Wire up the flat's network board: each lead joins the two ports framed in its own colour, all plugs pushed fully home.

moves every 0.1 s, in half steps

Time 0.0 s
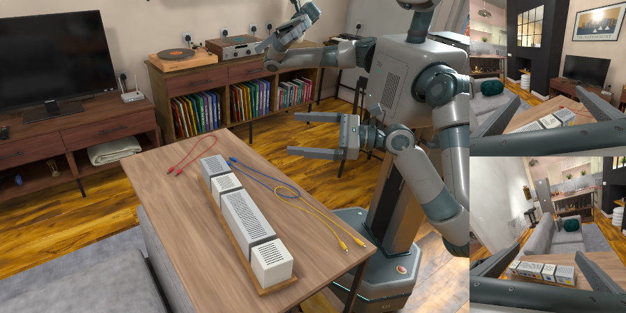C533 R527565532435529430440538571128e546605634 L536602439405507529526474593128e653657392

R502498502 L502498502
B501497504
B504490515
B509481530
B514471543
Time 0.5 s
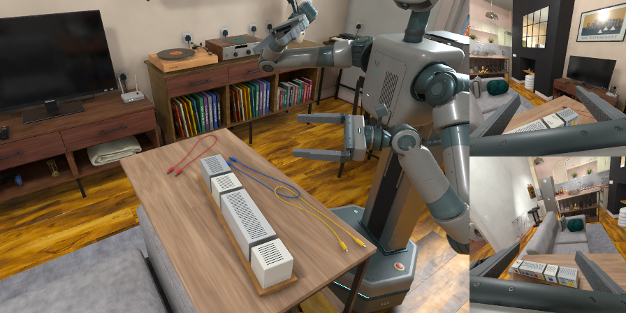C533 R525565528440529426436537567128e539605632 L539602436403507523521474594128e656657395

B518464554
B521458564
B524455570
B525453573
B524454572
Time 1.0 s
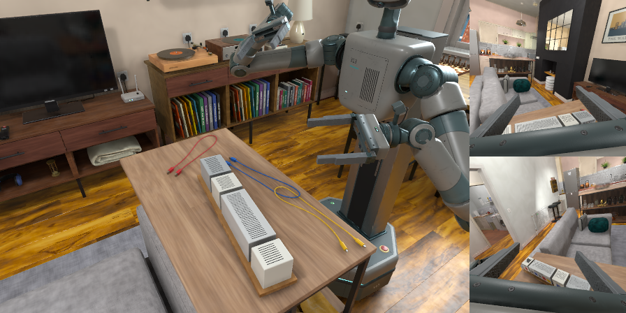C533 R513565512460529413421538549128e503605617 L549602427400507498496474597128e674657415

B522456569
B520460562
B517466552
B513475540
B508484526
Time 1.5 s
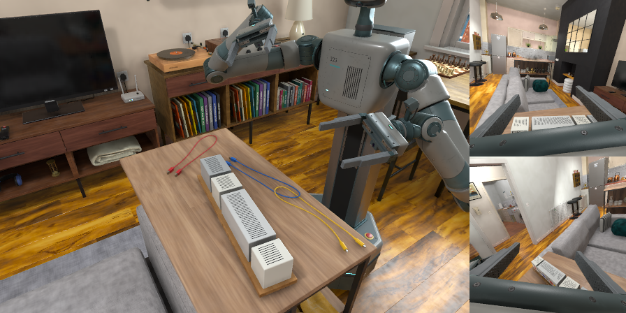C533 R506565498478529407413538532128e475605596 L559602421403507479477474594128e685657436

B503493512
hold
hold
hold
hold
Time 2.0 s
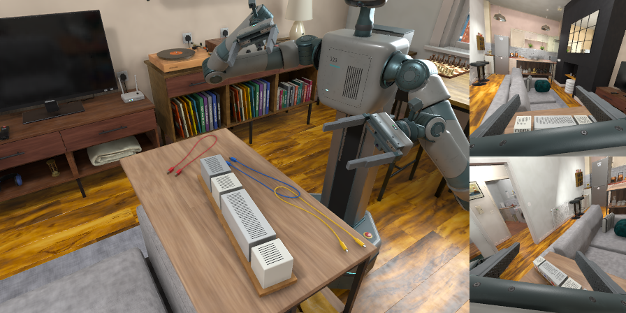C533 R508565497479529407413538531128e473605594 L561602420403507478476474594128e686657438

hold
hold
hold
hold
R502502502 L502502502
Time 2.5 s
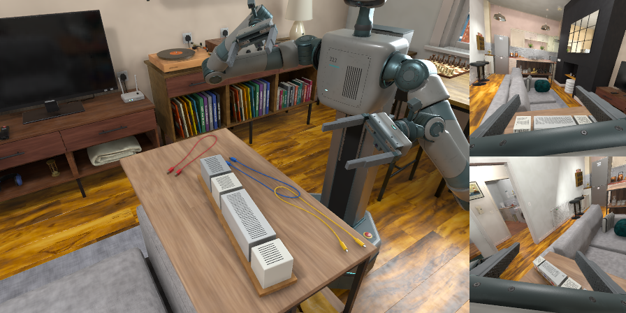C533 R507565497479529407413538531128e472605594 L561602421403507478477474594128e686657438

R500512502e500518500 L500512502e498514500
R500530502e500534500 L500528502e498532500
R500546502e500550502 L500546502e498548502
R500556502e502560504 L500556502e500556506
R502556504e502560504 L502556502e500554506
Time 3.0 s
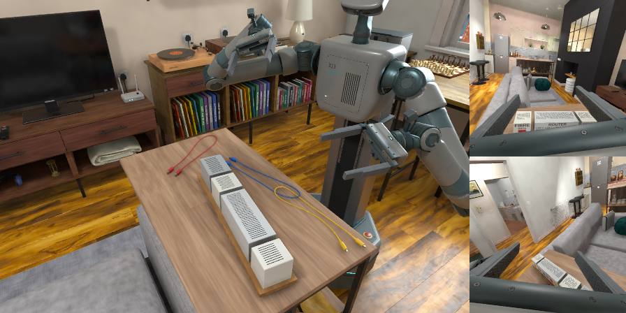C533 R507574497479529407413538531128e473613594 L561611420403507478476474594128e686664438

R502552504e502556502 L502552504e500552502
R502548504e500552500 L502546504e498550498
R502548502e500552500 L500548502e496550498
R500546502e500550498 L500546502e496548498
R500538502e500542496 L500538502e494544492
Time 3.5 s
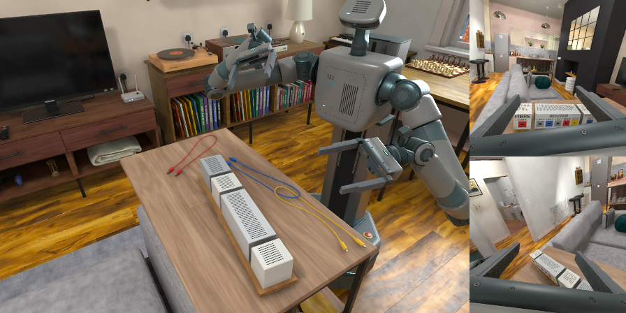C533 R507586497479529407413538531128e473624595 L561623421403507478476474594128e686676439

Re498528494 L502520502e494528488
R502506502
L502498502
hold
hold
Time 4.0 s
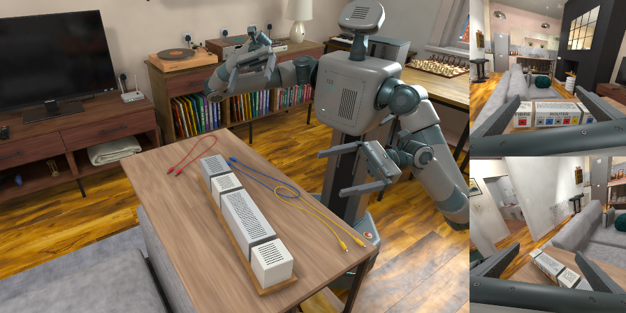C533 R507588497479529407413538531128e472627594 L561624421403507478477474594128e686680437

hold
R496516508502492504495 L488502514504504494490
R490534516506484508486 L477504529508510490470
R483556525510476510500 L461508543512516484500
R479568531510470512491 L454510553515520480481
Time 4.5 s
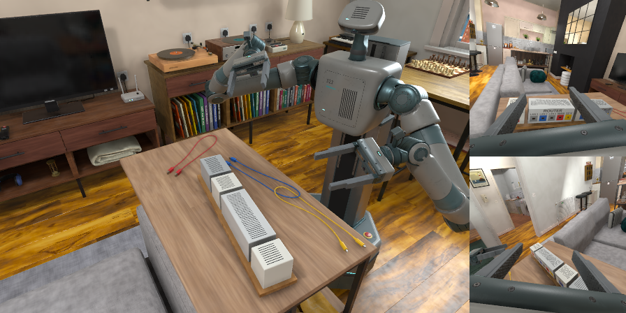C533 R505595499487533406408532524105e473633601 L556626425402515485481471594084e682677433

R479576533512466514500 L448512560517524475500
R479580535512464516491 L448512562517524475480
R479582535512464516500 L448512562519526475500
R479584535514464516491 L448512564519526475481
R477582535514464516500 L448510562517524475500
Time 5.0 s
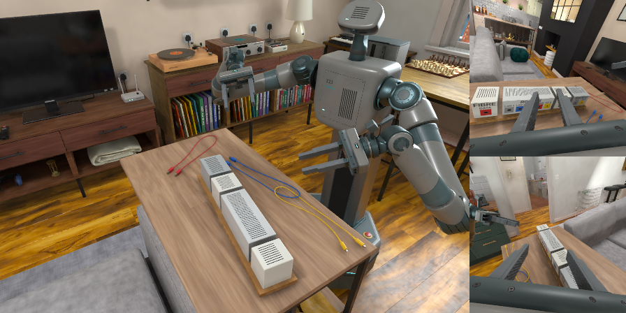C533 R500613507509542410402520500087e478645623 L544629439406534507492460591040e666668423

R477582535514462516491 L452510559517522475490
R477584537514462516500 L460508551515520480500
R477584537515462518491 L469506541512516484500
R477584537515464518500 L483502527508510490500
R477584537515464518491
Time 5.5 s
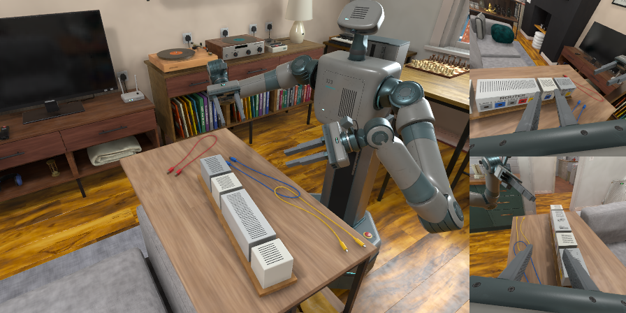C533 R494633515528554421404509472060e482649633 L536630449413545522497452588030e650662419

R477584537515464518500
R475584539515464518491
R475582539515462518500
R473584539514462516491
R475584539514464516500
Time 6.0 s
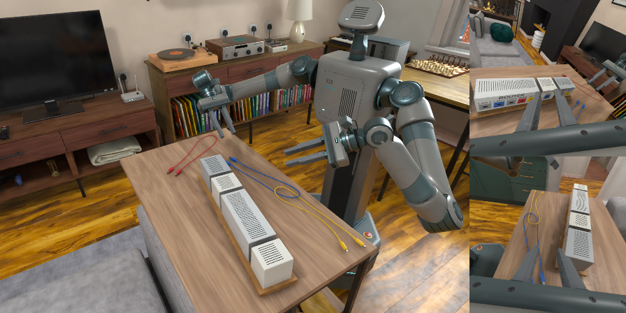C533 R488652523542566437416502446042e484651634 L536630449414545522497452588030e650662419

R473584539517464518490
R475580539515464518500
R475576535514466516496
R477566531512472514500
R481552527510476512500
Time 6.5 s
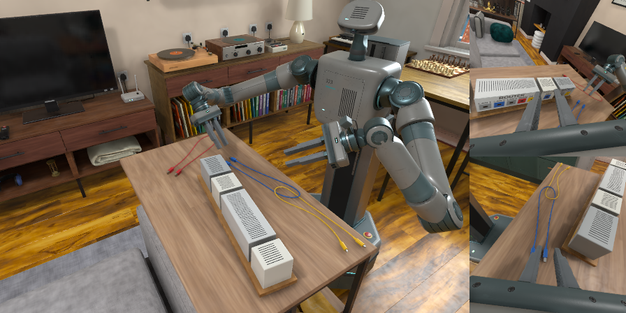C533 R482670531548576456432500426028e483653631 L536630449414545522497452588030e650662419

R489530518
R496514508504494504500
hold
hold
hold
hold
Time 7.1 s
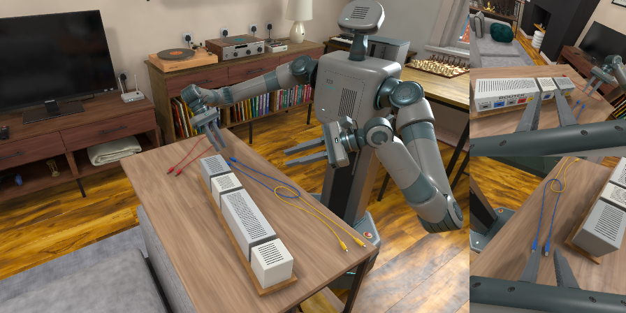C533 R481673532548579460436500423028e483653630 L536630449414545522497452588030e650662419

hold
R504496502
hold
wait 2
R506510498
R510522494
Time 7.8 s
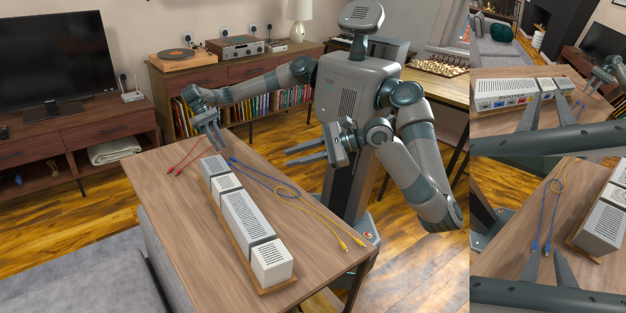C533 R481673532547579460436500424028e483653630 L536630449414545522497452588030e650662419

R514534488
R516540486500502502500
R516544486
R516542490
R510534494498502500500
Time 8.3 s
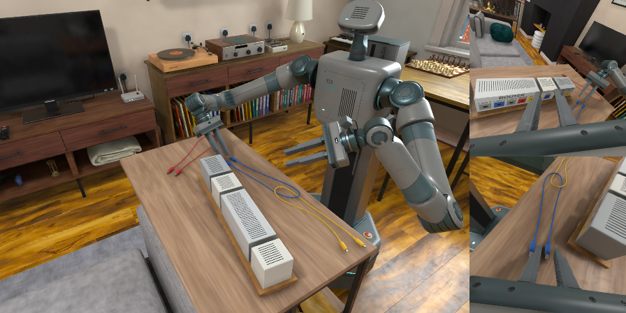C533 R484682529547579460435500424028e485657630 L536630449414545522497452588030e650662419

R506528498
R502520500
R500514500
R502508500 L504498500
R502504500
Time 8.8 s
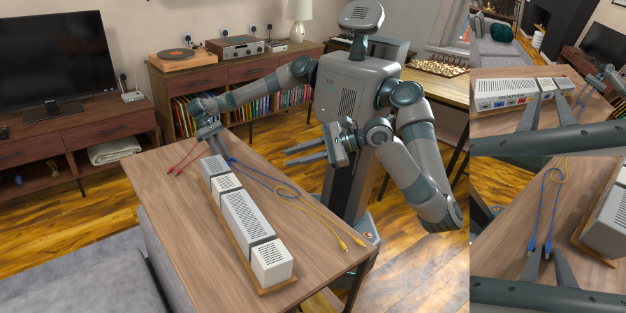C533 R485687529547579459434500424028e486659630 L536630449414545522497452588030e650662419

hold
R502498502500500500472
hold
hold
hold
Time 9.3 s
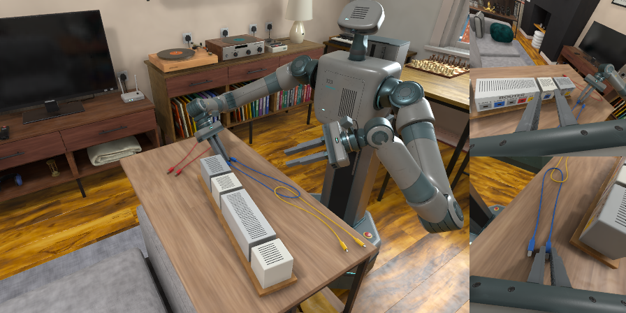C533 R485687529547578459434500424011e486659631 L536630449414545522497452588030e650662419

R500494500
R500480500 L500498502
R502460500 L500500502
R504438498500498502500 L498502500
R504422494498496502500 L498502500
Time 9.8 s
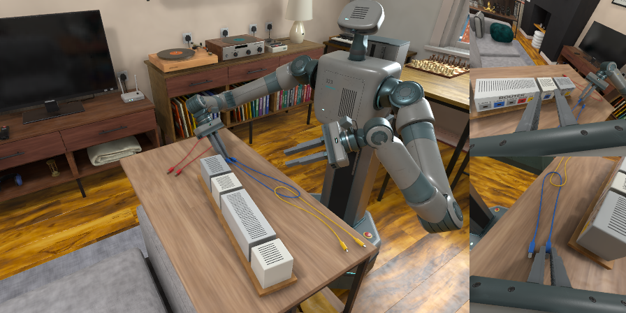C533 R485682529547579460435500424011e485657630 L536631449414545522497452588030e650662419

R508406484494494502500 L498504500
R511400474490492504500 L498504500
R517400461484486506500 L498504500
R521408449480482511500 L496504500
R526426437476478513500e488496428
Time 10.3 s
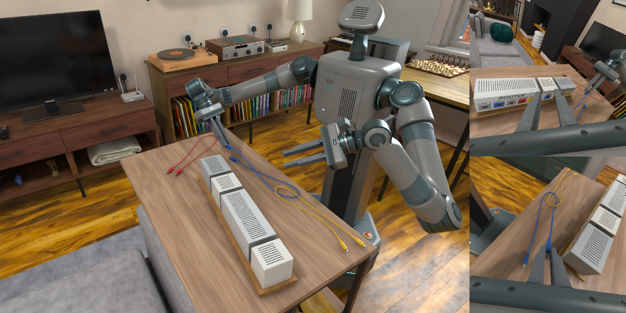C533 R487661522546577457441490420011e480650621 L534632448413545522497452588030e649663419

R528444429474476513500e492502426 L496504500
R530464425472474513500e498510428 L498504500
R530476423470472515500 L496504502
R532482423470472515500 L496502502
R532484423470472517500 L496502502
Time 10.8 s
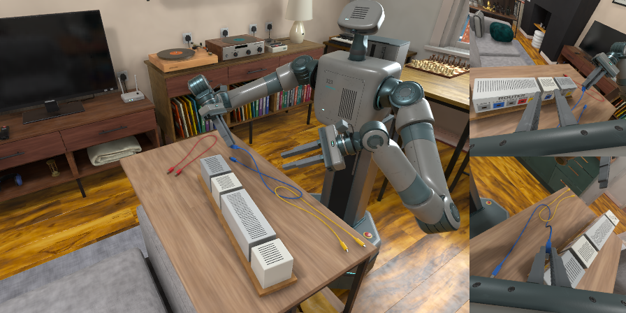C533 R493652505548573451461467414011e479652605 L533633448414545522497452587030e648664420

R532486423470474515500 L498502500
R532486421470474515500 L498504500
R532486423470474515500 L498504500
R532484423468474517500 L496504502
R532484423468474517500 L496502502
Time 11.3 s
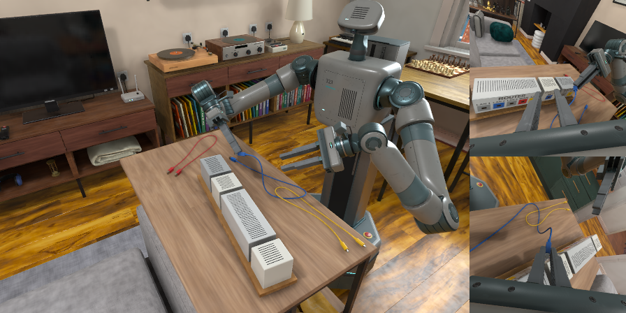C533 R500649487551567445485444418011e481654591 L532634448414545522497452588030e648664420

R530486423470474515500 L496502502
R532486425470472515500 L496504502
R532486425470472515500 L496504502
R532484425470474515500 L490506502
R532484425470474515500 L484508504
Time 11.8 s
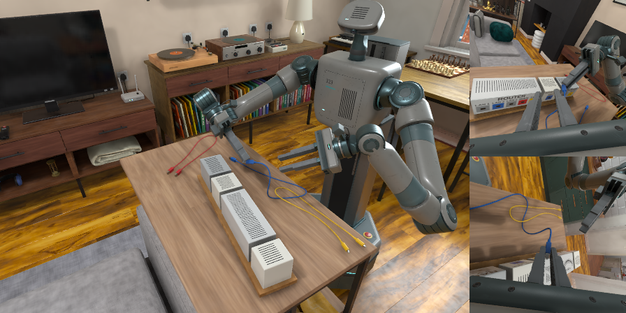C533 R507646469555560442510427433011e485655576 L531636448413545522497452587030e647665421

R532484427470474515500e526500429 L476514507
R530486431472476515500 L470516509
R526488441476478513500 L468516511
R521490453480484511500 L470512511
R511492472488490506500 L482508509
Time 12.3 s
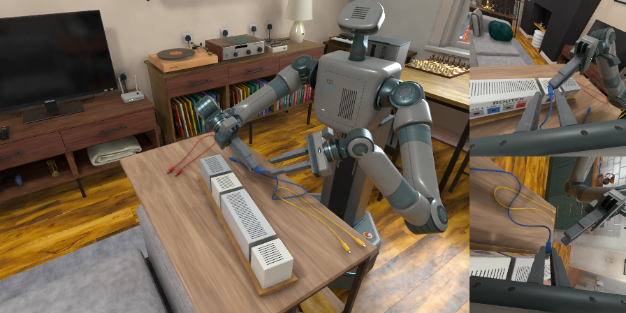C533 R513644454560554442529417452011e490654562 L524639449414545522497452587030e642668423

R506496488
hold
hold
L500498502
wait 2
R500498504
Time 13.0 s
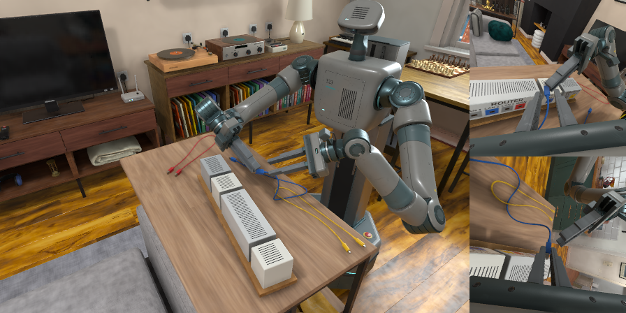C533 R513644452561554442531416454011e490653561 L523640450413545522497452587030e641668423

R500498506 L500496502
hold
hold
L500498504
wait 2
L496506506
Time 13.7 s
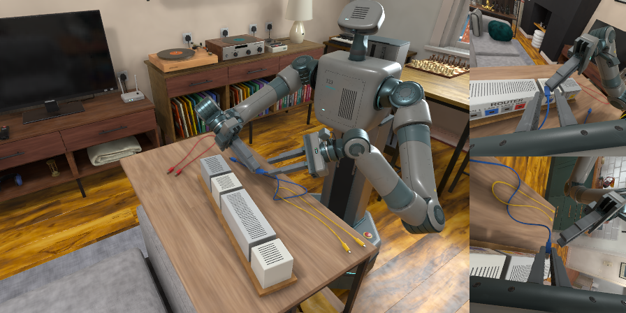C533 R513644453561554442530416454011e490654561 L523640450413545522497452587030e641668423

L492514510498502500497
L486522512
L482526515
L480524515
L480520513
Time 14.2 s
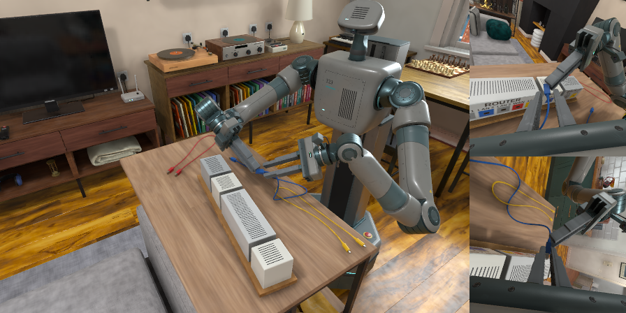C533 R513644453561554442530416454011e490654561 L519645452414545523498452588027e640671426

L482512511
L486508506
L492504504
hold
hold
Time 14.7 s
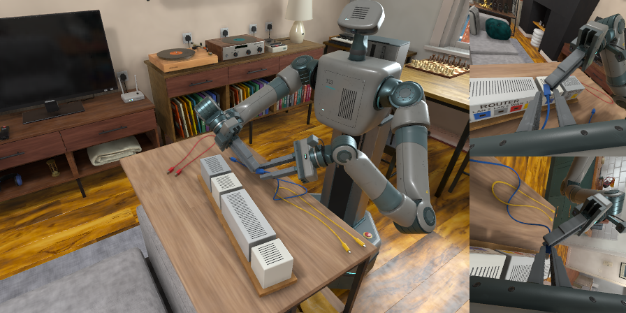C533 R513644453561554442530416454011e490654561 L517647453414545522498452588027e638672427

L500496502500500500473
hold
hold
hold
R502498502498500502519
hold
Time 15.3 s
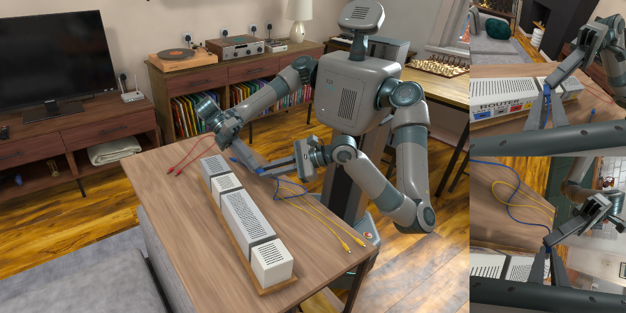C533 R513644453561554441530416455020e490654561 L517647453414545522498452588013e637672427

hold
R500498502500500500500
R498496504
R490488512
R481478525500502500500 L502502502498498498500
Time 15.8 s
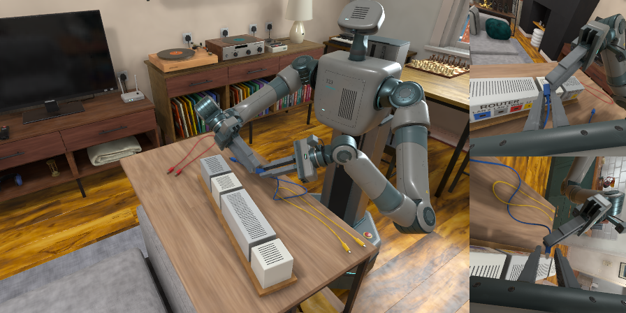C533 R512643453560554441531416455030e490653561 L517647453414545522498452588013e637672427

R475466537500508500500 L510512490494496494500
R475458545498516498500 L519528475488492488500
R481454551498524498500 L529542459481488483500
R488454552498532498500 L537554451475484479500
R494454554498536498500e486514558 L540562443473482475500
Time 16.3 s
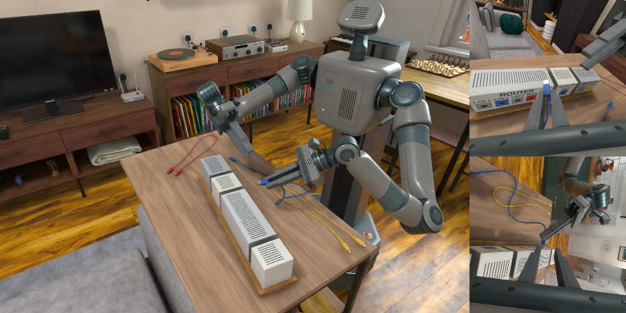C533 R508634464550553431522416451030e485653572 L522655446418557509486465592013e641670425

R498454552496538496500 L544564439471480475500
R499460544496534496500 L544564437471480473500
R499466536498528496500 L544564437471480473500
R501478522 L538562439473482475500
L532560445475484477500
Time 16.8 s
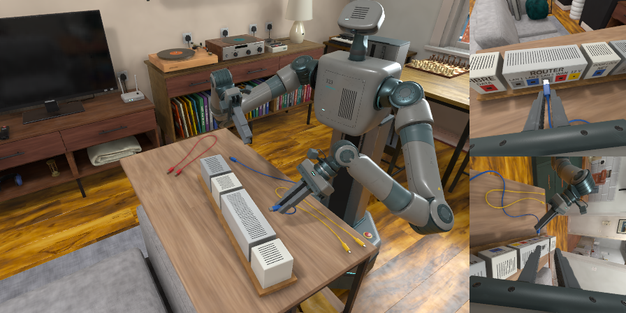C533 R507626472535551421509414449030e483654582 L531670431431571484467490594013e646667422

L519552453481486483500
R500498502500500500500 L505544464486490486500
L491534476
L484526486496498496500
hold
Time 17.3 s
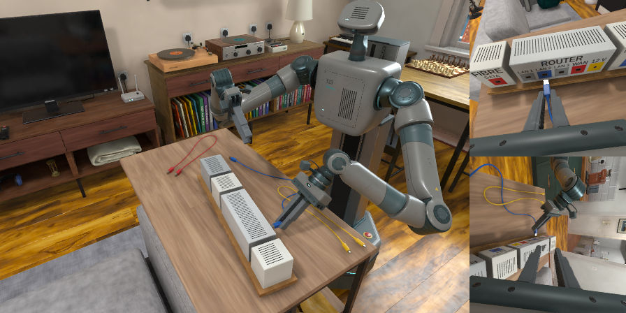C533 R507626472535551421509415449030e483654582 L531679424438574474462500592013e645668423

L494504498
hold
hold
hold
L498498502
L494498500
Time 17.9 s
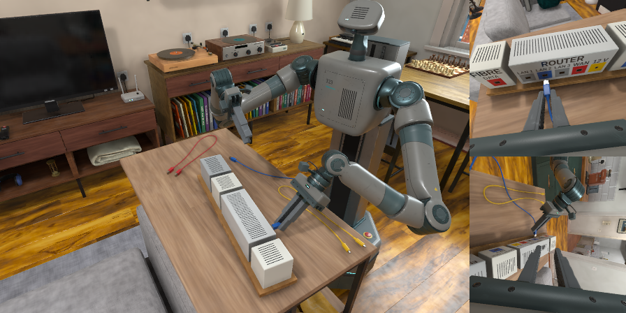C533 R507626472535551421509415449030e483654582 L530680424438574474462500592013e645669423

L490498496498498502500
L488498496
L488500496
L490498496
L490498494
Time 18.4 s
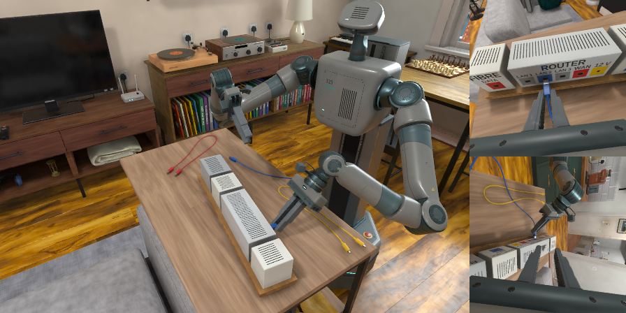C533 R507626472535551421509415449030e483654582 L527680423438574473461501592013e642669424

L490498496
L490498496
L488498496
L486496496
L486496496
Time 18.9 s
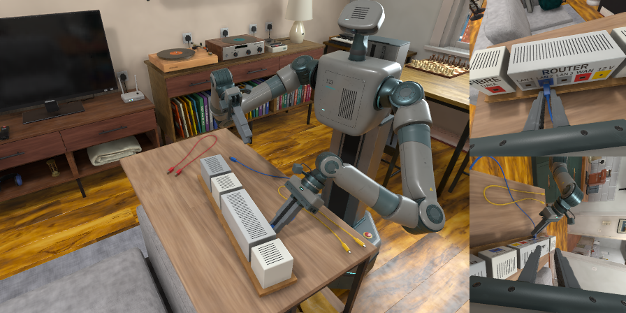C533 R507626472535551421509415449030e483654582 L525680422438574473461501592013e640669424

L486496496
L486498496
hold
hold
hold
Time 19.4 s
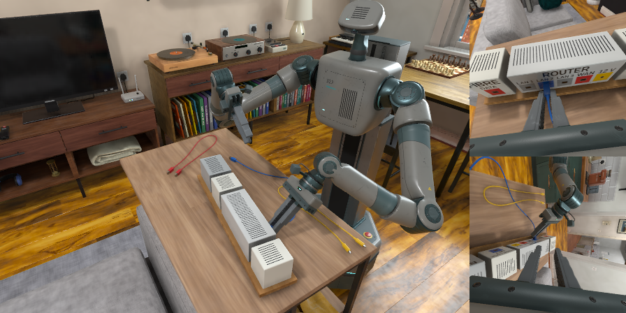C533 R507626472535551421509415449030e483654582 L524680421439574473461501592013e639668424

L496498500
L500498502498500502514
hold
hold
L502498502500500500500
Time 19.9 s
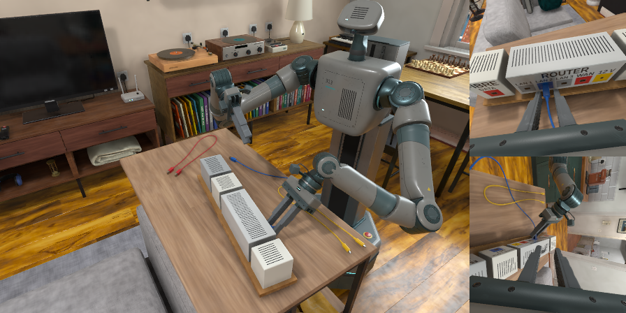C533 R507626472535551421509415449030e483654582 L523680421438574473461501592027e639669424

R506498502500502500500 L504494502
R518508489504506496500 L508480504
R531518477508512490500 L510462504
R549528463514518484500 L514440502
R561536454515524480500 L514424496500502500500
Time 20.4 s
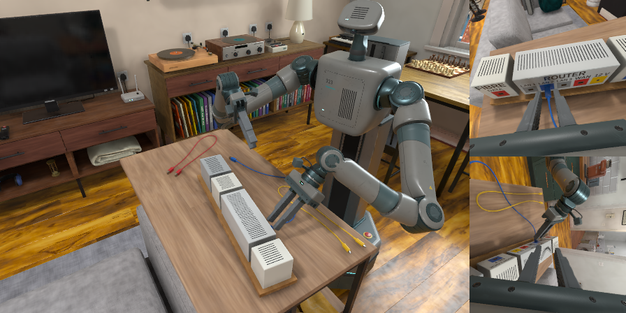C533 R513630467532553421499417444030e484656579 L525673421438574473461501592027e638666423

R568540448517528475500 L515414482500504500500
R572544446519528473500e538526433 L515410462500506502500
R572544446519530473500e544524427 L516416437500508502500
R572544446519530473500e548524427 L518424417500510502500
R572544446519530475500e550522426 L517436403500512502500
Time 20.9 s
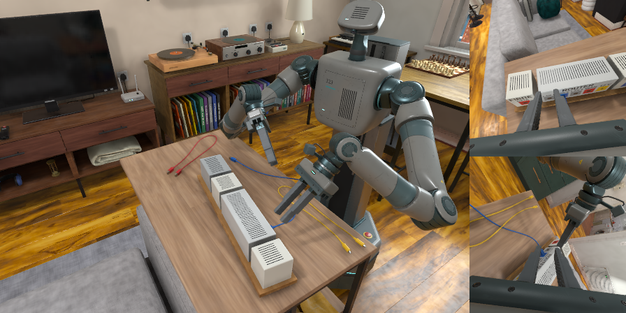C533 R529640454525559423469430436030e492660564 L528655409436573477466501594027e640655416

R572544446519528475500e554520426 L519446393500514504500
R572544446519528475500e558518426 L519456389500514504500
R572544446519530473500e564518428 L519456387498514504503
R572544448519530473500e568518430 L519458389498514504500
R572544448519530473500e570518432 L519460395498514502500
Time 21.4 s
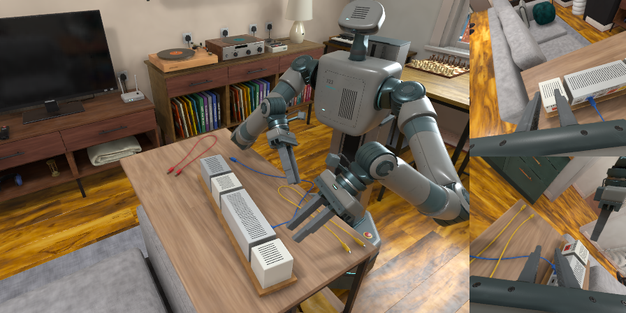C533 R545651441521566428441450437030e506665547 L532645383432572484477500597030e646645411

R572544448519530473500e572516434 L517466407498512502500
R572544448519530475500e576514436 L512472428498508502500
R574544448519530475500e578512440 L507482458498504502500
R575542450519528475500e564498446
R575542450519528473500e549484451
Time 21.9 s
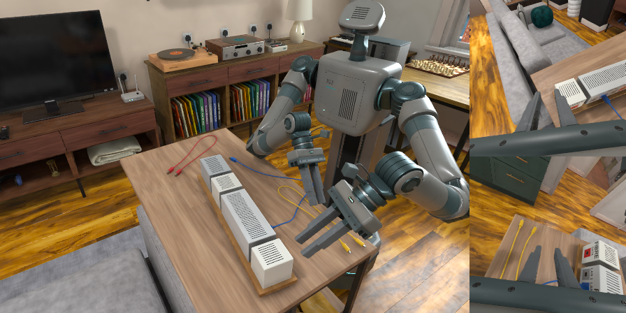C533 R562662428519573434420473447030e522668533 L534641371430571488483500598030e646639410

R572542448519530473497e531468455
R571542450519530475500e523460457
R569540452517528475500e519456457 L500498502
R559534458515522480500e517460463
R549526467512518484500e515466470
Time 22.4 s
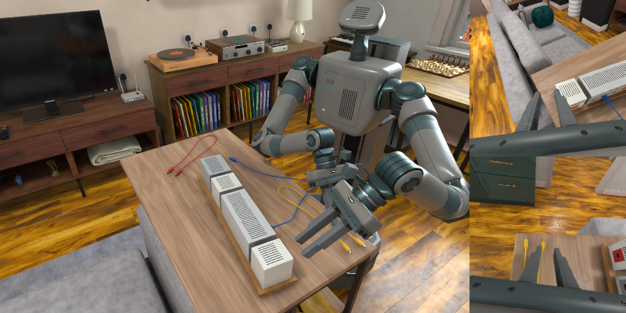C533 R577672417520579441407496463027e528659523 L534641370430571487482500598030e646639410

R529514481506512490500e509478482
hold
hold
hold
hold
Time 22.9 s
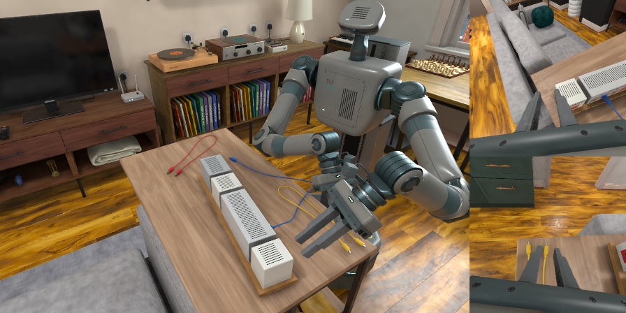C533 R580673415520579442406500467027e529657521 L534641371430571487482500598030e646639410

R502508498e494492498
R504520492e490486498
R506534486e496492498
R508542484
R508544486
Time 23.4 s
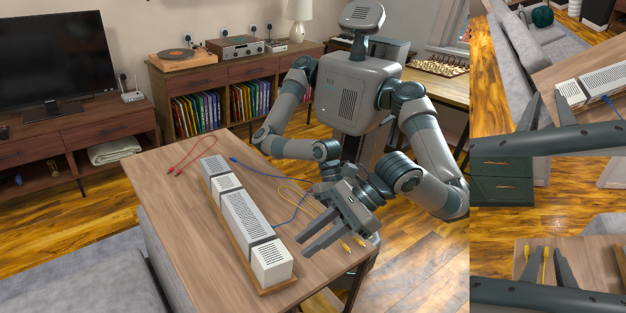C533 R581680412520579442406500467027e528655521 L534641370430571487482500598030e646639410

R508540488
R504534494
R504528498
R502520502
R500514502
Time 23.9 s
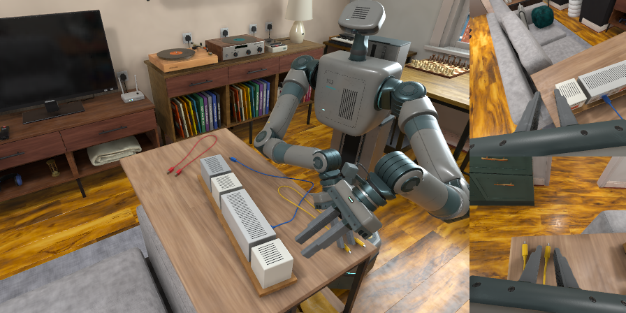C533 R582687410520579442406500467027e531659521 L534641370430571487482500598030e646639410

R500508502
hold
hold
R500496502500500500473
hold
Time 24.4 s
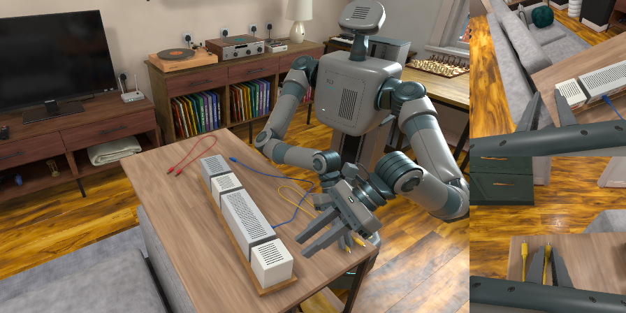C533 R581688410520579442406500467011e531659522 L534641370430571487482500598030e646639410

hold
hold
R500494504 L498498508
R500478504 L485500526500502498500
R498460504 L469504549500504496497
R496442508500502500500 L450506574500506494500
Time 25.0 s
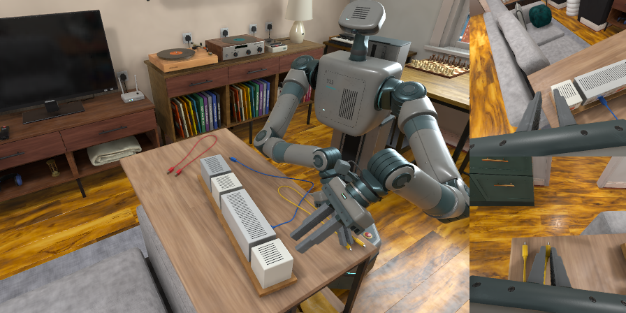C533 R581684410520579442406500467011e530658521 L531642376431572488484500599027e644640410

R490436514500504498500 L441508590500506494500
R475440529500512500500 L433510604500508494500
R459452547500520500500 L431512610500508492500
R440468568500530500500e461516533 L427514612500508492500
R426482582500538500500 L427512612500508492497
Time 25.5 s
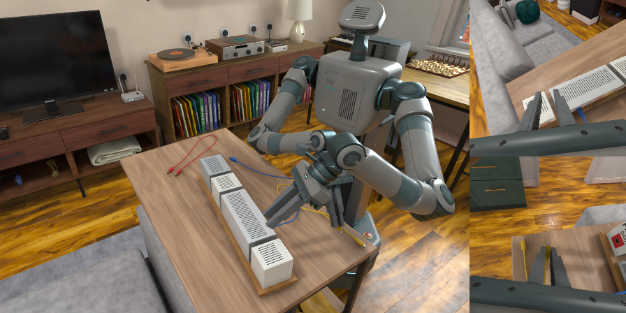C533 R573673419512579439402500481011e524655523 L515645399435576492489501599027e631641413

R417492593500542500500 L427512610502508492500
R415496597500544500500 L429512610502508492500e415506531
R413498599502546500500e446514556 L429512612500508492500e413506535
R413500601502546500500e428482554 L429512612500508492500
R413498601502546500500e410450555 L427512612500508492500
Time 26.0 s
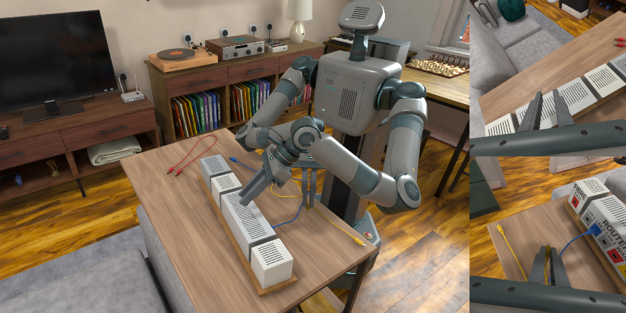C533 R554672441491578438401500515011e512660536 L499648423440580496495501600024e612642419

R413498603502546500500e404428557 L427514610500508492497
R413498603502546500500e408416557 L427514610500510494500
R413498603502544500500e414412559 L429512610500508494500
R413500603502544500500e422408558 L431512610502508494500
R413500605502546500500e428402558 L429512610502508492500
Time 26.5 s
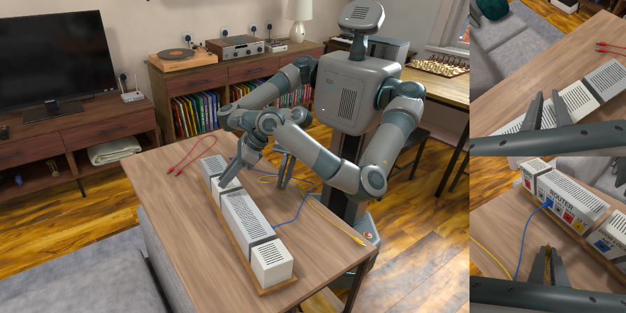C533 R534672463470578445412501548011e491642549 L483652448444583500502501600021e593640430

R413498605502546500500e436396558 L429512610500508492500
R413498605504546500500e444394558 L429512610500508492496
R415498605504546498500e452394559 L429514610500508494500
R415496605502546498500e460402563 L429512608500508494495
R417496605502546500500e466412563 L433516606500508494500
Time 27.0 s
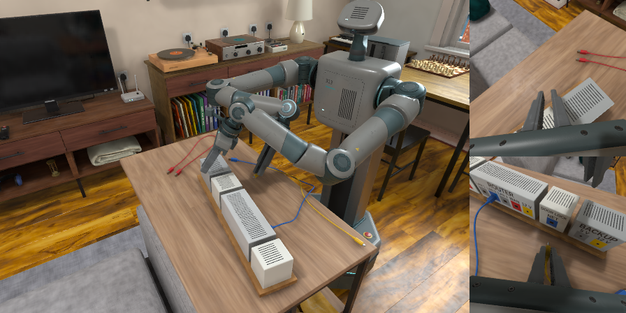C533 R514672487453579459435501576011e479619563 L466656473450587504509501600016e574636447

R419498602502544500500e472428565 L437518600500508494500
R423502594502542500500e478440563 L448528584500506496500
R428504580502536500500e482458561 L458534563500504496500
R438512558502528500500e486484552 L475546539
R449518536502520500500e489504540 L489548520500502500500
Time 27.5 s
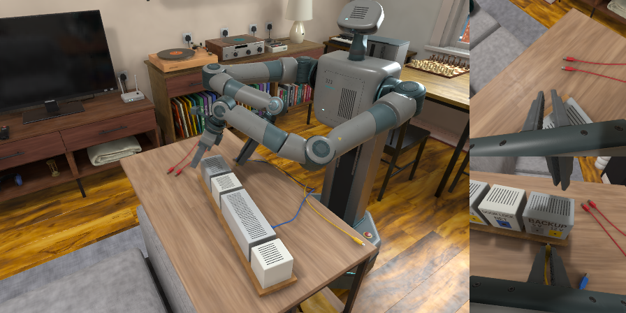C533 R498674506444579474459500591011e474607577 L455664488454589505512500599016e563634462

R462522513 L500544506
R474522499500504502500 L506532504
R488514496 L512520504
R496504498 L514508506
L514500504
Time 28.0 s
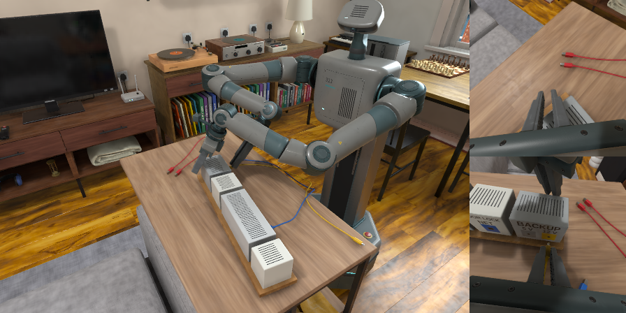C533 R493677506443579476462500592011e473609581 L457670490453588506513500599016e565638462

L514498504
hold
hold
R504496500
hold
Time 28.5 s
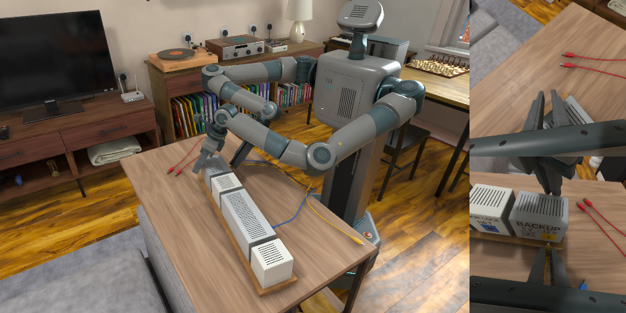C533 R492677506443579476461500592011e473609581 L457670490453588505512500599016e565639461

hold
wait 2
R504498498
R506496496
hold
R506496498
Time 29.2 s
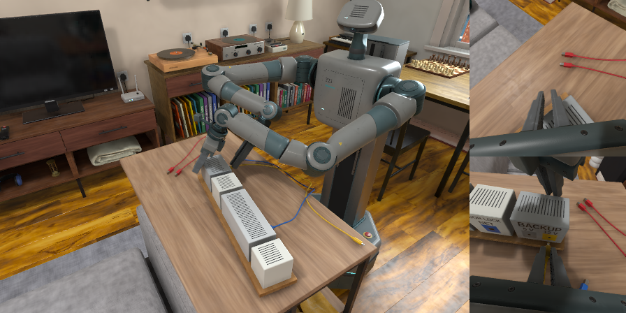C533 R493677506443579476461500592011e473609580 L457670490453588505512500599016e565639461

hold
hold
R500498500500502500500
R498498498
R494498496500504502500
R492498496
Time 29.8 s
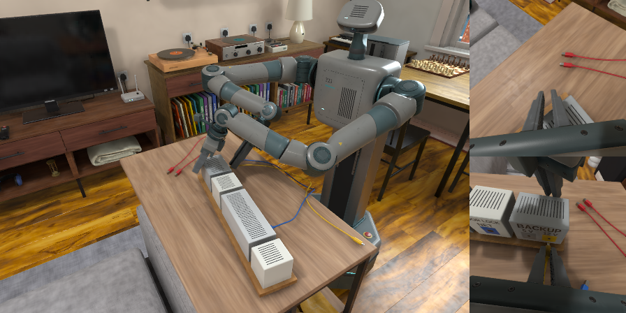C533 R492677505443579477463500593011e473609580 L457670490453588505512500599016e565639461

R490498496498502502500
R490498496
R490496496
R492496494
R490496492500500502500
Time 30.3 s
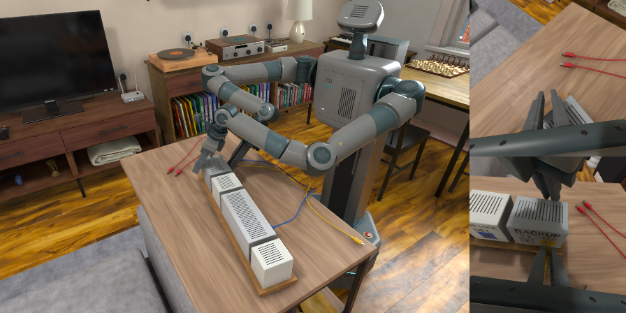C533 R489677504442578477463500593011e473609581 L457670490453588505512500599016e565639461

R490496492
R488496494
R488496494
hold
R494496496
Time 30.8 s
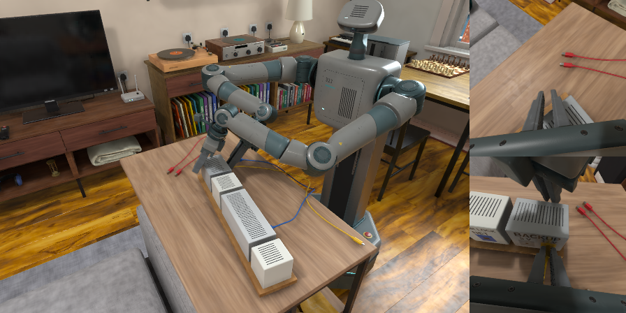C533 R487677503443579477463500593011e473609582 L457670490453588505512501599016e565639461

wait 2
R498496498 L502498498
R502496500498502504516 L496498494
L494498494
hold
R504498500500500500500
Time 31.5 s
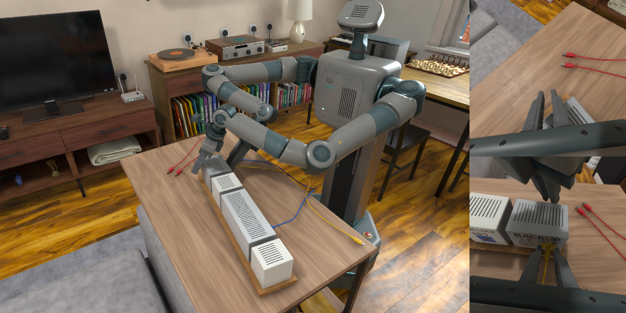C533 R487677503442578477464500593027e473609582 L456670489454588506513500599016e564638462

R504496500 L502494500
R506480502 L502480500
R510462504 L502462498
R514442512500502498500e500458504 L510440496504498502500
R519430521502508494500 L522428493506496504503
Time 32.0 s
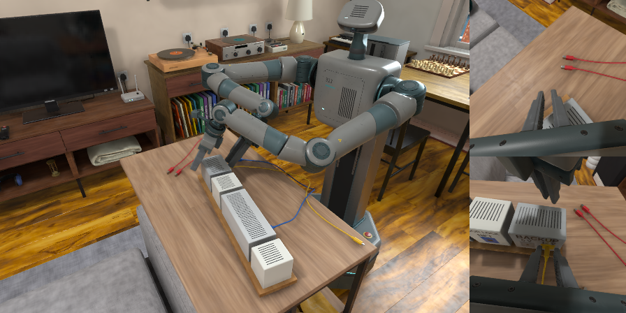C533 R488672504442578477464500593027e473606582 L456664489453588506513500599016e564635461

R521428533502514488500 L544422487512492506500
R519440545503520482500e501452524 L561420480514490508500
R518464559503526476500e497462540 L579422476520486509500
R518488567505532472500 L591422475522484511503
R520516573505534470500 L599422473526484511500e558532440
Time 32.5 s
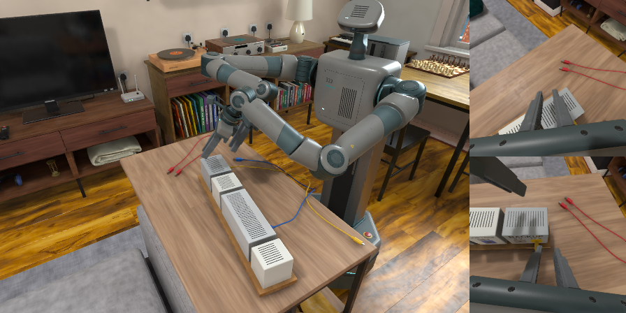C533 R492661515451587487480503598027e472596589 L469647484447584512504488599022e572636450

R520532573505534470500 L601422473526484511500e556530446
R520542571505532470500 L601422471526484511500
R520542567505532472500 L601422473526482511504
R518536557503528476500 L601422473526482511500e566496436
R515530548503522480500 L601422473524484511500e568490436
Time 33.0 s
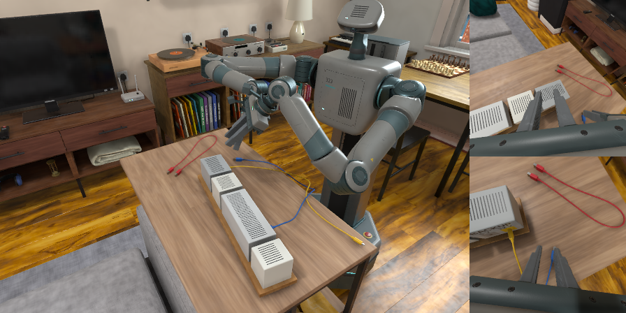C533 R496670531471596500506502600027e471603602 L491629478436575520493468595026e585641437

R511516530502514488500 L599422471524484509500e566486440
L595426473524486509503e572480440
R502500502 L581436476522486509500e566480448
L567448480518490507500
L542468489510494504500
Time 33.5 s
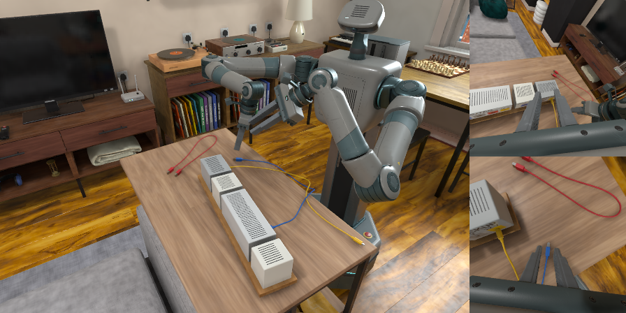C533 R497672534476597503512500599027e470604605 L511614472428565524485452587029e600637424

L520484497
hold
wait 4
R502498502 L504498500
hold
hold
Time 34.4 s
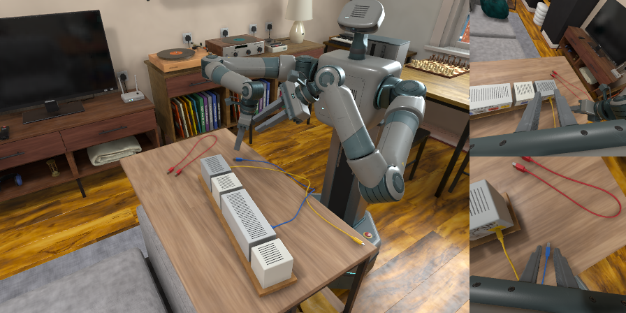C533 R497672534476597503512500599027e470604605 L513612472428565525485451586029e602636423

R498512502 L504498500
R496526502500498500500
R494542504
R492548504500496500500
R492550506
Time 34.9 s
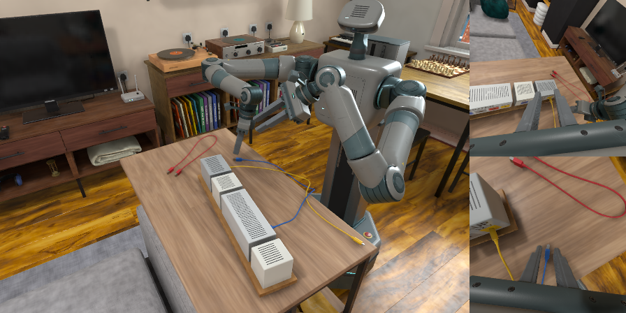C533 R496679535476597502511500599027e470609607 L513612471428565525485451586029e602636423

R494546506500496500500
R496538504
R498532502e502514498
R500524500
R502516500
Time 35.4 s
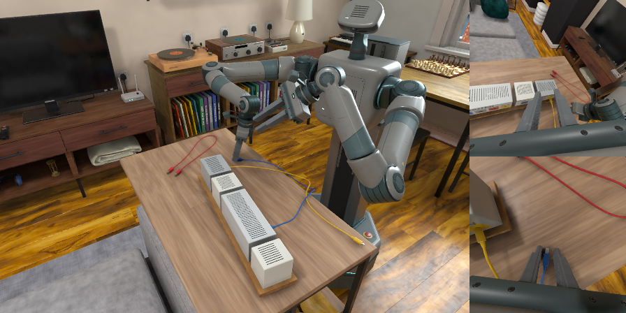C533 R495688535476597502509500600027e471613608 L513612471428565525485451586029e602636423

R502508500
hold
hold
R502498500500500500473
hold
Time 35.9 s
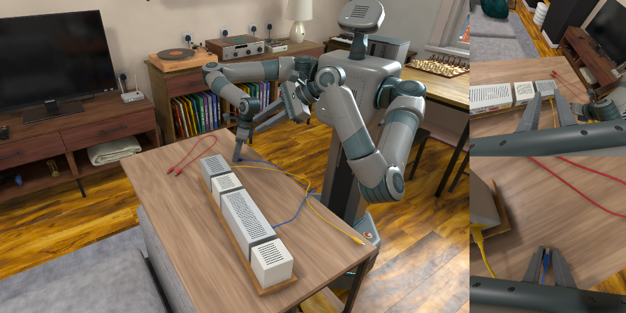C533 R495689535476597502509500600012e471614608 L513612471428565525485451586029e602636423

hold
hold
R502496502
R502480502 L500500500
R502460500 L500502500
R502440492496498500500 L498506500
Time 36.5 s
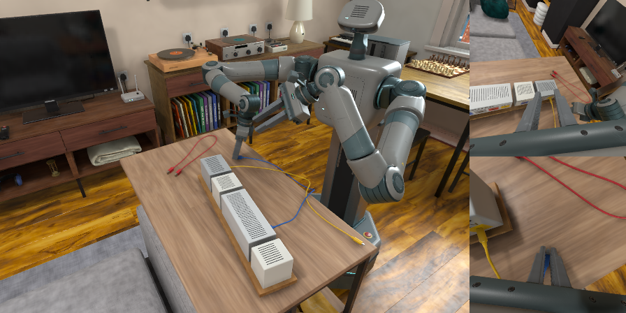C533 R495685535476597502509500600011e471612608 L513613471428565525485451586029e602636423

R501428480490498500500 L496506500
R501424462482496501500 L496508500
R498426446474494499500 L494508500
R498430428466492499500e500480514 L494508500
R495432416460490497500e501488520 L494508500
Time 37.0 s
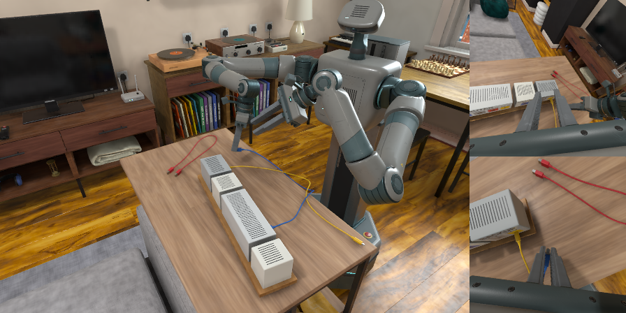C533 R494669524477596483505518598011e471606610 L511615471428565525485451586029e602638424

R495434410456490497500e501496522 L496508500
R495434410454490497500e503500520 L496510500
R497434410454490499500 L494510500
R497432410454490499500 L494508500
R497432410454490499500 L494508500
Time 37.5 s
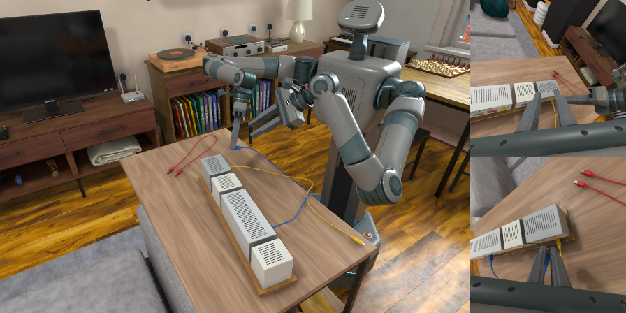C533 R492654504481585450498550586011e471605614 L510617471428565525485451586029e601640424

R497432410454490497500 L494510500
R497432412454490497500 L490512500
R497432414454490497500 L486516502
R497432416456490499500e500528494 L480520507
R500434420458490499500e500526490 L476522509
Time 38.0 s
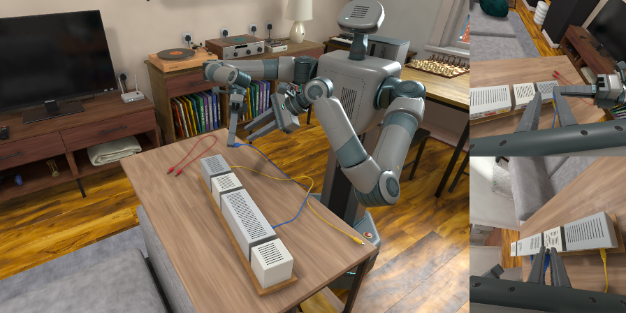C533 R491639484487563423493577564011e471611614 L506621472428565525485451586029e601642425

R500442432462492499500e502524486 L474522511
R500454446470494499500 L478522509
R501470468480496499500 L486512506
R504484484
hold
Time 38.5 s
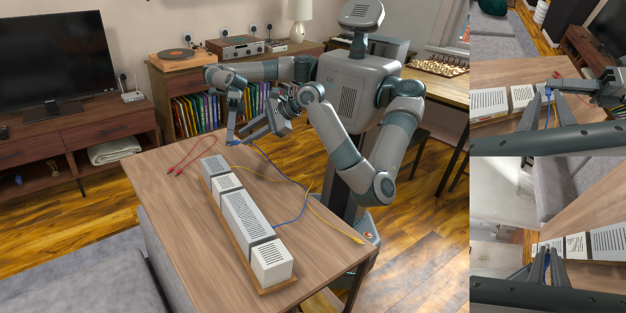C533 R491631474491548413491587549011e471615612 L502625473428565525485451586029e599644428

hold
hold
hold
hold
R502498502
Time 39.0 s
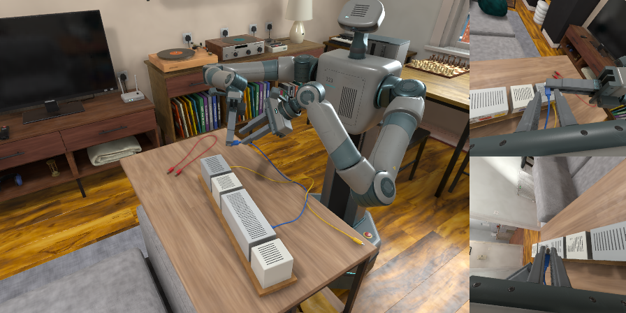C533 R491632474491548413491587549011e471615612 L502625473428565525485451586029e599644428

hold
hold
hold
hold
hold
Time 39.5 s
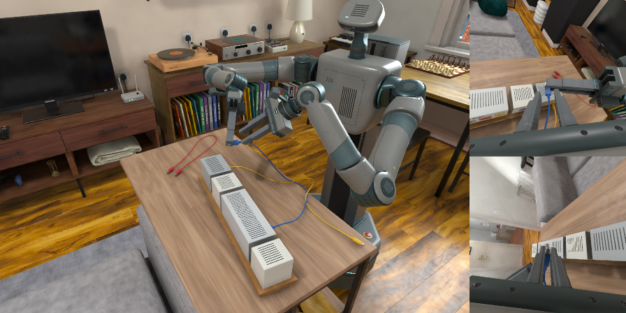C533 R491632474491548413491587549011e471615612 L502625473428565525485451586029e599644428

hold
hold
L500506504
L496516510502500500497
L492524514
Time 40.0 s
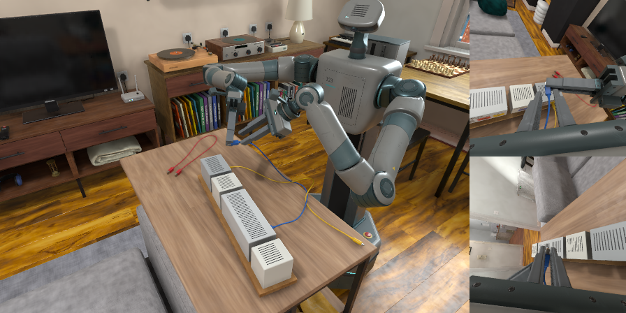C533 R491632475491548413491587549011e471615612 L501627474428565525485450585026e599645428

L490528516
L488526514
L486522512
L488518510
L490512506
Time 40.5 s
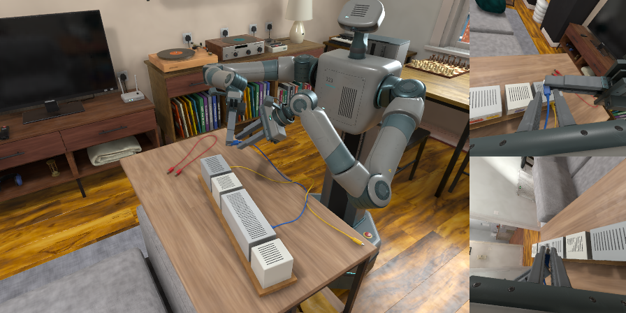C533 R491632475491548413491587549011e471615612 L498633477428565525485450585026e598649431

L494506502
hold
hold
L504498502500500502474
hold
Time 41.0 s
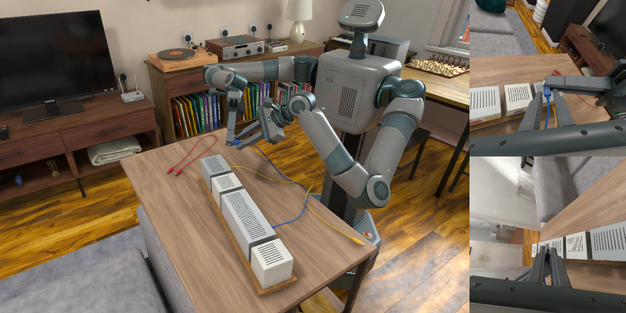C533 R491632475491548413491587549011e471615612 L497633477428564525485450585014e598650431

L502498500
hold
R502498500500500500518
hold
L504496500500500500500
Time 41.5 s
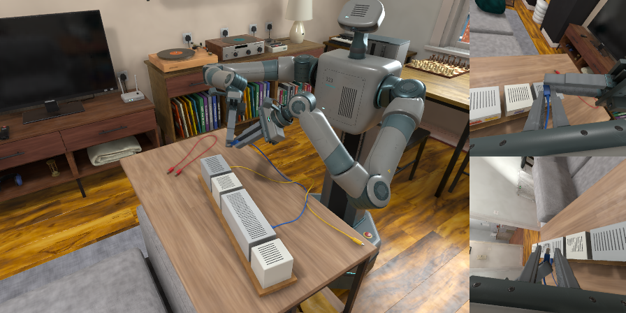C533 R491632474491548413491587549029e471615612 L497633477427564525485450585013e598650431

hold
R504496504
R505488518
R507478536 L504502500
R512468562502496502500 L510518500492498498500
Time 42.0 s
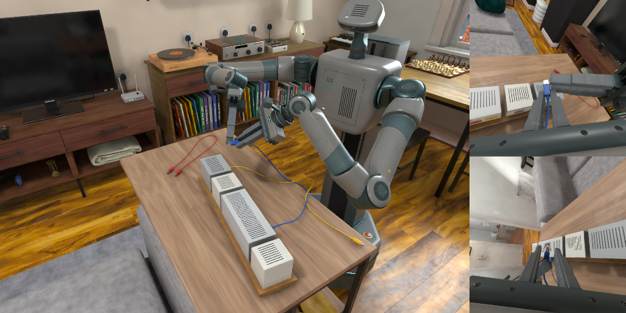C533 R491630478491548413491587549029e471614615 L497634477428564525485450585013e598650431

R518460581502494504500 L520540499484494496500
R523454599504492506500e513460592 L530564499476490493500
R527452609506490508500e521456601 L538580497472486491500
R529452615506488508500 L542592497468486489500
R532452617506486508500 L544596497466484489500
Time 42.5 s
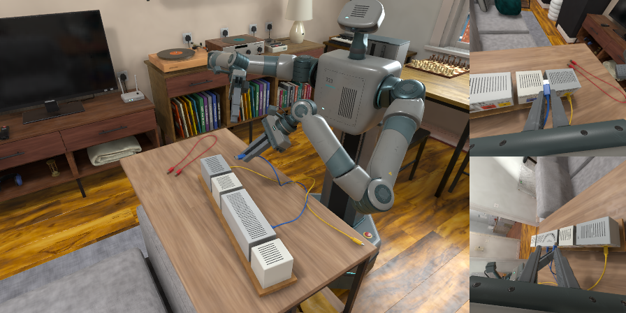C533 R496620502494551414483584551029e475606636 L504650476430572505475469592013e602654431

R532454619508486510500 L544600497464484489500
R532452619508486510500 L542600495466484489500e512510498
R531452615508488510500 L538596493468486489500e512496490
R529454609506488508500 L530588491472488491500e508482484
R527460595506488506500 L516574492480492493500e502492494
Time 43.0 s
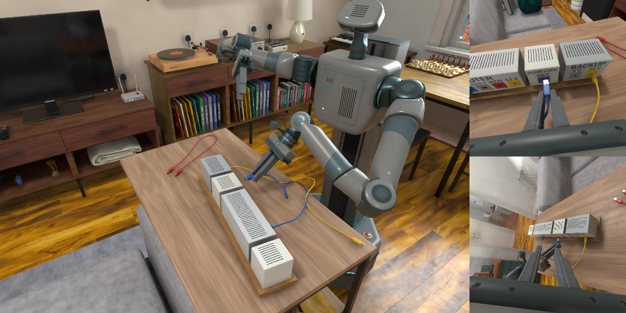C533 R503610528498555417473580554029e486601660 L512672475437574478463496593013e604656430

R520470579506490504500 L502560490486494494500e500504500
R513480548 L488542488
R509490520502496502500 L484528490
L488514492
hold
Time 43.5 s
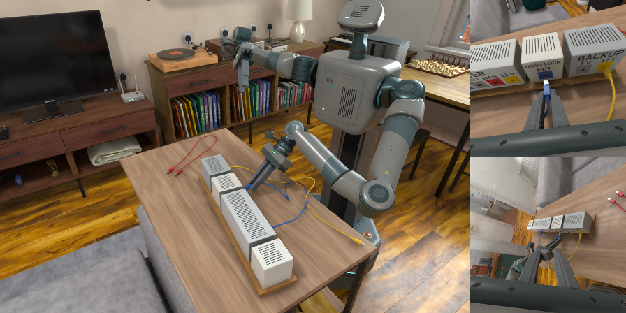C533 R505607536500557418469578554029e492601669 L509680473439574474461500592013e604657431

hold
hold
L500496500
R502498500 L498498498
L494498496
L492498496
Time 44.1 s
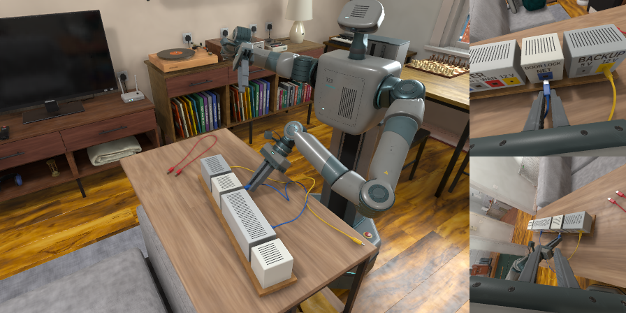C533 R504606536500557418469578554029e492601669 L508680473439574474461500592013e604657431

L492498496
L492498496
L490498496
L490496494
L490496494
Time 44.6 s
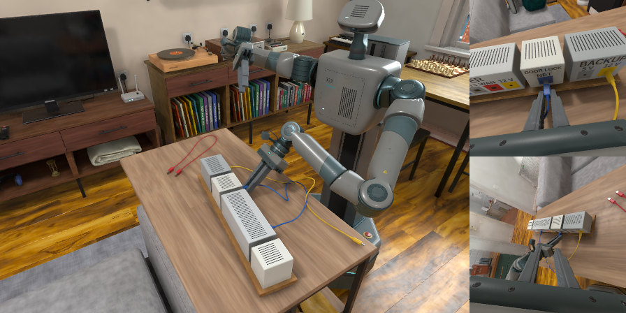C533 R504606536500557418469578554029e492601669 L506680472439574474461500592013e603656431

L490498494498500502500
L488498494
L488498494
L488496494
L488496494
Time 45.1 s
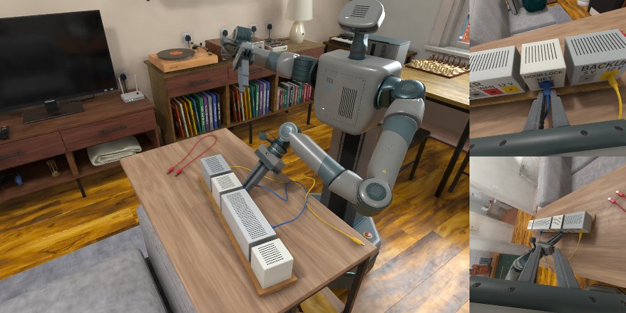C533 R505606536500557418469578554029e492601669 L503680471439574473461501592013e602656432

hold
hold
hold
L498498498
L502498500500500502514
hold
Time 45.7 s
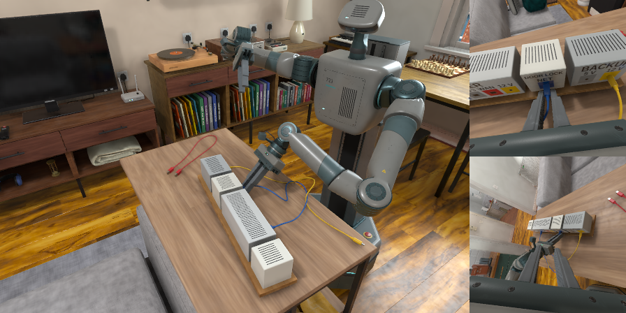C533 R504606536500557418469578554029e492601669 L503680471438574473461501592027e602656432

hold
L504498500
R508498498 L506494500
R517508481500494506500 L508480502
R531518459498486510500 L512462502
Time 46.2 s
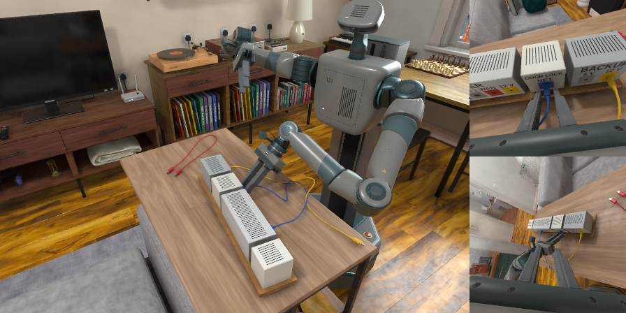C533 R506607535501557418467578553029e491601668 L503678471438574473461501592027e602656432

R546532435498478516500 L516440498
R556540420499472518500e449498413 L520426487500502500500
R563546410499468522500 L523418467500504500500
R567546408499466522500 L526418449500508500500
R571548408499466522500 L530424425500510502500
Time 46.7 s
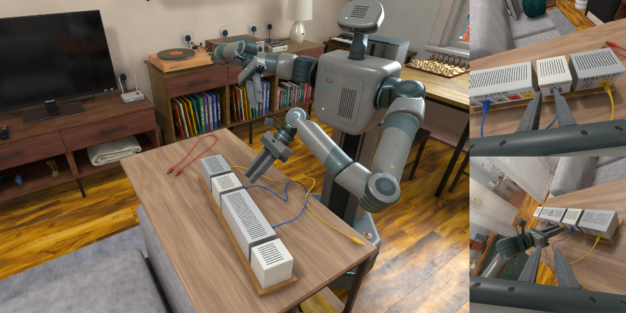C533 R518617516511557419444571542029e480601648 L508662464437574475464501593027e603647426

R573548408497466522500 L533434407500512502500
R575548410497466524500e462514367 L535444393500514502500e596458441
R577548412497466524500e470514365 L537454387500516502500e608464445
R575548412499468524500e478514363 L539460383500516502500e611466453
R575550412499468522500e486518358 L539464383500516502500
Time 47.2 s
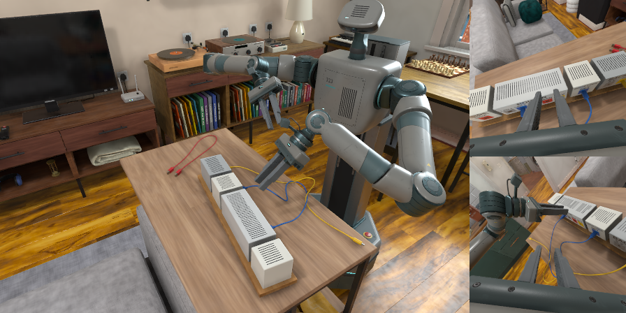C533 R534629495522559422423559523029e471604618 L515651440434573483475500597027e624638414

R573550412497468522500e494524362 L538466381500514502500
R571550412497466522500e502520368 L539466383500514504500
R569550412497466524500 L539466383500514504500
R569550412499466524500 L539466383498516502500
R569550412497466524500 L539466383498516502500
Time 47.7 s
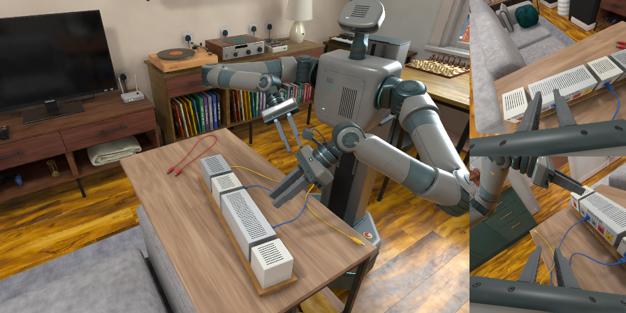C533 R550641474531563429410544500029e472608587 L524644412431572491487500599027e645632408

R567550412497466522500e528508379 L537464383500516502503
R567550412497468522500 L537466389500514502500
R565548412497468522500 L535466395498514502500
R567548414497468524500 L529470409498512502500
R565550414497466524500e555498388 L524476425498510502500
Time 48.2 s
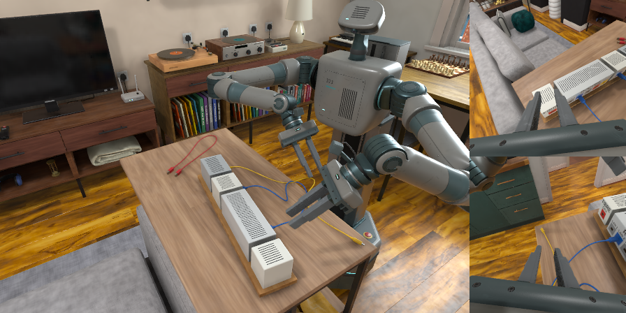C533 R566653453537568437407527475029e480610559 L531637388430571499498500600030e653627406

R565550414499466524500 L515486456
R563550414497466522500 L507492482
R565550414497468522500
R566550416497468522500
R564546416497468522500
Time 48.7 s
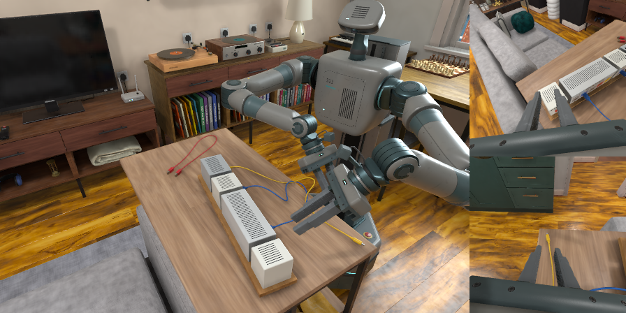C533 R580665433540575447414511450029e496610535 L532636384429571500500500600030e653626406

R560544420497470522500e587506411
R550540430497474518500
R540530445498480516500
R523518467498488510500
R510506488498494504500
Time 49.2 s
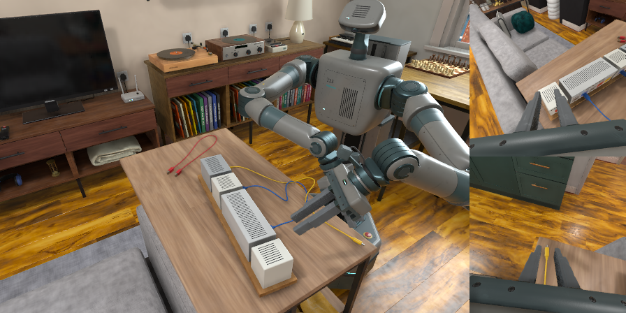C533 R590673419539579453423500436029e512612519 L532636384429571500500500600030e653625406

hold
hold
R500496502
hold
hold
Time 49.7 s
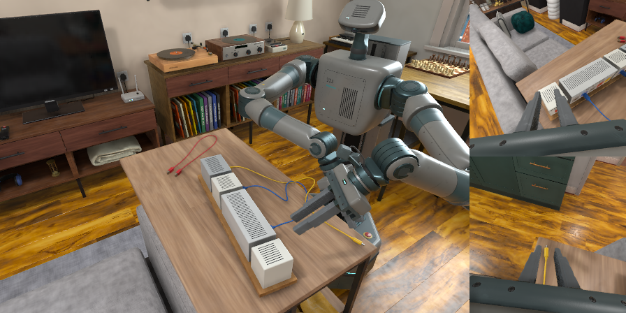C533 R590673419540579453424500436029e512612519 L532636384429571500500500600030e653625406

R500496504
L498496504
hold
hold
hold
R506514496500494500497
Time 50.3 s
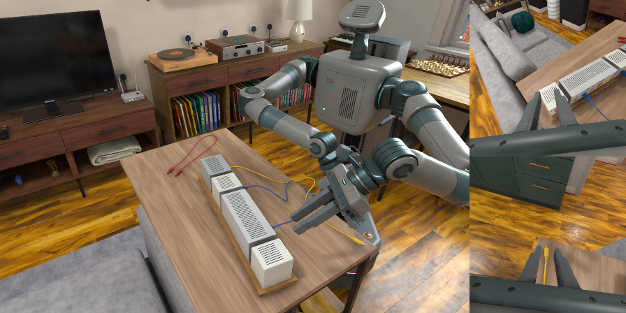C533 R590673419540579453423500436029e512612519 L532636384429571500500500600030e653625406

R512530490500488500500
R514548488500486500500
R512554490500488500500
R508552496
R504542500
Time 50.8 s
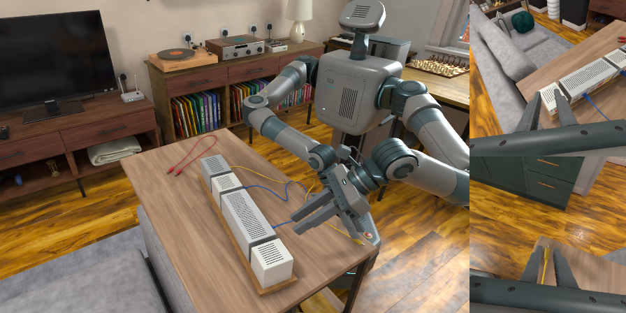C533 R592683417544579457429501429026e516621517 L532636384429571500500500600030e653625406

R500530502
R500522502
R500512502
hold
hold
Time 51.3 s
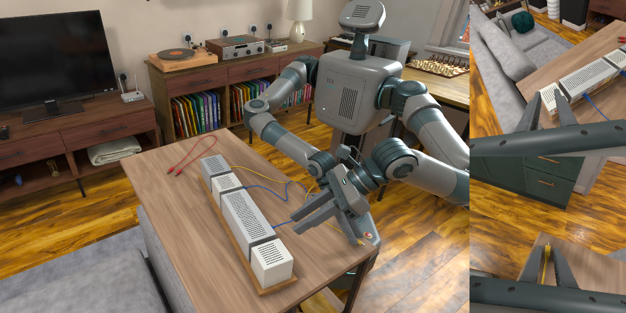C533 R592688416544579457429500429026e517624517 L532636384429571500500500600030e653625406

R500498504500500500473
hold
hold
hold
R500494502
R500478502
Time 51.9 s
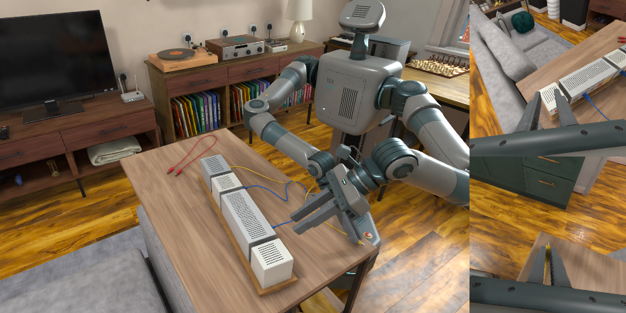C533 R592688416544579457429500429011e517624517 L532636384429571500500500600030e653625406

R500460502
R498442504498502500500
R494434506498504500500
R484438510500512500500
R472450515500520500500
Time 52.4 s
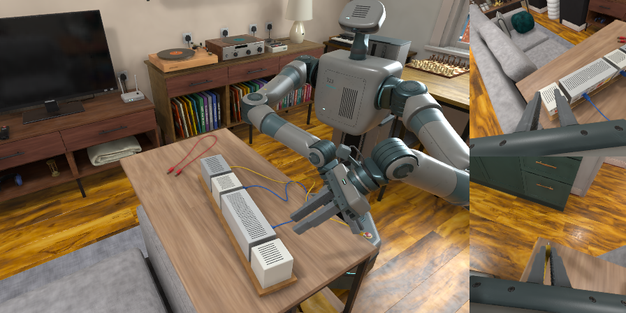C533 R591677417542579455427500431011e515616518 L532636384429571500500500600030e653625406

R461470519500532500500
R451484523500538500500
R445492526500542500500
R443496528500544500500
R443496530500546500500
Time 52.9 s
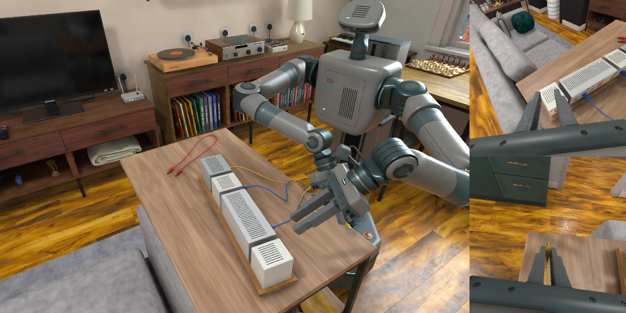C533 R580673422528579445411500455011e507609523 L532636384429571500500500600030e653625406

R443496530500546500500
R443498530500546500500e480494517
R441498530500546500500e482494517
R441498530502546500500
R441498532502544500500
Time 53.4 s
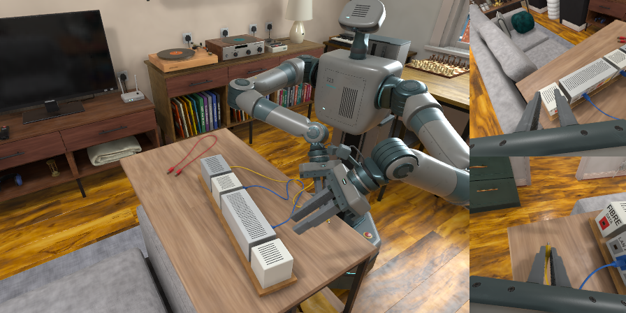C533 R567673428507579439401500490011e502607528 L532636384429571500500500600030e653625406

R441496532500544500500
R441496534500546500500
R443496534500546500500
R443496534500546502500e500498500
R441498534500546502500e500496500
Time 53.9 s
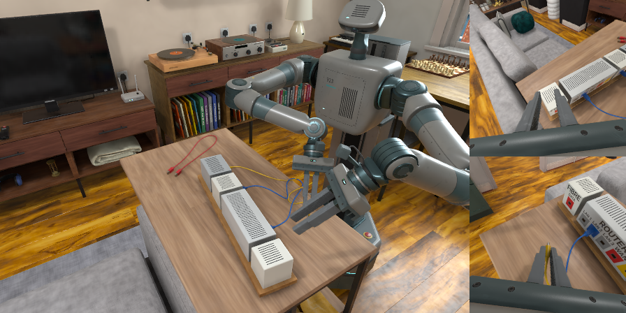C533 R553672435485579440403501525011e500608530 L532636384429571500500500600030e653625406

R441498534500546502500
R441498536500546500500
R441496536500544500500
R441496536500544500500
R443498538502546500500
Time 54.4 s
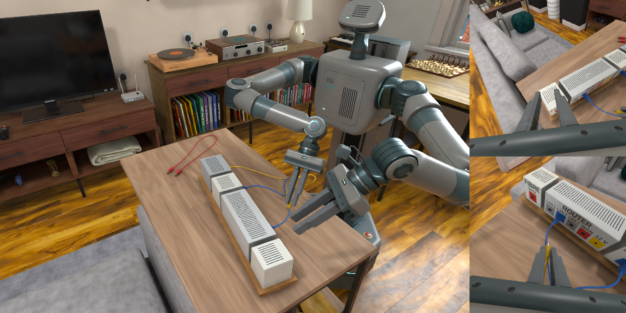C533 R540672442465579449418501557011e499608531 L532636384429571500500500600030e653625406

R443498538502546500500
R445498538500546502500e504502494
R445496538500546502500e502500496
R445498538500544502500e502502498
R447500534500542500500
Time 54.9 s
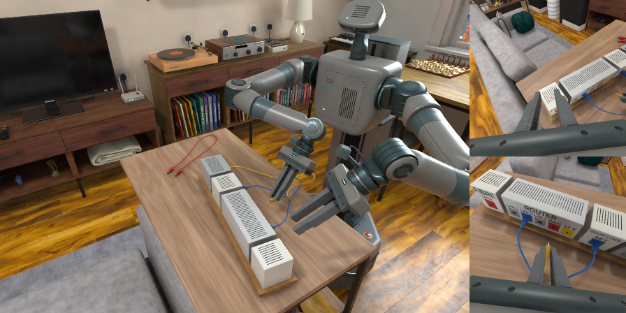C533 R527672450449579465443500582011e499608531 L532636384429571500500500600030e653625406

R449506530500536500500
R453512519500528500500
R458518511500520500500
R466522503
R474520497
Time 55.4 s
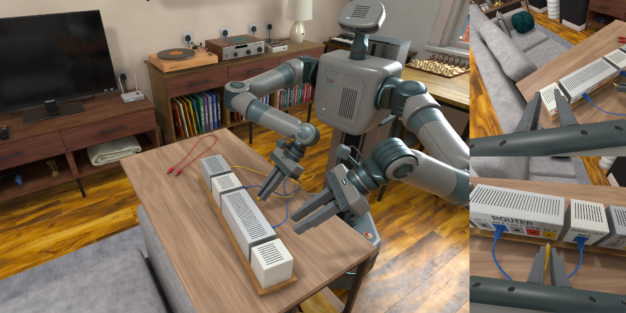C533 R517675454443579476462500592011e498611532 L532636384429571500500500600030e653625406

R484512496
hold
R500500502
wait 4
R500498504
hold
hold
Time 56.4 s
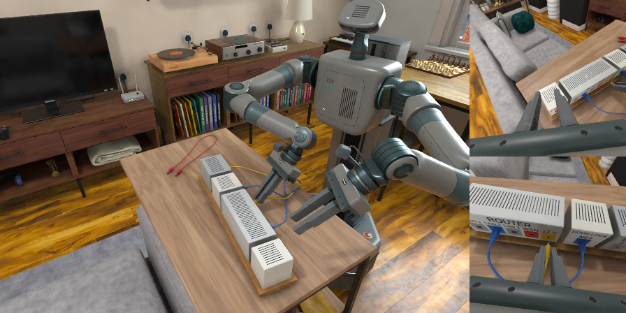C533 R515677453443579476462500592011e498612533 L532636384429571500500500600030e653625406

R496498502500502500500
R494498498
R492498496500504500500
R490498496
R488498496
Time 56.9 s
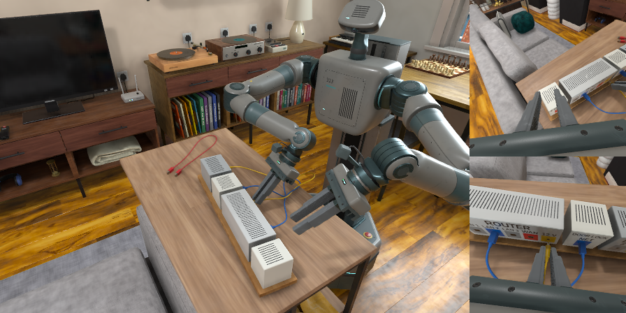C533 R513677452443579478463500593011e498612532 L532636384429571500500500600030e653625406

R488498496
R488498496
R488498496498500502500
R486498496
R484496496
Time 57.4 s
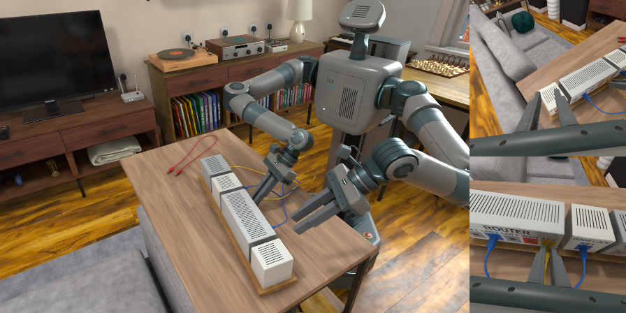C533 R511677451443579477463500593011e498612533 L532636384429571500500500600030e653625406

R482498497
R484498496
hold
R490498500
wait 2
R494498502
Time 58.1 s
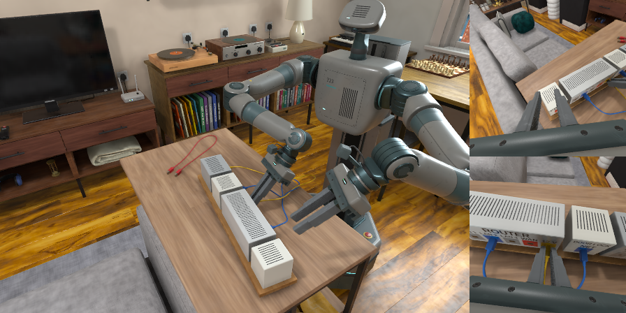C533 R510677450443579477463500593011e497612533 L532636384429571500500500600030e653625406

R498498504498502502516
hold
hold
hold
R502494504 L502496508
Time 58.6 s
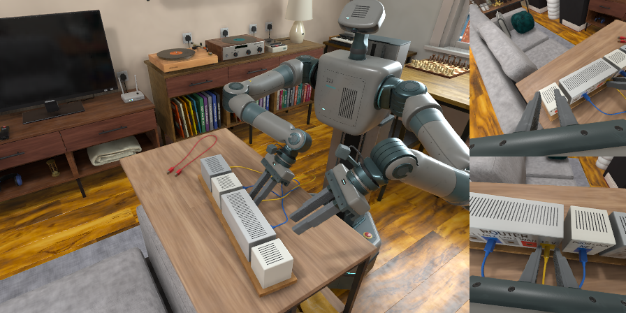C533 R509677451442579477464500593027e497612533 L532636384429571500500500600030e653625406

R506480504 L497492526504496504500
R508462506 L487486550508494506500
R504442512502498500500 L480478577514490510500
R495428520502496498500 L475474595516488512500
R475420531504490496500 L471472607520486513500
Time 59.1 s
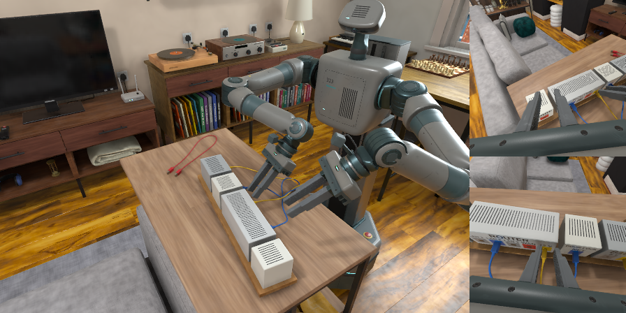C533 R509667453443579477462500593027e496607534 L529632398425566501493491599030e653627407

R459422539506486494500 L469472613520486513500
R438428552508482492500e444446582 L469470615520486515500
R422438560508478492500e439456598 L469470615520486515500
R410454569510474490500 L469470615522486515500
R404468571512472490500 L469468615522486513500
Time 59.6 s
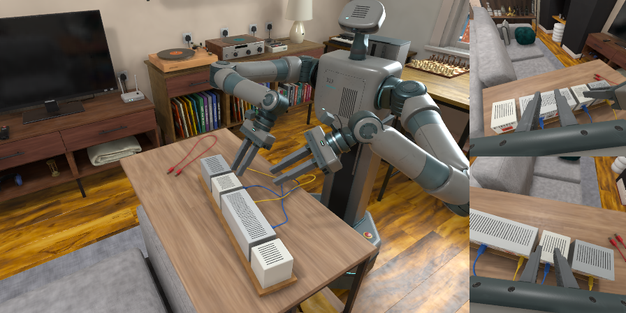C533 R494653465453584474447497585027e484597553 L522626423418557501483474595030e649631407

R400482573512472488500 L469470615522484513500
R400490575512472488500 L471470613520484515500
R400496577510472488500 L471470611520486515500
R398500577510472490500 L473470605518488513500
R398502577512472490500 L477474591516488512500
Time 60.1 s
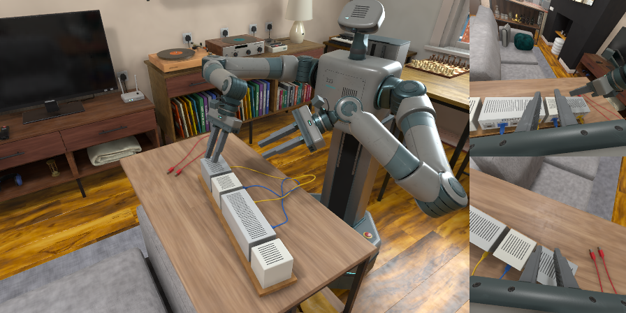C533 R471652482467590472429496571027e474598581 L515620447412548500477457587030e635635410

R398502577512470490500e483506589 L482480575514490510500e439510518
R400506577512470488500e488506578 L489486546e462506511
R402514575512472490500 Le484502504
R408530571510474490500
R414544567510474492500
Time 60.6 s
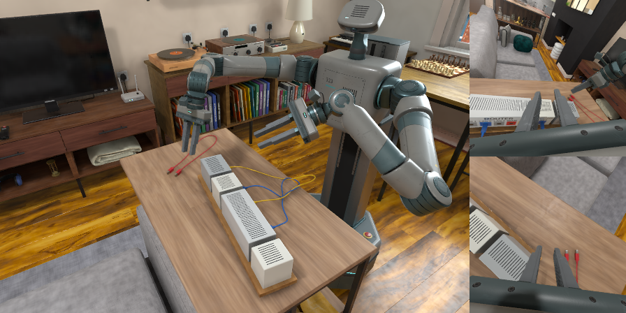C533 R448656498482595474415498553027e471600599 L513618455411545499475452584030e627636412

R422562560508478492500
R432572554508480494500
R445572544506484494500
R459560533506488496500
R477538521504492498500
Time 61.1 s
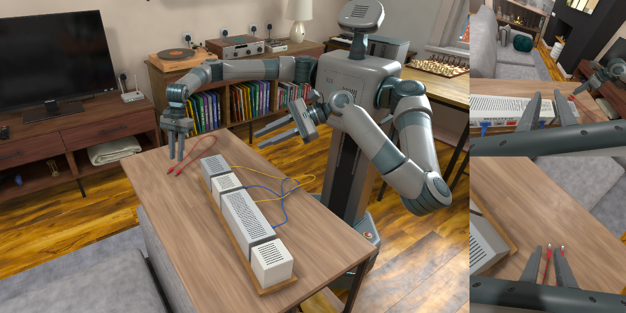C533 R434671509491597478409501541027e470608604 L513618455411545499475452584030e627636412

hold
hold
hold
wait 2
L502500500
R504496498
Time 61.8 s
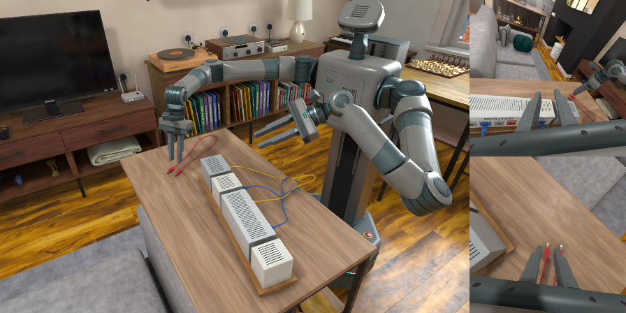C533 R434672509491597478408500540027e470609604 L513618455411545499475452584030e627636412

hold
hold
hold
R500510500
R500524498
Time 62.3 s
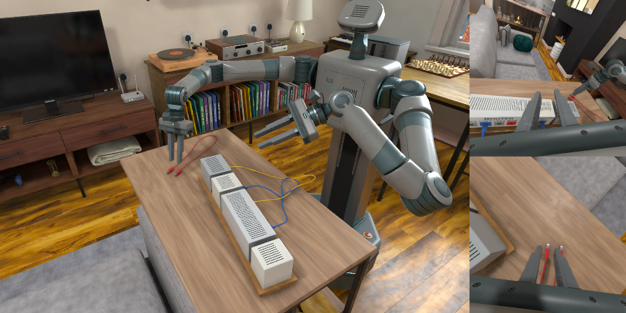C533 R434673509491597478408500540027e470609604 L513618455411545499475452584030e627636412

R498540496
R498548494500498500500
R498550496
R500546496
R500538498
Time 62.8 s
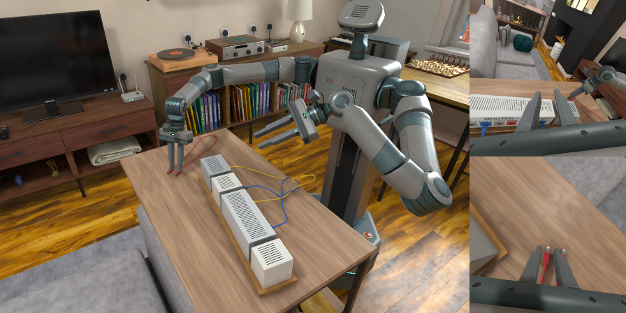C533 R433684508491597478408500539027e471614602 L513618455411545499475452584030e627636412

R502530498
R502522500
R502516500
R502508502
hold
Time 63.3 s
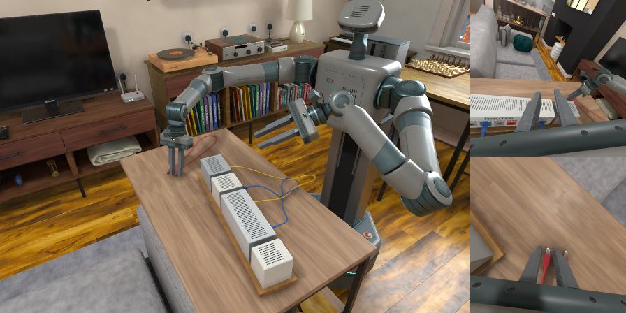C533 R433689508491597478408500539027e471617602 L513618455411545499475452584030e627636412

hold
R500498500500500500473
hold
R502498500
hold
R502494502
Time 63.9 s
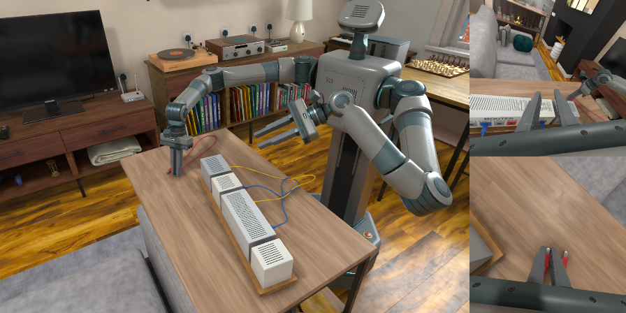C533 R433689508491597478408500539011e471617602 L513618455411545499475452584030e627636412

R502478502 L502500500
R504458500498500500500 L500502500
R510436494496502498500 L498504500
R520424485492504496500 L498504500
R533416469488508492500e500468498 L496504498
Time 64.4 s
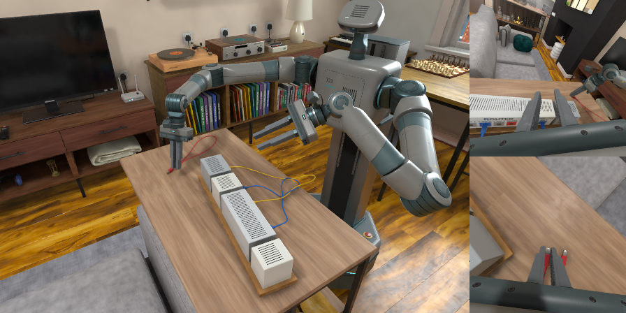C533 R435677506492596475409503541011e471613603 L512619455411545499475452584030e627637413

R547414457482510487500e500474498 L496504498
R560414440473514483500e500482500 L496506498
R570418432469518479500e500492500 L496508498
R574424428467520477500 L496506498
R576432428467520477500 L496504498
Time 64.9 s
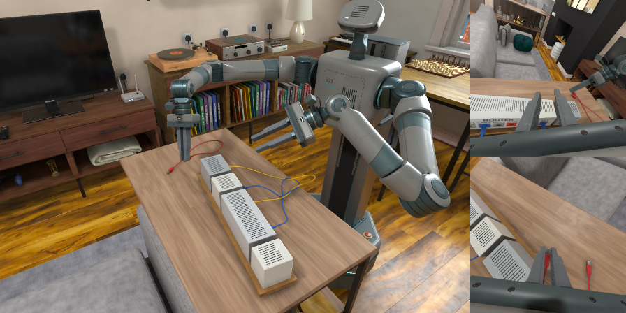C533 R448659492501590456416525549011e470609603 L511621454411545499475452584030e627638413

R576440426465518477500 L496504498
R576446426465518477500 L496504498
R576450428465518477500 L496506498
R576450428465520477500 L496506500
R576450428465520477500 L496506500
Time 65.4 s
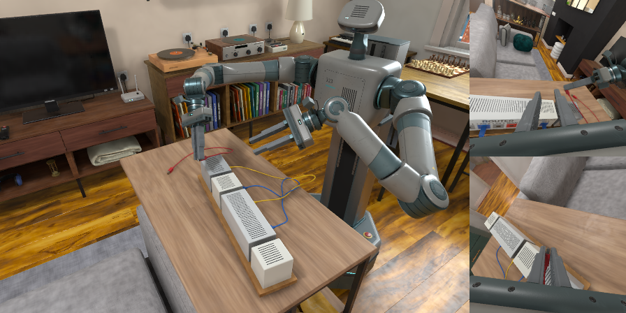C533 R465648475506574433431552551011e470612603 L509623453411545499475452584030e627639413

R574448428465520477500 L494504500
R574448428465518479500e502520484 L490508498
R572448430465518479500e501518480 L484510498
R570450432465518479500 L476514499
R566452436467518479500 L470516499
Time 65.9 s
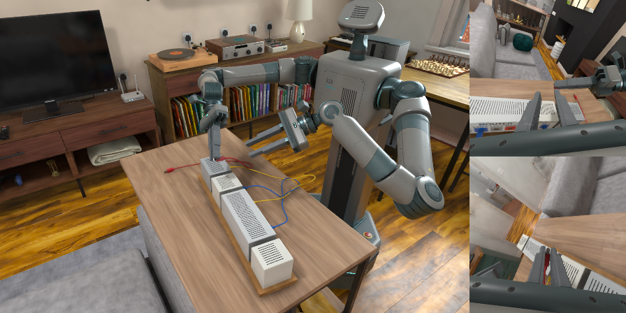C533 R481637458506553415449574543011e471616600 L505625453411545499475452584030e625641414

R558456444471516481500 L468514499
R549464455478512485500 L470514501
R531476473484508490500 L482508503
hold
hold
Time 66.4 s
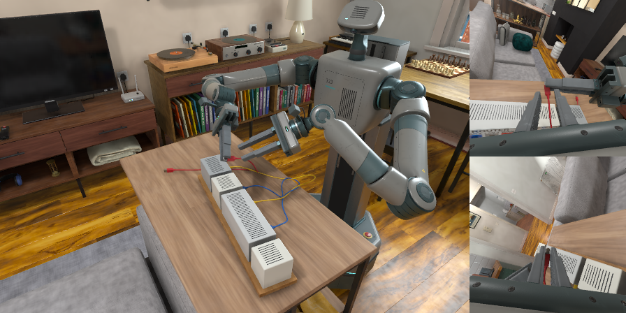C533 R488631451503540408459584536011e472622594 L500628453411545499475452584030e621643416

R502496502 L502498502
hold
hold
hold
R502500502
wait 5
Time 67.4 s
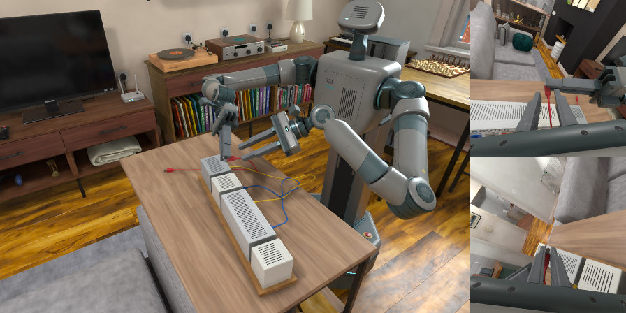C533 R488631451503540408459584535011e472623594 L500628453411545499475452584030e621643416

L496504504500500500497e500500502
L490512504500500500496
L482520509
L478526509
L476524507
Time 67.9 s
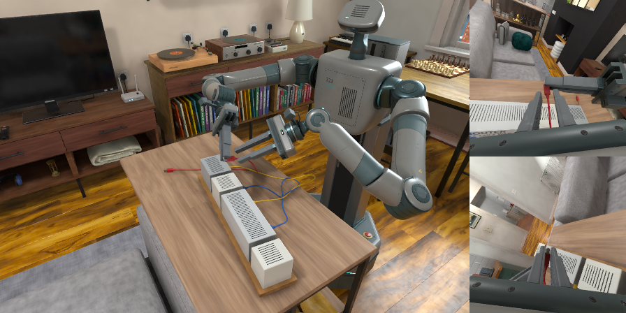C533 R488631451503540409459584535011e472622594 L497632454411545499475452584026e620645418

L478520505
L482512505
R502498502 L486508502
hold
L498500500
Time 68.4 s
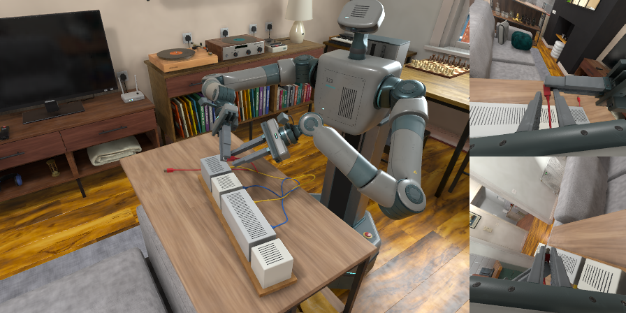C533 R488631451503540408459584535011e472622594 L493635454411545499475452584026e617647419

R502498500
L502498500500500500474
L502498502
hold
hold
R502498502500500500518
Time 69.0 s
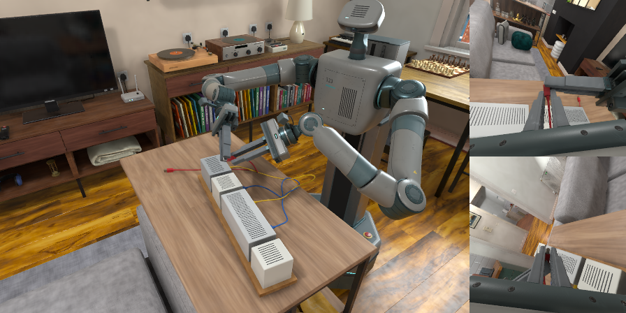C533 R488631451503540409459584536011e472622594 L493635454411545499475452584013e617647419

hold
hold
hold
R502494510
R505488526
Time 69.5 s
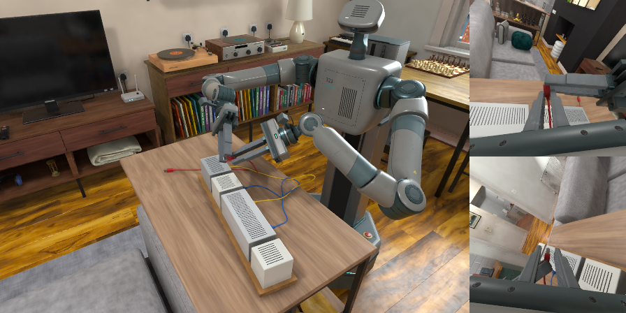C533 R488631452503540409459584536029e472622595 L493635454411545499475452584013e617647419

R511478546502498502500 L512506498498500498500
R524472563506496504500 L530524495492500490500
R544470575510494508500e493460548 L552544488483498482500
R564472580514492510500 L568562484479498475500
R579472584518492511500 L579572482475498471500e537482481
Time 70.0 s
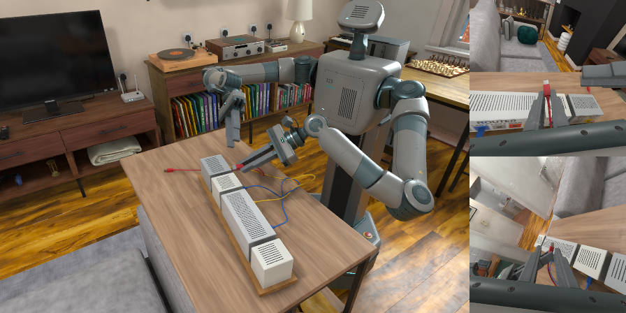C533 R496625467504546411454579539029e471616604 L502643452416554493470464588013e621646417

R587472585520490513500 L587582479473498467500
R591472585520488513500 L587586477473498467500
R589476583520488513500e502442510 L585594479475498467500
R580478576520490511500e500442510 L573596480477498471500
R570480564516490510500e504446502 L561596482479498475500
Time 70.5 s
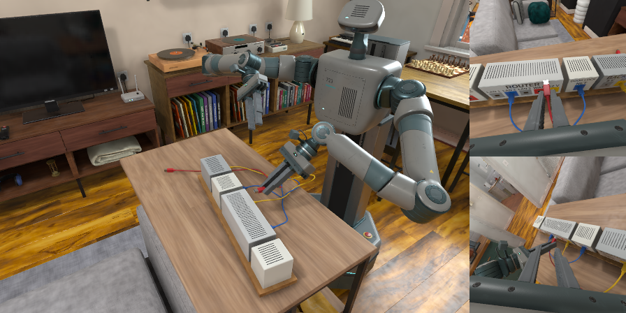C533 R514620483505558419444569546029e471603609 L519662448430569481463488592013e631645414

R551486546512492506500 L542588483485498480500
R529492525 L520576485490498486500
R510498510504498502500 L502560486494498490500
R504498502 L488540488
L486522492498500498500
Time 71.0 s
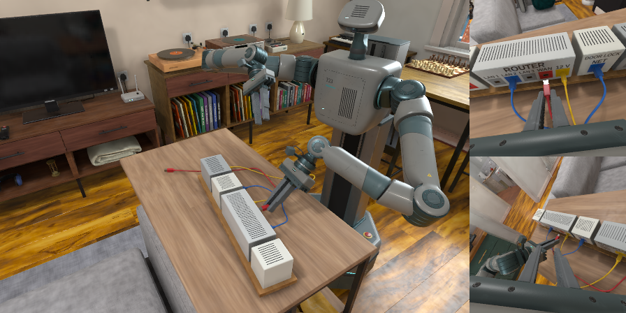C533 R520619489506563422440564548029e471598609 L523679444438574474461500592013e633650416

L492510498
hold
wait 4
L500496500
hold
hold
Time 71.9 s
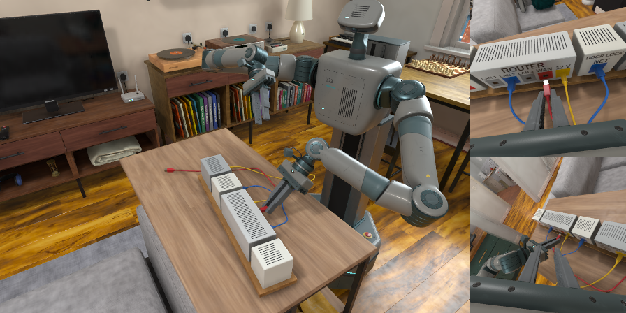C533 R520619489506563422440564548029e471598609 L522680443438574474461500592013e632651416

hold
L498498500
L496498498
L492498498
L492498496498500500500
L490498496
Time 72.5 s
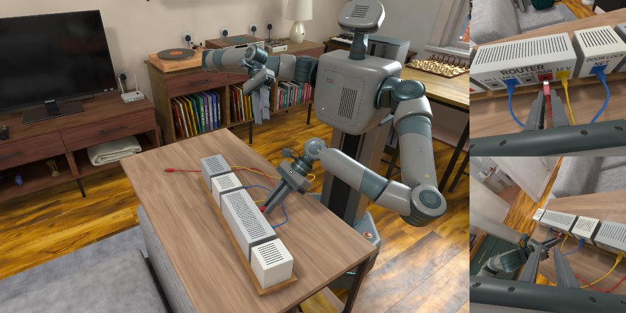C533 R520619489506563422440564548029e471598609 L520680443438574474461501592013e631651417

L490498496
L490498496
L490498496
L490498496
L488498496
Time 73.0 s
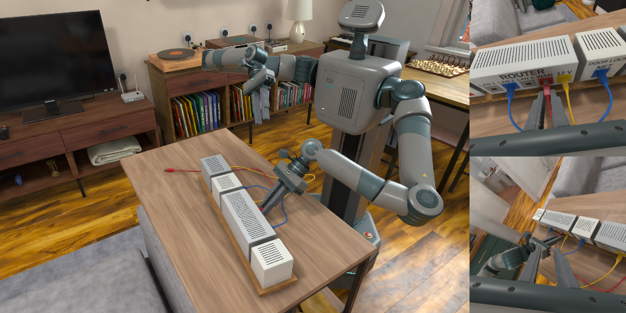C533 R520619489506563423440564548029e471598609 L518680442439574473461501592013e629651417

L486496494
L486496494
L488496494e492492498
L488496494
hold
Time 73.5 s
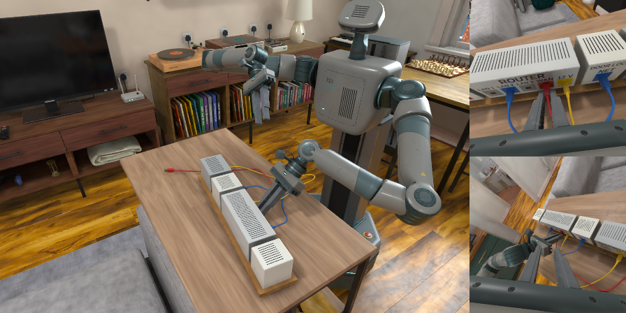C533 R520619489506563422440564548029e471598609 L515680441439575474462501592013e627650417

L492496496
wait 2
L496496498
L500498500498500502514
hold
L502500502
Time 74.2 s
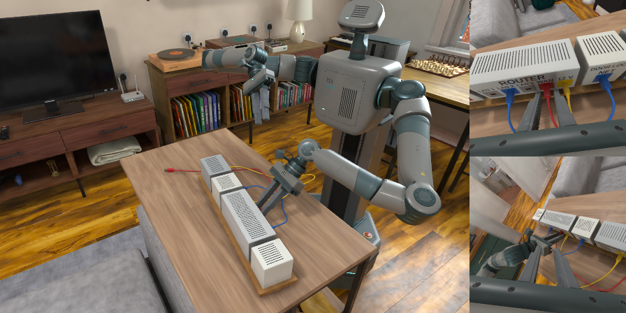C533 R520619489506563423440564548029e471598609 L515680441439575473462502592027e627649417

L504498502500500502500
R500500502 L506494502
R480510507504504500500 L508482502
R456524511510510500500 L508466506
R429536518516516500500 L510444508500500502500
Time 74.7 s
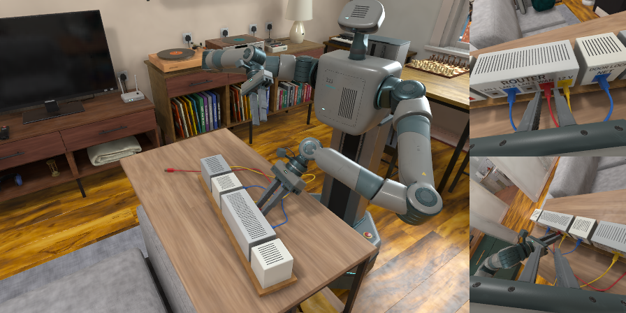C533 R517621490504565424441563551029e471599611 L516677441438574474462501592027e628648416

R411546525522518499500 L508428512502500504500
R401552527524520501500 L506418516506502510500
R397556529524522501500e502502516 L499414520510504514500
R395556529526524501500 L491416524515506522500
R393556531526524501500 L485420528519506527500
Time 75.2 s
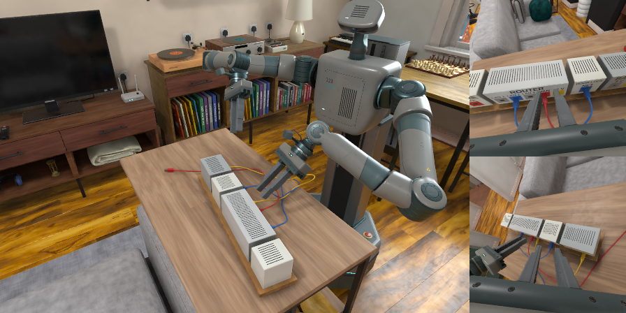C533 R494633496493577437451552570029e471600616 L516660445432570479464493593027e627643414

R393554529526522501500 L481432533521506531500
R393556529526522501500 L479438535521508533500e522518501
R393554531526524501500 L479442535523508535500e526524503
R395556531526524501500 L481444535523508535500
R397554531524522501500 L481444537523508535500
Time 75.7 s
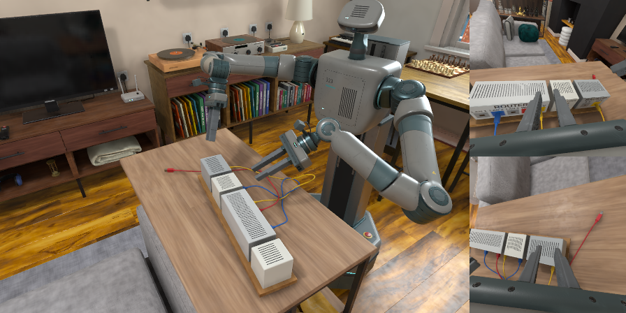C533 R469646502484588456465537586029e471602615 L511646452415553494474469591027e632647415

R397554531524522501500 L481444537521508535503
R395554531524522501500 L481442535521508535500
R395556531526524503500e497504460 L483442535523508535500
R397556531526522503500e499502456 L485444532523508535500e507546522
R401558531524522503500 L487446530521506533500e501548522
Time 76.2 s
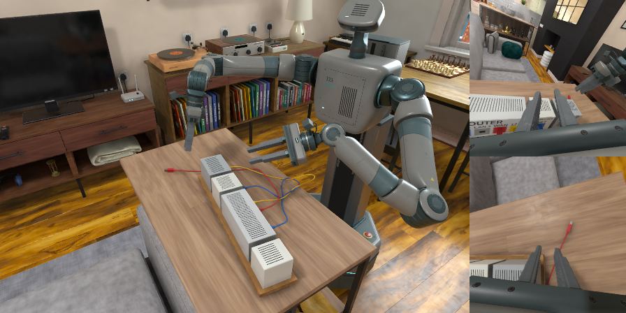C533 R445659509479595477481518596029e471603609 L507633460404529507490448585030e635656419

R403558531524522501500 L489456526517506530500
R407552527522520501500 L489460522515504524500
R421546522520518501500 L494476514508504514500
R439538520516514504500 L500488506504502508500
R462522513 L502494502
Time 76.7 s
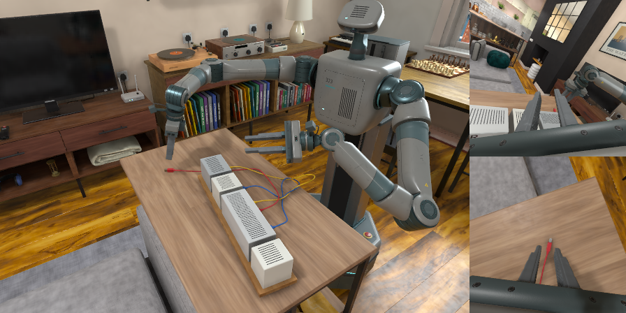C533 R425671515477597497495502600029e471606598 L504626464402513512502439579030e634663422

R484508506504504504500
hold
hold
hold
hold
hold
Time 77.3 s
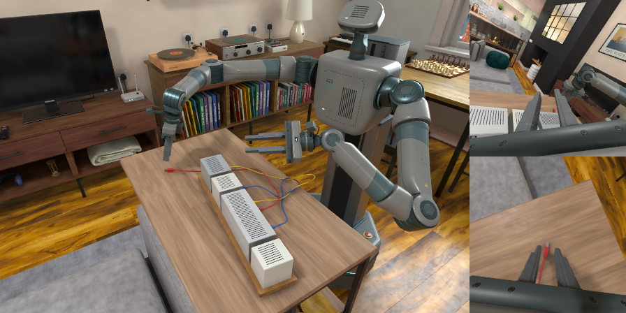C533 R423672516476597499497500600029e471607596 L504626464401512512502439579030e634664422

R502496500
hold
R502496500
R504496500
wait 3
R498510500500502500500
R496524500500502500497
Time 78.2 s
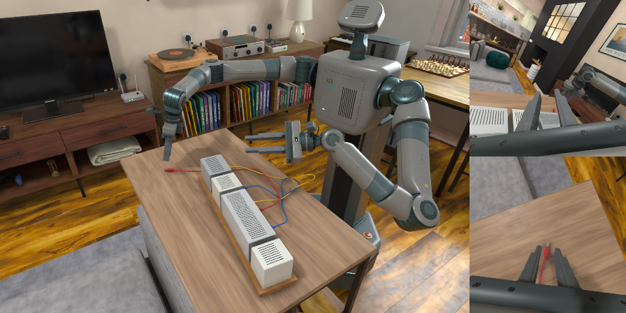C533 R423672516476597499497500600029e471607596 L504626464401512512502439579030e634664422

R494540500500504500500
R492548500500504500500
R492550502500506500500
R492546502
R496538502
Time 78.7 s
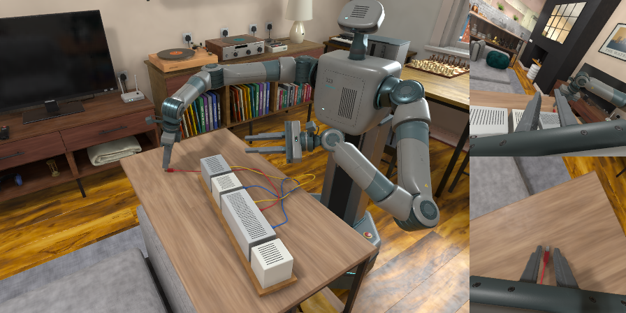C533 R421683516476597501501500600026e471612594 L504626464401512512502439579030e634663422

R498530500
R500522500
R502516500
R502508502
R502502502
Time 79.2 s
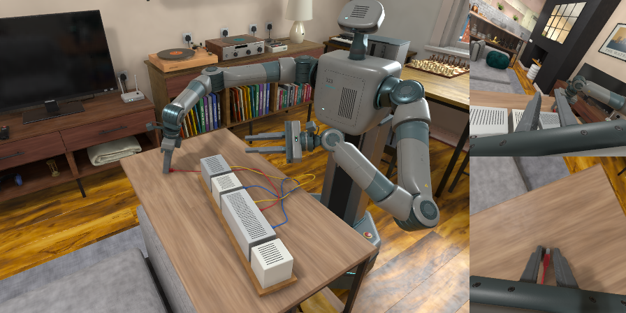C533 R421689516476597500501500600026e471615594 L504626464401512512502439579030e634663422

R502498502500502500500
R502498500500502500473
hold
hold
hold
R502494502
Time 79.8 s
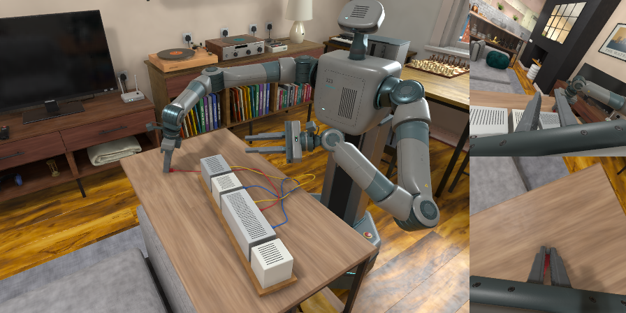C533 R421689516476597501502500600011e471615593 L504626464401512512502439579030e634664422

R502480502
R502460500 L500500500
R508442494496498502500 L498502500
R516432488494496502500 L498504500
R529430475488490504500 L496504500
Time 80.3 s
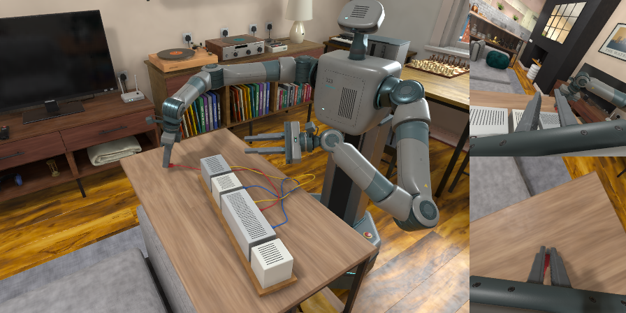C533 R421680515475597499501502600011e471611595 L504627464401512512502439579030e634664423

R543432463482486507500 L496502498
R558436448474482509500e497482530 L496504498
R566438438470480511500e499484534 L496504498
R574440432468478511500 L498504498
R576442430468476511500 L496504498
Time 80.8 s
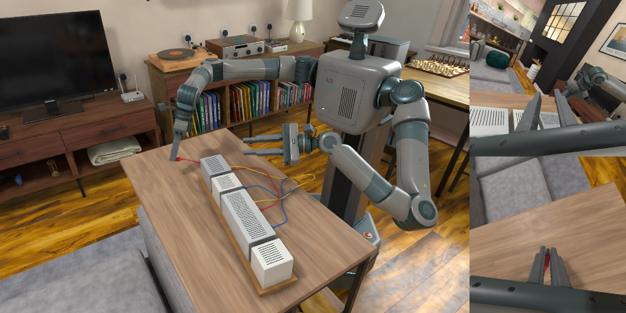C533 R434666503469592477486520597011e470607602 L502628463401512512502439579030e633665423

R578440430466476511500 L496502498
R578438430466476511500 L496502500
R578440432466476511500 L498504500
R578438430466474511500 L496504498
R580440430466474511500e498508500 L496504498
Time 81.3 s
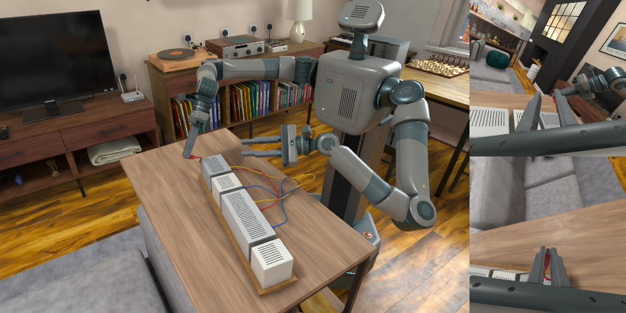C533 R451653487468580449466541585011e470608606 L501629463401512512502439579030e633665424

R580438432466476511500e500506496 L494504498
R580436432466476511500 L490504500
R580436434466476511500 L484504500
R578436434468476511500 L474502503
R576440440468478511500 L466504505e470496509
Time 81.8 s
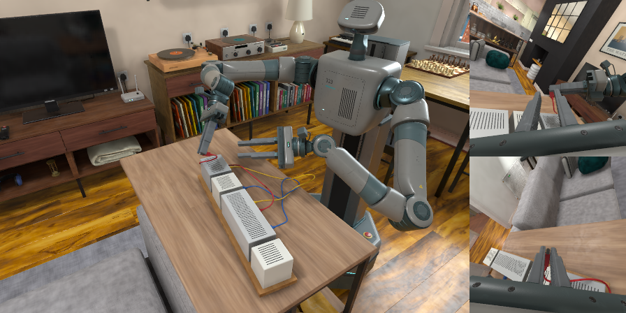C533 R468639471474561425447556564011e470610604 L498630463401512512502439579030e630666425

R566448448472480511500 L464504505
R555458458476484509500 L468502505
R535474473 L480500505
R518486487
hold
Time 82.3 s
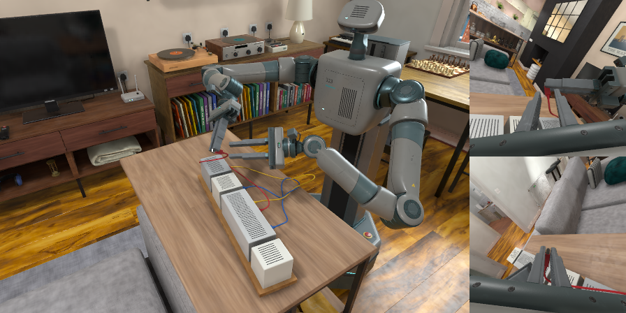C533 R478631463479548415438561549011e471613601 L491631464401512512502439579030e625666426

R502496502498500500500
Re500498502
hold
hold
hold
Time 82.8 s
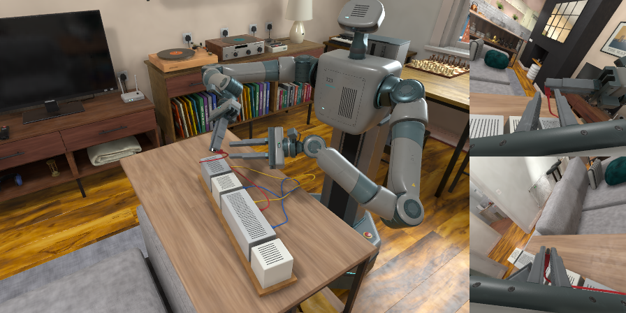C533 R478631463479547414438561549011e471613601 L491631464401512512502439579030e625665427

hold
L494502504500500500497
L486506508
L478512513502502500500
L474514513
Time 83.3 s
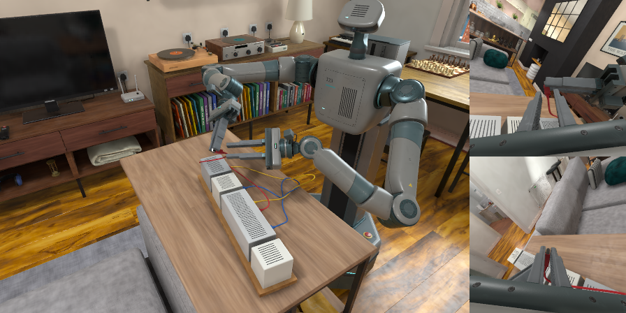C533 R478631463479547414438561549011e471613601 L488633465402512513503439579027e623666428

L472512511
L474508511
L478504507
L484502504
hold
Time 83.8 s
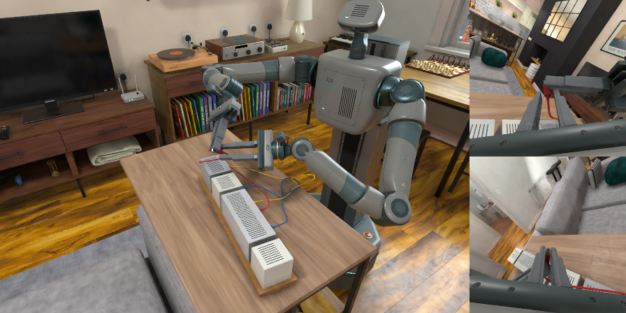C533 R478631463479547414438561549011e471613601 L483635467402512513503438579027e619668431

hold
hold
L502498500500500500473
hold
hold
hold
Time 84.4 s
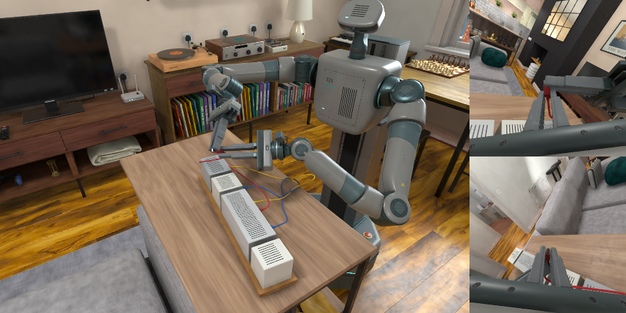C533 R478631463479547414438561549011e471613601 L482635467402512513503438579013e618668431

R504498500500500500518
hold
hold
hold
R502498504
R506492512
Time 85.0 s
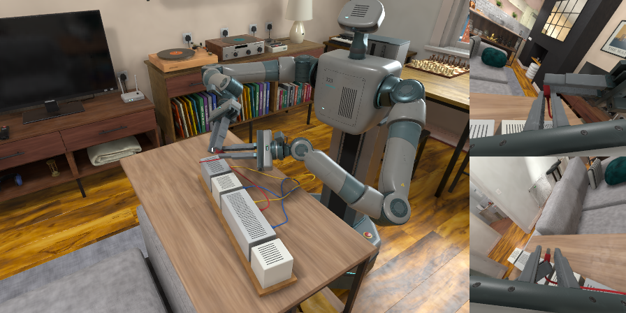C533 R479631463479547414438562549029e471613601 L482635466402512513503438579013e618668431

R509486522502498502500 L506498498
R514486516504494504500 L519504481496498494500
R520492497506490508497 L539512463492498488500e537468461
R523508463510486512500 L558520440487496480500e558448442
R524522433515482518500 L574528422483496474500
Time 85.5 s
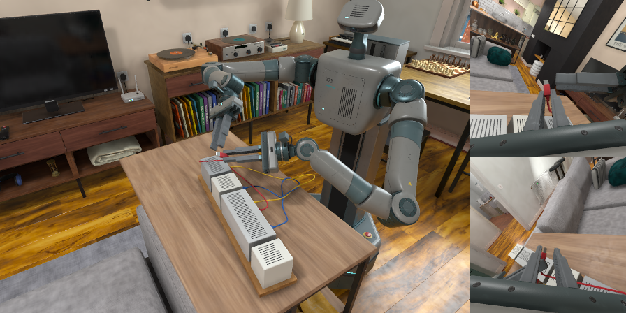C533 R481630463482549415433557548026e470610601 L488637461402519511498442581013e624664426

R525534409519480519500e509478398 L583530411481494473500
R527540397519476521497e517476385 L589532407481494471500e555454466
R527542391519476523500e522478379 L593530403479492469500e585428449
R527542389519476523500e530482377 L597528397479492469500e589420449
R529540387519476523500 L603526391477492471500e595412453
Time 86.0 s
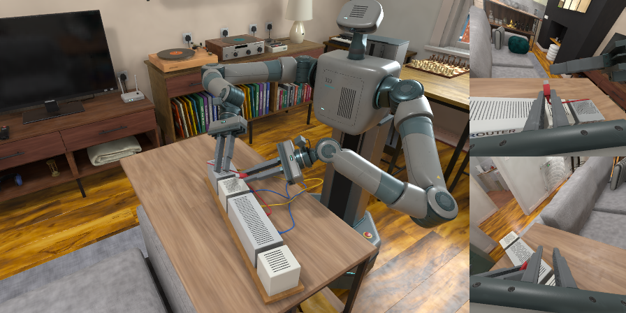C533 R485639441488559420417538541023e474605577 L505646442409541502483457588013e641649414

R529540387519476523497 L603530391479492469500
R525542389519476523500 L601534393479492469500
R523544391519476523500 L597538397479492469500
R523544391519476521500 L591546403479492471500
R523542393519476521496 L587554409479492471500e558468494
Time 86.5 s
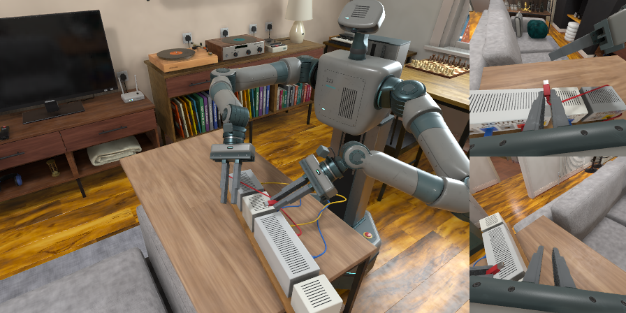C533 R491649415491569428405517528020e486603548 L526654419421560490470476592013e659638409

R521544399517478522500 L584564415481494471500
R517546411515480520500 L580570420481494473500
R512548430512484516500 L568576426483494476500
R509550450508488512500 L556580432485494478500
R501554470 L546600429489492476500
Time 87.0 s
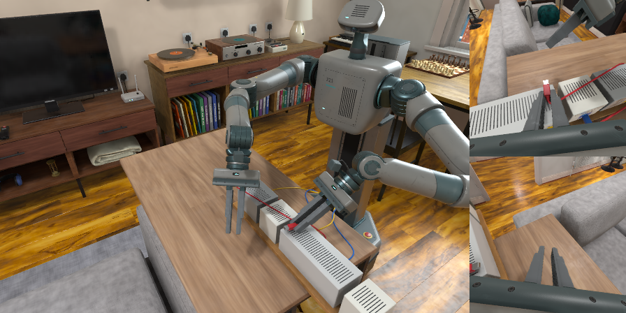C533 R494659397492576435401502514016e506608525 L538663407428567479466493594013e669634409

R501560478502498504500 L538616423493490472500
R502502488502500500500 L502510486502500500500 B500500500
hold
L496510496
hold
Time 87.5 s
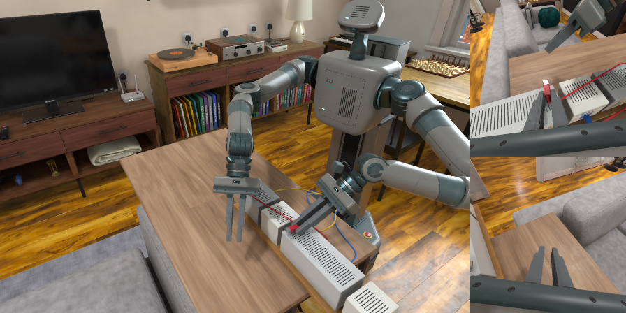C533 R495663394493577436401501513016e509610522 L539663405427566479467493594013e670635410

hold
L504510496
L502508498
L502506502
hold
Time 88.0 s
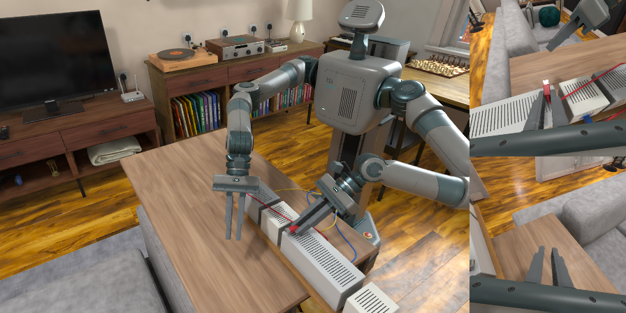C533 R494661395492577436401501513016e508609523 L539663404428566479466494594013e670635409

R500498504 L500504504
L498502504
L498500506
L498498506
L496488510e488494498
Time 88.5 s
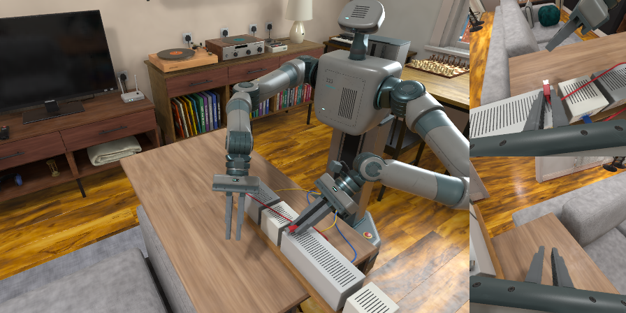C533 R494661395492577436401501513016e507609524 L538663405429567479466494594013e669635409

L492476516e484490496
L491464522e478486495
L489454528
L491444534
L493434538
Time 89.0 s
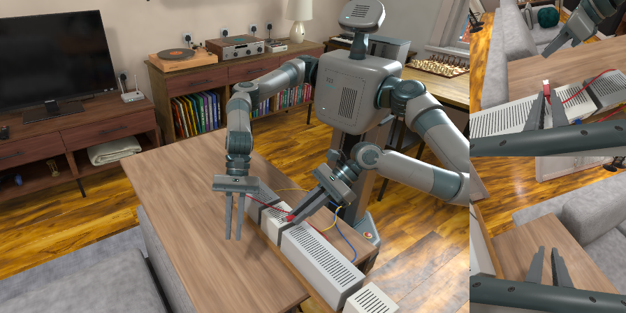C533 R494661395492577436401501513016e507608524 L536655409429567479466494594013e665632408

L495428542
L495424544
L497424548
L500426552
L504432558
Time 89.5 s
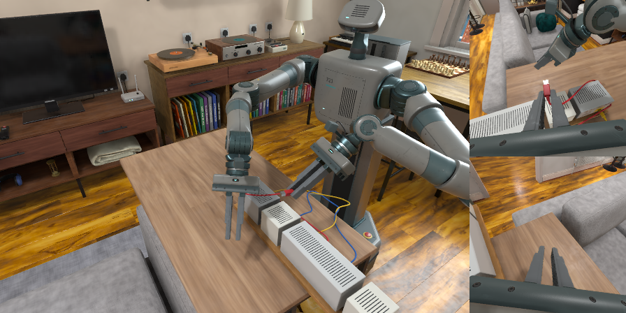C533 R494661395492577436401501513016e507608524 L536639419429567479466494594013e657626407

L508438562
L512446568500500498500e464468495
L520456569500500496500e464468497
L530474571500500490500e468466497
L540490569500500486500
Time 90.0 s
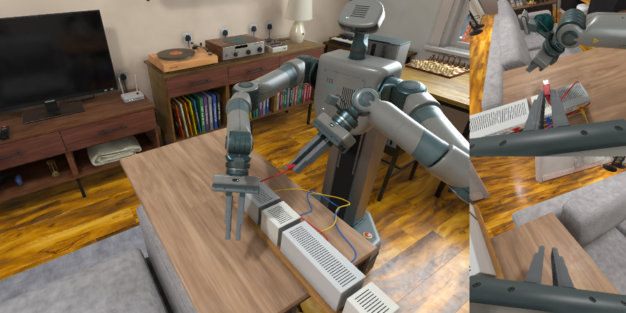C533 R494661395492577436401501513016e507608524 L539628433430568478466495594013e649618406

L550504569499500482500
L554512566501500480500
L552514558501500480500
L543510547500500484500
L527504529
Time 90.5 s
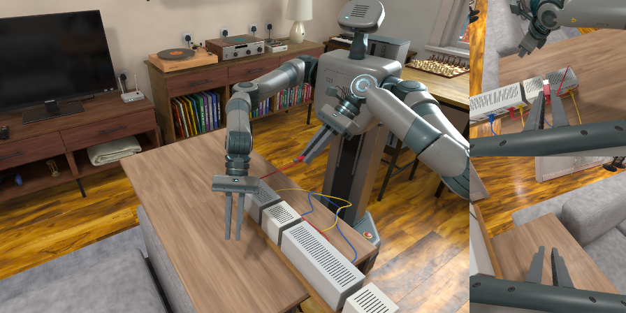C533 R494662395492577436401501513016e507608524 L549631447440577478466499594013e643613406

L514498514500500494500
hold
hold
hold
hold
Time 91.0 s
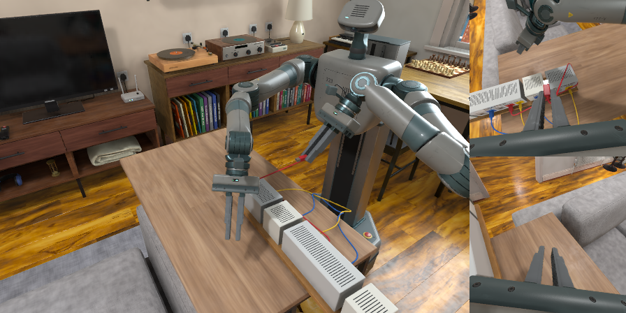C533 R494661395492577436401501513016e507608524 L551631448441578478465500594013e642612406

hold
hold
hold
R491492518 L490494516
R477486533500498500500 L479494529
R461478549 L463492543
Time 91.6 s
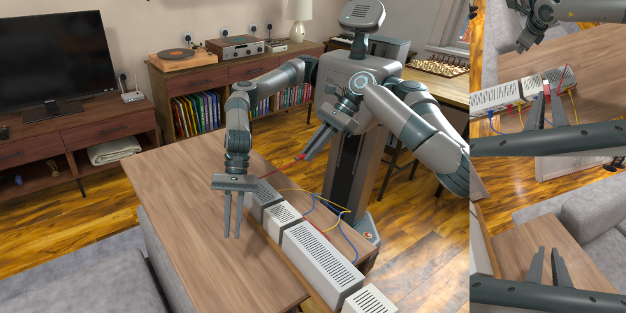C533 R492661397492577436401501513016e505608526 L550631450441578478465500594013e638612406

R454476559500496500500 L454492553500502500500e424490514
R450472566500494500500 L448492562
R446472568500494500500 L446492566500504502500
R446470568500494500500 L446496574500508500500
R446470570500494500500 L444494578500510500500
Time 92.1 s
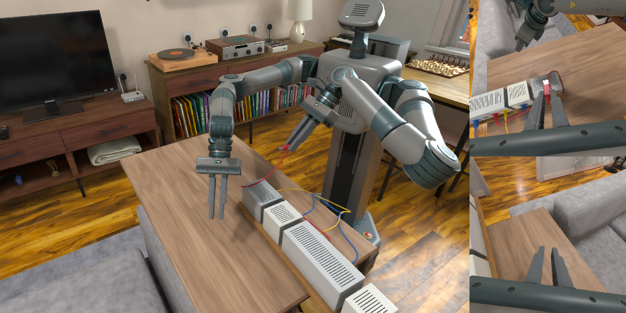C533 R481655411494577436400501510016e492605540 L538629463441578480468500595013e619609411

R446470570500494500500 L444494584500512500500
R446472570500494500500 L443494590500514502500e429458532
R448472566 L445494592500516502500e433460534
R450472564500496500500 L449492592500516502500
R456476555500496500500 L455494593502516500500
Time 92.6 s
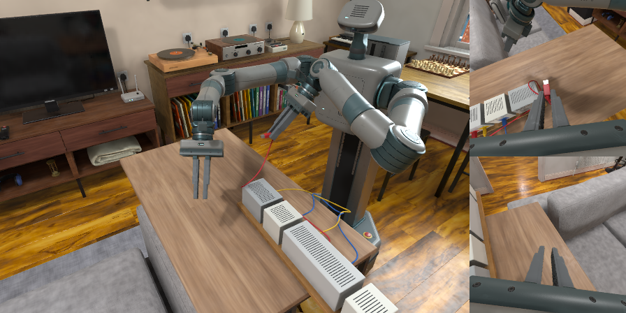C533 R468649426497576436400500506016e483604554 L525629483439578486478500598013e600603420

R465480545500496500500 L461496595502514500500
R481488529 L471496599500514500500e435468548
L479498601500512502500e441456550
L489498600500510502500e443462550
L499500596502508500500
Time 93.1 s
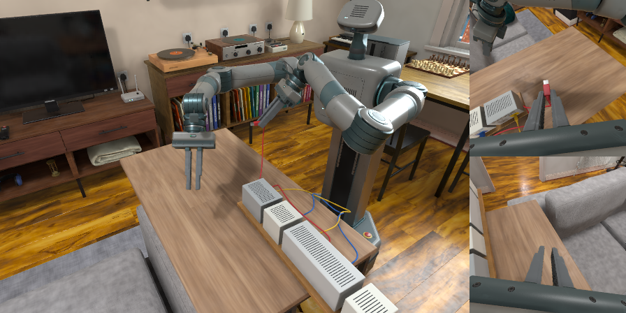C533 R463647432498576435400501504016e481603559 L518628505438578492488500599013e584595432

L511502586502508500500
L524504577e463472543
L538506565500504500500e477454535
L548506557e481456533
L549506547e483472527
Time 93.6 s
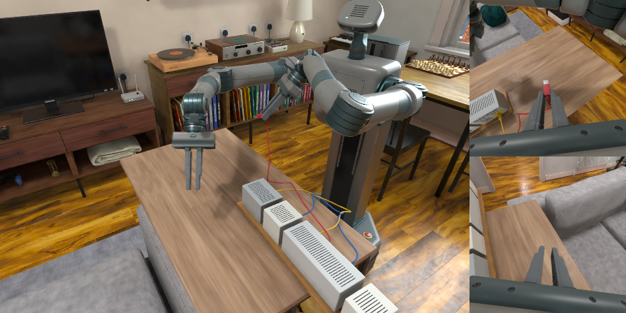C533 R463647432498576436400501504016e481603559 L524629521437578495491500600013e575587443

L541506535e489474522
L525504521e496478512
L512502510
hold
hold
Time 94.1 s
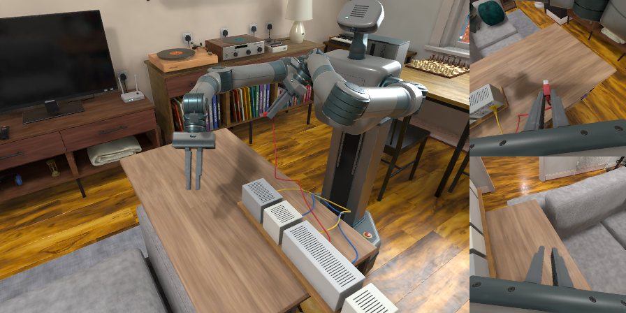C533 R463647432498576436400501504016e481603559 L529631526438578495492500600013e573583446

hold
hold
hold
hold
hold
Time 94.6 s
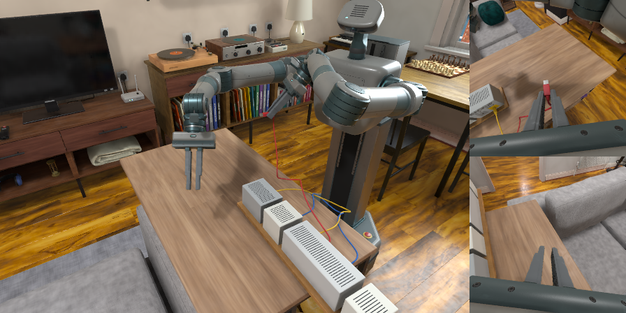C533 R463647432498576436400500504016e481603559 L529631526438578495492500600013e574583446

hold
hold
L513498476500498500500
L524500447500496500500
L533500415500494500500
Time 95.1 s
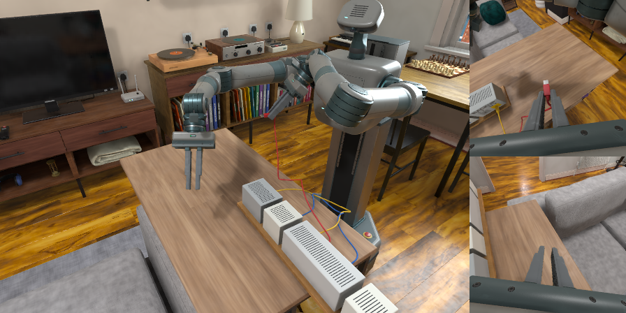C533 R463647432498576435400501504016e481603559 L530631522438578494491500600013e576584443

L535500397500494500500
L531500383500492500500
L526502375500492500500e621534400
L524500373500492500500e631534406
R506498500500498500506 L526500371500494500500e640538416
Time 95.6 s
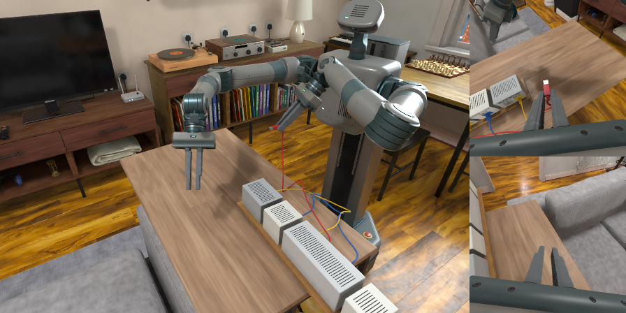C533 R463647432498576436400500504016e481603559 L536631496438578491485500599013e600590422

R526496489500494500500 L534500373500494500500e642538430
R549496477500490500514 L540500375498492500500e644534438
R579494462500486502500 L551500382498492500500
R599494453502482502514 L559500392498492500500
R611494449502480500500 L565500404498494500500
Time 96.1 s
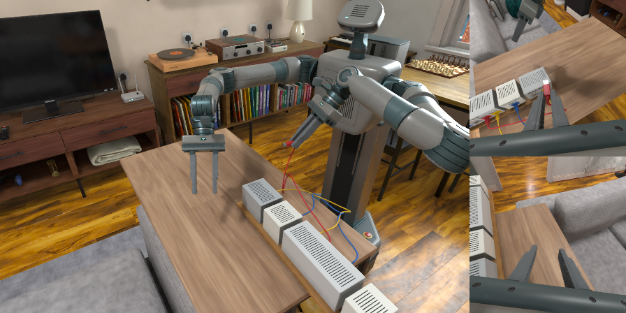C533 R475646426503577436400500496050e484603553 L546631468439578488480500598013e632597408

R616494447502478500513 L568502416500494500500
R616494447500476500500 L562504424500494500500
R616494447500476500514 L558506426500494500500e624522496
R616494447500478500500 L554512418498494500500e626524502
R618494446500478500513 L555514408498492502500e632522512
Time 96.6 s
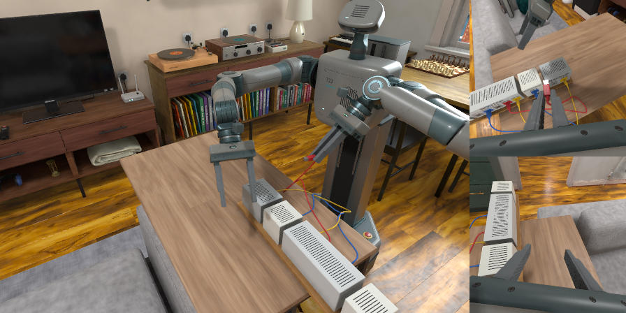C533 R501646413514578438402500478077e493603539 L559633449439578485476500597013e662602406

R616492445500478500500 L565518404498492502500
R616494447502478500514 L573520402498492504500
R616494447502478500500 L575520400498492504500
R617494449500478502514 L571518396498490504500
R609498455500480502500 L567518392498490502500
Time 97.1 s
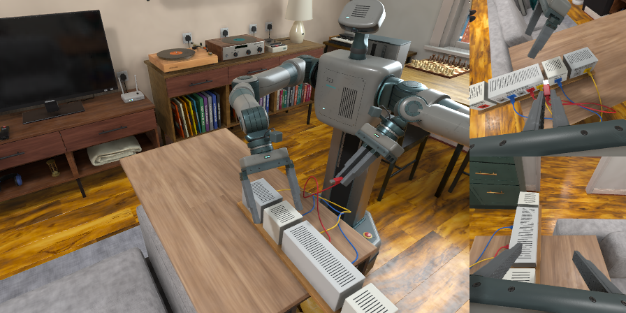C533 R528645399524578443408500461118e509602523 L575638425438576481470500595013e694607413

R599508467500482500500 L561520390498490502500
R585520481500486500500 L559520390498492502500
R570530496500490500500 L555518396498492502500
R552534506 L547514409498492502500
R536534515 L538512427
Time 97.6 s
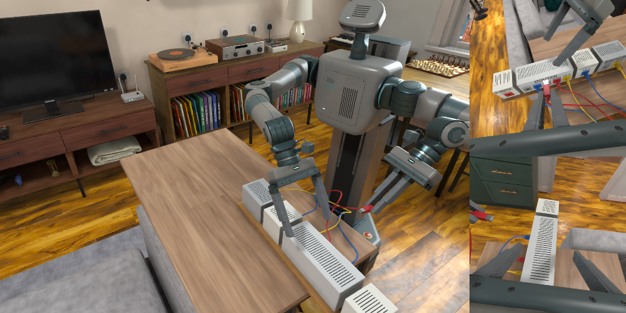C533 R547650394529579446412500452118e518605516 L588643401438575477464500593013e713607422

R520522513 L523506455498496500500
hold
hold
hold
hold
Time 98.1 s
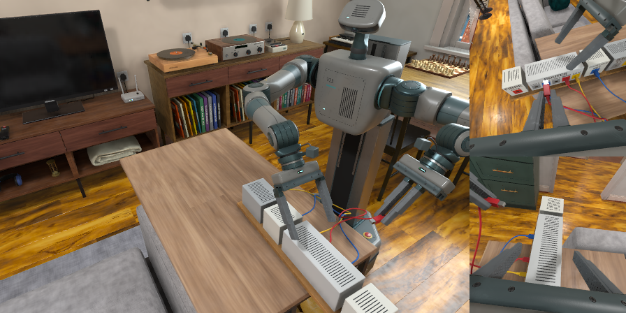C533 R549653396530579446412500452118e517607516 L591644395439575475462500593013e715607424

hold
R500498506
L498496506
R498498506
hold
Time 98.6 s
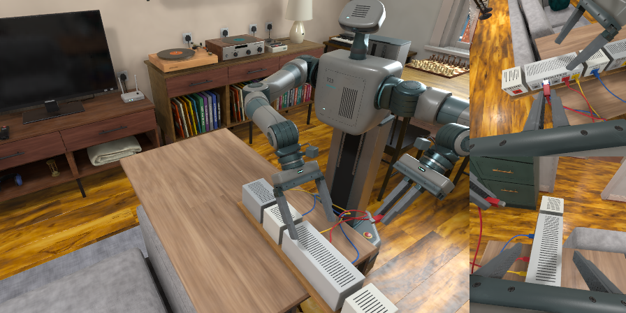C533 R549653396530579446412500452118e516607517 L591644395439575475462500593013e715607424

hold
hold
R502510502
R504526500500500500495
R506542496
R506550494498500500496
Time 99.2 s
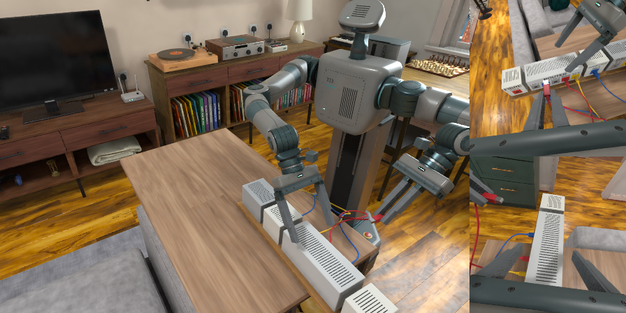C533 R549657395530579446412500452113e517609516 L591644395439575475462500593013e715607424

R504552496
R504550498500500500497
R502540500
R502536502
R500528502
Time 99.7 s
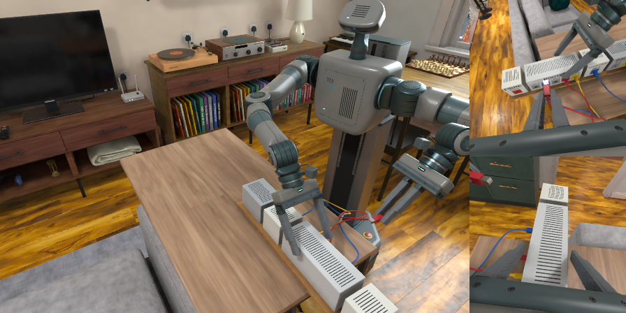C533 R550668394530579446412500452106e519616515 L591644395439575475462500593013e715607424

R500520502
R500510502
R502502504498500500497
R502498504
R500498504500500500460
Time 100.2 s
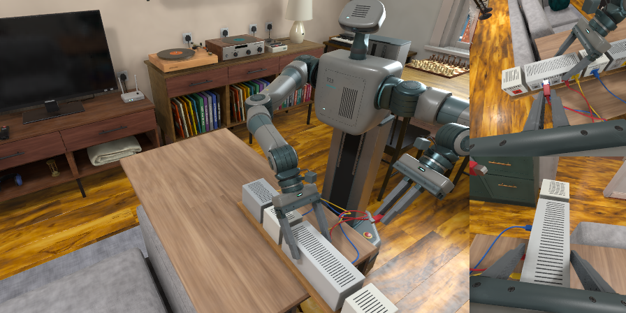C533 R550672394530579446412500452103e519618516 L591644395439575475463500593013e715607424

R500496504500500500460
R502496504500500500490
R502496504500500500490
R502496504500500500490
R500492504
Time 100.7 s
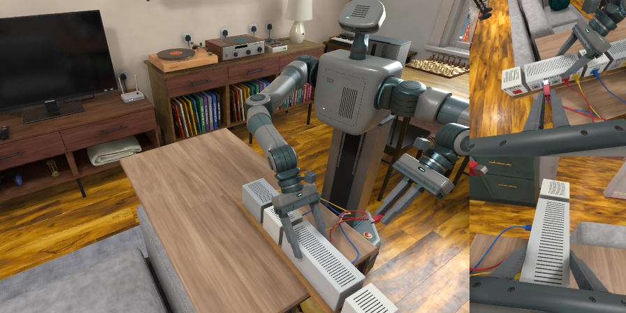C533 R550672394530579446413500451088e519618515 L590644395439575475462500593013e715607424

R500486504
R500480504
R500472502498502500500
R500468502
R502464504 L502496506
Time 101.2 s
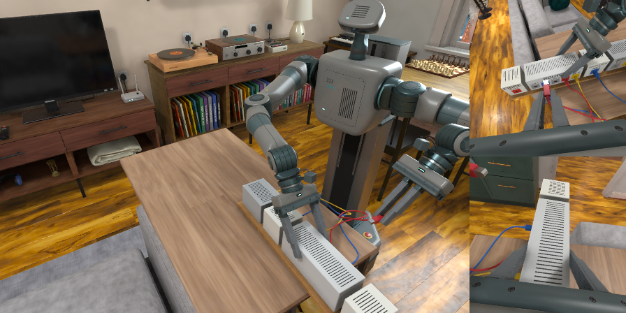C533 R550671393530578445412500452088e518617516 L590644395439575475463500593013e715607424

R502466508498500498500
R500472510
R496466512504500502500
hold
R498474510
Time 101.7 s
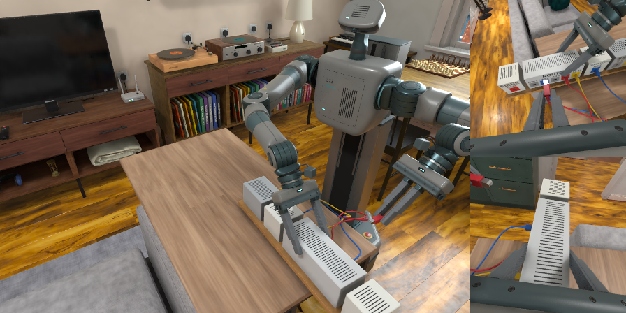C533 R550667393530578445412500452088e517616516 L590644395439575475462500593013e715607424

hold
hold
hold
hold
R487484520504500502500
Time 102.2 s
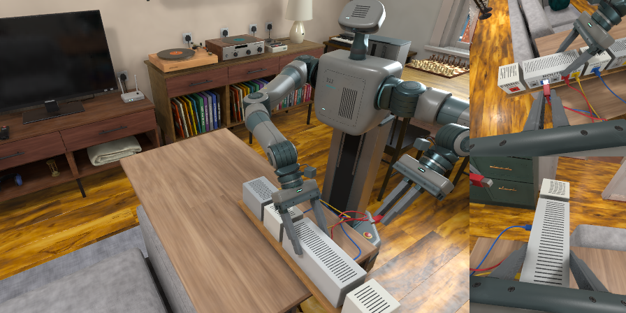C533 R550667393530577445412500452088e517616516 L590644395439575475462500593013e715607424

R473484531
R455484543504502504500
R445484550504502504500
R440482556504504502500
R438482558504504502500
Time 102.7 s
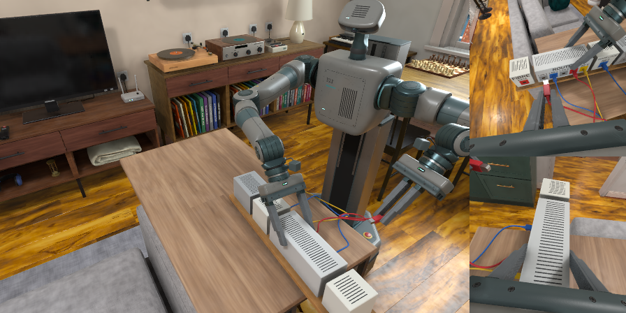C533 R539667402529578444411500454088e508616523 L590644395439575475463500593013e715607424

R436484558504504502500
R434484558
R434484558504502502500
R434484558504504502500
R436484560504506502500
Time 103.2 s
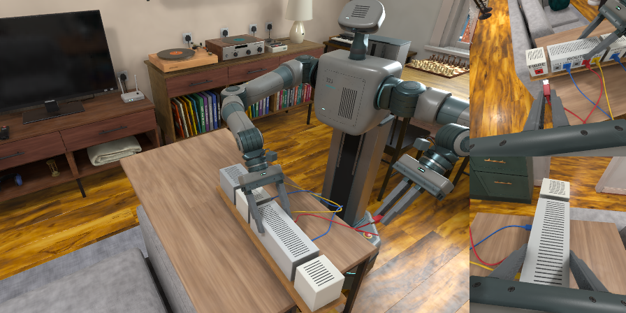C533 R525667413528578444410500456088e496616535 L590644395439575475463500593013e715607424

R436484560 L498498504
R436484560504504502500 L482510507
R434484558e465498547 L460526507e480510485
R434486556504506502500e469496549 L434546508e439516462
R438486554e473496547 L418556510e421522454
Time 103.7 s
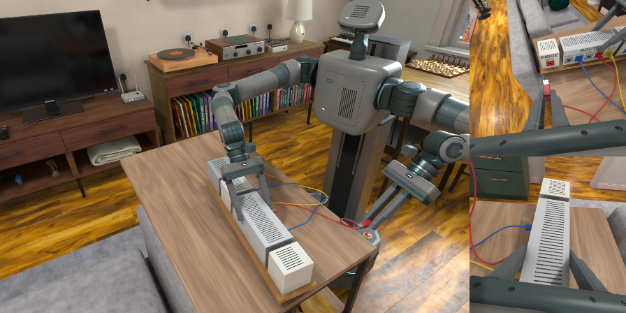C533 R510667425526578443409500459088e487617548 L582650396438575475463500593013e710608421

R445486550504504502500e477494539 L406564513e407532453
R455488541 L404568511
R469492533e489488524 L402570511500498502500
R481496525504502502500 L404570511
R490498516 L406568509
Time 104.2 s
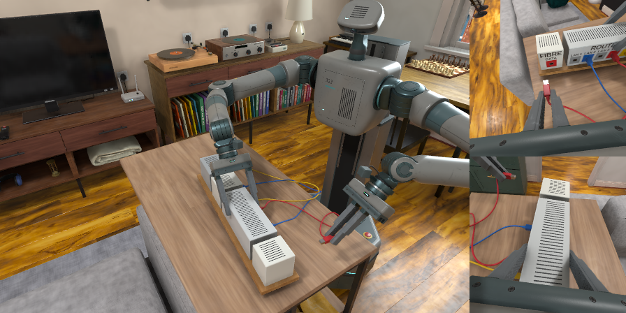C533 R502669432525578443408500461088e482617556 L560667397439575475462499592013e689616411

R496498510 L412564509
R500498508 L424554504
R500496508504498502500 L438546500
R500492508 L454534497
L470524497e460510495
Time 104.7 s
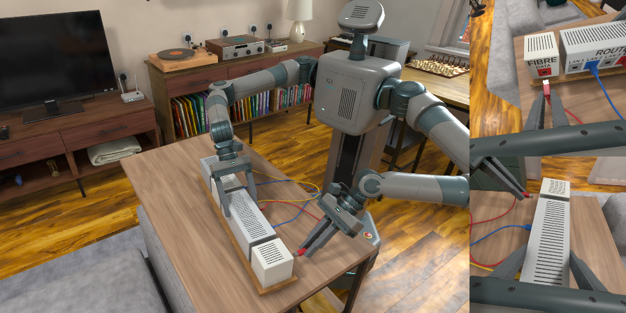C533 R501671432524579444408500461088e483618556 L544679397439575475462500592013e672625408

L484510496e474502497
Le486500498
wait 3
L500496504
hold
L496496502498500500500
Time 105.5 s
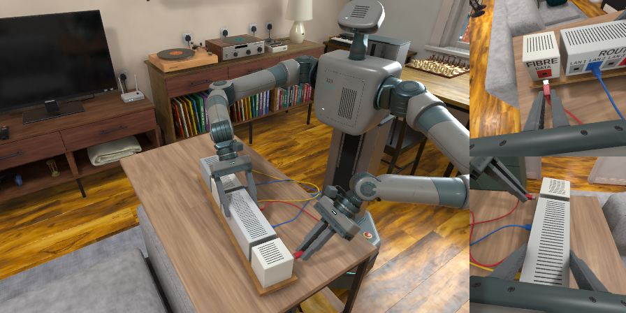C533 R501671432524579444408500461088e483618556 L543680396438575475462500592013e669625407

L492496498
L488496496
L484494496498498500500
L484494496
L486494496
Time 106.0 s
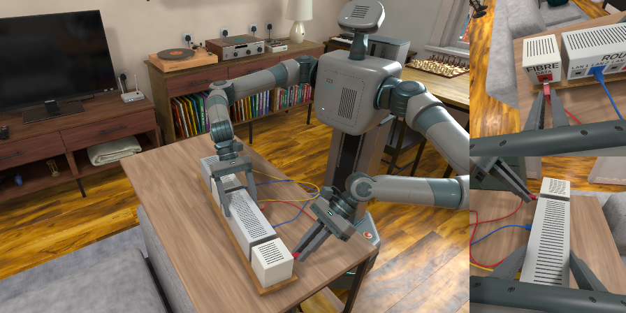C533 R501671432524579444408500461088e483617555 L540680395439575474461501592013e666625407

L488496496498500500500
L488496498
L488496498
L488496498
L486496498
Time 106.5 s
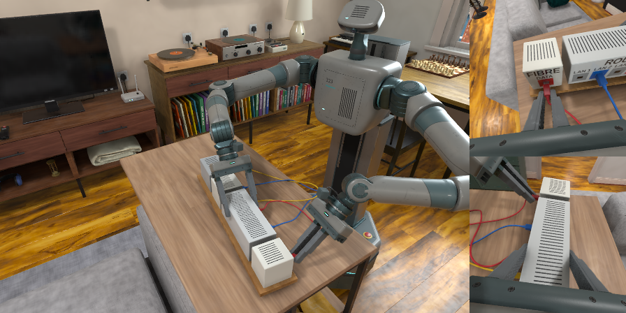C533 R501671432524579444408500461088e483617555 L537680394439575473461501592013e664626407

L486496496498500502500
L484496496
L486496496
hold
hold
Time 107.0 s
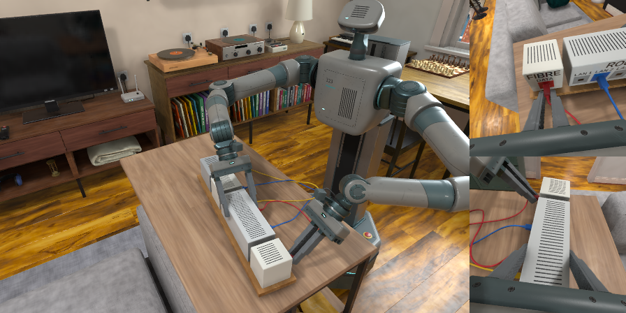C533 R501671432523580444408500462088e483617555 L535680393439574473461501592013e662626407

hold
R506492510500496500500 L494496500
R506494510500494500500 L492496500
R506494510500492500500
R508494510 L490494500
R508496510500490500500
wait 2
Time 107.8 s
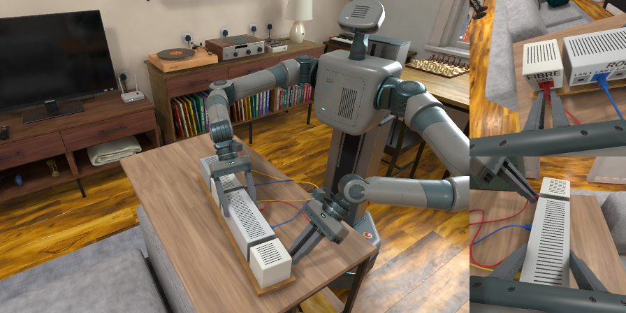C533 R501671432523579444408500462088e483617555 L535680393439575473461502592013e661626407

hold
R506490510502496500500 L496496502
R504500506498500500524 L498496504500500502514
R502498506 L500496504
hold
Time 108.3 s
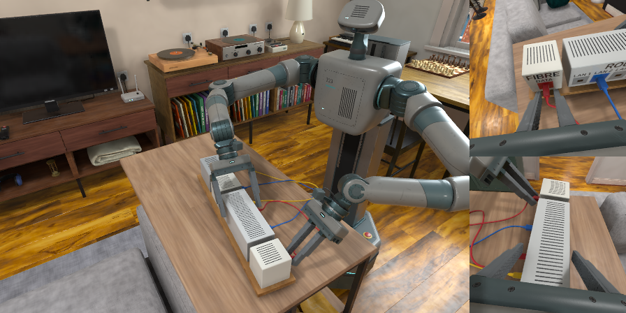C533 R501670432523579443407499463112e483617556 L534680393439574473462501592027e661626407

hold
L502496500
R502494504 L504482504
R500484506 L508466506
R498466510 L514448512
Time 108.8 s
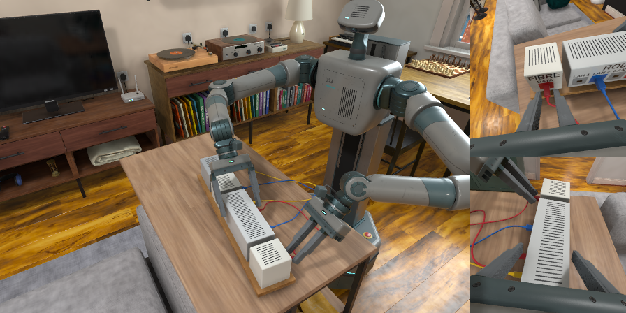C533 R501669432523579443407500462112e482617556 L535677393438574473461501592027e662626407

R496452516 L524436513500500500514
R497440524 L537428519
R501432532 L551428523500500498519e540464501
R507432548 L561426528e550462503
R514436564 L567430530500500500509e556466506
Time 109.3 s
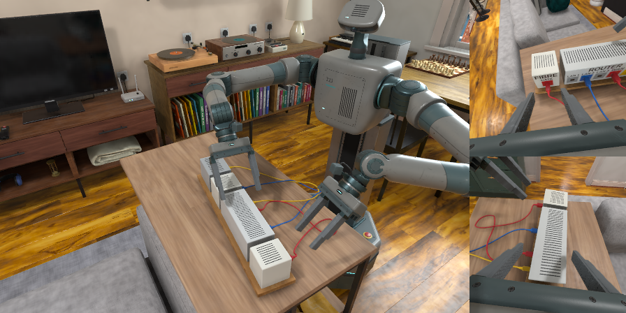C533 R501656439523579443407499462112e480610561 L546661397439574473461501592070e670618407

R522444583 L563440528e552474508
R529448595 L551452523e542478507
R531454601e474476581 L532470515
R531460599e480478575
R529460587
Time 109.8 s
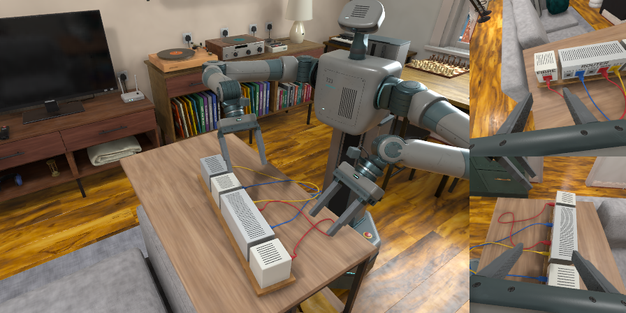C533 R507645459522579443407499462112e474603579 L554653401438574473461501592070e679613408

R524472573
R515480546
hold
hold
hold
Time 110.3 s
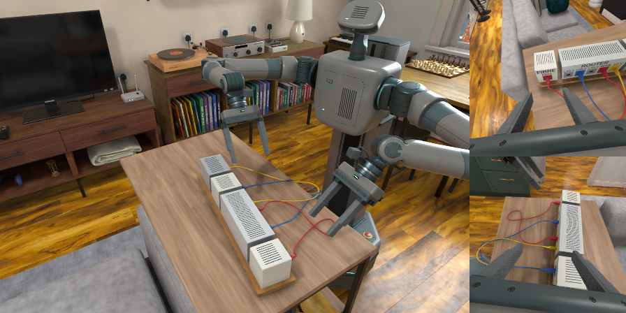C533 R510642467523579443407500462112e472601587 L554654401438574473461501592070e679614408

hold
hold
hold
hold
hold
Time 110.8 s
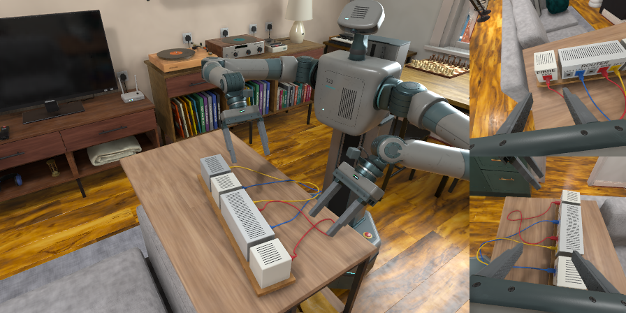C533 R510642467523579443407500462112e472601587 L554654401438574473461501592070e679614408

hold
hold
hold
hold
hold
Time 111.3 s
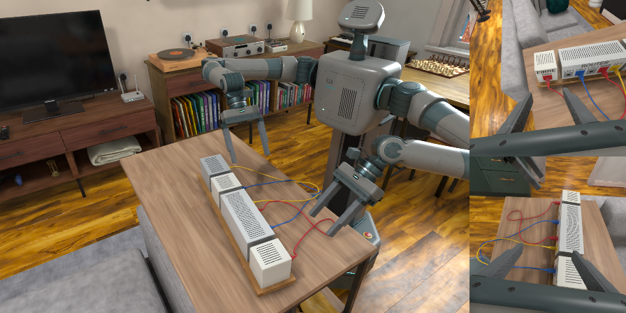C533 R510642467523579443408500462112e472601586 L554654401438574473461501592070e679614408

done
